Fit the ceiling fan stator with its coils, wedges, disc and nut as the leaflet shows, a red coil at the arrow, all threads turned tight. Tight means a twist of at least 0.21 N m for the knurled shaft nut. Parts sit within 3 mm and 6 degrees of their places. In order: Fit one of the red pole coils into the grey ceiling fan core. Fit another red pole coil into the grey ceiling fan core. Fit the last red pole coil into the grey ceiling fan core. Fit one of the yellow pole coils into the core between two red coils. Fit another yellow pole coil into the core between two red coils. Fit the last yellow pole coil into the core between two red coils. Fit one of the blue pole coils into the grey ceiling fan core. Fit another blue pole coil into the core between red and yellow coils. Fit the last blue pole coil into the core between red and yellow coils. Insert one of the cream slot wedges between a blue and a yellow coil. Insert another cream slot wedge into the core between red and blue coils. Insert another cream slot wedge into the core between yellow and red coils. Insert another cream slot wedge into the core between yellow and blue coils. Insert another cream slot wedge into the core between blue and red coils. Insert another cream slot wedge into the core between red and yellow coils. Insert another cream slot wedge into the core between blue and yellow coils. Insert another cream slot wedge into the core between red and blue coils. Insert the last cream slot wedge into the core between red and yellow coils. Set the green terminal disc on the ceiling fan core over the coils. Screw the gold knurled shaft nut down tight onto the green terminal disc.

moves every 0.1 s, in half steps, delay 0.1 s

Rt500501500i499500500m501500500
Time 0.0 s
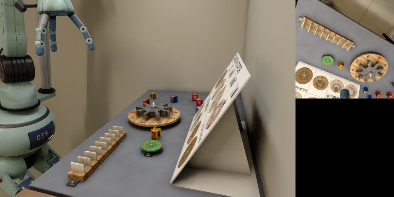C518 R438509406500600500534500594142t500418647i571541647m429541647e376440467

R504506507t500512500i490494500m510494500
R510512520500498500500
R518520532500496500500t500510499i491495499m509495499
R522526538500496500500t500507499i491495499m509495499
R523530544500496500500t500506500i490495500m510495500
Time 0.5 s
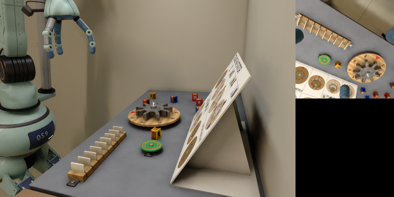C518 R441513411500600500533500595122t500431647i559534647m441534647e376440468

R527532549500494500500t500506500i490494500m510494500
R530534555500494500500t500506500i489494500m511494500
R531536556502494499500t500507500i490494500m510494500
R532538558502494499500t500508500i490494500m510494500
R532538558502494499500t500508500i490494500m510494500
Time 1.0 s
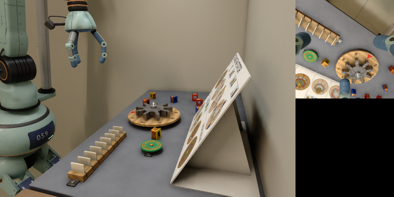C518 R449522425500600500528500596091t500441646i544526647m456526647e376439469

R532538558501494497500t500509500i490494500m510494500
R531538556499494498500t500509500i490494500m510494500
R531538556500494500500t500511500i490494500m510494500
R532538558502494499500t500512500i496497500m504497500
R532538558502494499500t500512500i496497500m504497500
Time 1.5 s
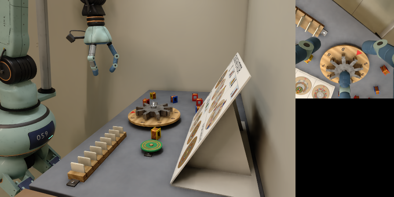C518 R458533441500600500522500597059t500456647i530517647m470517647e380440468

R531536556502494499500t500512500i497498500m503498500
R531538556502494499500t500502500i494497499m506497499
R532538558500494500500t500504498i490494497m510494497
R532538558500494500500t500502499i498499499m502499499
R531538556502494499500t500508498i495497498m505497498
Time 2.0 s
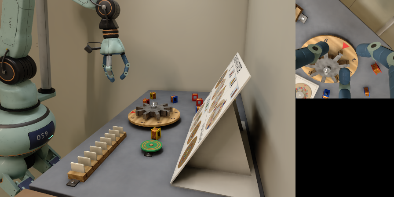C518 R466543457500600500517501599039t500468646i522512645m478512645e388443468

R531538556502494499500t500499501i502501501m498501501
R532538558502494499500t500502500i496498499m504498499
R532538558t500499502i505503502m495503502
R531538556500496500500t500500501
R532538558500494500500
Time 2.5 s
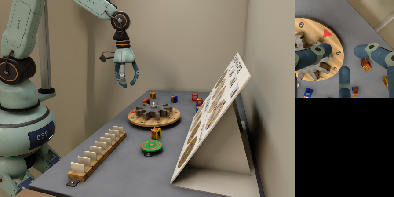C518 R475554472500600500512500599038t500471646i522513646m478513646e399447471

R532536558501492497500
R532538558502494499500
R531538556502494499500
R530536555500494500500
R529534553500494500500
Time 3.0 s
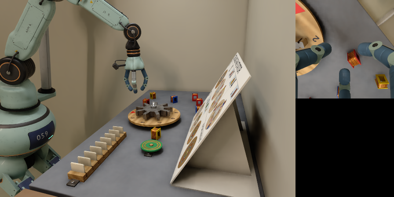C518 R484564488500600500506500600043t500470647i526515647m474515647e411454476

R525532548
R522528543501496497500
R520522535501496497500
R515518528502496499500
R511512517
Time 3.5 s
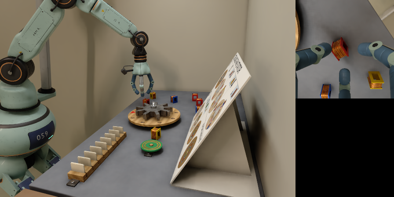C518 R491572499500600500502500600043t500470647i526515647m474515647e419461482

R504506507
hold
hold
R497516495500502500500t500502500i499500500m501500500
R496532490500504500500t500504499i495497499m505497499
R497536492t500504500i497498500m503498500
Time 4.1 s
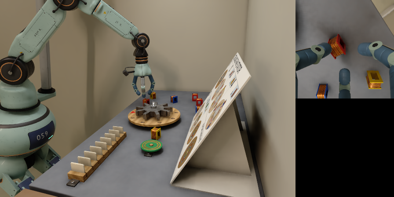C518 R491574501500600500501500600043t500470647i526515647m474515647e421463483

R501530497t500504499i495497498m505497498
R500516500t500499500i500501500m500501500
R500504500t500500501i500500501m500500501
Rm499501501
Rt500502499i497498499m503498499
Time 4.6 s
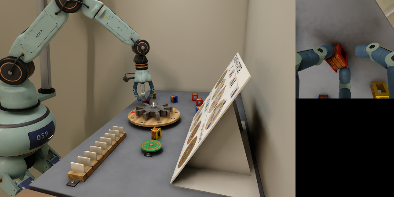C518 R491580500500600500503500600036t500474647i522513646m478513646e424466483

Rt500508497i491495496m509494496
Rt500505500i496498500m504498500
Rt500498501m498501501
Rt500499501i503502502m498499501
Rt500504498i497498498m505495497
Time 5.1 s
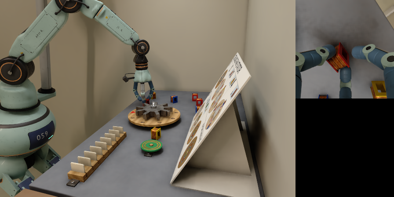C518 R491580500500600500503500600030t500476647i518510646m480513647e424466483

Rt500509496i491495495m511493495
Rt500511495i488493494m513492494
R499498498i492495496
R494484487500498500500t500510496i495497498m509489495
R491468470500496500500m507488495
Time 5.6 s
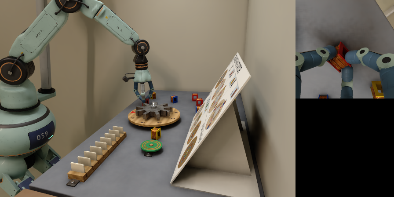C518 R491580499500600500502500600019t500478645i508505641m485514645e423465483

R484456449500494500500
R478448431500492500500m507487495
R473446420498490501500
R470448415498490501500
R469456410500490500500m507487495
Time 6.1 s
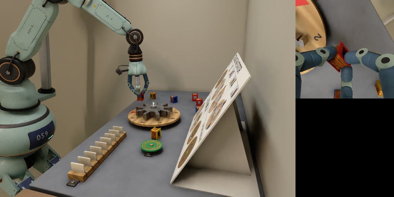C518 R485567482500600500495500600018t500478646i507504641m484513645e414457476

R468470409500490500500
R474508422498490501500
R483540442498492501500m507486495
R491552468
R497542488
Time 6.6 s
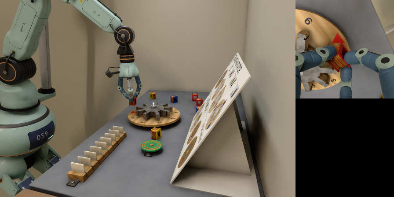C518 R478568463500600501487500599018t500478646i507504641m483512646e408453468

R497524499
hold
R501500502
Rt500510497i500501500m508486494
hold
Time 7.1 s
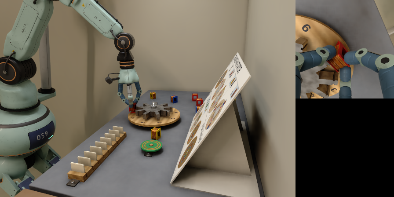C518 R478572462500600500487500599019t500477646i507504641m482512646e411455468

Rt500511496i499500500
R501502497
R503508493501500494500
R509508492
R514504491500498496500
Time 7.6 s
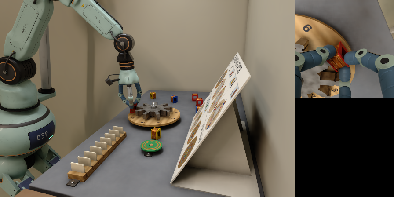C518 R479573461503600501487500599019t500477647i506504641m482511646e411455467

R517502494501498497500
R517502494
R513502494t500506498m505494497
R508500497t500499500m501500500
Rt500498500i502501500m498501500
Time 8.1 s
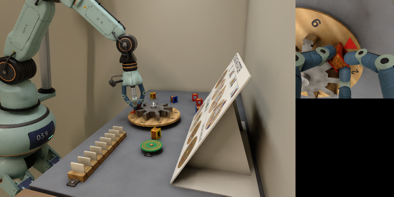C518 R483574460504600501486500599019t500477647i506504641m481512646e413457466

Rt500496500i504502500m497501500
hold
hold
Rt500501500i507504503
Ri509505504
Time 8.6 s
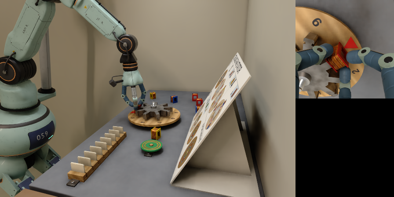C518 R483574459504600501486500599026t500473647i510506641m479513646e413457466

R500496500498500497500t500497500i513507504m496502500
R500492500495498492500i511506503
R504486500494496487500i508504502
R511482498492494484500m498501500
R517484494491496486500
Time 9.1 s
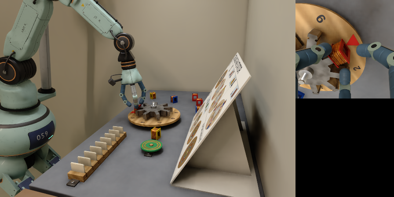C518 R484572459511599497484504599042t500470647i524514646m475515646e410455467

R522494493496498493500
R527500490
R525502491
R523500492
R523500492
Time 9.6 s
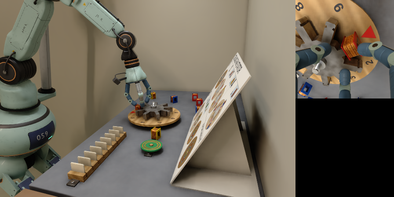C518 R490570457516599495483508598043t500470647i525515646m474515646e411455467

R517500494
Ri501500500
hold
hold
R497488499502500503500
R496474500504500510500i499500500
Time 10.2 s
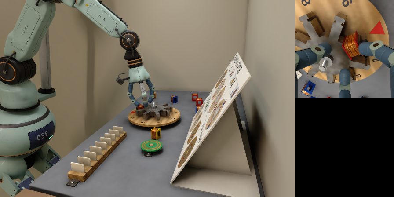C518 R493570456516599495483508598044t500470647i527515647m474515646e413457467

R497466499504500514500
R500464500505500518500
R502470499505500518500
R502478499504500514500
R500488500
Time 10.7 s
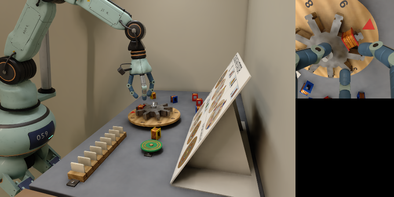C518 R492562456503600499482502598044t500470647i526515646m474515646e414458466

R500496500501500502500
hold
hold
B501501500
B506506500
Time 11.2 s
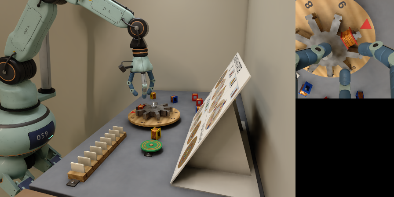C518 R492561456500600500482500598044t500470647i526515646m474515646e415458466

R501500502 B512512500
B518518500
B524523500
B528527501
B532531501
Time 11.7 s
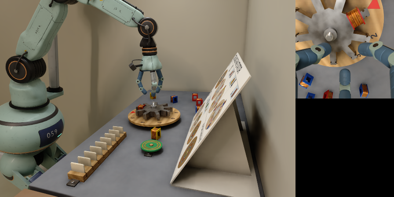C518 R503560461500600500482500598044t500470647i526515646m474515646e425458470

B534533500
B536535500
B536535500
B535534500
B533532501
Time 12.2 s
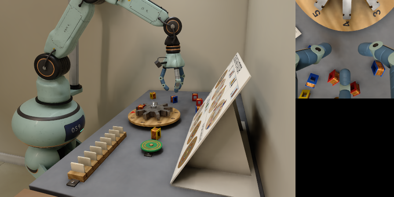C518 R528561473500600500482500598044t500470647i526515646m474515646e448458481

B531530501
B527526500
B522521500
B516516500
B510510500
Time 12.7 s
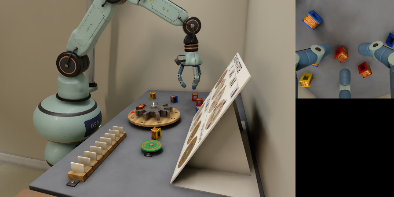C518 R547561482500600500482500598044t500470647i526515646m474515646e469458491

B504504500
hold
hold
hold
hold
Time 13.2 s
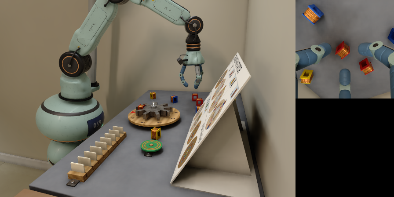C518 R549560483500600500482500598044t500470647i526515646m474515646e472458492

R502502506500508500500
R503506512500518500500
R506510520500526500500
R508510523500532500500
R507512526500536500500
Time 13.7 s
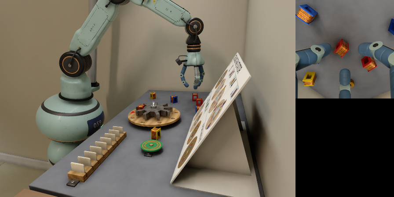C518 R550562486500600500497500600044t500470647i526515646m474515646e473459493

R508512528500538500500
R508512528500538500500
R508512528502538499500
R506514529502536499500
R506514529500538500500
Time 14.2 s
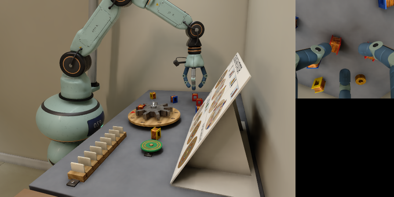C518 R552565493500600500529500596044t500470647i526515646m474515646e475461496

R508512528500538500500
R508512528500538500500
R508512528500538500500
R509512530500538500500
R508512528502538499500
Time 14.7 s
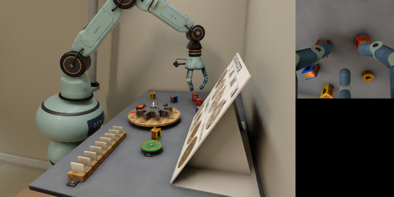C518 R554569501500600500564501577044t500470647i526515646m474515646e478463499

R508512528502538499500
R508512528500538500500
R508514528500536500500
R507512526500536500500
R506510525500532500500
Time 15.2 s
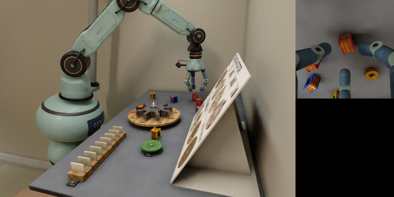C518 R557572509500600500587500550044t500470647i526515646m474515646e481466502

R505508518502526499500
R504506514502518499500
R503502508500510500500
hold
R500500500
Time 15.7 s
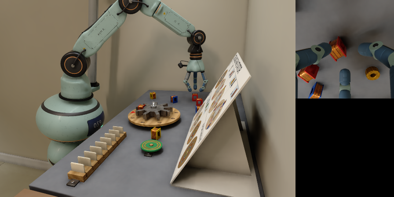C518 R558574513500600500594500533044t500470647i526515646m474515646e483468504

hold
R499502498t500504500i497498500m503498500
R496514498502498499500t500504499i496497499m504497499
R495528496502496499500t500503500i497498500m503498500
R498532497t500503499i496497499m504498499
R499528498t500499500i501500500m499500500
R500516500t500504499i495497499m504497499
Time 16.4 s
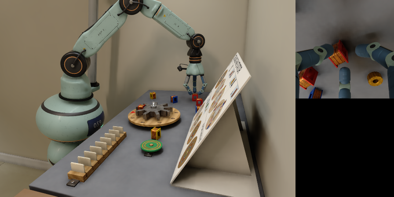C518 R557579512500600501594500535035t500474646i522513646m478513646e484469504

Rt500499501i501501501m499500501
R500500500
Ri497499501m498501501
hold
Ri495497500
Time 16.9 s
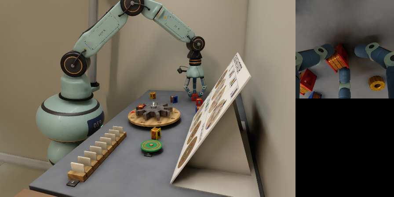C518 R557581512500600501594500535035t500474647i521512647m478513647e485470504

Rt500505498i496498498m506497498
Rt500505500i499499500m504498500
Rt500505500m504498500
Rt500502499i497498499m502498499
Rt500505497i491495496m508494496
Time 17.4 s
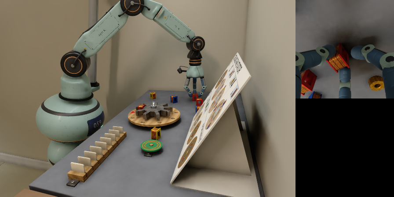C518 R557581512500600501594500535028t500477647i517510646m480512647e485470504

Rt500509495i487492493m513491493
Rm512491494
R499498498t500510496i493496496m510490494
R491486489500506500500i496498499m509489495
R480472475500512500500t500508497i498500500m507490496
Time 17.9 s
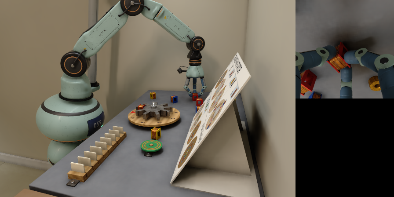C518 R557581512500600501594500535018t500478646i507504642m483513645e485470504

R464470454500522500500t500507498i501501501m504490497
R453474440500530500500
R445478431500534500500
R442482428499536503500i499499499
R442486428499536503500
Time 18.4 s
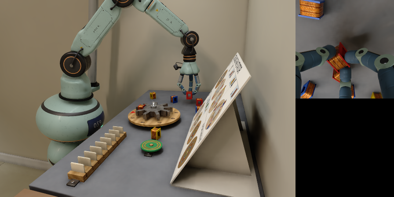C518 R547574499501600501599499513020t500477646i508504643m482512646e475461498

R444490426500536500500t500509496i497498498m507490495
R442490428500536500500i497498498m508489495
R442492428499536503500t500510496i496498498
R446496433499534503500t500510496m509488494
R452500438498532501500
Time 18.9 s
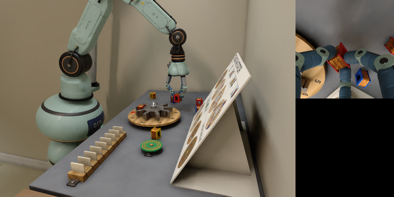C518 R530571479500600501598500478018t500477646i506504642m482512646e464453491

R465510456498522501500
R481518474498512501500m509487494
R494516490
R499506498
hold
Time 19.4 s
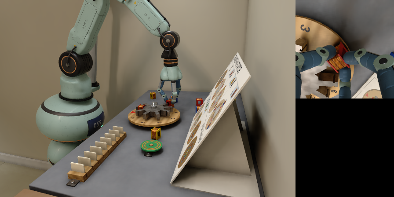C518 R522573469500600500592500461018t500477646i506503642m482511646e461452488

hold
R497502499498500504500
R494504499495498508500
R490504495495498508500
R486502490
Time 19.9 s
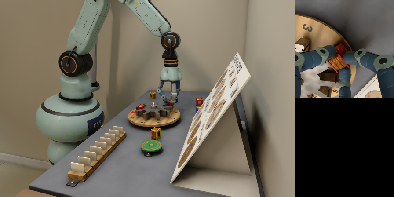C518 R521574469497600498593502462018t500477646i506503642m482511646e462452488

R483502487499500503500
R485502488t500508497i499499499m508492496
R492500491t500503499i499500500m502497499
Rt500499500i501501500m499500500
Rt500497500i503502500m497501500
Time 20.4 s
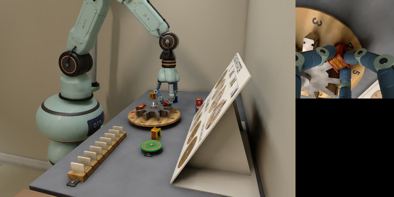C518 R518574466495600497593504462019t500477646i506504642m481512646e461452487

Rt500497500m497501500
hold
Ri503501501
Rt500501500i510505503
Rt500497500i514508504m496502500
R498492501495498503500i513508503
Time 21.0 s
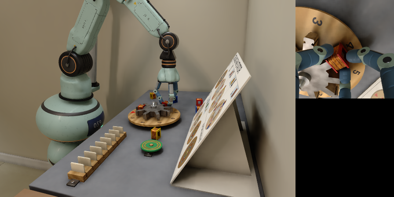C518 R518574466495600497593504462027t500474646i511506643m478513646e461452487

R497484499491496508500i509506502
R492482495489496512500i505503501
R486482490489496512500t500499500
R483488485
R480496484
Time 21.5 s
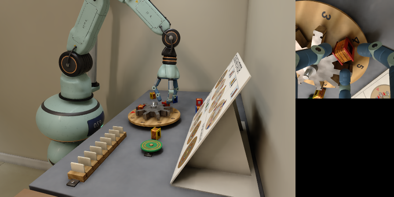C518 R516571465488599490593508465043t500470646i525514646m475515646e461451489

R480500484
R481500486
R483500485
R483500485
hold
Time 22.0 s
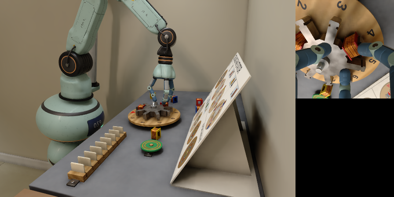C518 R511570461487599489593508465043t500470646i525515646m474515646e458450488

hold
R500502500
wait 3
R499500498
hold
hold
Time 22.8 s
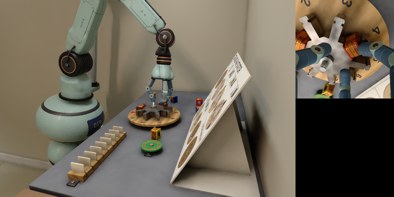C518 R510570460487599489593508465044t500470646i526515646m474515646e457449488

hold
R501484502503500498500
R509470506506500494500
R534478521506506491500
R562494534505510492500
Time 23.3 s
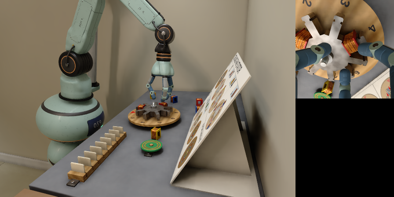C518 R511566461490599492593506465044t500470646i526515646m474515646e455448488

R578508541505514492500
R583514545505514492500
R584516546505514492500
R582518548503514493500
R581520546504516495500
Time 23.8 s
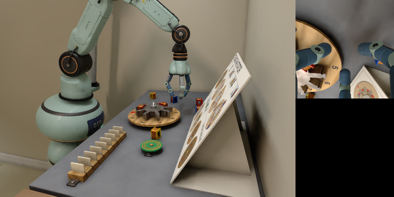C518 R533569472495600496588502453044t500470646i526515646m474515646e466454489

R581520546504516495500
R576518542503514493500
R566516537503510493500
R553512528502508496500
R536508520502506496500
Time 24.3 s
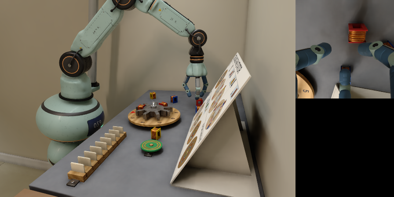C518 R553574483499600499582501442044t500470646i526515646m474515646e479465492

R518504510
hold
R500500500
hold
R500502500t500504500i497498500m503498500
R500512500t500503499i496498499m503498499
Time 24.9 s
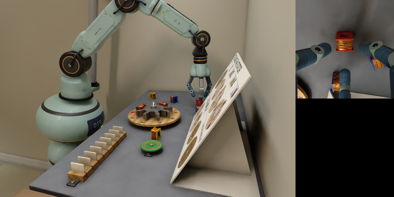C518 R557575485500600500581500441044t500470646i526515646m474515646e482468493

R502524499498498501500t500503500i497499500m503498500
R502528499498496501500t500503499i496498499m504498499
R500524500500498500500t500501501i500500501m501499501
R498514501t500503499i496497499m504498499
R500504500t500507498i491495497m508495497
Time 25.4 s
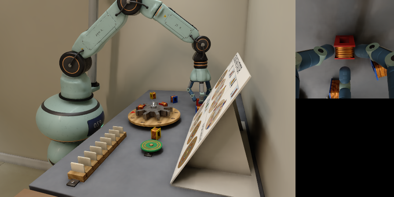C518 R557580485500600499581500442035t500474646i522513646m479513646e484470492

Rt500499500i501500500m499501500
Rm501499502
Ri503500501m500500502
hold
Rt500502499i497498499m502499498
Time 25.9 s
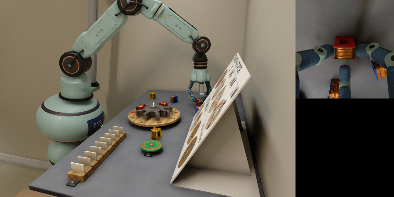C518 R557580485500600499581500442032t500474646i522513646m482511647e485471492

Rt500507498i491495496m507496496
Rt500503500i496498500m501499500
Rt500499500i500499500
Rt500503499i496495498m502498499
Rt500508497i490492495m509495496
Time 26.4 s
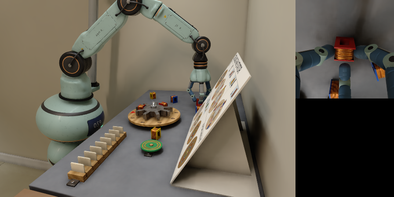C518 R557580485500600499581500442028t500475646i519512646m485509646e485471492

Rt500510496i489492494m510494494
R499498498t500510496i490491495m508495496
R493482493500498500500i492490495
R484466482i492489495m503499499
R467458462500494500500t500508497i494490496m501500500
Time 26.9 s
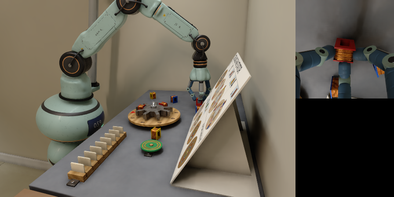C518 R556578484500600499582500443019t500477645i516512645m493504641e484470492

R453458444500492500500t500506498i496491497m499501501
R444462434500490500500
R440466427501488502500t500507498i496490497
R436468425501488502500t500508497i495490496m502499499
R436468425498490501500t500510496i493489495m503498498
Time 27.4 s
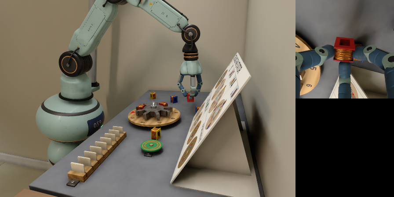C518 R542568467500600500587500450020t500476646i517511645m492505642e472459487

R436468425498490501500i492489495m504498498
R437470426501488502500
R440470427501488502500t500510496i492488495
R439468425498490501500
R437470426498490501500
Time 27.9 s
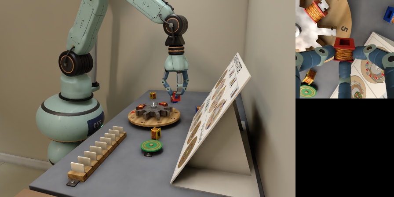C518 R524559447500600501591500460019t500476646i518511646m494504642e459452482

R437476426498488501500
R441504429498490501500
R447536439499492503500
R466564458499494503500m501498499
R482576478500496500500
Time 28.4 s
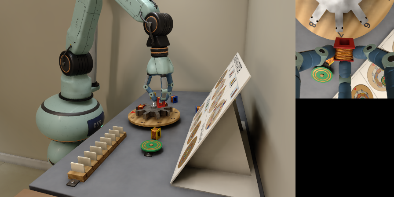C518 R508561429500600500595500468019t500476646i518511646m494504642e453450478

R493566493
R499546498
R501522502
hold
hold
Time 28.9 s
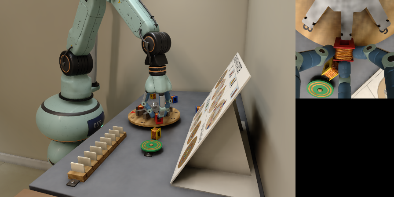C518 R507574427500600500595500469019t500476646i518511646m493504642e458454472

hold
R500500500t500511496i492487495m501499500
hold
R501500502501498502500
R502500503505496504500
R501500509507494503500
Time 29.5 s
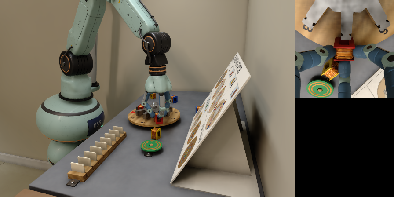C518 R507573428500600501595500470019t500477646i519510646m493504642e458454472

R500502514506496501500
R497502518503498501500i490487493
R496500519
R497500514t500505498i495493497
R498500508t500501500i500500501m500501500
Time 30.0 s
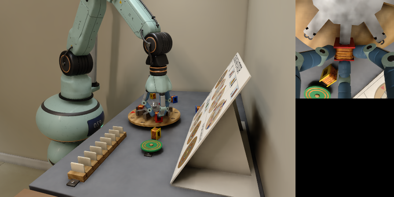C518 R506574432498600504596503473019t500477646i519510646m493503642e459454473

R499500503t500498500i502501500m498501500
Rt500497500i503501500m497502500
hold
hold
Rt500501500i501501500m492505502
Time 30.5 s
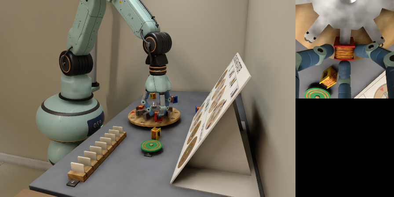C518 R506574432498600504596503473025t500473646i522512647m491505642e458454473

Rm490506503
R500498500503502501500t500497501i504503500m486508504
R498492501508504502500
R498486504515508502500t500497500m493504502
R496482509518510503500
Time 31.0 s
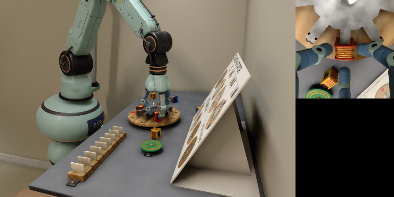C518 R506573433498600509595505471040t500471647i525514647m477513646e458454473

R495486518514508503500t500499500m498501500
R494494525
R495498527
R495500527502500499500
R494500525
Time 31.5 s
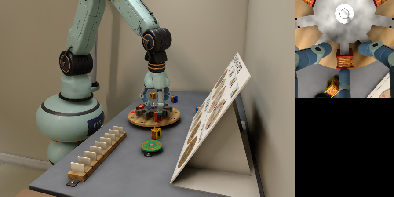C518 R505570439497599517594509467044t500470647i526515647m474515646e457453473

R495500522
R497500518
hold
hold
hold
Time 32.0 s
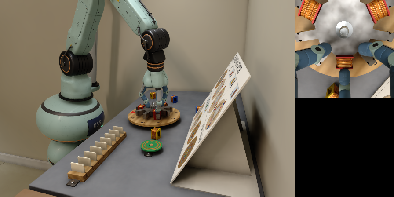C518 R504570443497598517594508467044t500470647i526515647m474515646e456452476

R499480498497500499500
R502458496495500496500
R514440503492506491500
R530438514489514490500
R556458529490522492500
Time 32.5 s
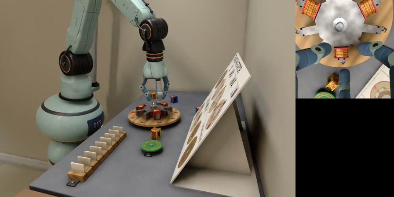C518 R506560443502599512593503463044t500470647i526515647m474515646e452448479

R579484540494530494500
R592504541496536498500
R593512543498536497500
R593516543500536496500
R591518542500536496500
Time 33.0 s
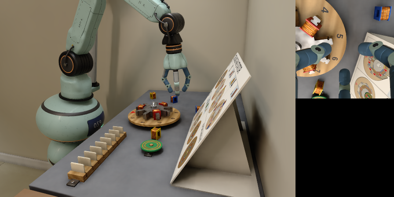C518 R529558453508600506578497438044t500470647i526515647m474515646e457450483

R593522543500536496500
R593522543500536496500
R592522544500536496500
R591522542500534496500
R591522542501534494500
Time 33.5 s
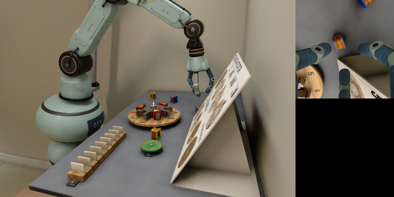C518 R552563464511599502555495417044t500470647i526515647m474515646e472460485

R592522541501536494500
R589522540501536494500
R591524542503534493500
R584526539501532494500
R574526534501530494500
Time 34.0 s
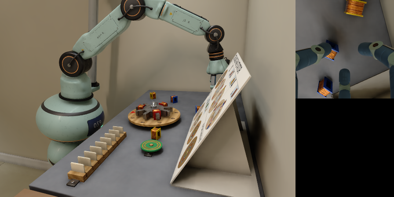C518 R580570476515599498522495403044t500470647i526515647m474515646e488476489

R555524524501522494500
R537522517502514496500
R519512507
R506504501
hold
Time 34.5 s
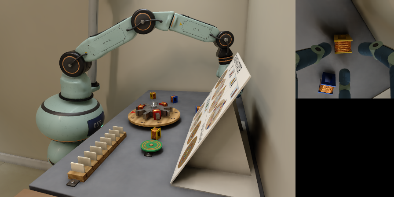C518 R591575481517599497507496400044t500470647i526515647m474515646e497490492

hold
R500512500t500504500i496498500m503498500
R500524500t500504499i495497499m504498499
R500528500t500503500i497498500m503499500
R499526498t500504499i495497498m504498499
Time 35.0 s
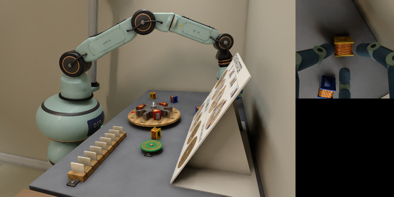C518 R591579481517599497508496400037t500473646i523513646m477513646e498491492

R499516498t500499500i500500501m499501500
Rt500500501i501500500m500500501
R500500500t500499501i502501501
Rt500505500i496498500m503498501
Rt500506500m504497500
Rt500506500i495497500m505497500
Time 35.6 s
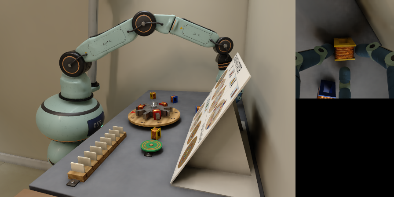C518 R591581480517599497508496400035t500475647i522513647m478513647e498492492

Rt500503499i497497499m503498499
Rt500506496i492493495m507496496
Rt500510495i487490493m511494494
R499488498t500511495i487490493m511494494
R496468498t500512496
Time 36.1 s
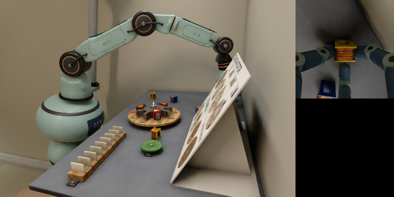C518 R591581480517599497508496400024t500478646i518513646m487507644e498492492

R479450489503498501500i491488494
R457438477504494500500i492487494m501499500
R435444465503490501500t500511495i492486494
R417462458501488502500
R409476453501488502500i493485494
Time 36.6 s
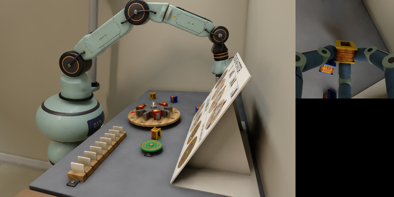C518 R582569476517598500512498401018t500478647i516514646m493504641e490479489

R406480453500488500500
R405482451498486501500
R405484451499486503500
R408484452499488503500i493485494m501500499
R407484450498488501500
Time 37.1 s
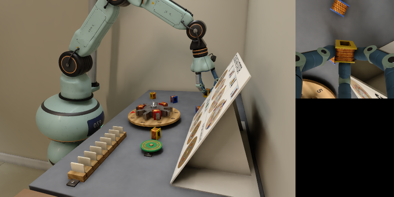C518 R556563463517598502524497403018t500478647i517513646m493504641e472460485

R405482451498486501500
R408482452499486503500
R408484452499488503500
R408484452500488500500
R405484451500488500500
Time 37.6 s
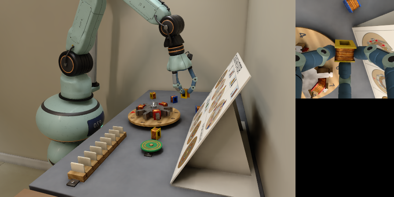C518 R530559450517598503536496407018t500478647i518512646m494504640e456449483

R405484451499488503500
R405484451499486503500
R407484450498486501500
R412500454498488501500
R418530457498490501500
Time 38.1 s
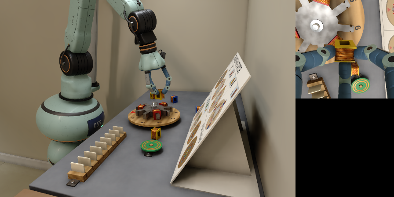C518 R507555439517598505546496411018t500478647i518512646m494504640e442443485

R435558465499492503500i493485495
R463578479499494503500
R482578490
R493560497
R498536501i490486494m500500501
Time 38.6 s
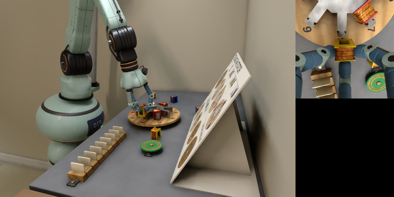C518 R490570430517598505553496415019t500478647i520511647m494504640e445446478

R501514502
hold
R500500500
hold
R500500500502502499500
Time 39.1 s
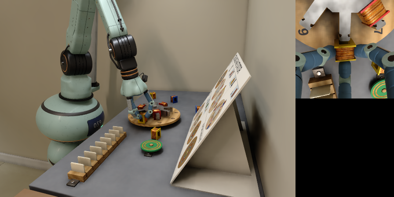C518 R489575430516599505553496415019t500478647i520511647m494504641e447448475

R499498503504506500500i489487493
R503500508504508500500
R506500513
R508500516
R509500518
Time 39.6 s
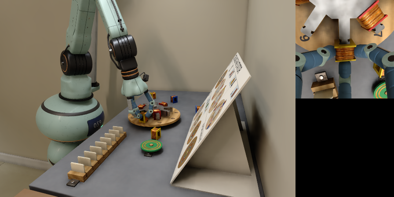C518 R490575432517598507549497413019t500478647i520511647m494504641e447448475

R509500514t500506498i494493497
R504500507t500499500i500499500
Rt500498500i502501500m498501500
Rt500496500i504502500m496502501
hold
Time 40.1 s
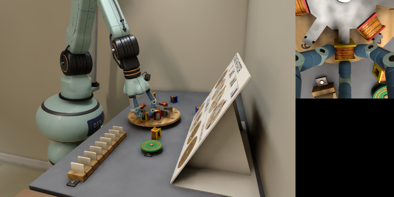C518 R491575435517598507549497413022t500476647i521512647m493504641e447447476

hold
Rt500500499i500500499m492505503
Rt500501500m490506504
R501496502504500502500t500497500i503501500m487508504
R504488502507498507500i503502500m490506502
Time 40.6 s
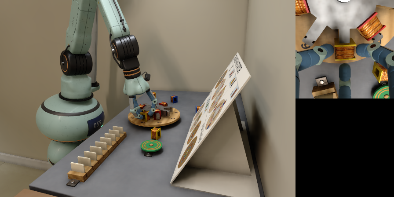C518 R491574435517598507549498413032t500474647i523513646m483510645e447447476

R508480505508498509500
R510478512509498511500i501501500
R512484519508498509500m498501500
R514494522505498504500
R514498522
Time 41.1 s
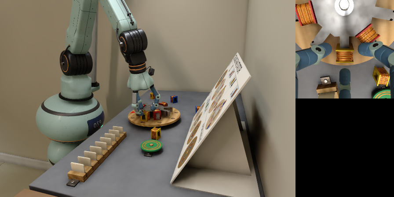C518 R494570438509599515550508414043t500470647i526515647m475515646e448448477

R511500521
R510500520
R512500519
R510500515
hold
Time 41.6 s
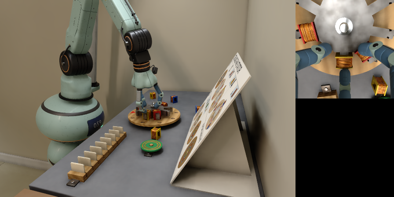C518 R497570444509598515551508414044t500470647i526515647m474515646e449447479

R501500502
hold
hold
R499480498498500501500
R497458499497500502500
R500440514492496503500
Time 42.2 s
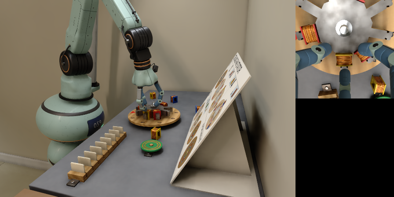C518 R497567444508599514550508414044t500470647i526515647m474515646e448447480

R502438537490494504500
R506462570490490504500
R509492593492484503500
R510510602497482502500
R510518602498482501500
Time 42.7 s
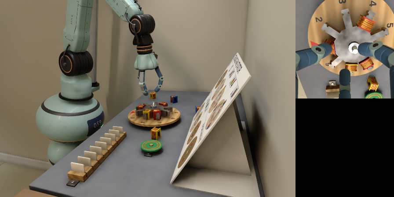C518 R499558460505600507559503419044t500470647i526515647m474515646e438441491

R509522603498482501500
R509524603497482499500
R510526602497482499500
R509526601498484501500
R509526601498484501500
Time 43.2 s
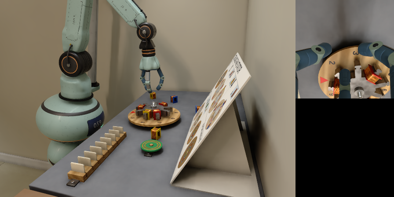C518 R501564488503600503571500430044t500470647i526515647m474515646e438441495

R509526601498482501500
R510526602498482501500
R510526602498484501500
R509526596499484503500
R508524587501484502500
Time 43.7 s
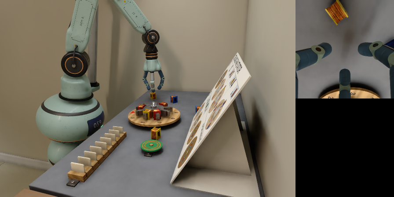C518 R504571516501600500582499442044t500470647i526515647m474515646e446443500

R507518567500488500500
R504514547500492500500
R503506524
R502502506
hold
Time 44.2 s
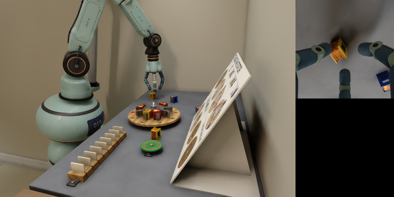C518 R506575529500600499586500449044t500470647i526515647m474515646e454446506

hold
R500512500501502502500t500504500i497498500m503498500
R497524499t500504499i496498499m503498499
R499526498t500503500i497498500m503498500
R500524500t500504499i496497499m504498499
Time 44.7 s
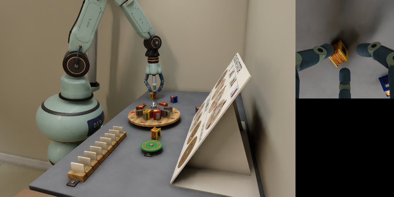C518 R505578529499600500586501448038t500474646i523514646m476514646e455447506

R500514500t500500501i500500501m501499501
Rt500499500m500500501
hold
Rt500505500i495497500m504498500
Rt500505500
Rt500505500m504497500
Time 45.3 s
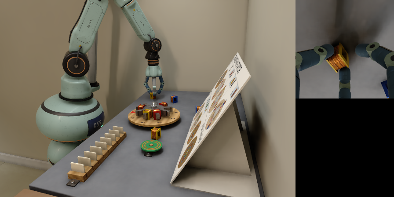C518 R505580529499600500586501448035t500475647i522513647m478513647e458448507

Rt500502499i497498499m503497499
Rt500506497i493496496m508494496
Rt500510495i489494494m513491493
Ri490494494m513491493
R497494492500494500500t500511496i493496497m512489494
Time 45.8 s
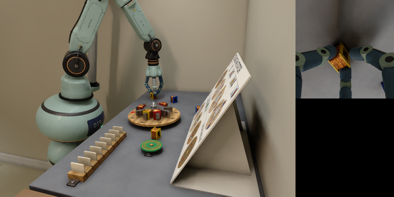C518 R505580529500600500586501448023t500478646i512507644m482513646e458448507

R495486482500486500500m509487494
R492484472500478500500
R489486464500472500500i498499499m508486494
R489488460500468500500
R488488458500466500500
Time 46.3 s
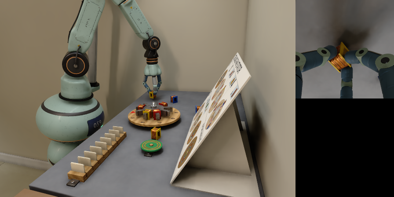C518 R504577523500600500593500462018t500479646i508504642m484513646e454446504

R487490456498464501500
R488490458497464499500m508485494
R488492458498464501500
R489492457500466500500
R489494457500466500500
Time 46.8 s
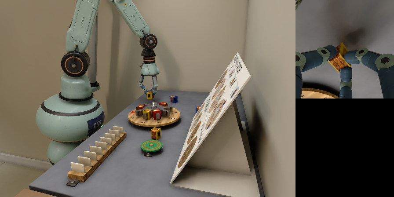C518 R500575512500600500600500495019t500478647i507504642m483513646e448444500

R487492456498464501500
R487492456498464501500i498500499m508485494
R488494458500464500500
R489494457499466498500
R488494458497466499500
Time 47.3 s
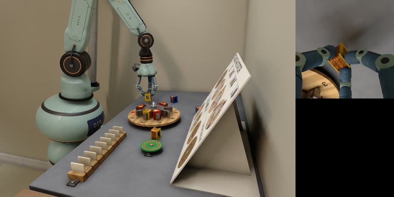C518 R497573500500600501596500529019t500478647i507504641m482512646e443442497

R488494458498464501500
R489494457498464501500i499500500m509485493
R488494455498464501500
R488496458500464500500
R488496458500464500500
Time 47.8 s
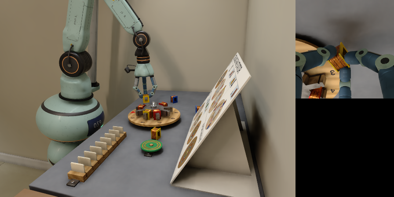C518 R493571488500600500581500558019t500478647i507505641m481511646e439441495

R488496458498466501500i500499500
R489500460498468501500
R491504463500470500500
R493510474500478500500i499499499m510486494
R496516486497488499500
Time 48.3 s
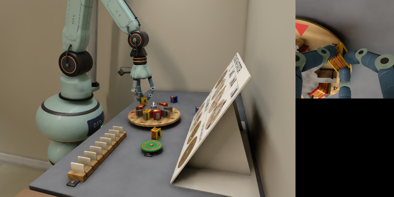C518 R490571477500600501559500581019t500478647i507504642m481511646e438441494

R497512495
Ri500501500m510486493
R500500500500500500500
hold
Ri499498499
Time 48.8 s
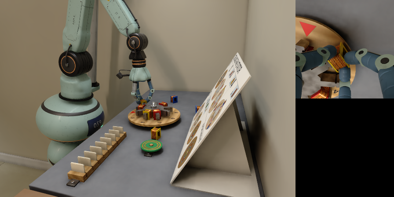C518 R489573475500600500555500584019t500478647i507505641m481511647e440441493

hold
R502502499498494501500
R502504496497490499500i500501500
R505502490497494499500
R508500486498498501500
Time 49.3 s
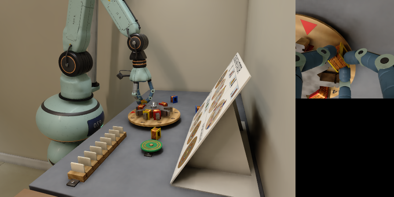C518 R490574475500600499551501586019t500478647i507504641m481511647e440442493

R509502485i499499499
R509502485t500509496m509491495
R507502489t500503499i500499500m503496499
Rt500499500i501501500m499500500
Rt500497500i503502501m496501500
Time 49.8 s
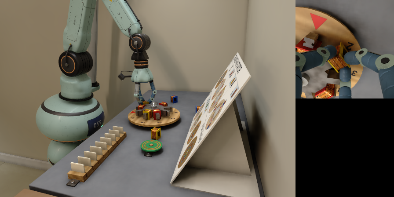C518 R491574471500600498550502586019t500478647i507504641m482512646e443442492

Rt500496500i504503501m496501500
R500500500
Ri503502501
Rt500501500i508504503
R500500500499500498500t500497500i512507504m497502500
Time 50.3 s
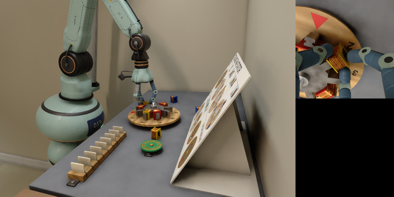C518 R492574471500600498550502586028t500473647i511507642m478513647e443442492

R500494500494500494500i512506503
R500488500489498493500i509505502m497501500
R502484496485498491500
R508482490483500487500
R510490482489500490500
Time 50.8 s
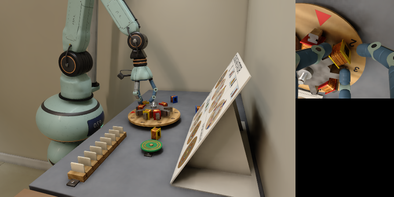C518 R492572470505599490550506586042t500470647i524514646m474515647e438441494

R514496477
R516500473i501500500
R516500476
R512500478
R512500481
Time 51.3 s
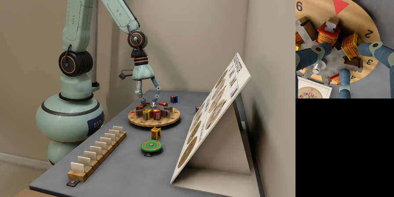C518 R496570464509599486550508586044t500470647i526515646m474515647e439441493

R507500489
R502500496
hold
hold
R499478503501500502500i498499500
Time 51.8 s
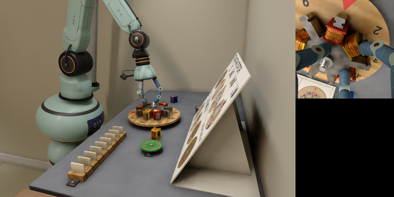C518 R497570462509599486550508586045t500470647i527515647m474515647e440442492

R498454501504502502500
R501440483508508505500i499500500
R506440456510514505500
R514468425512524504500
R519500403509532504500
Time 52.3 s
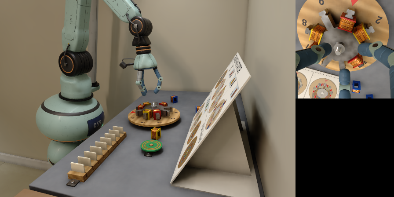C518 R498558456505599491557504582043t500470647i525515646m474515647e435440494

R520520393507536503500
R520528393506536501500
R518534397506534501500
R519538398504534502500
R518542406501532502500
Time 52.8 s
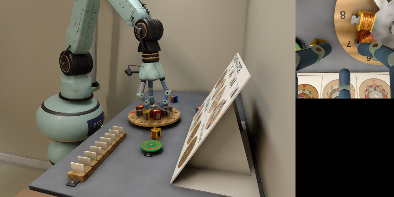C518 R502564427501600498580500560043t500470647i525515646m474515647e450448479

R514542418501528502500
R510540441501520502500
R507536467500512500500
R503520486
hold
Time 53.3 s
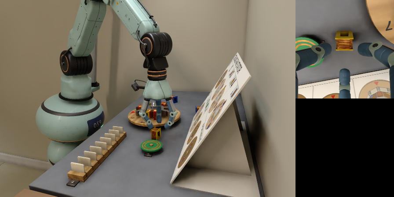C518 R505575411500600501590500543043t500470647i525515646m474515647e460459464

R500500500
hold
hold
hold
R499510503t500502499i498499499m503499499
R499522506501498497500t500506498i494496498m507496498
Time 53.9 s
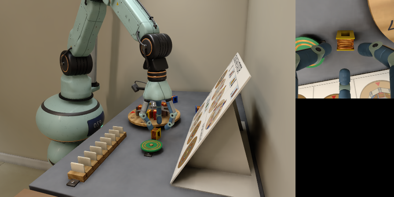C518 R505575410500600500590500543043t500470647i525515646m474515647e460460463

R499526503t500502500i498499500m502499500
R498524501t500505499i495497498m506497498
R500514500t500500501i500500501m501499500
R500504500t500505499i494496498m506496498
R500500500t500507498i492495497m508495497
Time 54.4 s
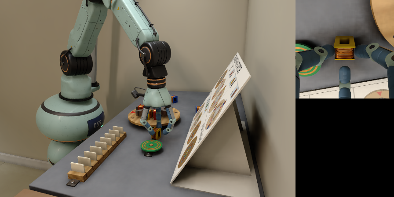C518 R505580411501600500590499544033t500475646i521512645m480512645e462461462

Rt500508497i490494496m510494496
Rt500508497i491493496m508496497
R501496502t500509497i491491496m506497498
R504478507500496500500t500510497i492490496m504498499
R509460518500492500500i492489496
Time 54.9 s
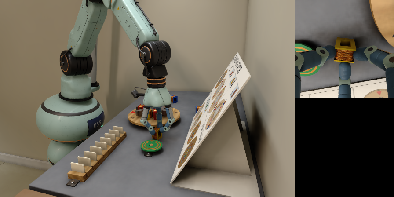C518 R505579411501600500590499544020t500478646i516513645m491505641e462461462

R520446539500484500500t500510496
R532438562499474503500
R539442577499468503500
R543448584500464500500i493487495
R544454585502462499500
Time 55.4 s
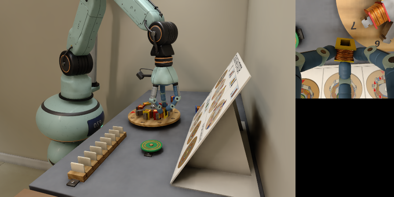C518 R513565426500600499578500563019t500478646i516513645m492505641e458454472

R546464587503464501500
R546484587501464502500
R543506584500464500500
R534540566502472499500
R523566544502480499500i493486494
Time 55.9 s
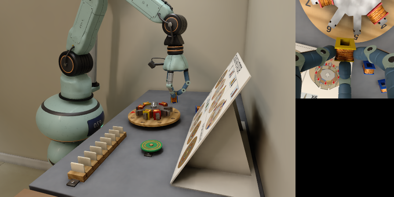C518 R526560449500600499553500585019t500478646i517513645m492505641e459451482

R513566520
R504550507
R501526502500500500500
R500508500
hold
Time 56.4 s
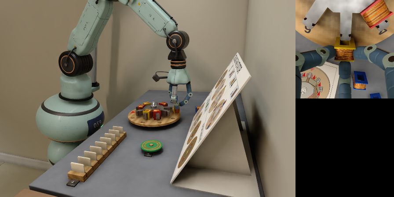C518 R528573453500600500547500588019t500478646i518512646m492505641e466456481

hold
R490500499503496501500
R481500500503494501500
R477500501
R477502501t500507497i494490496
R484500501t500502499i498496499
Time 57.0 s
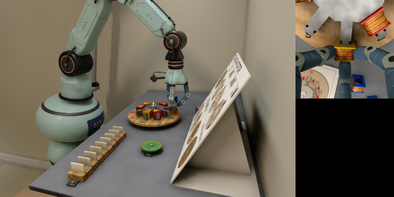C518 R525574453500600501545499589019t500478646i518512646m492505641e464455481

Rt500499500i501501500m499501500
Rt500498500i503501500m497502500
Rt500498500i502501500
hold
R499500498499500503500t500495500i504502500m493504502
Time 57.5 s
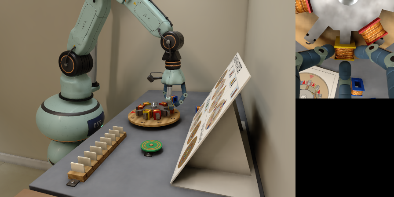C518 R523574453500600501545499589025t500475646i520513646m490506641e463454481

R499496498500502507500t500496500m489506503
R500490500500504514500i504501500m488507504
R497486499498506520500i503500500m490505503
R494484499498508523500m494503502
R483490499498506515500
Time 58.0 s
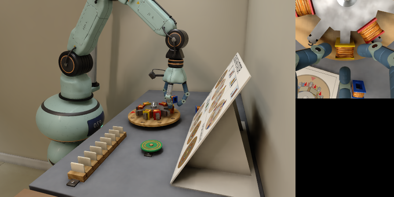C518 R522572453490599501547504588040t500470646i524515646m478513645e466456481

R471496499m498501501
R468498499501500502500i501500501
R471500499
R474502500
R477500501
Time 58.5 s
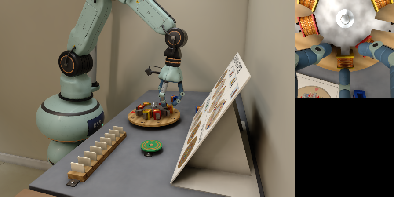C518 R515570453483599501549508587043t500470646i526515647m475515646e464455482

R486500500m499501501
hold
hold
R504488500500500496500
R513478501499502491500
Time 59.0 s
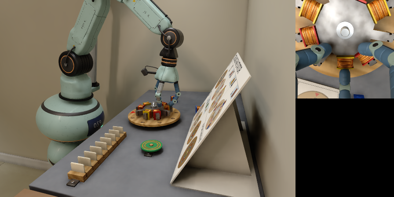C518 R512570453483599501549508587044t500470646i526515647m473515647e462453482

R540482510500502488500
R570494517500504488500
R589502522498506489500
R595504523499506491500
R593508524499504491500
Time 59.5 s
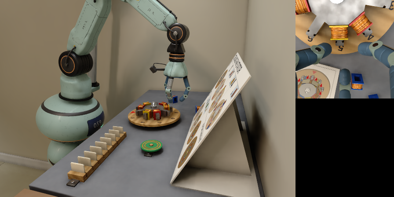C518 R526567456492600500552504585044t500470646i526515647m473515647e465455483

R593512524499506491500
R587516521500506493500
R574522517500504493500
R550526511
R529526508500502496500
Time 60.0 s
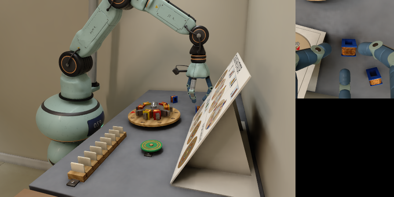C518 R550571461498600500556501583044t500470646i526515647m473515647e478466483

R512516504
hold
hold
R497512499502502499500t500504501i496498500m504498500
R497526499503504498500t500503499i495497498m505497498
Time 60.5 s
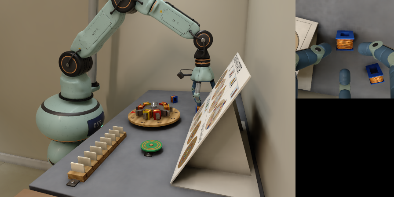C518 R554574462500600499557501582044t500470646i526515647m473515647e481469483

R497530499t500503500i497499500m503498500
R500524500t500504498i495497498m505497498
R500514500t500499500i501501500m499500500
Rt500500501i501500500m499500500
R500500500t500499501i501501501m499501501
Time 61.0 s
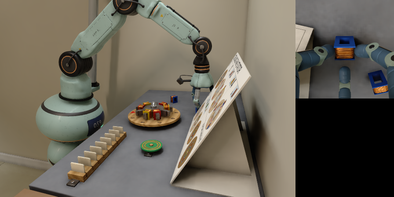C518 R553580462501600501558499581033t500475646i521512646m479512646e483471482

Rt500501500i497499500m503498500
Rt500506498i491495497m509495497
Rt500505500i496498500m504498500
Rt500499501i502501501m503499501
Rt500501499i499498499m500500501
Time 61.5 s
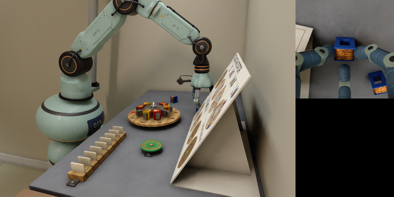C518 R553580462501600501558499581028t500476647i519513646m483510645e483471482

Rt500505497i492494496m506497497
Rt500510496i487492494m510494494
Rm510494494
R500496500t500510496i491491495
R500480500t500510497i493488496m503498499
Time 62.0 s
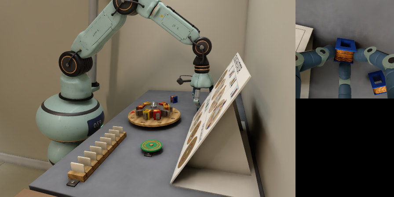C518 R553580462501600501558499581019t500478646i515514645m491505641e483471482

R496460498500502500500
R486442490498506501500
R476432480498512501500
R460440466500522500500t500510496i493487495
R444460453501528502500
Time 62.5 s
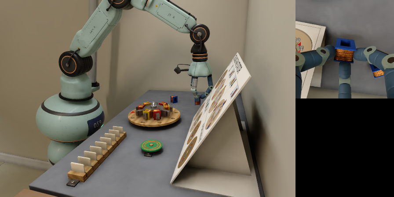C518 R550567459501600500564499577019t500478646i516513646m492505642e477465483

R437486445501532502500
R437506445501534502500i493486494
R437516445499534503500
R437520445498532501500
R440524450500530500500
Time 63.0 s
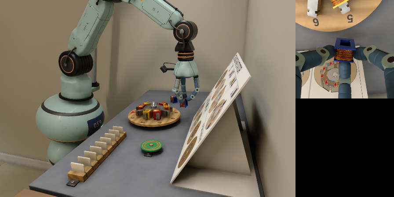C518 R532566445500600500584500554019t500477646i516512646m492505641e467458479

R447528458500528500500
R465528470498518501500i493486494
R482528483499508503500
R494518494
R499506498500502500500
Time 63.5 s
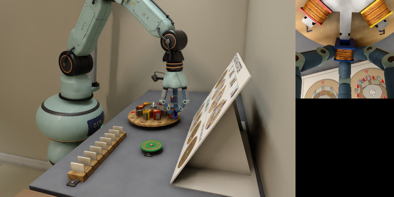C518 R522573437500600501592500538019t500477646i517512646m493504641e465457475

hold
hold
R498500504499496503500i492486494m500499500
R495500508502494506500
R490500511
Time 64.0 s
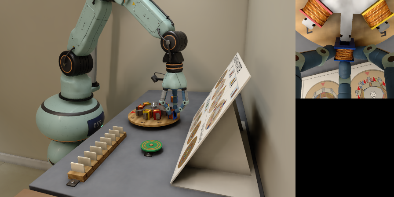C518 R522573437499600500592501539019t500477646i518511646m493504641e465458475

R488502510
R484500512m502500499
R486500511t500508497i494490496m501500499
R493500507t500503499i498496499
Rt500499500i501500500m499500500
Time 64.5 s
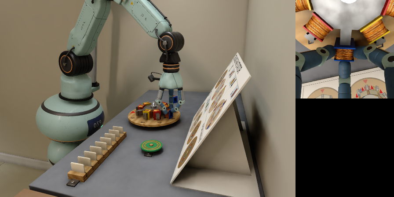C518 R518574440498600501592502540019t500477647i518512646m493504641e464456476

Rt500497500i503501500m497502501
Rt500497500i502501500m496502501
hold
hold
Rt500501500i501500500m493504503
R498498501t500497500i505502500m487507504
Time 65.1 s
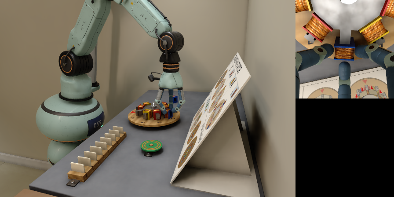C518 R518574440497600501592502540026t500473647i520513646m489506642e463456476

R498494501505502504500m487508504
R498490501509504511500
R496486500511508514500m495503501
R492484505512510516500i501500500
R484490512509506511500
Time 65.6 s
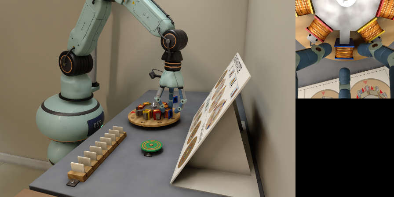C518 R518572441491599507593506537042t500470647i525515646m476514646e465457475

R477496517
R477498517
R480500517
R482500516
R482500513
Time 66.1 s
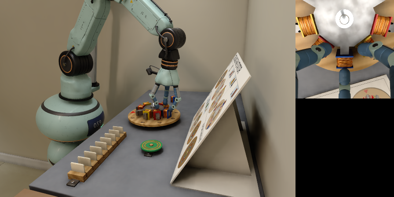C518 R512570445487599511593508535043t500470647i525515646m474515646e463456476

R486500509
R495500503
hold
hold
R502480499
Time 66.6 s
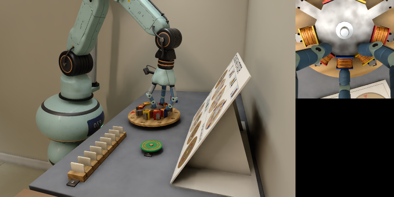C518 R510570447487599511593508535044t500470647i526515646m474515647e461454477

R504458500498500497500m501500500
R509444514494502494500
R511442533493506493500
R521466563493510493500
R528498586494514494500
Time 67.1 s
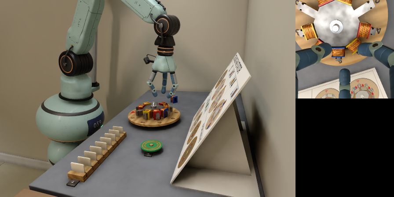C518 R512558451492599507595506532043t500470647i526515646m474515646e455449482

R532518596495516496500
R534528595495516496500
R532532591497514495500
R529534591498514497500
R530534592498514497500
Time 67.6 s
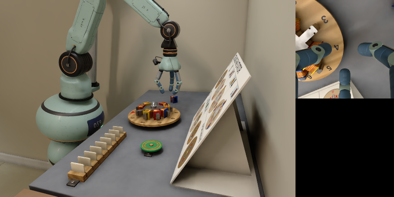C518 R521564474496600503598504519043t500470647i526515646m474515646e456448490

R532532591497514495500
R528532586498514494500
R525528577500514496500
R520522558501510497500
R514516541501506497500
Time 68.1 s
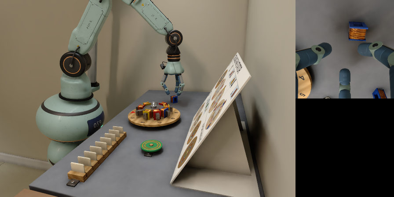C518 R529573499499600500600501505043t500470647i526515646m474515646e464452497

R507508522
R502502506500502500500
hold
hold
R500512500502502499500t500504500i497498500m503498500
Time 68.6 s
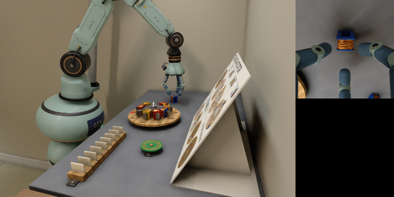C518 R531574503500600500600500502043t500470647i526515646m474515646e466454499

R501524502502506499500t500504499i496498499m504497499
R501530502t500503500i497498500m503498500
R500526500t500504499i495497499m505497499
R499514498t500499500i501500500m499500500
R500504500t500499500i501500500m499501500
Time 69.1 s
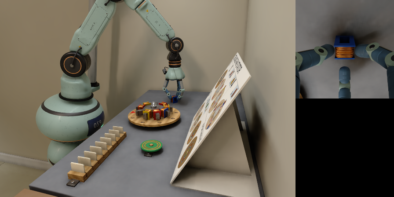C518 R531580504500600500600500499033t500475646i521512646m479512646e469456499

Ri502501501m498501501
Rt500504501i497498501m503498501
Rt500504500
Rt500505500i495498500m505498500
Rt500503499i497498499m503499499
Rt500506497i492495496m507496496
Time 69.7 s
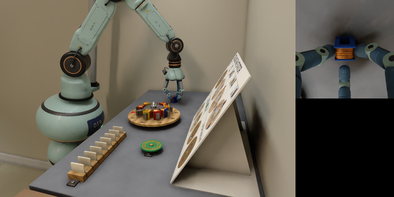C518 R531581504500600500600500500031t500476647i521512647m481511647e470456499

Rt500510495i487491493m511494494
R498490497500502500500t500511495i486490492m511493494
R495470492500506500500t500511496i488489493
R485458484500514500500i491487494
R475456471500524500500m501500500
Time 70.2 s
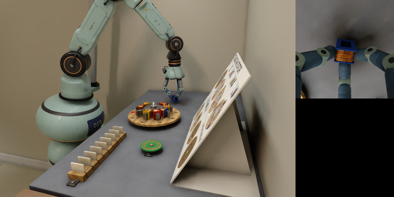C518 R530578503500600500600500498019t500478646i516514645m492505641e468455499

R467460459500532500500i492486495
R462470455498536501500
R462478455498536501500i493485494m502499499
R463482457500536500500
R461484456501536502500
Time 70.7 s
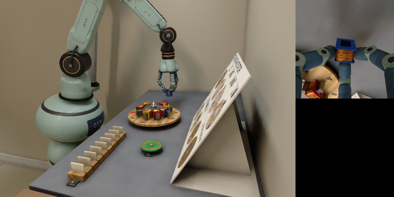C518 R521568493501600500595499469019t500478646i517513646m492505641e456448496

R461484456501534502500
R463484457498534501500
R462484455498536501500
R462484455500536500500i492485494m501500500
R462484455500536500500
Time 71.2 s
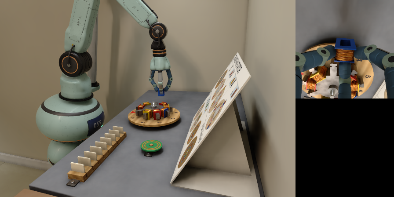C518 R511564481500600500579500439019t500478646i518512646m493504641e447444494

R462486455498536501500
R463484457498534501500
R461484456501534502500
R461484456501536502500
R462484455498536501500
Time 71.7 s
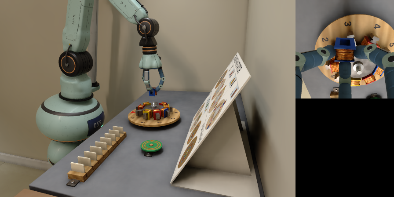C518 R500560469500600501555500416019t500478646i518512646m493505641e438441494

R463484457498536501500
R463486457500536500500
R462484455500536500500
R462486455498534501500
R462492455498534501500
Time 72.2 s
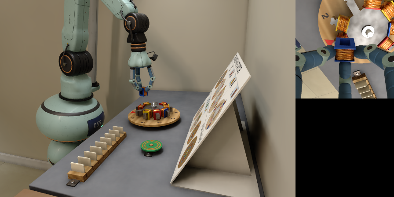C518 R490555457501600501523501403019t500478646i519512646m493505641e432439495

R463508457498536501500
R463530457499536503500
R470554464501528502500
R481572477500518500500
R490572488498510501500
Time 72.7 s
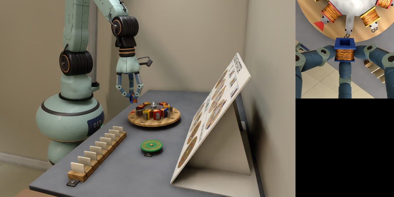C518 R480561446500600501491501400019t500478646i519512646m493505641e435440492

R495556496
R497534499
R498514501499500498500
hold
hold
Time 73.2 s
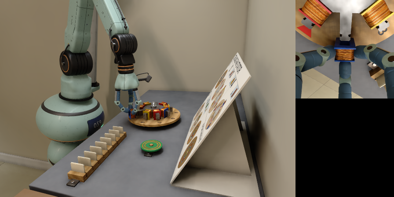C518 R478573444500600500486500401019t500478646i519512646m493505641e442443485

hold
R502500499
R503502501502500499500
R506502501502500496500
R511502502501500494500
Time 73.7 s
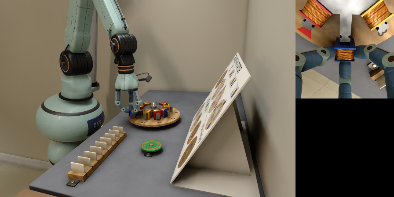C518 R478574444501600501486501401019t500478646i519512646m493505641e442443485

R515502505
R517502508502500499500
R519500507
R513500506t500506498i495493497
Rt500501500i499500500
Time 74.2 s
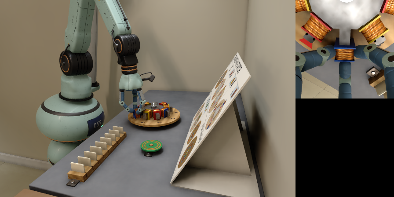C518 R483574446503600502486502401019t500478647i519511646m493505641e443444484

Rt500498500i502501500m498501500
Rt500496500i503501500m496502501
hold
hold
Rt500500499i502501500m499501500
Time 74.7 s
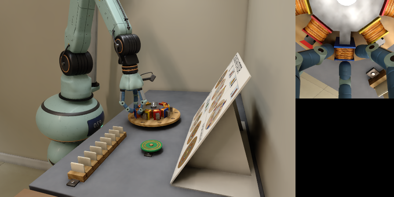C518 R483574446503600502486502401026t500474647i521513647m490506642e443444484

hold
R500498500501502497500t500497500i506503500m490506502
R500492500504502491500i507503500m488507503
R503484501505504485500i507502500m488506504
R508480502507504481500i506501500m492504503
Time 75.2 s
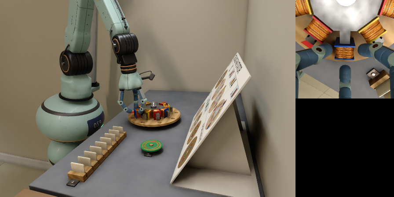C518 R483573446506600503485504401036t500472647i525516646m483511644e442443485

R516484506506504484500t500499500i502500500
R523494509i499498500m497501501
R526498512
R527500509i497499500
R524500508
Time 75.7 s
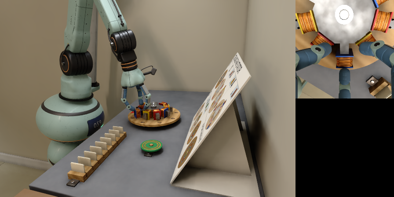C518 R488570448516598506483509402045t500470647i528516646m475514647e440442486

R523500509
R517500508m500501500
hold
hold
hold
R499480498m501499499
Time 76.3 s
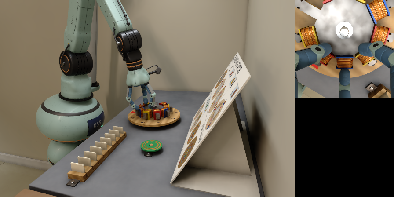C518 R493570449516599506483509402045t500470647i526515646m473516647e442443486

R499456498498498504500
R512440504495494508500
R536438513495488510500
R567462524495478508500
R591492532494470506500
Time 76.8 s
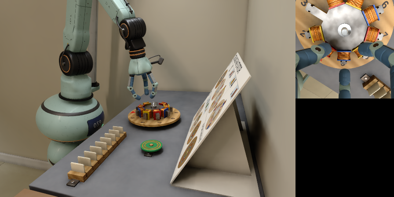C518 R496559451511599504488505401044t500470647i526515646m474515646e437441491

R601512536496468505500
R599518537497468502500
R596522536497468502500
R596524536498468501500
R598526535498468501500
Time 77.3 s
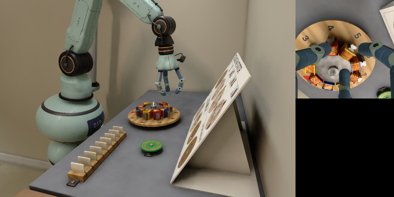C518 R522560459505600502517501401044t500470647i526515646m474515646e454448487

R597526533497468499500
R596526536497468499500
R595526535498468501500
R597526533498468501500
R598526535498468501500
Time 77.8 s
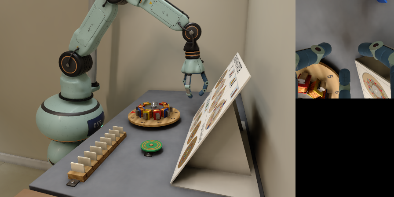C518 R548567469503600501546500411044t500470647i526515646m474515646e474461486

R590524533498470501500
R580524530498472501500
R564518523498478501500
R544512517500486500500
R521506508
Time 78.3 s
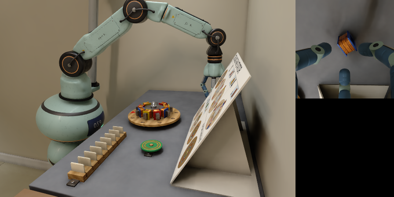C518 R572574477500600500568500426044t500470647i526515646m474515646e491480489

R506502501
hold
hold
R502512499t500502500i498499500m501500500
R502524499t500506498i494496498m506497498
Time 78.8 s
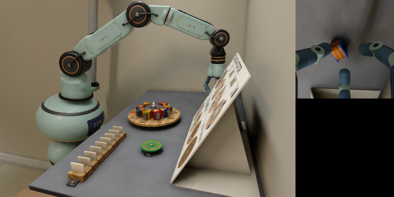C518 R574574478500600500570500428044t500470647i526515646m474515646e493483490

R500530500498500501500t500502500i499499500m501499500
R500526500t500505498i494496498m506496498
R500514500t500500501i500500501m499500501
Rt500504499i495497499m505497499
Rt500507498i491495497m508495497
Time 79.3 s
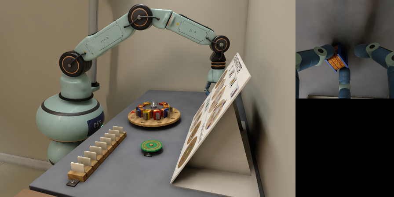C518 R575581478500600499570500428033t500475645i521512645m479512645e495486490

Rt500508497i490494496m510495496
Rt500508498i492495497m509494497
R498498501t500508497m507493497
R488488500500494500500t500508497i497498499m507491497
R474476500500488500500t500509497i497499499m507490496
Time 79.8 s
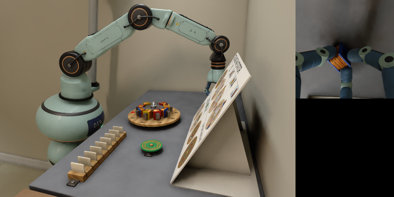C518 R574580478500600499570500428022t500478645i511506642m483513645e495486490

R454474498500480500500m508489496
R440478498500472500500t500510497
R431482499500468500500i499499500m508488495
R427484501501466502500
R427486501501466502500
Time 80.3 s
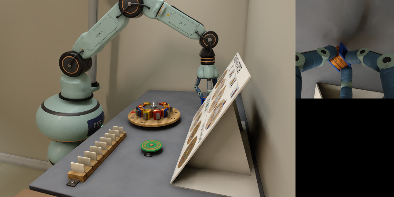C518 R561575477501600499583499444019t500478646i508505641m483513646e485472490

R426490499501466502500
R426492499501466502500
R426492499500466500500m507487494
R426492499498466501500
R426492499499466503500
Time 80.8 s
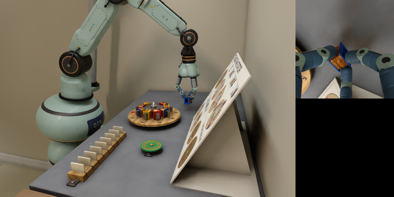C518 R541572478501600500597499474019t500478646i508505641m483513645e471458490

R429494500501466502500
R426496499501466502500
R426496499499466503500
R426496499498466501500m507486495
R433500499500468500500
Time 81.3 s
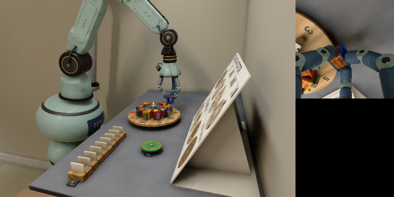C518 R520571478500600500600500507019t500478646i508504641m483513645e458449491

R441504500501472502500
R458512501501480502500
R476518499501488502500
R490512499
R497504499
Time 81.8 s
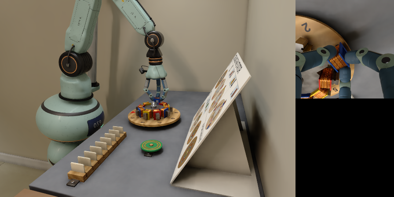C518 R507572478501600500596499528020t500478646i508504641m481512646e450445492

R500500500498500501500
hold
hold
R499500498500496500500
R498500497500494500500
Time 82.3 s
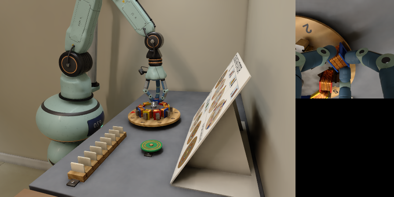C518 R507573478500600500596500530020t500478646i508504641m481512646e451446492

R496502490500496500500
R497502483
R497500481
R497500483t500508497m507492496
R499500491t500503499m502497499
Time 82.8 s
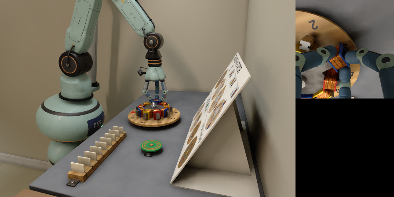C518 R506574475500600500595500532020t500478646i508504641m481512646e451446491

Rt500499500i501501500m499500500
Rt500497500i503502500m497501500
Rt500497500
hold
Rt500495500i508504502m495502500
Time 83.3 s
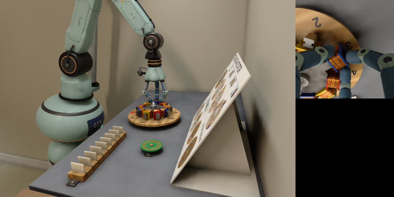C518 R506574474500600500595500532025t500475647i510506641m479513646e451446491

R499496498494498502500t500496500i511506504m496501501
R499490498485498502500i512507504
R499486498478498502500i509505503
R499484491478498502500i506504502m499501500
R499490479485500502500
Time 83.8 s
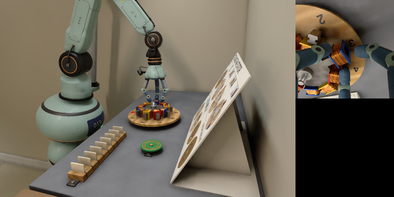C518 R505572473498599490594505533040t500470647i522513645m475514647e450445492

R496496472493500500500
R495500470
R495500473
R496500474
R497500476
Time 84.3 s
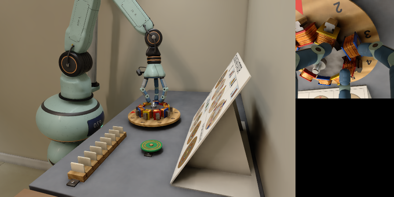C518 R504570466498599483594508533044t500470647i525515646m474515647e449445492

hold
R500500496
hold
hold
R499480503503500501500t500506500i500499500m505497500
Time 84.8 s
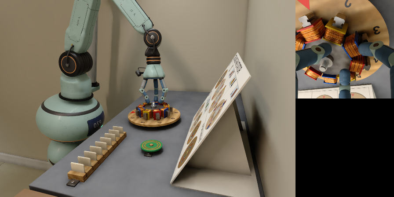C518 R504570463498599483594508533044t500470647i526515647m474515647e449445491

R499462503506498501500t500503500i498499500m502499500
R490456488507492500500t500505498i493496498m506496498
R478460469510484501500t500507497i488494496m509494496
R466480453508476502500t500504500i492496500m504498500
R456500442507468503500i499499502m501499502
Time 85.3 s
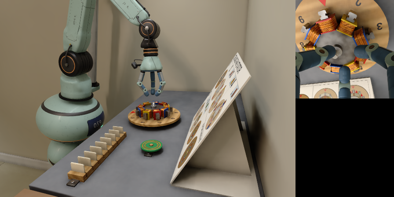C518 R501562460499599488592506540031t500477645i521512645m480511645e442442492

R454510439507466503500t500501502i500500502m500500502
R456514438505466504500t500503501i498499501m503498501
R456518438504466502500t500502500i496498499m503498499
R455520441504466502500t500505498i492495497m508496497
R454520439504466502500t500502499i498498499m503499499
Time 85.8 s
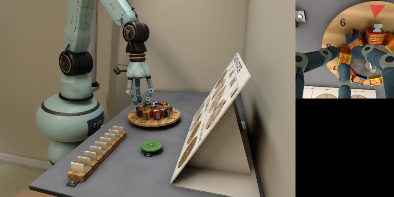C518 R488565443500600495573504568021t500481646i516509646m484509646e441442488

R456520438503464501500t500505498i496497498m505497498
R456522438503464501500t500499501i501500501m499500501
R455520441501466502500i503502502m497501502
R458518444501468502500
R462518448503472501500
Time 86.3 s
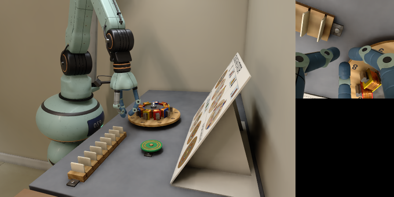C518 R476570426500600498547501588017t500483646i514508646m486508646e443445480

R473514460503478501500m499501500
R481510474501484502500
R490504488
hold
R500500500
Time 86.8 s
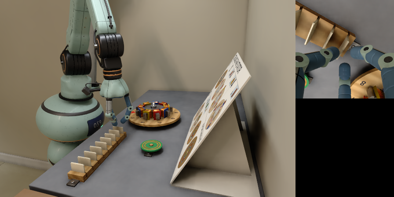C518 R470573419500600500534500594019t500482646i515509647m485509646e444447473

hold
R500502500
R502510499
R503520501499500498500t500501500i499500500m501500500
R503524501t500503499i495497498m504498498
R500522500t500503500i497498500m503498500
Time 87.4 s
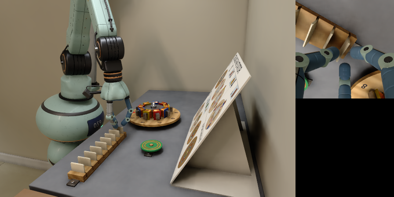C518 R470576418500600500534500594019t500483646i515509647m485509646e445448471

R500512500t500502499i496498498m503498498
Rt500501501i500500501m500500501
Rt500502499i497498499m502499499
Rt500503501i498499501m501499501
Rt500504501i497498501m503498501
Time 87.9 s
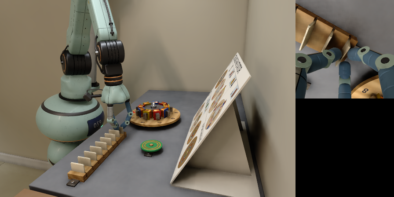C518 R470578418500600500534500594011t500486646i511506646m488507646e446449470

Rt500503501i497498501
Rt500505500i496497500m504498500
Rt500500499i495497500m505497500
Rt500502499i498498499m501499499
R500502500t500506497i494496496m504497497
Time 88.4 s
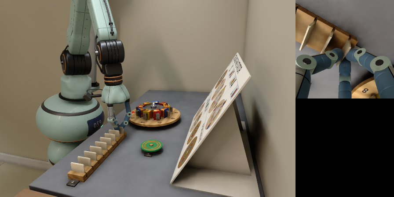C518 R470578418500600500534500594004t500488647i507505648m492505647e446449470

Rt500510496i491494494m508495495
Rt500510495i489493493m510494494
Ri490493493
R500490500
R501472502
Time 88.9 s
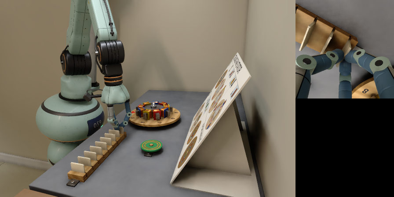C518 R470578418500600500534500594001t500490647i506505646m493505646e446449470

R506454513500496500500i491493494
R514442529498492501500
R527444549498486501500
R538454568500480500500
R543466579500478500500
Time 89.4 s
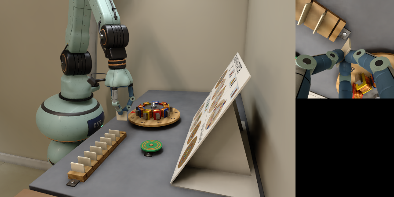C518 R474565427500600498526501597001t500490646i506505646m493505646e441444480

R546476584500476500500
R547482586500476500500
R547488586500476500500
R547492586500474500500
R548496588500474500500
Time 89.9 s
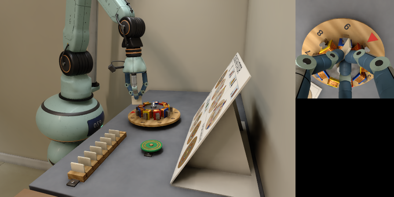C518 R487559449500600497503503600001t500490646i506505646m493505646e436440492

R546500584502476499500
R542506578502478499500
R533516560502482499500
R520524535502490499500
R510522515
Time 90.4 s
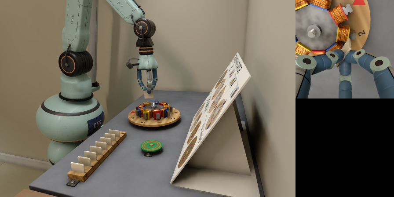C518 R498561469500600497483503599001t500490646i506505646m493505646e437440494

R503512505
hold
hold
hold
R500500500502498499500
R500502500504498500500
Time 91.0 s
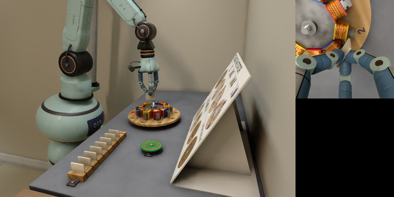C518 R499563470501600497483503598001t500490646i506505646m493505646e439441494

R500506500504498500500t500510495i492493494m508494495
R500506500504498500500
R500506500504500500500
R500506500503500501500
R500506500
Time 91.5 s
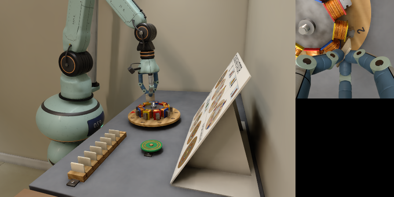C518 R499565470501600501481499598001t500491646i506505646m493505646e440442493

R500506500
R498506501
R500508500
R500510500
R500510500
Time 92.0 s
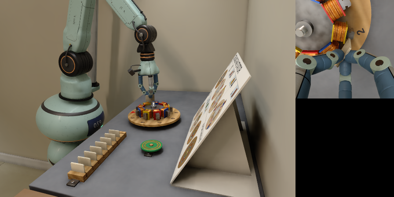C518 R499566470501600501481499598001t500491646i506505646m493505646e442442492

R500510500
R500510500
R500510500
R500508500
R500508500t500505498i496496498m504497498
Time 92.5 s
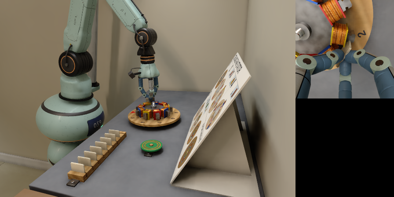C518 R499569470501600501481499598001t500491646i506505646m493505646e444443491

R500510500t500499500i499500500m501500500
R500508500t500498500i502501500m498501500
R501502502t500496500i503502500m496502500
R501498502
R500494500i502501500m498501500
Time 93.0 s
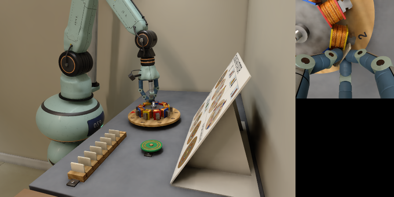C518 R499571470501600501481499598005t500488647i507506647m492506646e445443491

Rt500498500
R500498500
Rt500500499i502501500m499500500
Rt500501500
Ri502500500
R498490497t500496500i505502500m496502500
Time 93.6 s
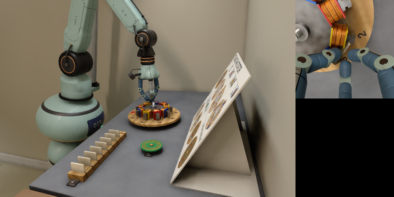C518 R499570470501600501481499598011t500486646i510508647m489507646e444443491

R494474490500502500500t500496500i505501500
R485468472500508500500
R472472444498514501500
R464482424498520501500m499500500
R458490415498522501500
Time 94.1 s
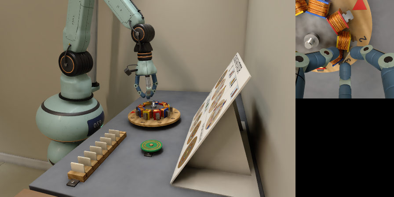C518 R495565464501600501487499599019t500482646i515509647m486509646e439441492

R453500411498524501500
R453506411499524503500
R453510411499522503500
R455512410498522501500
R454514413498524501500
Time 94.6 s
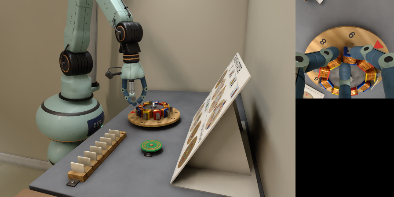C518 R483564440501600501509499600019t500482646i516509647m485509646e440442487

R453516411498524501500
R456520415498522501500
R461522423498520501500
R470524441498514501500
R480528461498510501500
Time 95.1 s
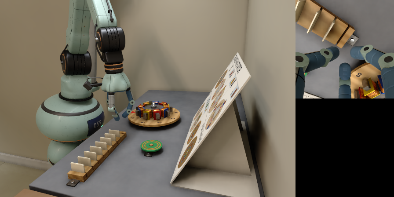C518 R471569417501600501529499596019t500482646i516509647m485509646e443447474

R492522479
R497510492498502501500
hold
hold
hold
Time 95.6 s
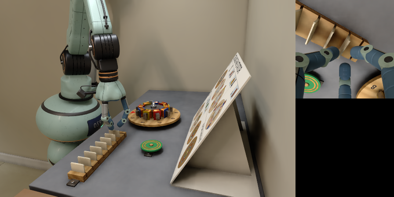C518 R468573412500600500534500594019t500482646i516509647m485509646e444449468

hold
R498510501
R498520501t500503500i497498500m502498501
R500524500t500503499i496498498m503498499
R500520500t500503500i497499500m502498500
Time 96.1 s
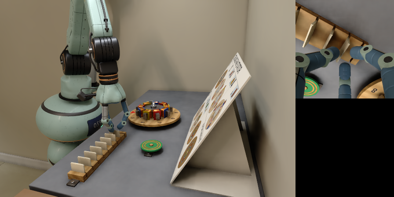C518 R468576412500600500534500594017t500484646i515508647m486508647e445450467

R500512500t500502499i496498498m503498498
Rt500499501i501501501m499501501
Rt500502499i497498499m504498499
Rt500503501i498499501m502499501
Rt500504501i497498501m503498501
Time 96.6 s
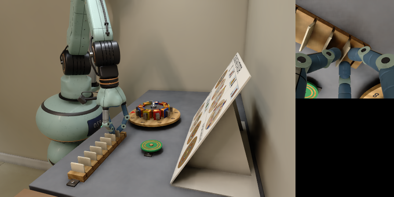C518 R468578412500600500534500594012t500485646i512507646m488507646e446451466

Rt500504501i497498501m503498501
Ri496498500m504498500
Rt500500499i495497499m501500499
Rt500504498i497498498m503498498
Rt500508496i494495496m507495496
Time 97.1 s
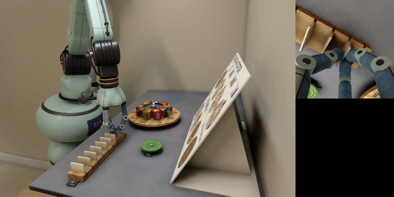C518 R468578412500600500534500594004t500488647i507505647m492506647e446451466

Rt500511495i492494494m510493494
R500496500i491493494
R501480502
R503462505
R515448519500502500500i492493494
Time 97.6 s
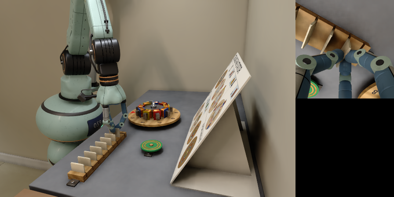C518 R468575412500600500534500594001t500490647i506505646m494505646e445450467

R529442538499504498500i491494494m509494494
R542448559499506498500
R552458571502506499500
R557470575502506499500
R559476579502506499500
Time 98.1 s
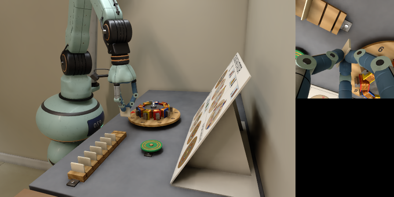C518 R478562426501600499538500592001t500490647i506505646m494505646e441444481

R560482580502506499500
R560484580502508499500
R560488580502508499500
R560490580502506499500
R560494580502506499500
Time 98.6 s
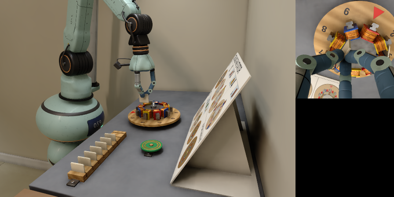C518 R495557447501600499544500590001t500490647i506505646m494505646e439442489

R560500580502506499500
R556512574502506499500
R548520564502506499500
R531528542
R516532521
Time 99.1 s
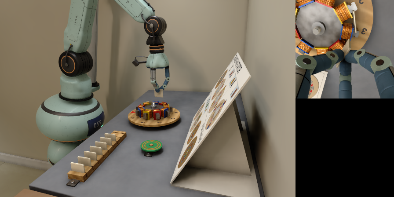C518 R510560467501600499549500587001t500490647i506505646m494505646e444443491

R506520506
hold
hold
hold
R498502501
R498504501500502500500
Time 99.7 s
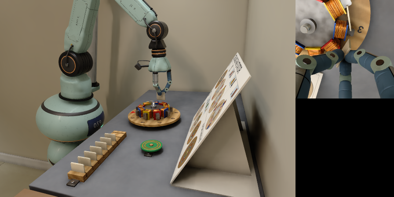C518 R511563468501600500549500587001t500490647i506505646m494505646e448444491

R500506500499502503500
R500506500498502504500
R501506502
R500506500
R500508500
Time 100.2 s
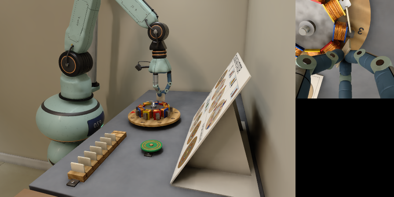C518 R511565468500600499550501586001t500490647i506505646m494505646e449445490

R500508500
R500508500
R500510500
R500510500
R500508500
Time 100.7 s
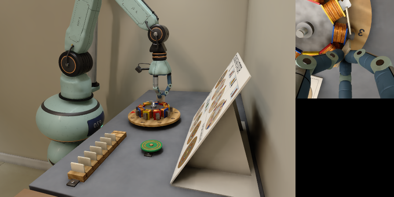C518 R511567468500600499550501586001t500490647i506505646m494505646e450446490

R500508500
R500510500
R500510500
R500508500i491493494m508493494
R500508500t500505497i496496497m504496497
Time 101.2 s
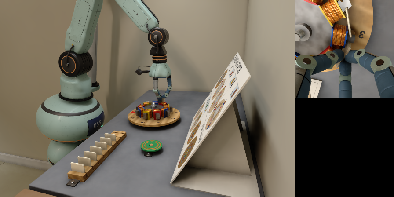C518 R511569468499600499550501586001t500490647i506505646m494505646e452446489

R500510500t500501500i499500500m500500501
Rt500498500i502501500m498501500
R501502502t500496500i503502500m497502500
R501498502
R500494500
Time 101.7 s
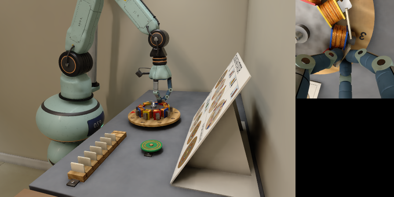C518 R511571468499600499550501586004t500488647i507506646m492506646e453447489

R500494500
Ri502500500m499500500
Ri502500500m498500500
hold
Ri502500501m498500501
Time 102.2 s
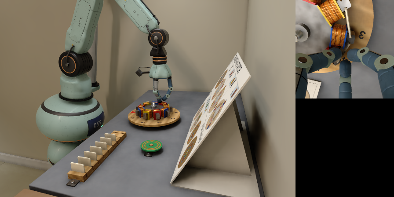C518 R511570468500600499550501586010t500486647i510507646m490507646e452447489

R499492498t500496500i505502501m495502501
R498474497
R491456486t500497500i503502500
R475450464502498499500
R459460443502494499500
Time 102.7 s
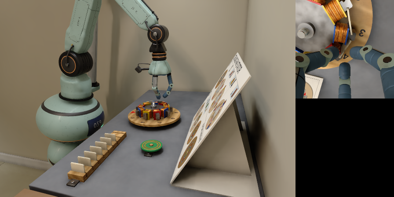C518 R510567468500600499550501586019t500482647i515508647m485508647e449445490

R449484426501494502500
R443504418499494503500
R441514414498494501500
R441518414500492500500
R442518416500492500500
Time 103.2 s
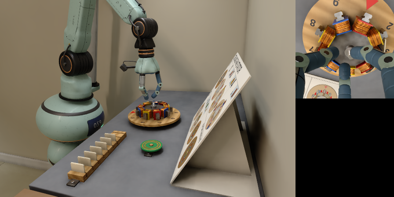C518 R496561448500600500545500589020t500482647i515509647m484509647e442443488

R442518416498494501500
R441518414498494501500
R442518416498492501500
R440518417498492501500
R442518416498494501500
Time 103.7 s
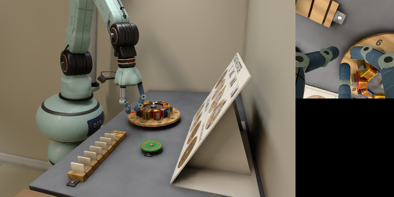C518 R481565427501600501540499592020t500482647i515509647m484509647e443445478

R446520423498494501500
R454522434
R469524455498496501500
R484520475
R494512490
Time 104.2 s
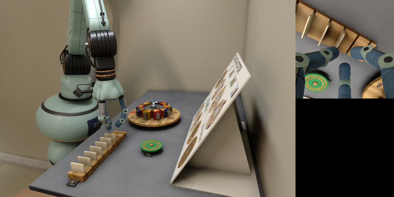C518 R466572406501600501534499594020t500482647i515509647m484509647e444450466

hold
R500500500
hold
R500502500
R499512503
R499520503t500502499i498499499m502499499
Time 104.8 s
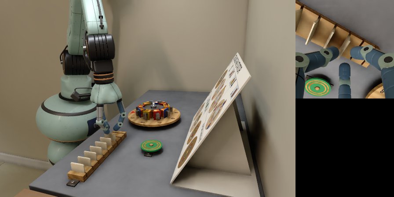C518 R465573405500600500534500594020t500482647i515509647m484509647e444451465

R500522500t500505498i494496497m507496497
R500518500t500501499i499499499m502499499
Rt500503499i496498498m504498498
R500502500t500505498i494496497m506496497
Rt500500501i501501501m499500501
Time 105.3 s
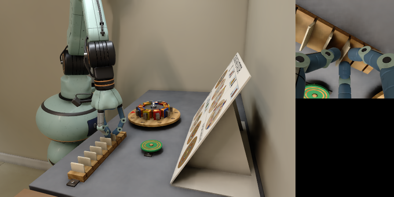C518 R465578405500600500534500594013t500485645i512507645m488507645e445452462

Rt500501502i500500503m500500503
Rt500496502m500500503
Ri498499501m503499501
Ri495497500m505497500
Ri495497500m505497500
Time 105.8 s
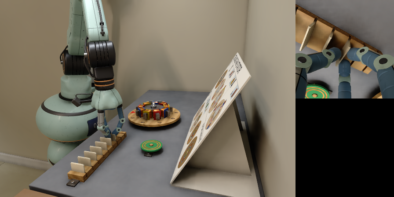C518 R465578405500600500534500594010t500485647i511506647m490506647e445452462

Ri495497500m505497500
Rt500502500i498499499m503499499
Rt500506498i493497496m507496496
Rt500505500i496498499m503499499
Rt500501500i498500499
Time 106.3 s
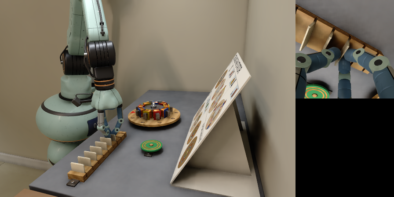C518 R465578405500600500534500594004t500485647i507504647m494503648e445452462

Rt500503499i494497497m507497497
Rt500506496i490495493m511494493
Rt500508495i488493492m513493491
Rt500507496
R505486504500502500500t500508497i487494493m513493492
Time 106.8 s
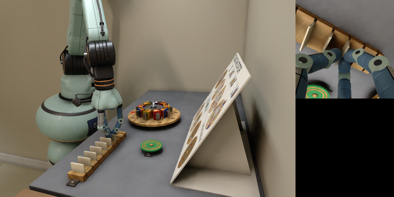C518 R465578405500600500534500594001t500487646i506503647m495502647e445452462

R508468509500504500500
R526462526500512500500
R546462547500522500500
R560466561499528503500
R565468570501532502500
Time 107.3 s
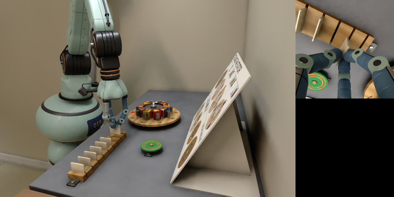C518 R471570411500600500543500590000t500487646i506502647m495502647e445449469

R569470572500534500500
R569470572500534500500
R569470572500532500500
R569472572502532499500
R571474571502534499500
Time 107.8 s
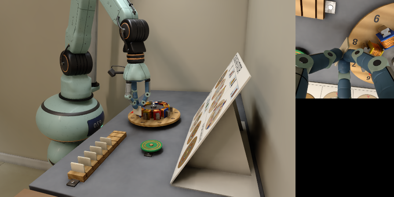C518 R490562430498600499568502573000t500488646i506502647m495502647e445445481

R569476572502534499500
R570480574500534500500
R572486573500534500500
R567504569502532499500
R560522561501530497500
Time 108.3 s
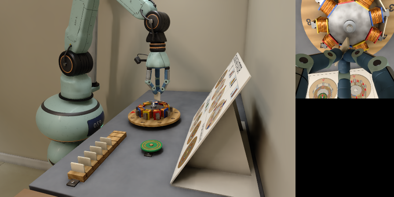C518 R509556450497600499587503548000t500488646i506502647m495502647e448445487

R539532539501520497500
R518536517502508499500
R505526504
hold
hold
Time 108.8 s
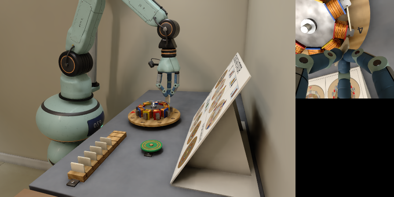C518 R519563459498600500594502535000t500488646i506502647m495502647e456449486

R498500501
hold
R500502500
R500504500501500497500
R501504502501500494500
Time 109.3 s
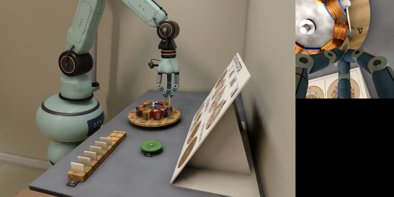C518 R519564459498600500594502535000t500488646i506502647m495502647e456449486

R503504501503500493500
R500506500
R500506500
R500506500
R500506500
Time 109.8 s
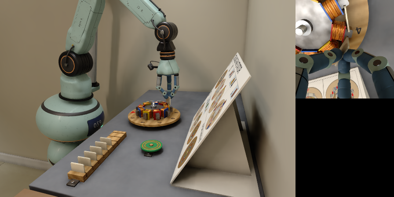C518 R519565459502600501594498535000t500488646i506502647m495502647e455449486

R500508500
R500510500
R500510500
R500510500
R500510500
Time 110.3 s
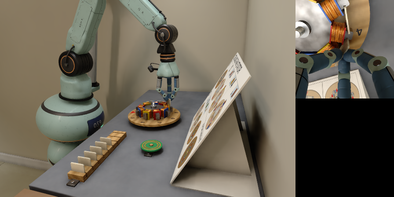C518 R519567459502600501594498535000t500488646i506502647m495502647e456449486

R500510500
R500510500
R500510500t500506497i489495494m511494494
R500510500t500503499i495498498m505498498
R500510500t500499500i501500500m499500500
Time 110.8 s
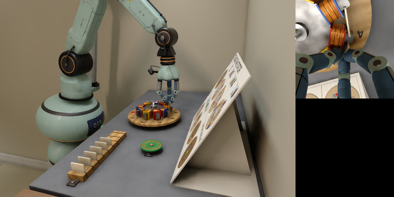C518 R519570459502600501594498535001t500487646i506502647m494502647e458450485

Rt500497500i502501500m498501500
R500500500t500496499i504502499m496502499
R500496500
R500494500t500497500i502501500
hold
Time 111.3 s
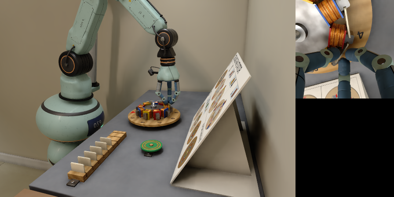C518 R519571459502600501594498535009t500483646i510505646m491504647e458451485

Rt500502501i503502500m496503500
Rt500504501m497502500
Ri502502500
R500498500t500498500i504503500m496503500
R498484497500498500500
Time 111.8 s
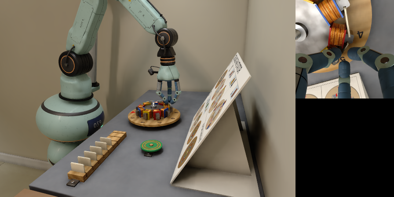C518 R519570459502600501594498535012t500486647i512507647m488507647e458450485

R492464491500496500500
R474458469498488501500
R452464447498478501500
R437476431500472500500
R433492424498470501500
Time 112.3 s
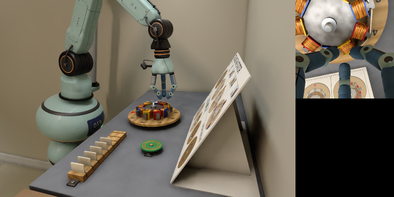C518 R512562451502600501589498546020t500482647i516509647m484509647e452447485

R429504422499468503500
R431510421498468501500
R428514420498468501500
R429516422498468501500
R432516422498468501500
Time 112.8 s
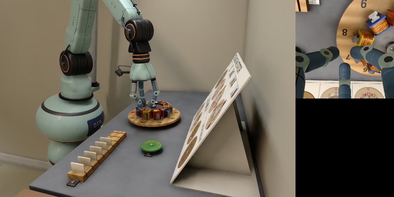C518 R492563430502600501571498570020t500482647i516509647m484509647e446446481

R429518422497468502500
R429518422497468502500
R432520422498468501500
R434520426499470503500
R439522430499472503500
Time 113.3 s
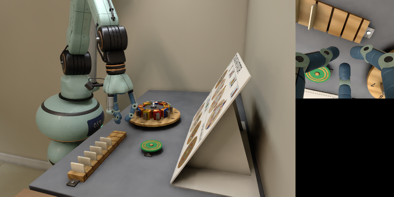C518 R473568409501600501547499588020t500482647i516509647m484509647e445449470

R452522447498478501500
R469520465498486501500
R485514484498494501500
hold
R500500500
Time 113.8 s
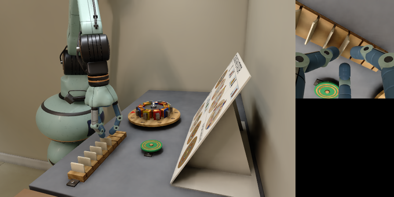C518 R463573399500600501534499594020t500482647i516509647m484509647e444453461

hold
hold
R500508500500498500500
R500518500t500503500i497499500m503498500
R500522500499500498500t500503499i496498498m504498498
R500520500t500502500i498499500m502499500
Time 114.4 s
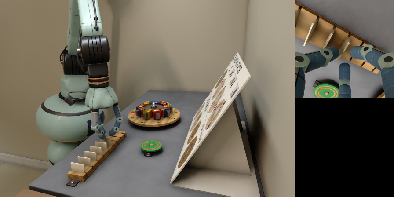C518 R463575399500600500534500594019t500483647i515509647m485509647e444453460

R500514500t500502499i497498499m503498499
Rt500501501i500500501m500500501
Rt500502499i498499499m503498499
Rt500501501i499500501m501500501
Rt500505500i497498500m504498500
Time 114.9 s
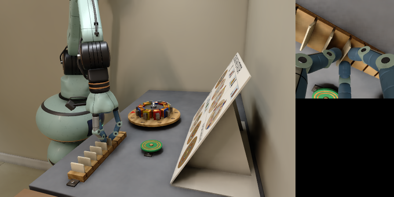C518 R463578398501600500534500594011t500486646i512507646m489507646e445454458

Ri497498501
Rt500505500i496498500m504497500
Rt500500499i496497500m500499500
Ri495497500
Rt500500499i495496499m499500499
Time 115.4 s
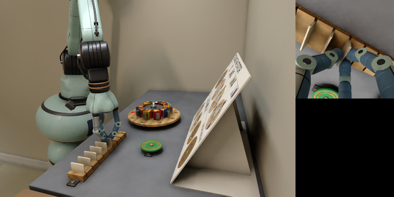C518 R463578398501600500534500594005t500489647i508505647m491506647e445454458

Rt500506498i496497497m506497497
Rt500510496i494496494m510494495
Rt500512495i491494493m512493494
R500498500m509493494
R501482502i491493494m508493495
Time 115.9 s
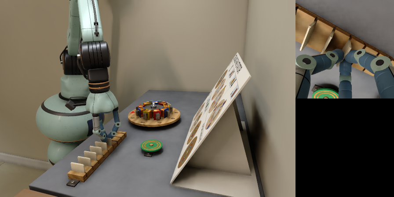C518 R463578398501600500534500594001t500490646i506505646m494505646e445454458

R503464505500504500500t500509496i491492494
R517456515500514500500i490493493m509493494
R532458527501526502500
R541468535501532502500
R543476539500536500500
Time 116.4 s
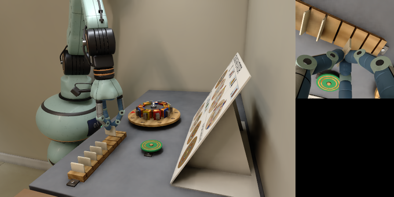C518 R468568403500600500546500589001t500490647i506505646m494505646e444451465

R544480540502536499500
R544484540502536499500
R546486539500538500500
R544488540500538500500
R544490540502536499500
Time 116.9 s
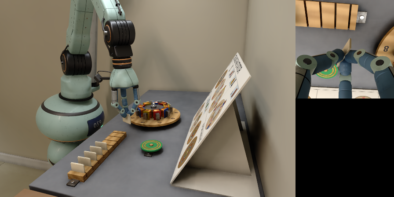C518 R480564414500600500574500567001t500490647i506505646m494505646e445448472

R546490539502536499500
R546492539502538499500
R544492540502538499500
R544492540500536500500
R544494540499536498500
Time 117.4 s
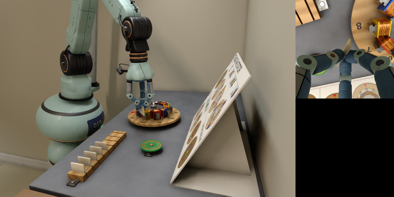C518 R493561424500600500593500538001t500490647i506505646m494505646e447447477

R544494540501538497500t500510495i491494494
R543494539502538499500
R544494540502536499500
R544496540500536500500
R544498540500536500500
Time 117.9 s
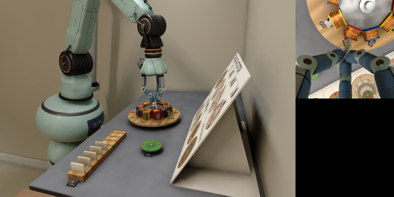C518 R504560434501600500600499507001t500491647i506505646m494505646e450447481

R546500539502538499500
R542502537502536499500
R539508535502532499500
R530514526502524499500
R518522517500516500500
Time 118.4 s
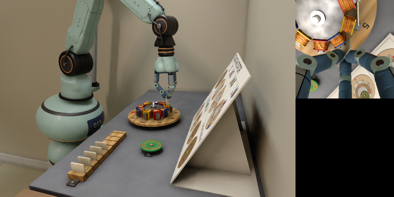C518 R517560445500600500596500472001t500491647i506505646m494505646e454449482

R508518509
hold
hold
hold
hold
R500502500499502503500
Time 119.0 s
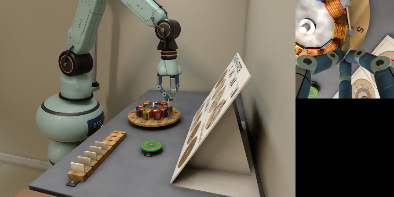C518 R519563447500600500594500467001t500491647i506505646m494505646e457450482

R500504500499502506500
R502506499500502507500
R502506499498502508500
R500506500499502506500
R500506500
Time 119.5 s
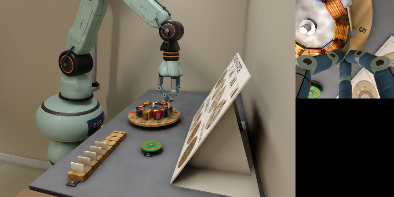C518 R519565447494600499594505465001t500491647i506505646m494505646e459452481

R500506500
R500506500
R500508500
R500510500
R500510500
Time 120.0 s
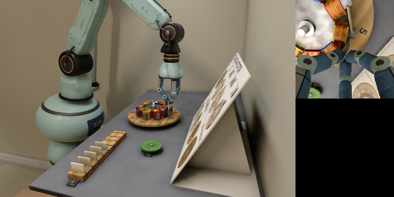C518 R518566447494600499593505465001t500491647i506505646m494505646e460453481

R500510500
R500510500
R500508500
R500508500
R500510500t500509495i493494495m508494495
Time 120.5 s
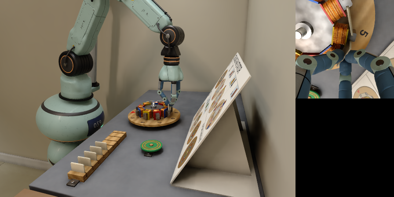C518 R518569447494600499593505465001t500491647i506505646m494505646e461453480

R500510500t500504498i497498498m503497498
R500510500t500499500i501500500m499500500
Rt500497500i502501500m497501500
Rt500496500i503502500m496502500
R500496500
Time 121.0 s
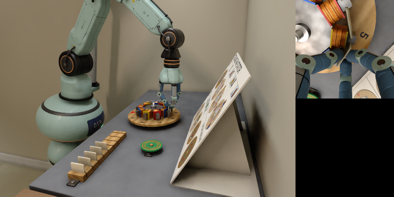C518 R519571447494600499593505465005t500489647i508506646m492506646e463454480

R500494500t500497500i502501500
Rt500497501m499500500
hold
Rt500499500i502500500
Rm499500500
R500498500t500497499i504502500m496501500
R494490494500504500500t500497500i504502501m496502501
R487478487501510497500i504501500
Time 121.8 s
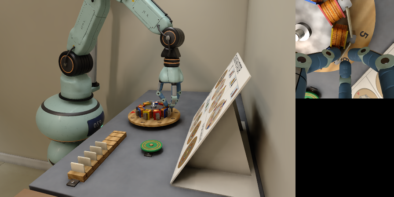C518 R519570447494600499593505465013t500484646i512508646m489507646e462454480

R475478476501518497500m498501500
R466484465499528498500m498500500
R459492457499532498500
R455496455498534497500
R454498453499536498500
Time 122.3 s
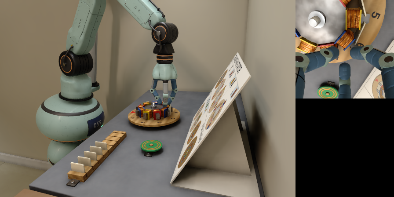C518 R511566440496600500585503447019t500482647i515509646m485509646e457451479

R453500456499536498500
R455502455499534498500
R455504455498534501500
R454504453498536501500
R454504453499536498500
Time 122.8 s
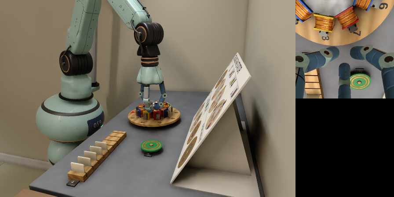C518 R498566427498600500562501422020t500482647i515509646m484509646e452450476

R455504455499536498500
R455504455500536500500
R454506453498534501500
R454506453498534501500
R455506455499536498500
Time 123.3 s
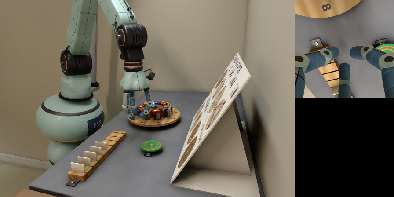C518 R486567415499600500533501405020t500482647i515509646m484509646e449450471

R455506455499536498500
R453506456500534500500
R452506454500536500500
R454508453498536501500
R454508453498536501500
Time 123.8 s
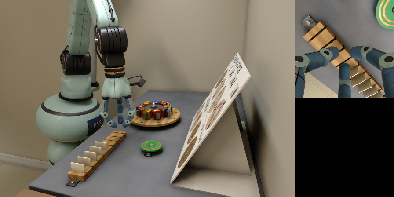C518 R473569403500600501499501400020t500482647i515509646m484509646e446452464

R456510457500534500500
R461512461500530500500
R469512470499524498500
R479512478499516498500
R488510489498508501500
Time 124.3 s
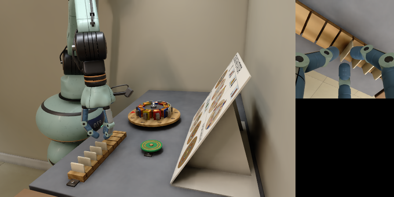C518 R462572392501600501470501405020t500482647i515509646m484509646e443455457

hold
hold
R500498500500500500500
R500500500
R500508500
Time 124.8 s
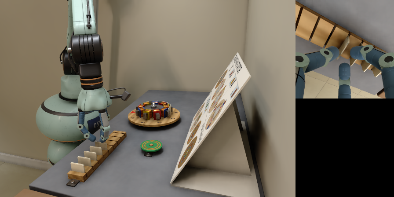C518 R460573390500600500466500406020t500482647i515509646m484509646e443455456

R498518501t500503500i498499500m503499500
R498522501t500503499i497499499m503499499
R500522500t500502500i499500500m502499500
R500514500t500502499i498499499m502499499
Rt500501501i500500501m501499501
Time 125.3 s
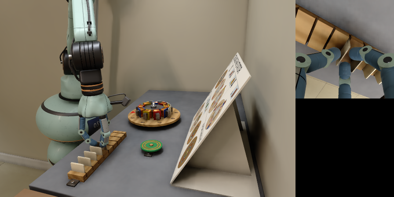C518 R460578390500600500466500406015t500485646i514508646m487508646e444457453

R500500500500502500500t500502499i498499499m502499499
Rt500501501i500500501m501499501
Rt500505500i497498500m504498500
Ri497498501
Rt500505500i496498500m504497500
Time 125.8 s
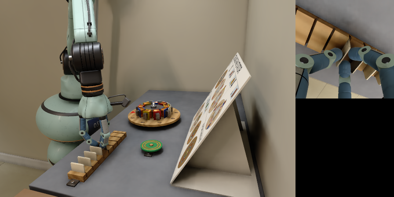C518 R460578390500600500465500406009t500488647i512507646m489506647e444457453

Rt500500499i496498500m505497500
Ri500499500
Rt500502499i499499499
Rt500507498i496497497m504497497
Rt500510496i491495495m507495494
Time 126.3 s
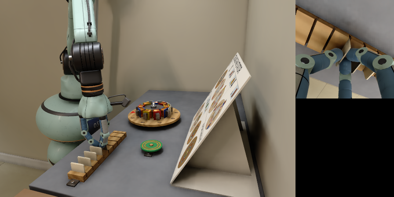C518 R460578390500600500465500406004t500489647i509506646m493505648e444457453

Rt500511495i490493494m509493493
R501494502500498500500m509492493
R506478506500496500500
R519464519501490502500i493494495
R542464540501480502500m508492494
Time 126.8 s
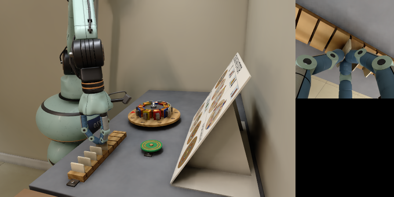C518 R461575391500600500468500405001t500491647i507505645m494505646e444456455

R560468557501472502500i492494495m509493494
R570472567503466501500
R573474570502464499500
R574476572502462499500
R575476571502462499500
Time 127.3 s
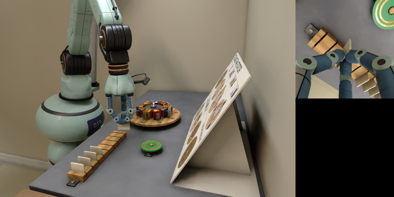C518 R479566408499600501497501400001t500491647i507505645m494505646e447451467

R575478571502464499500
R575480571502464499500
R573482570502462499500
R573486570502464499500
R570492567503466498500
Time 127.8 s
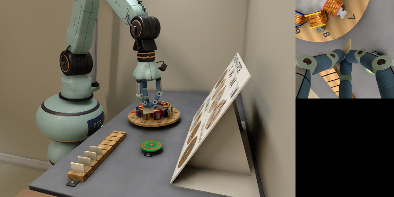C518 R499561427499600501532501405001t500491647i507505645m494505646e450448477

R559502555503470498500
R540516536502480499500
R521520518502490499500
R507512507
hold
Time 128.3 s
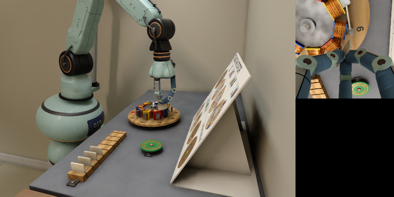C518 R511563438499600502550502413001t500491647i507505645m494505646e455450479

R500500500500500500500
hold
hold
R498502501
R498504501503500501500
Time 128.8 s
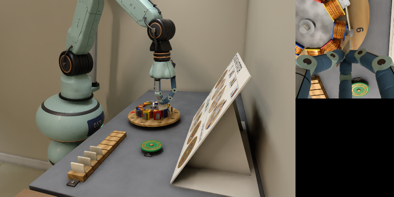C518 R511563438499600502550502413001t500491647i507505645m494505646e455450479

R500504500504500502500
R500506500504500502500
R500506500
R500506500
R500506500
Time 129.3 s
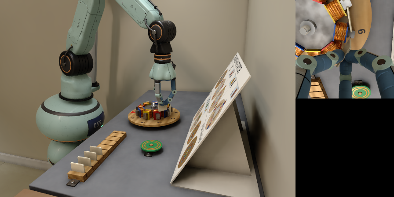C518 R511565438498600505550505414001t500491647i507505645m494505646e456451478

R500506500
R500508500
R498510501
R500510500
R500508500
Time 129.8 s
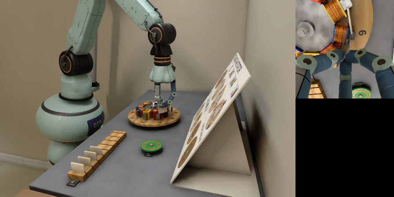C518 R511567438498600505550505413001t500491647i507505645m494505646e457452477

R500508500
R500510500
R500510500
R500510500
R500510500t500506497i495496497m506496496
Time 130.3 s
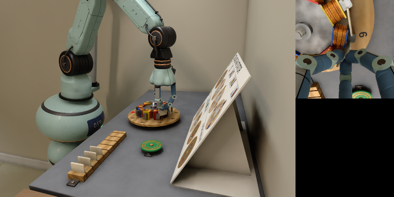C518 R511569438498600505550505413001t500491647i507505645m494505646e458453476

R500510500t500501500i499499500m501499500
R500508500t500498500i502501500m498501500
R500502500t500496500i503502500m497502500
R500498500501500502500m497501499
R500496500
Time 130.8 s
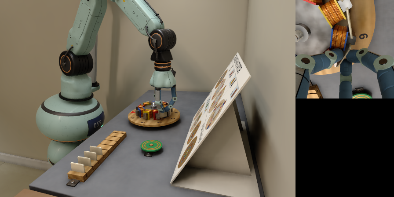C518 R511571438498600505550505413006t500488647i509507645m492507646e459453476

R500496500t500498500i500499500
Ri500499500
R500498500
hold
Rm499501500
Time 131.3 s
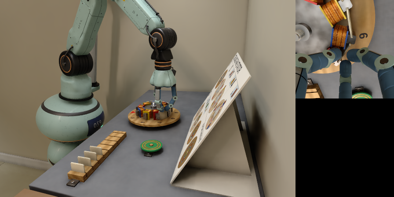C518 R511570438497600505550506413009t500486646i510506646m491507646e459453476

Ri501500500m498500500
Ri502501501m498500501
R494492494499502498500t500496500i505503501m495502501
R486480485497506499500
R467474466497516499500i504502500
R449482445497526499500
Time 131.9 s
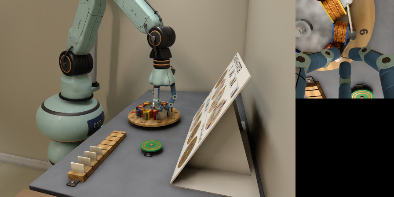C518 R509568436498600504548505412017t500483646i513508646m486509647e457452476

R434492428497532499500i501500500m499500500
R426500424496534500500
R426504424496534500500
R425506422498534501500
R426508421498536501500
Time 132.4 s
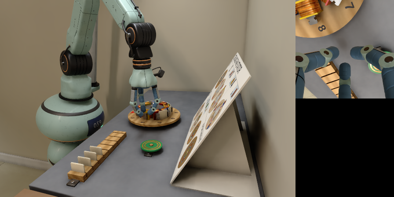C518 R492566418500600502521502402020t500482646i515509646m485509647e450450472

R426508421498536501500
R426510424498534501500
R426512424496534500500
R429512424496534500500
R432514430498532501500
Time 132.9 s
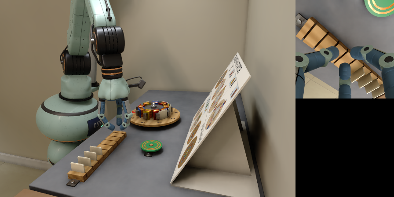C518 R473568399500600502491502400020t500482646i515509646m485509647e446453461

R444516441498526501500
R461518456498518501500
R478514476498512501500
R492506491
hold
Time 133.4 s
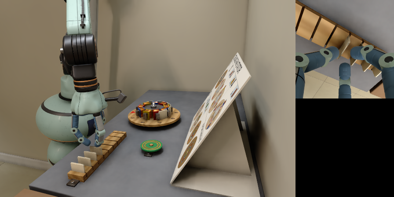C518 R458573383500600500466500406020t500482646i515509646m485509647e442458451

hold
hold
hold
R501510502
R502520503t500503500i497498500m503498500
R502524503t500503499i496498499m504497498
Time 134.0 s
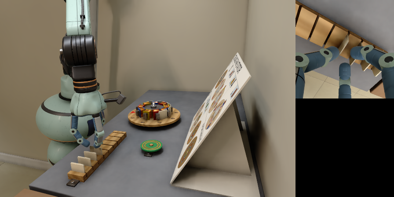C518 R457574383500600500466500406020t500482646i515509646m485509647e443458451

R501520502t500503500i498499500m502498500
R500512500t500503499i497498498m504498498
Rt500499501i501500501m499501501
Rt500502499i496498499m503498499
Rt500503501i498499501m502499501
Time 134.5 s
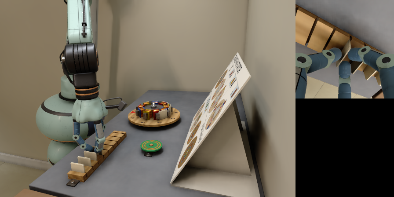C518 R458578384500600500466500406011t500486646i512507645m489507646e443460449

Ri497498501m503498501
Rt500504501i497498501m503499501
Ri496498500m504498500
Rt500500499i495497500m501499500
Ri495496499
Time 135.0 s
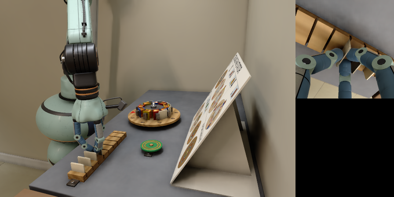C518 R458578384500600500466500406006t500489647i509506647m491506647e443460449

Rt500506497i496497497m504497497
Rt500510496i494496495m509495495
R500498500t500512495i492494493m512493493
R502482503i491493494
R508464509502500499500m509492494
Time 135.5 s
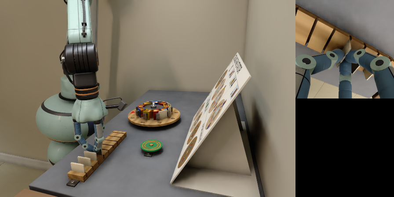C518 R458578384500600500466500406001t500490646i506505646m494505646e443460449

R524460530502498499500t500509496
R540464553504494500500i491492494
R553468568504492500500
R560474576503494498500
R562478579502494499500
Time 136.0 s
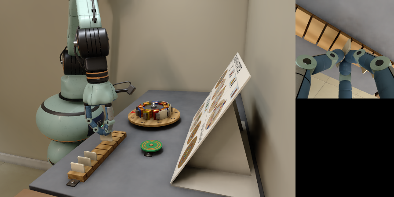C518 R466568394500600502470502405001t500490647i506505646m494505646e444454459

R562480579503492501500
R562484579504492500500
R561486578503492498500
R562486579502492499500i492492494m508491494
R562486579502492499500
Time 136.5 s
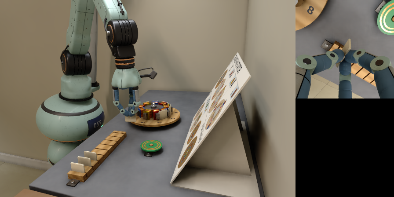C518 R483563416501600504476504403001t500490647i506504646m494505646e446448472

R557492575503494498500
R551496565503494498500t500510495i490494494m510494494
R537506548
R523514528502498499500
R510510512
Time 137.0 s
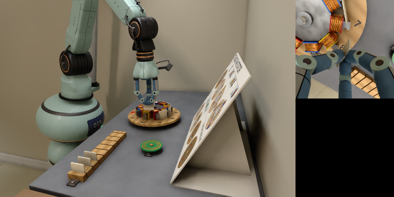C518 R498562434501600505482505402001t500490647i506505646m494505646e448447480

hold
hold
hold
R500502500
R500508500499500503500
R500510500
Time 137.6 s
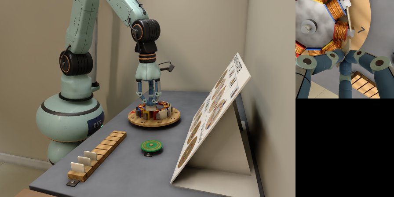C518 R499563436501600505482505402001t500491647i506505646m494505646e449447480

R500510500
R500510500
R500512500
R500512500
R500510500
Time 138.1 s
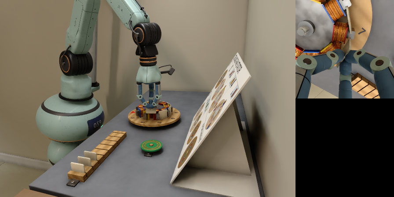C518 R499566436500600505482505402001t500491647i506505646m494505646e451448478

R500510500
R500510500
R500510500
R500510500
R500510500t500505498i495496497m505496497
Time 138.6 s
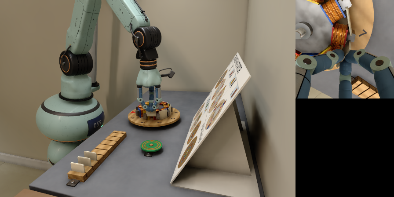C518 R499569436500600505482505402001t500491647i506505646m494505646e452449477

R500510500t500501500i499500500m501500500
R500508500t500498500i502501500m498501500
R500502500t500496500i504502500m496502500
R500498500
R500494500t500497500
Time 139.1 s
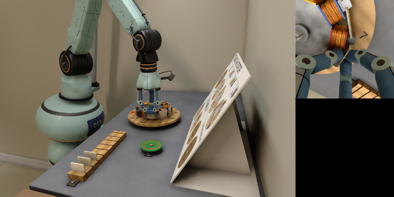C518 R499571436500600505482505402004t500489647i507506647m492506647e453450477

hold
Rt500498500
hold
hold
R493486488t500495500i505502500m496502500
R482472476497502499500t500494500m495502500
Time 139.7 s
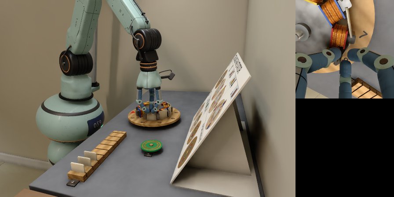C518 R499570436500600505482505402011t500485647i510507647m490507647e452450477

R466476453496504500500t500497500
R450488432496506500500t500501500
R442496419498506501500t500502500m499500500
R438502416498506501500
R438506416498508501500
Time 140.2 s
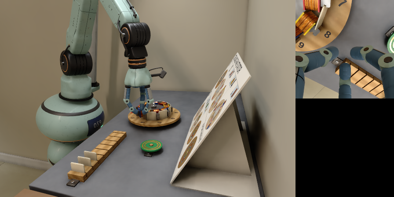C518 R489566421500600503479503402020t500482647i515509647m485509647e448449474

R440508417498508501500
R440508417497506502500
R439510415496506500500
R439510415497508499500
R438512416498508501500
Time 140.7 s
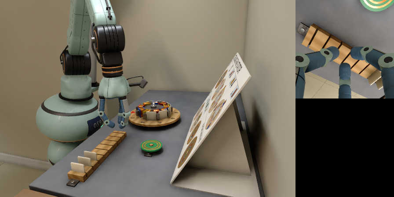C518 R472568399500600501472501404020t500482647i515509647m485509646e446453462

R444514422498506501500
R448516429498506501500
R461518446
R476516466498502501500
R488510484
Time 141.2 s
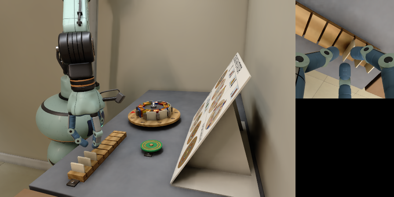C518 R457572379500600501467501406020t500482647i515509647m485509646e442460448

hold
hold
hold
hold
hold
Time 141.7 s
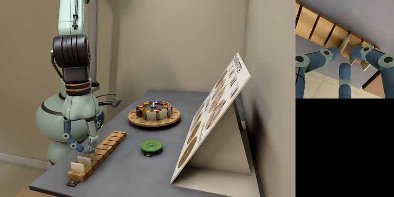C518 R455573377500600500466500406020t500482647i515509647m485509646e442461447

R503510501497502499500
R503520501t500501500i499499500m501499500
R501522502t500504499i495497498m504497498
R500520500t500503500i498498500m503498500
R500514500t500503499i496497499m503498499
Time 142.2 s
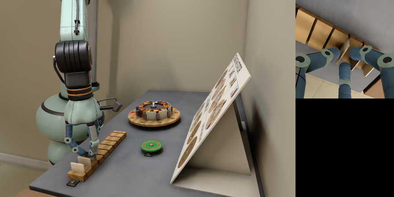C518 R455576377500600499466499406017t500484646i514508646m486508646e442462446

Rt500500501i500500501m500500501
hold
Rt500504501i497498501m503498501
Rt500506500
Rt500506500i495497500m505497500
Rt500501499i494497499m505497499
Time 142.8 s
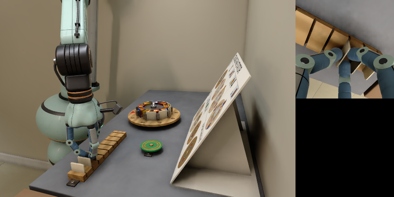C518 R455578377500600499466499406008t500488647i510506647m489506647e442462445

Ri499499499m506497499
Rt500503499i498498499m504497499
Rt500508497i496496497m504497497
Rt500511496i491494495m506495495
R501496502t500512494i488492492m510493492
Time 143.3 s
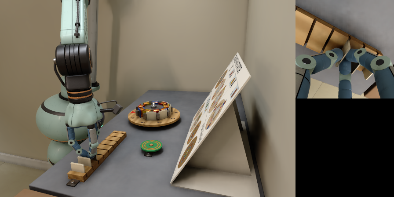C518 R455578377500600499466499406003t500489647i508505647m493505647e442462445

R504482507
R508468516502504499500t500510495
R521466544503510498500
R535470570503516498500
R543474587504520500500
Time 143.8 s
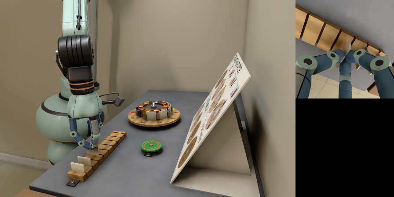C518 R458572382501600500462501407001t500490647i506505646m494505646e442459450

R547476593504522500500
R547478593503522498500
R545480594503522498500
R546482596503522501500
R548482595503522501500i490493494m509493495
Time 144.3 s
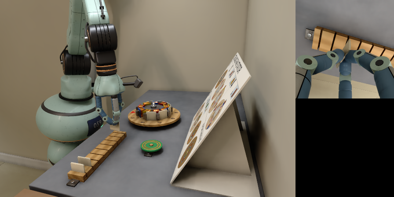C518 R469567404502600502446503416001t500490647i506505646m494505646e443449468

R548482595503522498500
R548484595503522498500
R546488592504522500500m510493493
R542494582504520500500
R530504559503514498500
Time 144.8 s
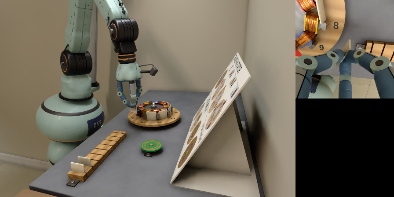C518 R484562432503600503428504431001t500490647i506505646m494505646e441443483

R518512536502508499500
R508510516
hold
hold
hold
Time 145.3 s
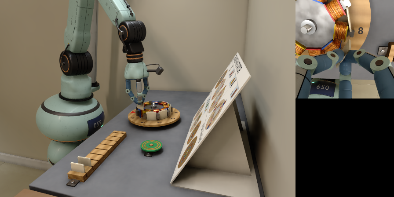C518 R489563442503600504423505436001t500490647i506505646m494505646e441443486

R500502500
R500504500499500498500
R501504502
R501504502498500497500
R500506500
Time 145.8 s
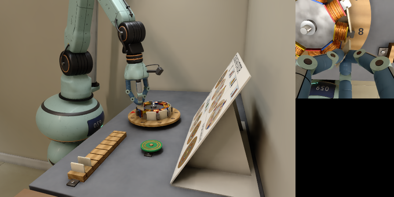C518 R489564442504600503424506436001t500490647i506505646m494505646e441443486

R500508500
R500508500
R500508500
R500508500
R500508500
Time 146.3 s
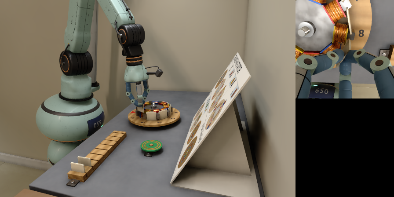C518 R489566442505600503424506436001t500490647i506505646m494505646e442443485

R500508500
R500508500
R500510500
R500510500
R500510500
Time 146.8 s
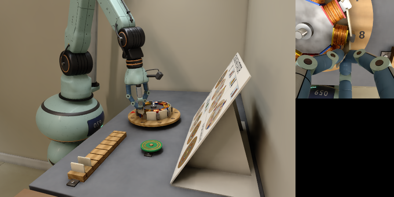C518 R489569442505600503424506436001t500490647i506505646m494505646e443444484

R500510500
R500508500t500505498i494496497m505497497
R500508500t500499500i499500500m501500500
R500506500t500498500i502501500m498501500
Rt500496500i504502500m496502500
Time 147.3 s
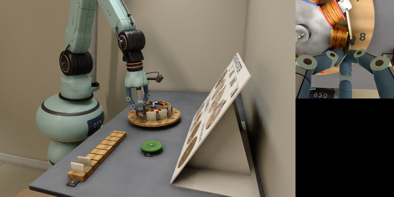C518 R489571442505600503424506436003t500489648i507505647m493505647e445445483

R500498500t500496499
R500496500
R500496500t500497500i502501500
hold
hold
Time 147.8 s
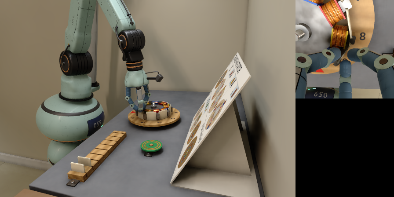C518 R489570442505600503424506436011t500485647i511508647m490507646e444445483

hold
R495486489498498501500t500496500i504502500m496502500
R488474474498494504500t500495500m495502500
R476476451498490504500t500498500i504501500
R468486430498486501500
R459496417498482501500
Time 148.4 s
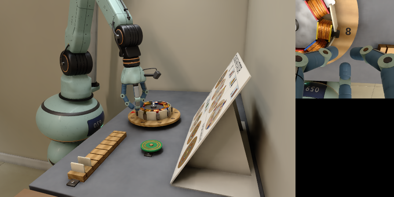C518 R485566434504600502427504431020t500481647i515509647m485509646e443444483

R456500412498482504500
R458504411498482504500
R458506411498482501500
R458508411498482501500
R456508412497480502500
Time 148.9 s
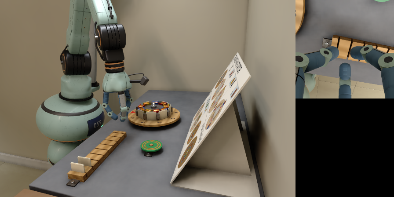C518 R473566410502600502440503420020t500482647i515509647m485509646e444448471

R456508412497480502500
R458508411498482501500
R458510411498482501500
R458512411498482501500
R460512419498484501500
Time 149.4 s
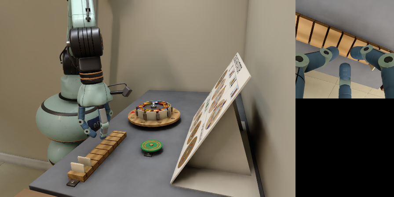C518 R462569388501600501454501411020t500482647i515509647m485509646e443455455

R464514428497484502500
R474516448497488502500
R483516466498494501500
R494510483
hold
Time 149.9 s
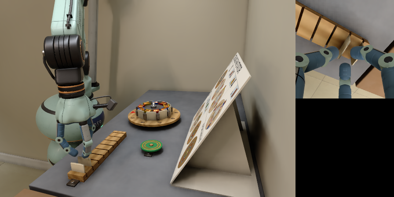C518 R453573370500600500466500406020t500482647i515509647m485509646e441464443

hold
hold
R500500500500498500500
hold
R498504501
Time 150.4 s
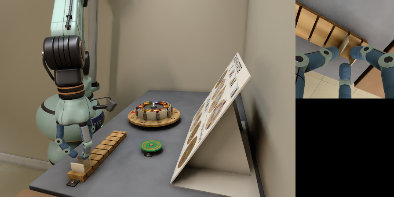C518 R453573370500600500466500406020t500482647i515509647m485509646e441464443

R499514503
R501520502t500502499i498499499m502499499
R500522500t500505498i493496497m506496497
R500516500t500501499i498499499m501499499
R500508500t500503499i496497498m503497499
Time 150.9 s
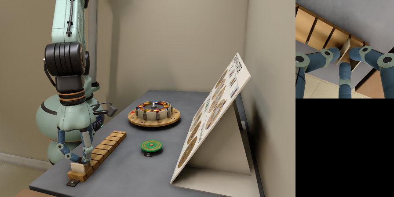C518 R453577370500600500466500406013t500485645i512507645m488507645e441465441

Rt500505498i494496497m506496497
Rt500502502i499499502m501500502
Rt500501502i500500503m500500503
Rt500496502i500500503m499500503
Ri497498501m503498501
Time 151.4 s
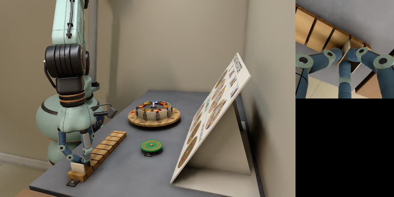C518 R453578370500600500466500406009t500487647i510506647m489506647e441466441

Ri495497500m505497500
Ri495497500m505497500
Rt500502499i498499499m502499499
Rt500506498i494497496m506497496
Rt500505500i497499499m504498499
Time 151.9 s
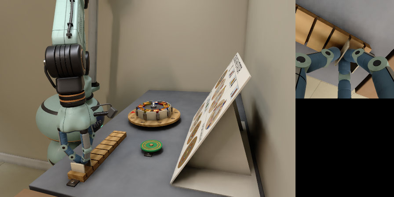C518 R453578370500600500466500406004t500485646i506503647m493504647e441466441

Rt500499500i498499499m502500499
Rt500502499i494497497m506497497
Rt500506497i489494494m510495494
R501498502t500508496i487493492m512494493
R502484506500502500500
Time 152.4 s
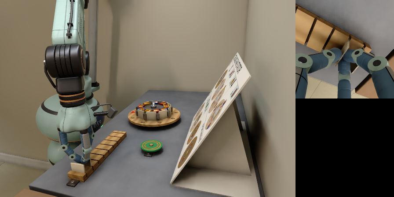C518 R453578370500600500466500406001t500487646i505502647m494503647e441466441

R504470514499506498500t500508496m512494493
R514468536501516497500
R522474562501526497500
R528480574501530497500
R530482581501534497500
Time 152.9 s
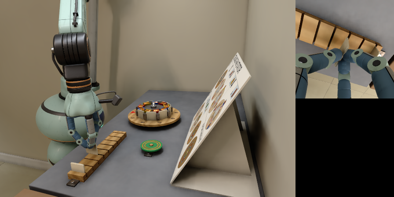C518 R457571380502600499453500412001t500487646i505502647m494502646e441459449

R531484582502536499500
R530484585503536498500
R531486582503534498500
R531488582502534499500
R531488582502536499500
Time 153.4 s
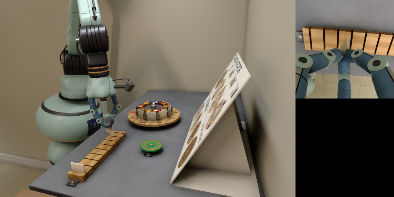C518 R465567403503600499427502432001t500487646i505502647m494502646e442450465

R530488581503536498500
R530486581503536498500
R530486581502534499500
R531488582502534499500
R529490583503536498500
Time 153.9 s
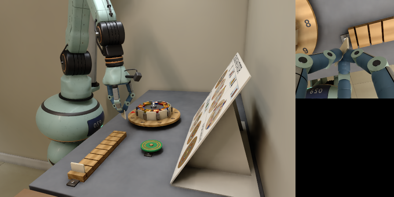C518 R474563425504600499408503460001t500487646i505502647m494502646e440444481

R531490582503536498500
R531490582503536498500
R527494577503532498500
R524498568504530500500
R519508549503522501500
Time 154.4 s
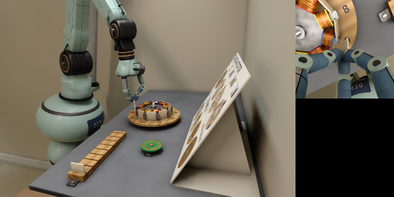C518 R482561447505600499401505491001t500487646i505502647m494502646e434440492

R512514530502512499500
R506510513502506499500
hold
R500500500
hold
hold
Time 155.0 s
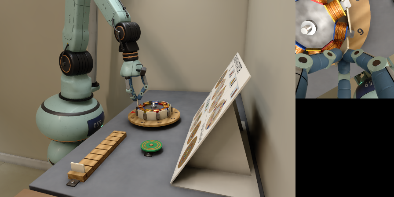C518 R485563453505600500400505500001t500487646i505502647m494502646e434440493

R500502500502500503500
R499504498502502506500
R499506498501502509500
R498506501501502509500
R499506503502500506500
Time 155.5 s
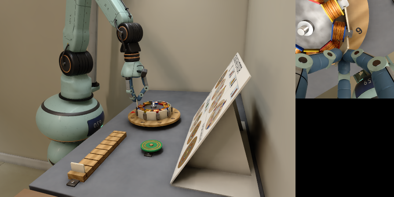C518 R484564453500600501400500501001t500487646i505502647m494502646e436440492

R500506500
R500506500
R500506500
R500508500
R500510500
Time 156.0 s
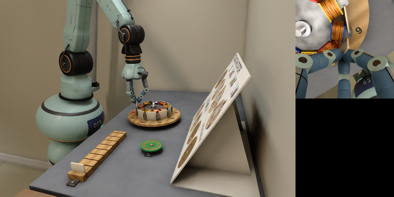C518 R484566453498600501400498501001t500487646i505502647m494502646e438441491

R500510500
R500510500
R500510500
R500510500
R500510500
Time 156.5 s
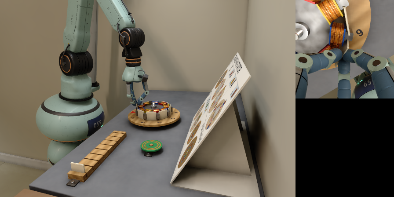C518 R484568453498600501400498501001t500487646i505502647m494502646e440442489

R500510500t500506498i490495495m509496495
R500510500t500502499i497498498m503498498
R500508500t500499500i501501500m499500500
Rt500497500i503502500m497502500
R498500501t500497500
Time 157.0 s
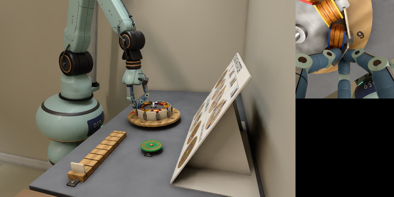C518 R484571453498600501400498501003t500486646i507503647m493503647e441443488

R498496501
R500494500
Ri503501500m497501500
Rt500502500i504503500m497502500
Rt500503500m497502500
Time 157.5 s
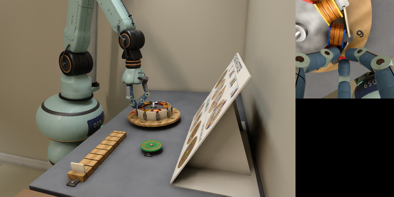C518 R484570453498600501400498501009t500483646i509504647m490504647e441442489

Rt500502500m498502500
Rt500497500i504503499m496503500
R496488490
R491476478i503502500
R483476454499498498500
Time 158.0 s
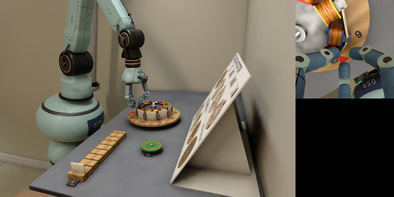C518 R483569452498600501400498501018t500483646i514508646m485508646e440442489

R476484428499494498500
R469492410
R466498405498494501500
R465502404498494501500
R464506405498494501500
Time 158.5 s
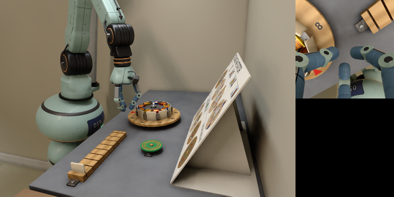C518 R476566430499600501400499496020t500482646i515509647m485509647e440443484

R465508404497494499500
R465506404497494499500
R465506404498494501500
R465508404498494501500
R465508404498494501500
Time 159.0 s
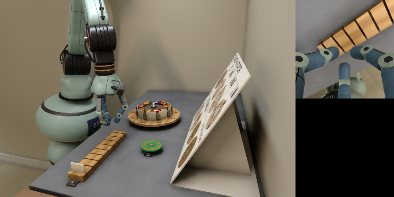C518 R466567404500600501400500491020t500482646i515509647m485509647e443449468

R465508404498494501500
R466508405499494498500
R469510406499494498500
R469512410498494501500
R472514418498496501500
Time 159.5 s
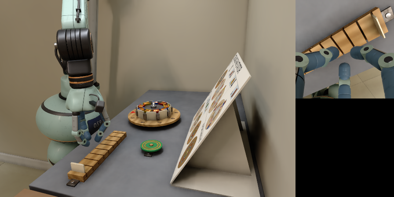C518 R456570378500600501401500485020t500482646i515509647m485509647e442458450

R477514437497496499500
R485516457
R491512478
hold
hold
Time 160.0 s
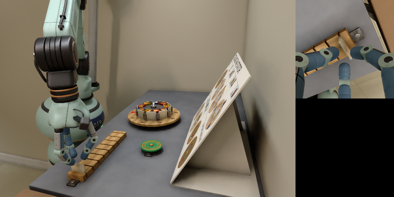C518 R451573365500600500402500482020t500482646i515509647m485509647e440467439

hold
hold
hold
R503508501
R504518502501500502500t500503500i497498500m503499500
R502522503t500503499i496497498m504498498
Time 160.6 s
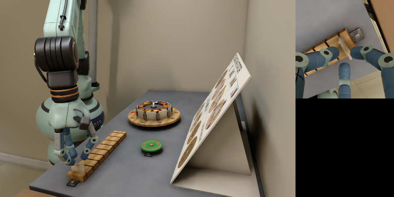C518 R451574365500600500402500482020t500482646i515509647m485509647e440467439

R500520500t500503500i497499500m503499500
R500512500t500502499i496498498m503498498
Rt500501501i500500501m500500501
Rt500502500i497498499m503498499
Rt500503501i498499501m502499501
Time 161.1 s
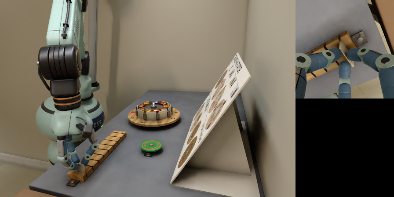C518 R451578366499600500402500482011t500486646i511507646m488507645e441469438

Rt500504501i497498501m503498501
Rt500504501i497498501m503499501
Rt500505500i501500500m504498500
Rt500507499m501500499
Rt500504498i494497497m504498498
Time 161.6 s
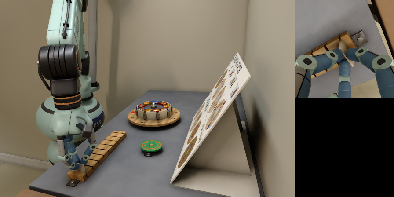C518 R451578366500600500402500482005t500490648i510506648m491505647e441468438

Rt500505497i489494495m507496496
Rt500507495i485491492m511493493
R500498500m510495494
R502482506499498498500
R506468517499494498500m509495495
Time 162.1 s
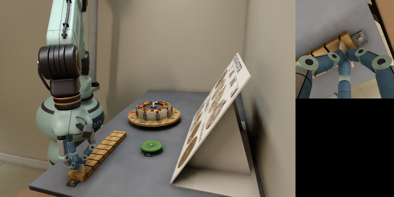C518 R451578365500600500402500482001t500493646i509505647m493503645e441468438

R515466547499484498500
R525472574499474498500
R532476588499468498500
R535480596499466498500
R534482599500466500500
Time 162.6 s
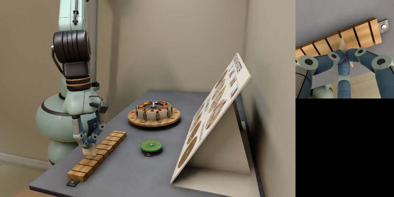C518 R457570380501600498406501465001t500492646i509505647m493503645e442458451

R534484599500466500500t500507496i488493493m510496494
R536486598500464500500
R536486598502464499500
R537484600502466499500
R536484598500466500500
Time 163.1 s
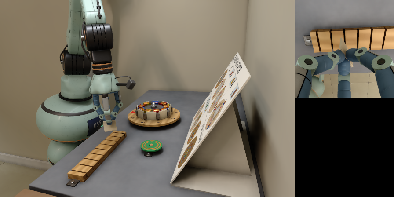C518 R467566407502600498423500436001t500492646i509505647m493502645e442447471

R536484598500466500500
R534486599500466500500
R535486601500464500500
R537486600500464500500
R536488598502466499500
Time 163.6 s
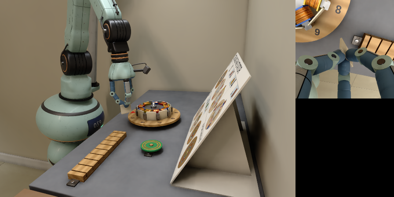C518 R477561434503600497448498414001t500492646i509505647m493502645e436441489

R536492598502466499500
R534496592500468500500
R532504584501470502500m511497494
R524516561503478501500
R514524534502488499500
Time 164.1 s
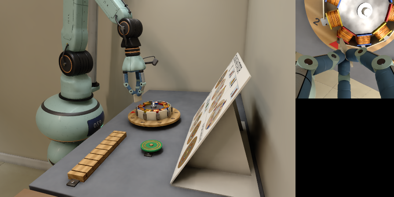C518 R486560460503600496477497403001t500492646i509505647m493503645e430439496

R506516513
R502506503
hold
hold
hold
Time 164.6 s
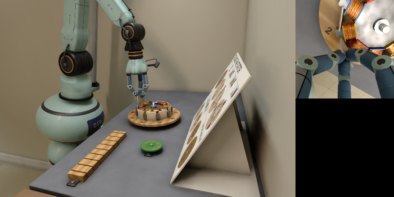C518 R488564464503600497483498402001t500492646i509505647m494503645e432439495

hold
R502500499501498502500t500506497m511496493
R502502499500496504500
R502504499500496507500
R502506499501494509500
R503506501500496507500
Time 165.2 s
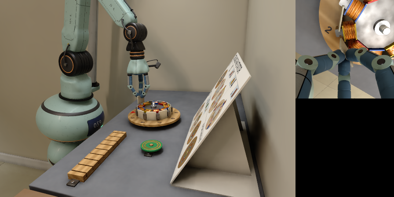C518 R488564464500600498485498401001t500492646i509505647m494503645e434440495

R503504501499498503500
R500506500
hold
R500506500
R500510500
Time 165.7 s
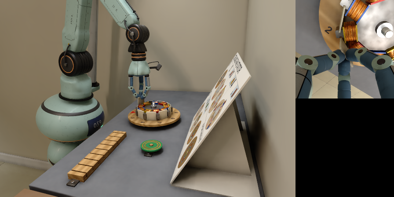C518 R489565464497600498487497401001t500492646i509505647m494503645e436440493

R500510500
R500510500
R500510500
R500510500
R500510500
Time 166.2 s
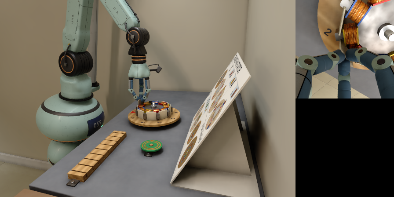C518 R489568464497600498487497401001t500492646i509505647m494503645e438441493

R500510500
R500510500t500503499i494496497m506498497
R500510500t500499500i499500500m501500500
Rt500498500i502501500m498501500
Rt500496500i504502500m497502500
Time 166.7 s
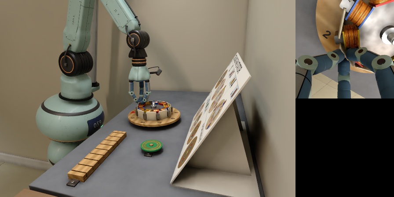C518 R489571464497600498487497401003t500491647i509505647m493503646e440442492

R500498500
R498496501i503501500m498502500
R498496501m499501500
R500498500t500499500
Ri499500500m499501501
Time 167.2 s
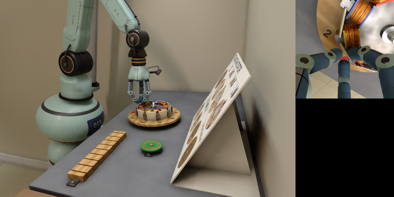C518 R488570464497600498487497401010t500487647i513507647m490505645e440442492

Rt500499500i499500500m498502501
Rt500499500
R501488497t500488500i509505500m489507501
R501468490502496499500t500476500i520511500m479512501
R503460467502488499500t500469500i529517500m471517500
R511464434502478499500t500476500
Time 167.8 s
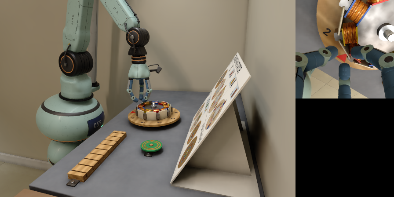C518 R489567463498600498488498401030t500476647i520511647m480511647e438441493

R516478409502470499500
R516496398500466500500
R515508393500464500500
R516514395500464500500
R516520395500464500500
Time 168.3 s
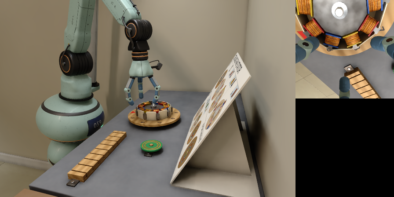C518 R492563440499600500516500401081t500452647i542524647m458524646e444444485

R516524395498464501500
R518526394497464499500
R516526395499464498500
R515530401500466500500
R514534406499468498500
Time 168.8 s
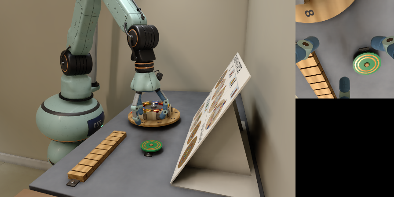C518 R496569411500600500548501412081t500452647i542525647m458524646e454454467

R514536425499474498500
R510532451497484499500
R504524476497492499500
R502512492
hold
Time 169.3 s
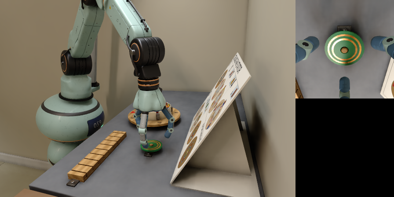C518 R499577393500600500565500424081t500452647i542525647m458524646e459465454

R500500500500500500500
hold
hold
R498514501
R498526501t500503500i497498500m503498500
R498528501t500504499i495497499m505497500
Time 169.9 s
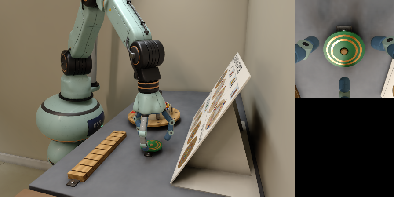C518 R498579393500600500565500424081t500452647i542525647m458524646e460466453

R498524501t500503500i497498500m503499500
R500516500t500504500i496498500m504498500
Rt500500501i500500501m500501500
Rt500499500i501500500
Rt500505500i496497500m504498500
hold
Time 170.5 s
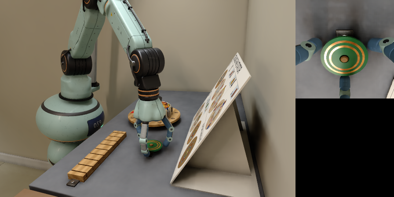C518 R498584393500600500565500424073t500456647i538522647m462522646e461468451

Rm504497500
Rt500501500i499500500m504497500
Rt500504499i495498499
Rt500508498i491495498m508495498
R501496502t500511497i487492496m511494497
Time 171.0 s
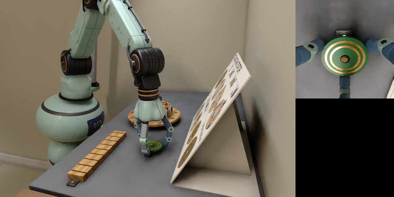C518 R498584393500600500565500424065t500460647i535520647m465520647e461468451

R500478504500498500500
R500456512500494500500m511494497
R501442535500486500500t500509498i489493497
R502438560500474500500
R504446578500466500500
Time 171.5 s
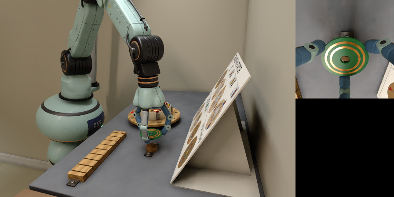C518 R499574399500600500571500429063t500461646i534520646m466520646e459463456

R503460588500464500500
R504472589501464502500
R504478589501462502500
R504482589501462502500
R504484589501462502500
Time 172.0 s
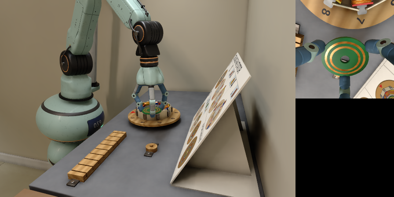C518 R500565423500600499591500458063t500461646i534520646m466520646e453451473

R503488588503462501500
R503492588502464499500
R505496582502466499500
R503502576501468502500
R504516554501478502500i489492497m512495497
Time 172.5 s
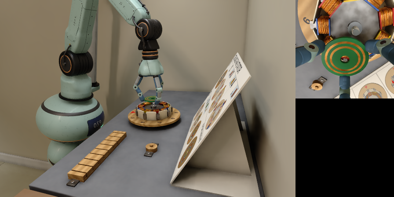C518 R501562446500600499600500491063t500461646i534520646m466520646e447445485

R503524531502486499500
R501518513
hold
hold
hold
R498504501
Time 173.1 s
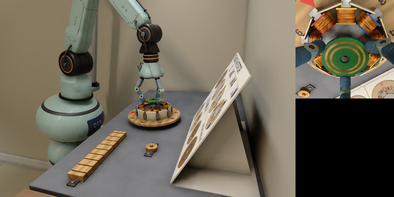C518 R502566453500600500600500500063t500461646i535519646m466521646e447445487

R499510503
R499512503
R501510502t500507499i492495498m508495498
R500512500t500502500i497498500m503498500
R500514500t500499500i501500500m499501500
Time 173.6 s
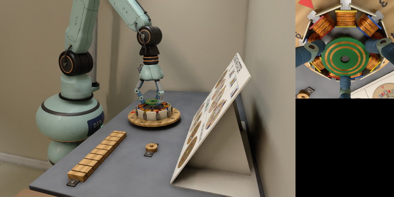C518 R502568453500600500600500500063t500461646i535519646m466521646e448445486

Rt500497500i503501500m497502500
R500498500t500495500i504502500m496503500
Rt500494500i504503500m495502500
Rt500496500m497501500
Ri501501500
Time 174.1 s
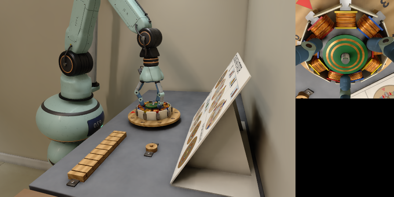C518 R502570453500600500600500500071t500457647i538521647m463523647e449446486

hold
R500496500t500506500i495497500m505497500
R501478502t500512500i489494500m510494500
R509460506500496500500t500512500m510494500
R530454521500486500500t500511500i490495500m510494500
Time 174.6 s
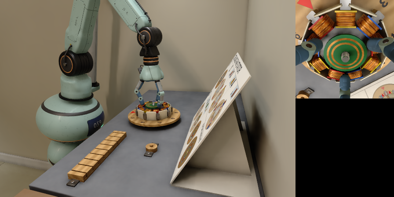C518 R502567453500600500600500500066t500459647i536520647m464521647e448445486

R551460539500478500500t500504499i495497499m505497499
R568482552500472500500t500503500i496498500m503498500
R578506557500466500500t500504499i495497499m504497499
R582520559500464500500t500499500i500500501m500499500
R583524561502464499500t500504499i495497498m506497498
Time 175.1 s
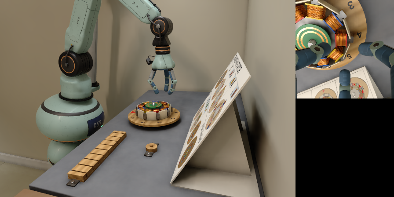C518 R516561464500600499598500522044t500470646i526515646m474515646e451446489

R582522562502464499500t500499500i501501500m500500501
R581522560502466499500t500500501m499501501
R581524560502466499500
R581524560499464498500
R581522560499464498500
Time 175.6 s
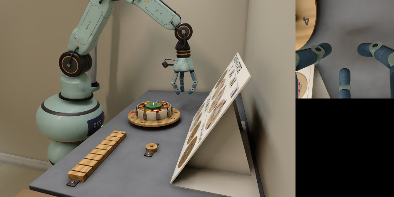C518 R539567480499600500585501553043t500470647i525515646m475515647e468456491

R581522560502464499500
R581524560502464499500
R581524560501466497500
R581524560501466497500
R580522559500466500500
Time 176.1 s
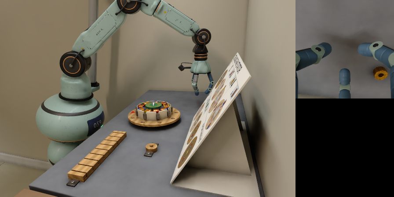C518 R562573496500600500562501579044t500470647i526515646m474515647e485470498

R576520556500468500500
R570520551501470497500
R553516540501476497500
R536510527502484499500
R519504514
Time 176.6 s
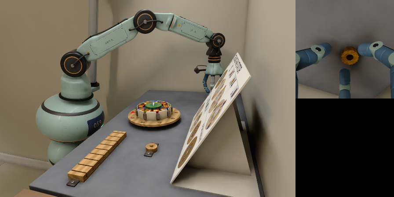C518 R581579510499600500537501593044t500470647i526515646m474515647e498491505

R507502503499498498500
hold
hold
hold
hold
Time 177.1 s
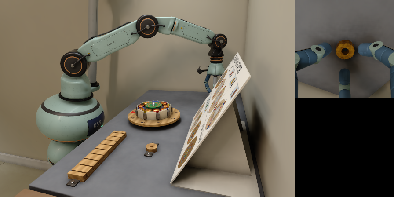C518 R583579512500600499533501594044t500470647i526515646m474515647e500494506

R501512502502500499500
R501524502t500504500i497498501m503498500
R503528501502500499500t500504498i497498499m505497498
R502524499t500503500i497498501m503498500
R500514500t500504499i496497499m505497499
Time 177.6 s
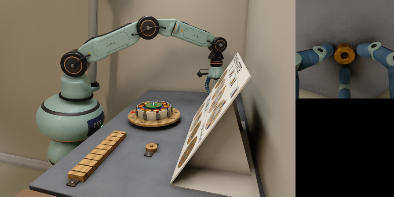C518 R584584512501600501533499594037t500474646i523514646m477513646e500496506

Rt500499500i501500500m499501500
Rt500499500i501500500m499500500
Rt500504501i497498501m503498501
Rt500504501i496498501m503498501
Rt500505500i496498500m504498500
Rt500501500i495497500m505497500
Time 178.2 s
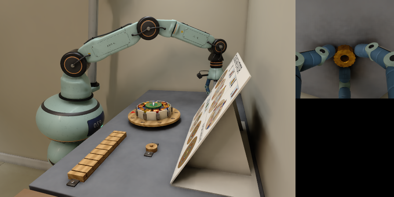C518 R584585512501600501533499594031t500477647i521512647m480511647e501496506

Ri499499500m503499500
Rt500505498i494496497m505497497
Rt500510496i489494494m510494494
Rt500513495i485492492m514492493
R491494494500498500500t500512495
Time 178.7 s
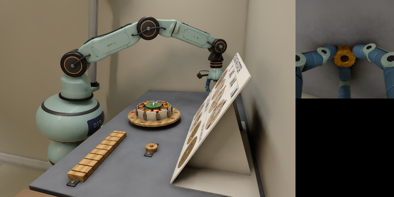C518 R584585512501600501533499594026t500479647i519510647m482510646e501496506

R479484485500492500500
R463474471500484500500
R446470459500478500500
R433470450500472500500
R426472443498470501500
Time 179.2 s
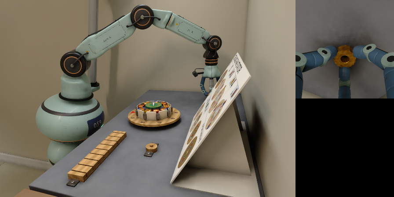C518 R574580505501600501520499598026t500479646i518511646m482510646e495485503

R422474440498468501500
R422474440498468501500
R422474440499468503500
R420476441499468503500
R420476441498468501500
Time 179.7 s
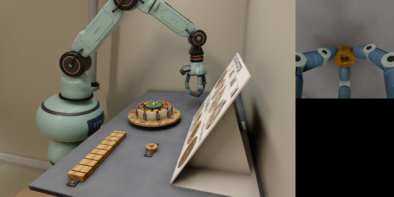C518 R552573489501600500490500600026t500479646i518511646m482510646e480465495

R423476442498468501500
R422476440499468503500
R422476440499468503500
R422476440500468500500
R422478440500468500500
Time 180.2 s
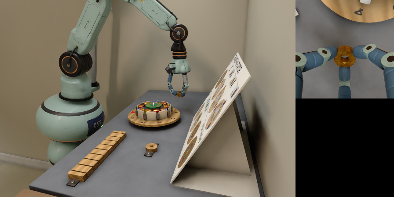C518 R531566473501600500461500592026t500479646i518511646m482510646e464453490

R422480440499468503500i487491493m514493493
R422480440499468503500
R424486444498468501500
R428492446498470501500
R444504457498478501500
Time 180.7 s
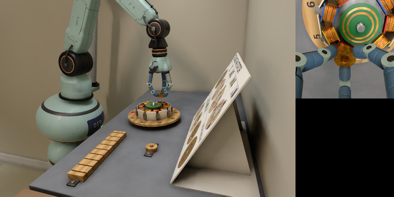C518 R511562459501600501437500578026t500479646i518510647m482510646e449445488

R467516474498486501500
R484518489499492503500
R495510496
hold
hold
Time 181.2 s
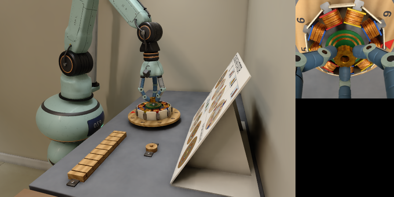C518 R502564453500600501428500569026t500479646i519510647m482510646e446445487

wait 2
R499504503
R498510504502500499500m513492493
R499512503
R500510500502508499500
R500506500500546500500
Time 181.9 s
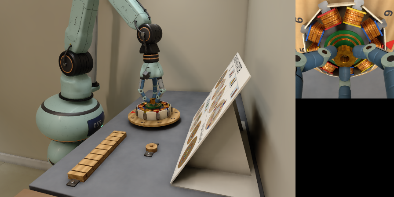C518 R502566453500600501428500569026t500479646i519510647m482510646e447445487

R500502500500586500500
R500502500500606500500
R500502500500610500500
R500502500500610500500
R500502500500610500500
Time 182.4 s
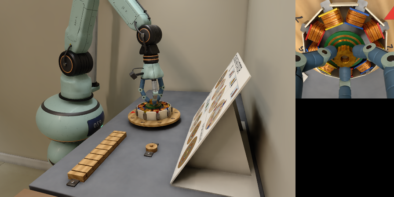C518 R502567453501600500495500600026t500479646i519510646m483510646e447445487

R500502500500610500500i486493493m512491493
R500502500500608500500
R500502500502608499500
R500502500502610499500
R500502500500610500500
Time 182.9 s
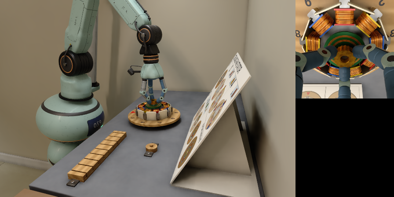C518 R502567453501600499583500556026t500479646i518510646m482510646e447445487

R500502500500608500500
R500502500500610500500
R500502500500610500500
R500502500500610500500
R498502501502610499500
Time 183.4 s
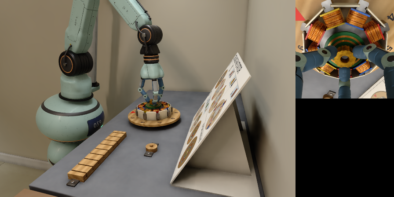C518 R502567453500600499590500457026t500479646i518511646m482510646e448445487

R498502501502610499500
R498502501500610500500
R500502500500610500500
R500502500500610500500
R500500500500608500500
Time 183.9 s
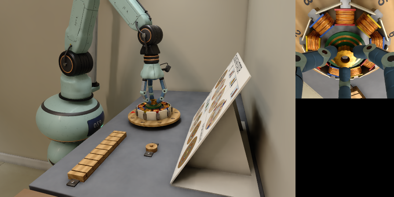C518 R502567453499600500508500400026t500479646i518511646m482510646e448445486

R500502500500608500500
R500502500500610500500
R500500500500612500500
R501502502500610500500
R501502502500610500500t500508497i490494496m509493496
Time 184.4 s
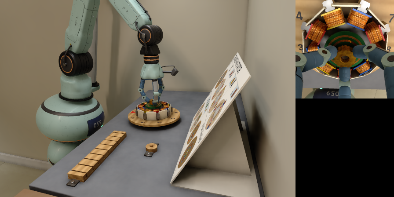C518 R502567453500600501419500442026t500479646i519510646m482510646e448445486

R500502500500610500500t500503499i496498499m503498499
R500502500500602500500t500499500i501500500m499500500
R500502500500564500500t500497500i503502500m497501500
R500502500500524500500t500496500i503502500m496502500
hold
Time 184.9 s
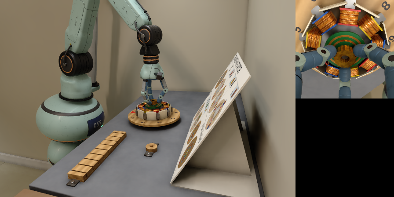C518 R502567453501600501404500526030t500477647i521511647m481511646e448445486

Rt500498500
R500500500500492500500t500499500i501501500
R500498500498454501500t500499500
R500496500498412501500m499501500
R500496500498394501500
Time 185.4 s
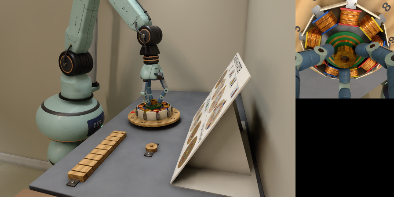C518 R502567453500600501401500514036t500474647i523513647m478513646e448445486

R500498500500392500500
R500500500500392500500
R500500500500390500500
R500500500500392500500
R500500500500392500500
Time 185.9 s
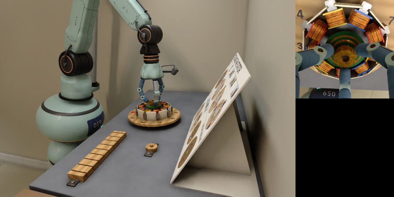C518 R502567453500600500436500423037t500474647i523513647m477514646e448445487

R500500500500392500500
R500500500500392500500
R500500500500390500500
R500500500500390500500
R500500500500390500500
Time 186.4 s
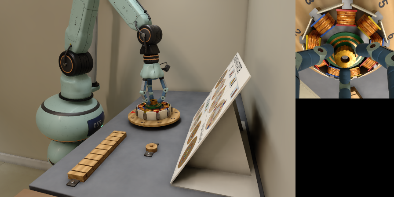C518 R502567453500600500532500405037t500474647i523513647m477514646e447445487

R500500500501392502500
R500500500499392503500
R500500500500392500500
R500500500500392500500
R499500498500390500500
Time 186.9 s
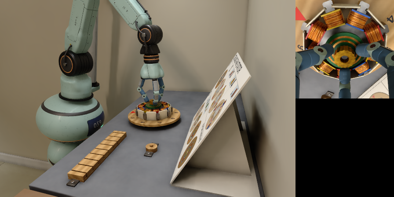C518 R502567453500600500598500479037t500474647i523513647m477514646e448445487

R500500500500392500500
R500500500500392500500
R500500500500390500500
R500500500498392501500
R500500500498392501500
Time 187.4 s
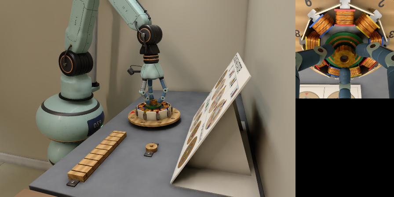C518 R502567453500600500569500573037t500474647i523513647m477514646e448445486

R500500500500392500500
R500500500500390500500
R500500500500392500500t500505500i495497500m504498500
R500500500500392500500
R500500500500398500500t500505500i495497500m504497500
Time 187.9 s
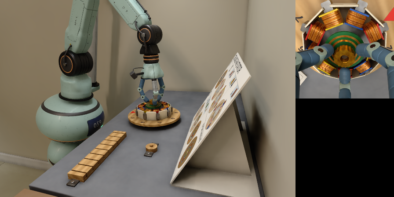C518 R502567453500600500483500599037t500474647i523513647m477514646e448445487

R500500500500438500500t500501500i495497500m504497500
R500500500500478500500i499499499m504497500
Rt500504499i495497498m503499499
Rt500509497i490494495m508496496
R500500500500508500500t500510496i489493495m510496495
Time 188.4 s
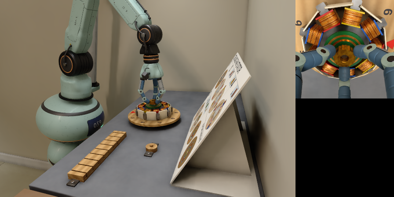C518 R502567453500600500431500573029t500477647i519511647m481510647e448445487

R500500500500546500500
R500500500500586500500m509495496
R500500500500604500500t500508497i489493495
R500500500500608500500t500509496i488493494m510494495
R500500500500610500500t500510496i486492493m511493494
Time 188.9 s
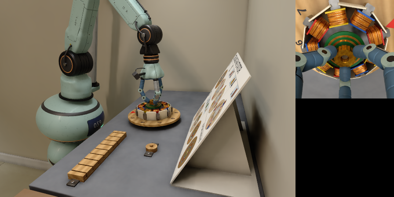C518 R502567453500600500478500598027t500479647i519511647m482511646e448445486

R498500501500610500500t500511495i485491492m512492493
R498500501500610500500
R500500500500610500500m513493494
R500500500500610500500i486491493
R500500500500610500500
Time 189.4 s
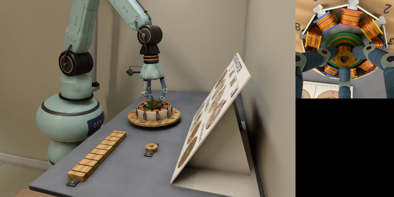C518 R502567453500600500573500569026t500479646i518511647m482511646e448445486

R500500500502610499500
R500498500502610499500
R500498500500610500500
R500500500500610500500
R500500500500610500500
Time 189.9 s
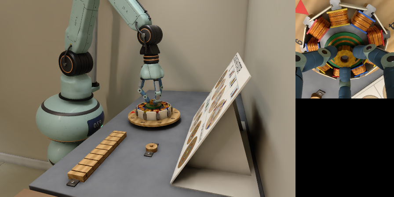C518 R502567453500600500596500472026t500479646i518511647m482511646e448445486

R500500500500610500500
R500500500500608500500
R500500500499610498500
R500500500499610498500
R500500500500608500500
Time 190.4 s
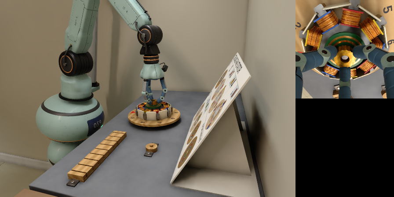C518 R502567453500600500525500403026t500479646i518511647m482511646e448445486

R500500500500608500500
R500500500500610500500
R500500500500610500500
R500500500500610500500
R500500500500610500500
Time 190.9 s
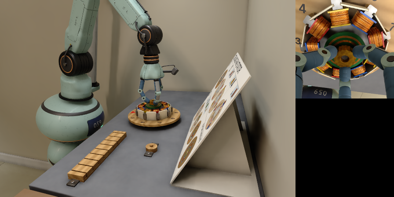C518 R502567453500600500430500429026t500479646i518511647m482511646e448445486

R500500500500610500500t500508497i489493495m510494496
R500500500500610500500t500503499i496498499m503498499
R500500500500602500500t500499500i501501500m499501500
R500500500500564500500t500497500i503502500m497502500
Rt500496500i503502500m496502500
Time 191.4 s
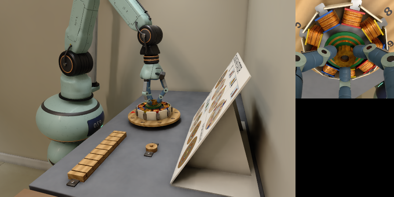C518 R502567453500600500402500522028t500478647i519511647m481511647e448445486

hold
Ri502501500
R500500500500492500500t500499500
R500500500500454500500
R500500500500414500500
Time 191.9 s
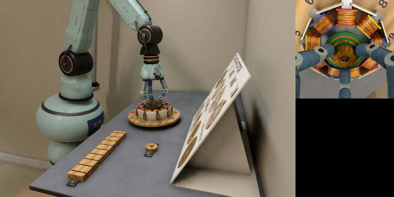C518 R502567453500600500405500530036t500474647i522513647m477513647e448445486

R500500500500394500500
R500500500500392500500
R500500500500390500500
R500500500500390500500
R500500500500392500500
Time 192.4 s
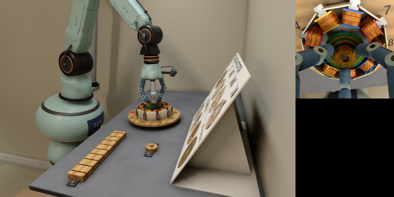C518 R502567453500600500420500440037t500474647i523513647m477513647e448445486

R500500500500392500500
R500500500500390500500
R500500500500390500500
R500500500500392500500
R500500500500392500500
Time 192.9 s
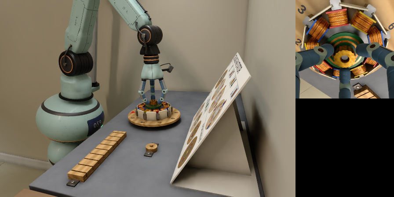C518 R502567453500600500511500401037t500474647i523513647m477513647e448445486

R500500500500390500500
R500500500500390500500
R500500500500392500500
R500500500498392501500
R500500500498390501500
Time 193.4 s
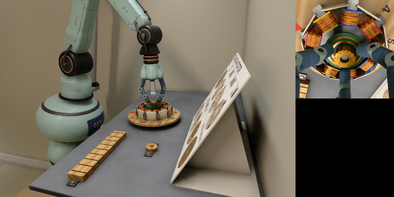C518 R502567453501600500591500458037t500474647i523513647m477513647e448445486

R500500500501390502500
R500500500501390502500
R500500500500392500500
R500500500500392500500
R500500500500390500500
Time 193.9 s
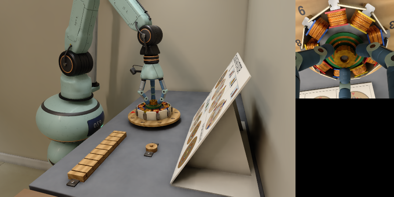C518 R502567453500600500582500557037t500474647i523513647m477513647e448445486

R500500500500390500500
R500500500500390500500
R500500500498392501500
R500500500498392501500t500505500i495497500m504497500
R498500501500392500500
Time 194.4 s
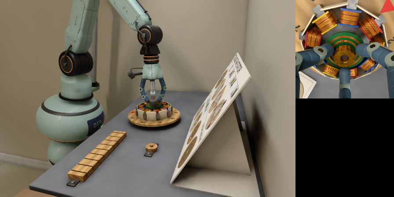C518 R502567453500600500492500600037t500474647i523513647m477513647e448445486

R500500500500396500500t500505500i495497500m504497500
R500500500500436500500t500501500i494497499m504497500
R500500500500478500500t500503499i496497498m504499499
Rt500508497i491494495m509496496
Rt500512495i487491493m514493493
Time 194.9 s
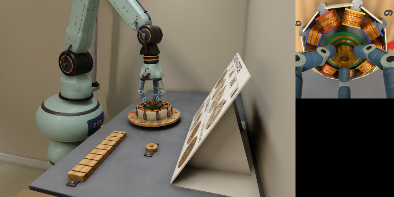C518 R502567453500600500430500572029t500477647i518511648m480511647e448445486

R501500502500508500500t500512494i486491492m514493492
R501500502500546500500t500511495m514493493
R500500500500588500500
R500498500500606500500m512492494
R500498500500608500500i485493493
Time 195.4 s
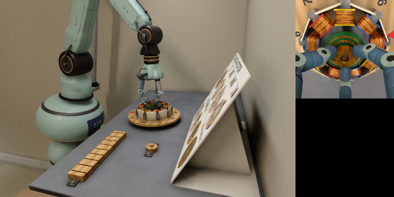C518 R502567453500600500449500586026t500479646i519510647m483511646e448445486

R500498500500608500500
R500498500499610498500
R500498500499610498500
R500498500502610499500
R500500500502610499500m511491494
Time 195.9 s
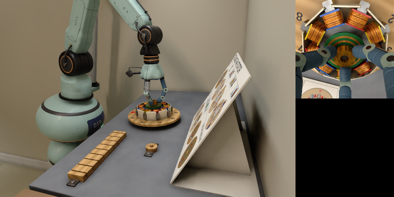C518 R502567453500600499548501588026t500479646i518510647m482511646e448445486

R498500501500610500500
R498498501500610500500
R500498500500610500500
R500498500500610500500
R500498500500608500500
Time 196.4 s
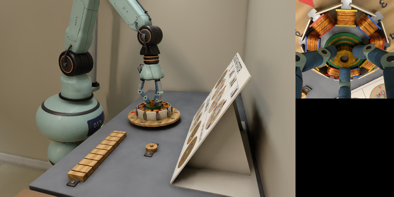C518 R502567453500600500600500493026t500479646i518510647m482511646e448445486

R500500500500610500500
R498498501499610498500
R498498501499610498500
R500500500500610500500
R500498500502608499500
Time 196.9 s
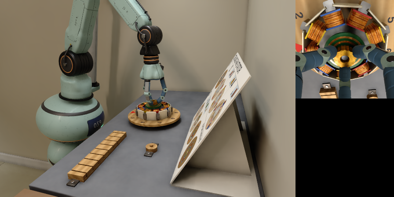C518 R502568453500600500545500411026t500479646i518510647m482511646e448445486

R500498500500610500500
R500500500500610500500
R500500500500610500500
R498498501500610500500
R501498502500608500500
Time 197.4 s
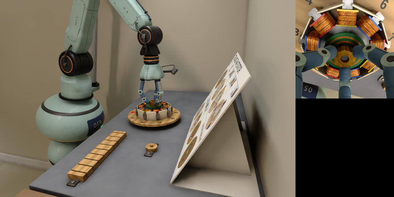C518 R502568453500600500446500416026t500479646i518510647m482511646e448445486

R501500502499608498500
R500498500499610498500t500508497i488495495m509493495
R500498500500610500500t500503499i496498499m503497499
R500500500500602500500t500499500i501500500m499501500
R500500500500564500500t500497500i503501500m497502500
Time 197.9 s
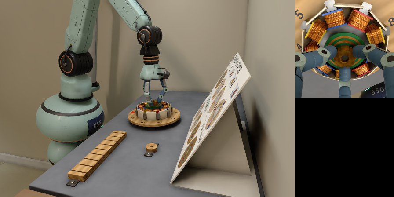C518 R502568453500600500400500503027t500479647i518511647m482511646e448445486

Rt500496500i503502500m496502500
Rm497501500
R500500500500500500500i502502500
Rt500499500
R500500500500492500500
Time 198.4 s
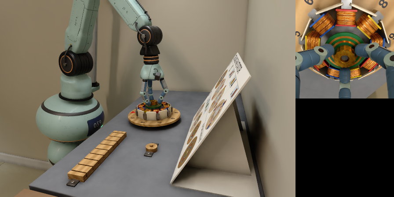C518 R502568453500600500405500531036t500474647i522513647m478513647e448445486

R500500500500454500500
R500500500500414500500m499500500
R500500500500394500500
R500500500500390500500
R500500500500390500500
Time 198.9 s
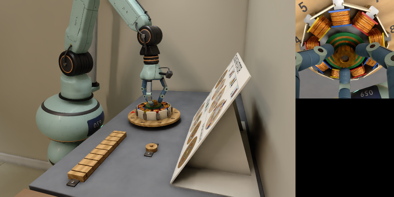C518 R502568453500600500406500467037t500474647i523513647m477513647e448445486

R500500500500392500500
R500500500500392500500
R500500500500390500500
R500500500498390501500
R500500500498390501500
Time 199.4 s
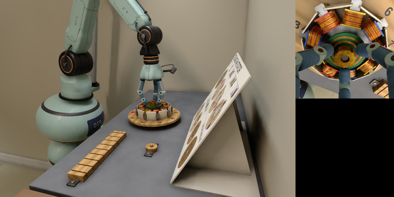C518 R502568453500600500480500402037t500474647i523513647m477513647e448445486

R500500500500392500500
R500500500501392502500
R500500500501390502500
R500500500500390500500
R500500500500392500500
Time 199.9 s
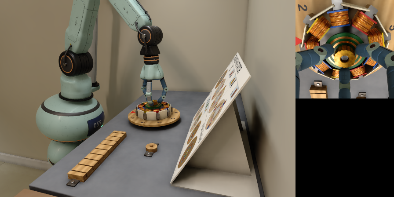C518 R502568453500600500574500433037t500474647i523513647m477513647e448445486

R500500500500390500500
R500500500500390500500
R500500500500390500500
R500500500500392500500
R500500500498392501500
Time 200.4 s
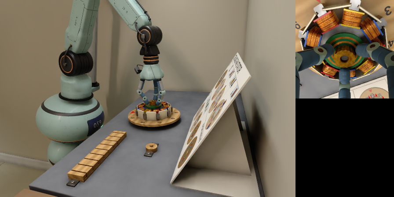C518 R502568453500600500598500520037t500474647i523513647m477513647e448445486

R500500500498392501500
R500500500500390500500
R500500500500390500500
R500500500500390500500
R500500500498390501500
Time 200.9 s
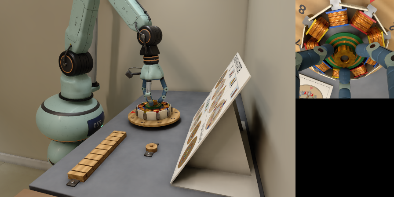C518 R502568453500600500523500597037t500474647i523513647m477513647e448445486

R500500500498392501500t500505500i495497500m504498500
R500500500500390500500
R500500500500398500500t500505500i495497500m504498500
R500500500500438500500t500501500i499499499m505498500
R500500500500478500500m505497500
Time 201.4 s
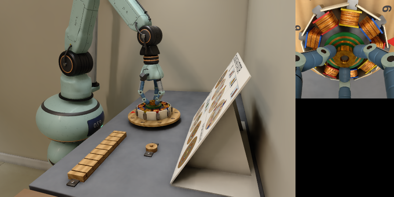C518 R502568453500600500433500574029t500478647i519511648m480511647e448445486

R500500500500496500500t500504499i495497498m503498499
Rt500508497i490493496m507496496
R500500500500508500500t500510496i488492495m509495495
R500500500500546500500
R500500500500588500500
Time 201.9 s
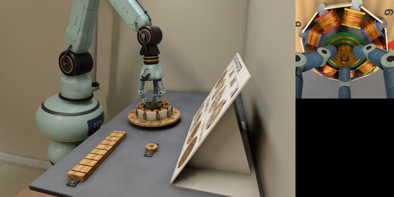C518 R502568453500600500435500576026t500479647i518510647m482510646e448445486

R500500500500606500500i489494495
R500500500500610500500i488494494m509494495
R500500500500610500500t500510496i487493494m511493495
R500500500500608500500t500511495i486492493m512493493
R500498500500610500500i485491493m513492493
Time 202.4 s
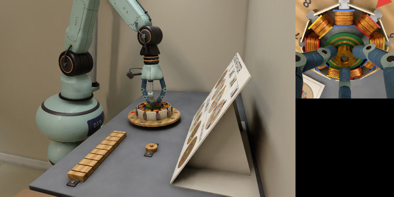C518 R502568453500600500528500596026t500479647i518510647m482510646e448445486

R500500500500610500500
R500500500502608499500
R500498500501610497500
R500498500500612500500
R500500500500610500500
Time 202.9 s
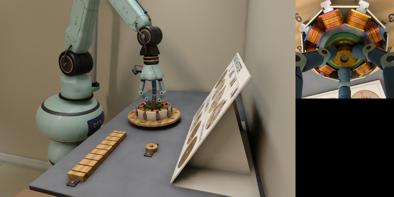C518 R502568453500600500597500525026t500479646i518510647m482510646e448445486

R500500500500610500500
R498498501500610500500
R500500500500610500500
R500500500500610500500
R500498500500610500500
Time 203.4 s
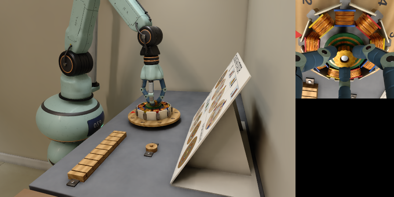C518 R502568453500600500571500429026t500479646i518510647m482510646e448445486

R500498500500610500500
R498500501499608498500
R498500501499610498500
R501498502500610500500
R500500500500610500500
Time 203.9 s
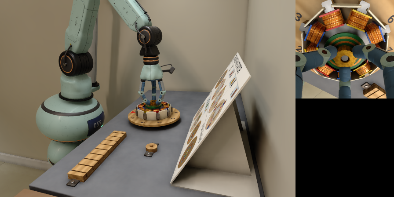C518 R502568453500600500475500403026t500479646i518510647m482511646e448445486

R500500500500610500500
R500498500500610500500
R500500500500610500500
R500500500500610500500t500509497i488494495m509494496
R500498500500610500500t500503499i496498499m503498499
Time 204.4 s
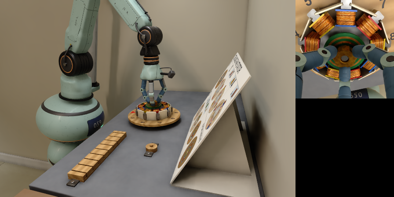C518 R502568453500600500404500472026t500479646i518510647m482510646e448445486

R500498500500604500500t500499500i501500500m499501500
R500500500500562500500t500497500i503501500m497502500
R500500500500522500500t500496500i504502500m496502500
hold
Ri503502500
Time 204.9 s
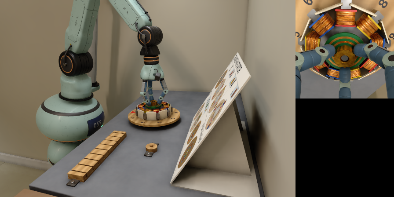C518 R502568453500600500405500531034t500475647i522511647m479513647e448445486

R500500500500492500500
R500500500500454500500t500499500i500501499
R500500500500414500500
R500500500500396500500
R500500500500392500500
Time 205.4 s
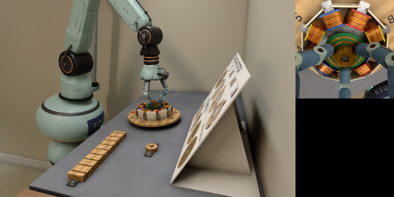C518 R502568453500600500401500488037t500473647i523513647m477513647e448445486

R500500500500392500500
R500500500500392500500
R500500500500392500500
R500500500500392500500
R500500500500392500500
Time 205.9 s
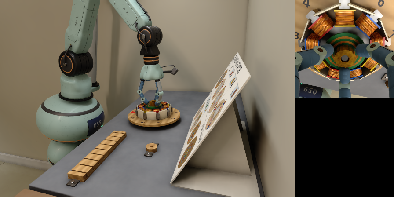C518 R502568453500600500458500409037t500473647i523513646m477513647e448445486

R500500500500392500500
R500500500501392502500
R500500500501392502500
R500500500500394500500
R500500500500392500500
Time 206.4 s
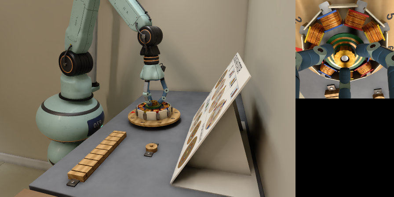C518 R502568453500600500556500417037t500473647i523513646m477513647e448445486

R500500500500392500500
R500500500500392500500
R500500500500392500500
R500500500500392500500
R500500500498390501500
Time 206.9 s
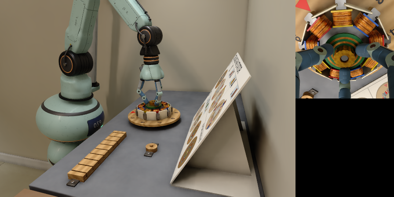C518 R502568453500600500600500504037t500473647i523513646m477513647e448445486

R500500500498392501500
R500500500500392500500
R500500500500392500500
R500500500500392500500
R500500500500392500500t500506500i496498500m505497500
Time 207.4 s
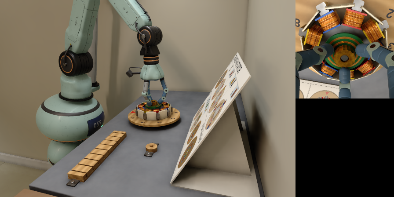C518 R502568453500600500549500587037t500473647i523513646m477513647e448445486

R500500500500392500500
R500500500500400500500t500506500i496498500
R500500500500436500500t500501500i496498500m501500500
Rt500505498i495497498m506497497
Rt500513494i486491493m516491492
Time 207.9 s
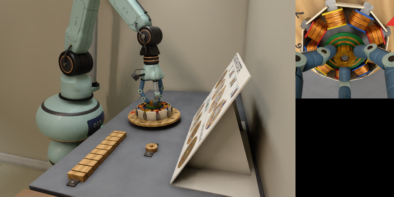C518 R502568453500600500472500596029t500478647i519512647m480511647e448445486

Rt500517492i482489490m520489489
R500500500500506500500i483489490
R500500500500540500500
R500500500500576500500
R500500500500590500500
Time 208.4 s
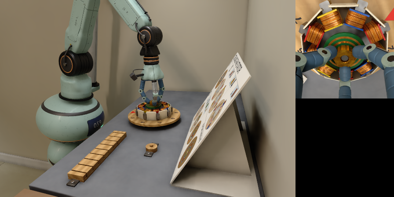C518 R502568453500600500493500600025t500479646i518510646m483511646e448445486

R498500501500594500500t500516492i481489489m519488489
R498500501500594500500t500518491i479488487m521486487
R500500500500596500500t500520490i477487486m524485485
R500498500500596500500t500521489i476486485m525485484
R500498500500594500500
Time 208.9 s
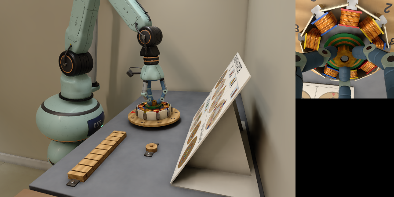C518 R502568453500600500573500568025t500480646i518510646m482510646e448445486

R500500500500594500500
R500498500500596500500
R500498500502594499500
R500500500502594499500
R500498500500596500500t500519491i478487487m522486486
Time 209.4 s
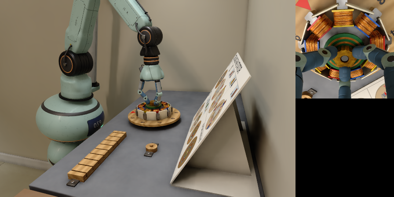C518 R502568453500600500599500486025t500480646i518511646m483510646e448446486

R501498502500592500500t500521490i476486485m525484484
R501498502500576500500
R500498500500558500500
R500498500500550500500t500518491i479487487m522486486
R501498502500550500500t500520490i477487486m523485485
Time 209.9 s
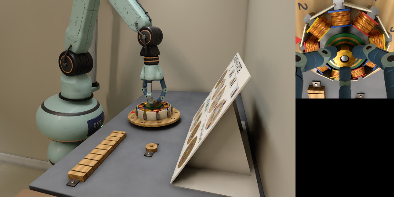C518 R502568453500600500566500425025t500480646i518510646m483511646e449446486

R501498502499550498500t500521489i475487484m523483484
R501498502499550498500
R501498502500548500500i475487484
R501498502500548500500
R501498502500550500500
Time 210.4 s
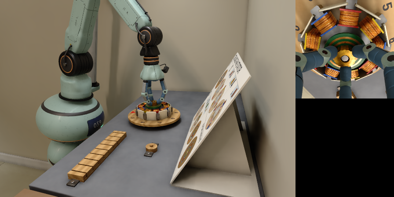C518 R502568453500600500525500403025t500480646i519509646m484511646e448446486

R501498502500550500500i474488484m522481484
R503498501500550500500
R503498501499548498500i472491484m520479485
R503498501499538498500i471492484m519478485
R500498500500526500500i471494484m518475484
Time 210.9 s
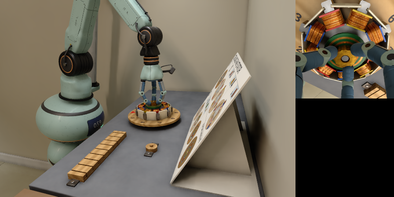C518 R502568453500600500481500402025t500480646i520506645m486515646e448446486

R500498500500518500500
R500498500500518500500i470497484m517472483
R498498501500518500500i470499485m517471483
R498498501500518500500i470500485m516470483
R498498501500518500500t501521489i470501485m515469483
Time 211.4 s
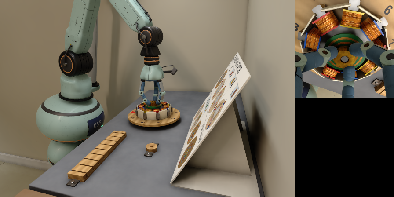C518 R502568453499600500465500406025t500480646i520505645m486516646e449446486

R498498501499518498500
R500500500500496500500t501521489i469502485m515467482
Rt501521489i472497485
hold
Rt501521489i475494486m516468482
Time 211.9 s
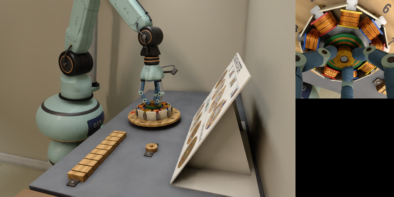C518 R502568453499600500463500407025t500479646i516512645m485514646e449446486

hold
Rt501514494i484494492m516487490
R499498503t500503499i495499498m506500498
Rt500498500i501501500m502505500
R500496500t500496500i502501500m500506500
R500490500t500498500i499500500m502503500
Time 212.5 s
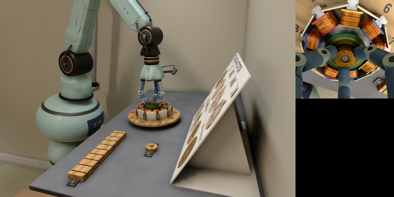C518 R502568453499600500463500407028t500479646i518513646m480510647e449446486

R500474500t500497500i500501499m500504499
R503456501t500489500i510505500m490506500
R515436502t500486500i513506501m487506500
R528428506i512505501m488504500
R541430509m493501500
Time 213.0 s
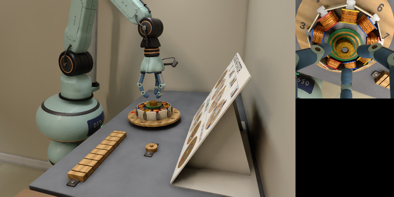C518 R504559453500600500462500407047t500467646i525516646m474518647e444443489

R546442509i504501500
R538458507
R525474506
R511488502
hold
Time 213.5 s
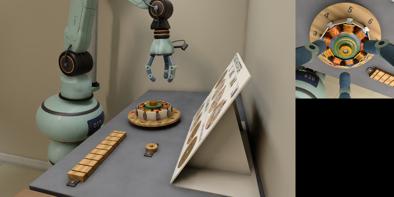C518 R513545455499600500463500407060t500462646i533519646m468519647e444443490

R502500499
hold
R500500500
R500500500499500498500
hold
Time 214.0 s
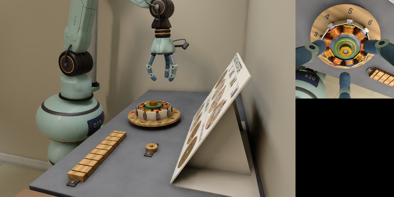C518 R514544455499600500463500407060t500462646i533519646m468519647e444443490

hold
hold
hold
hold
hold
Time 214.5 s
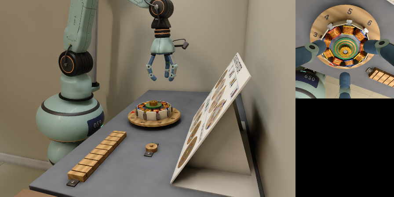C518 R514544455500600500463500407060t500462646i533519646m468519647e444443490

hold
hold
hold
hold
hold
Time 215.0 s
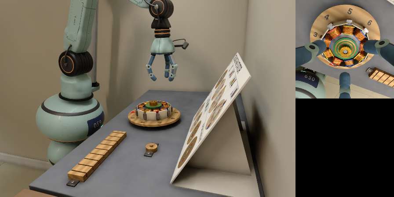C518 R514544455500600500463500407060t500462646i533519646m468519647e444443490

done
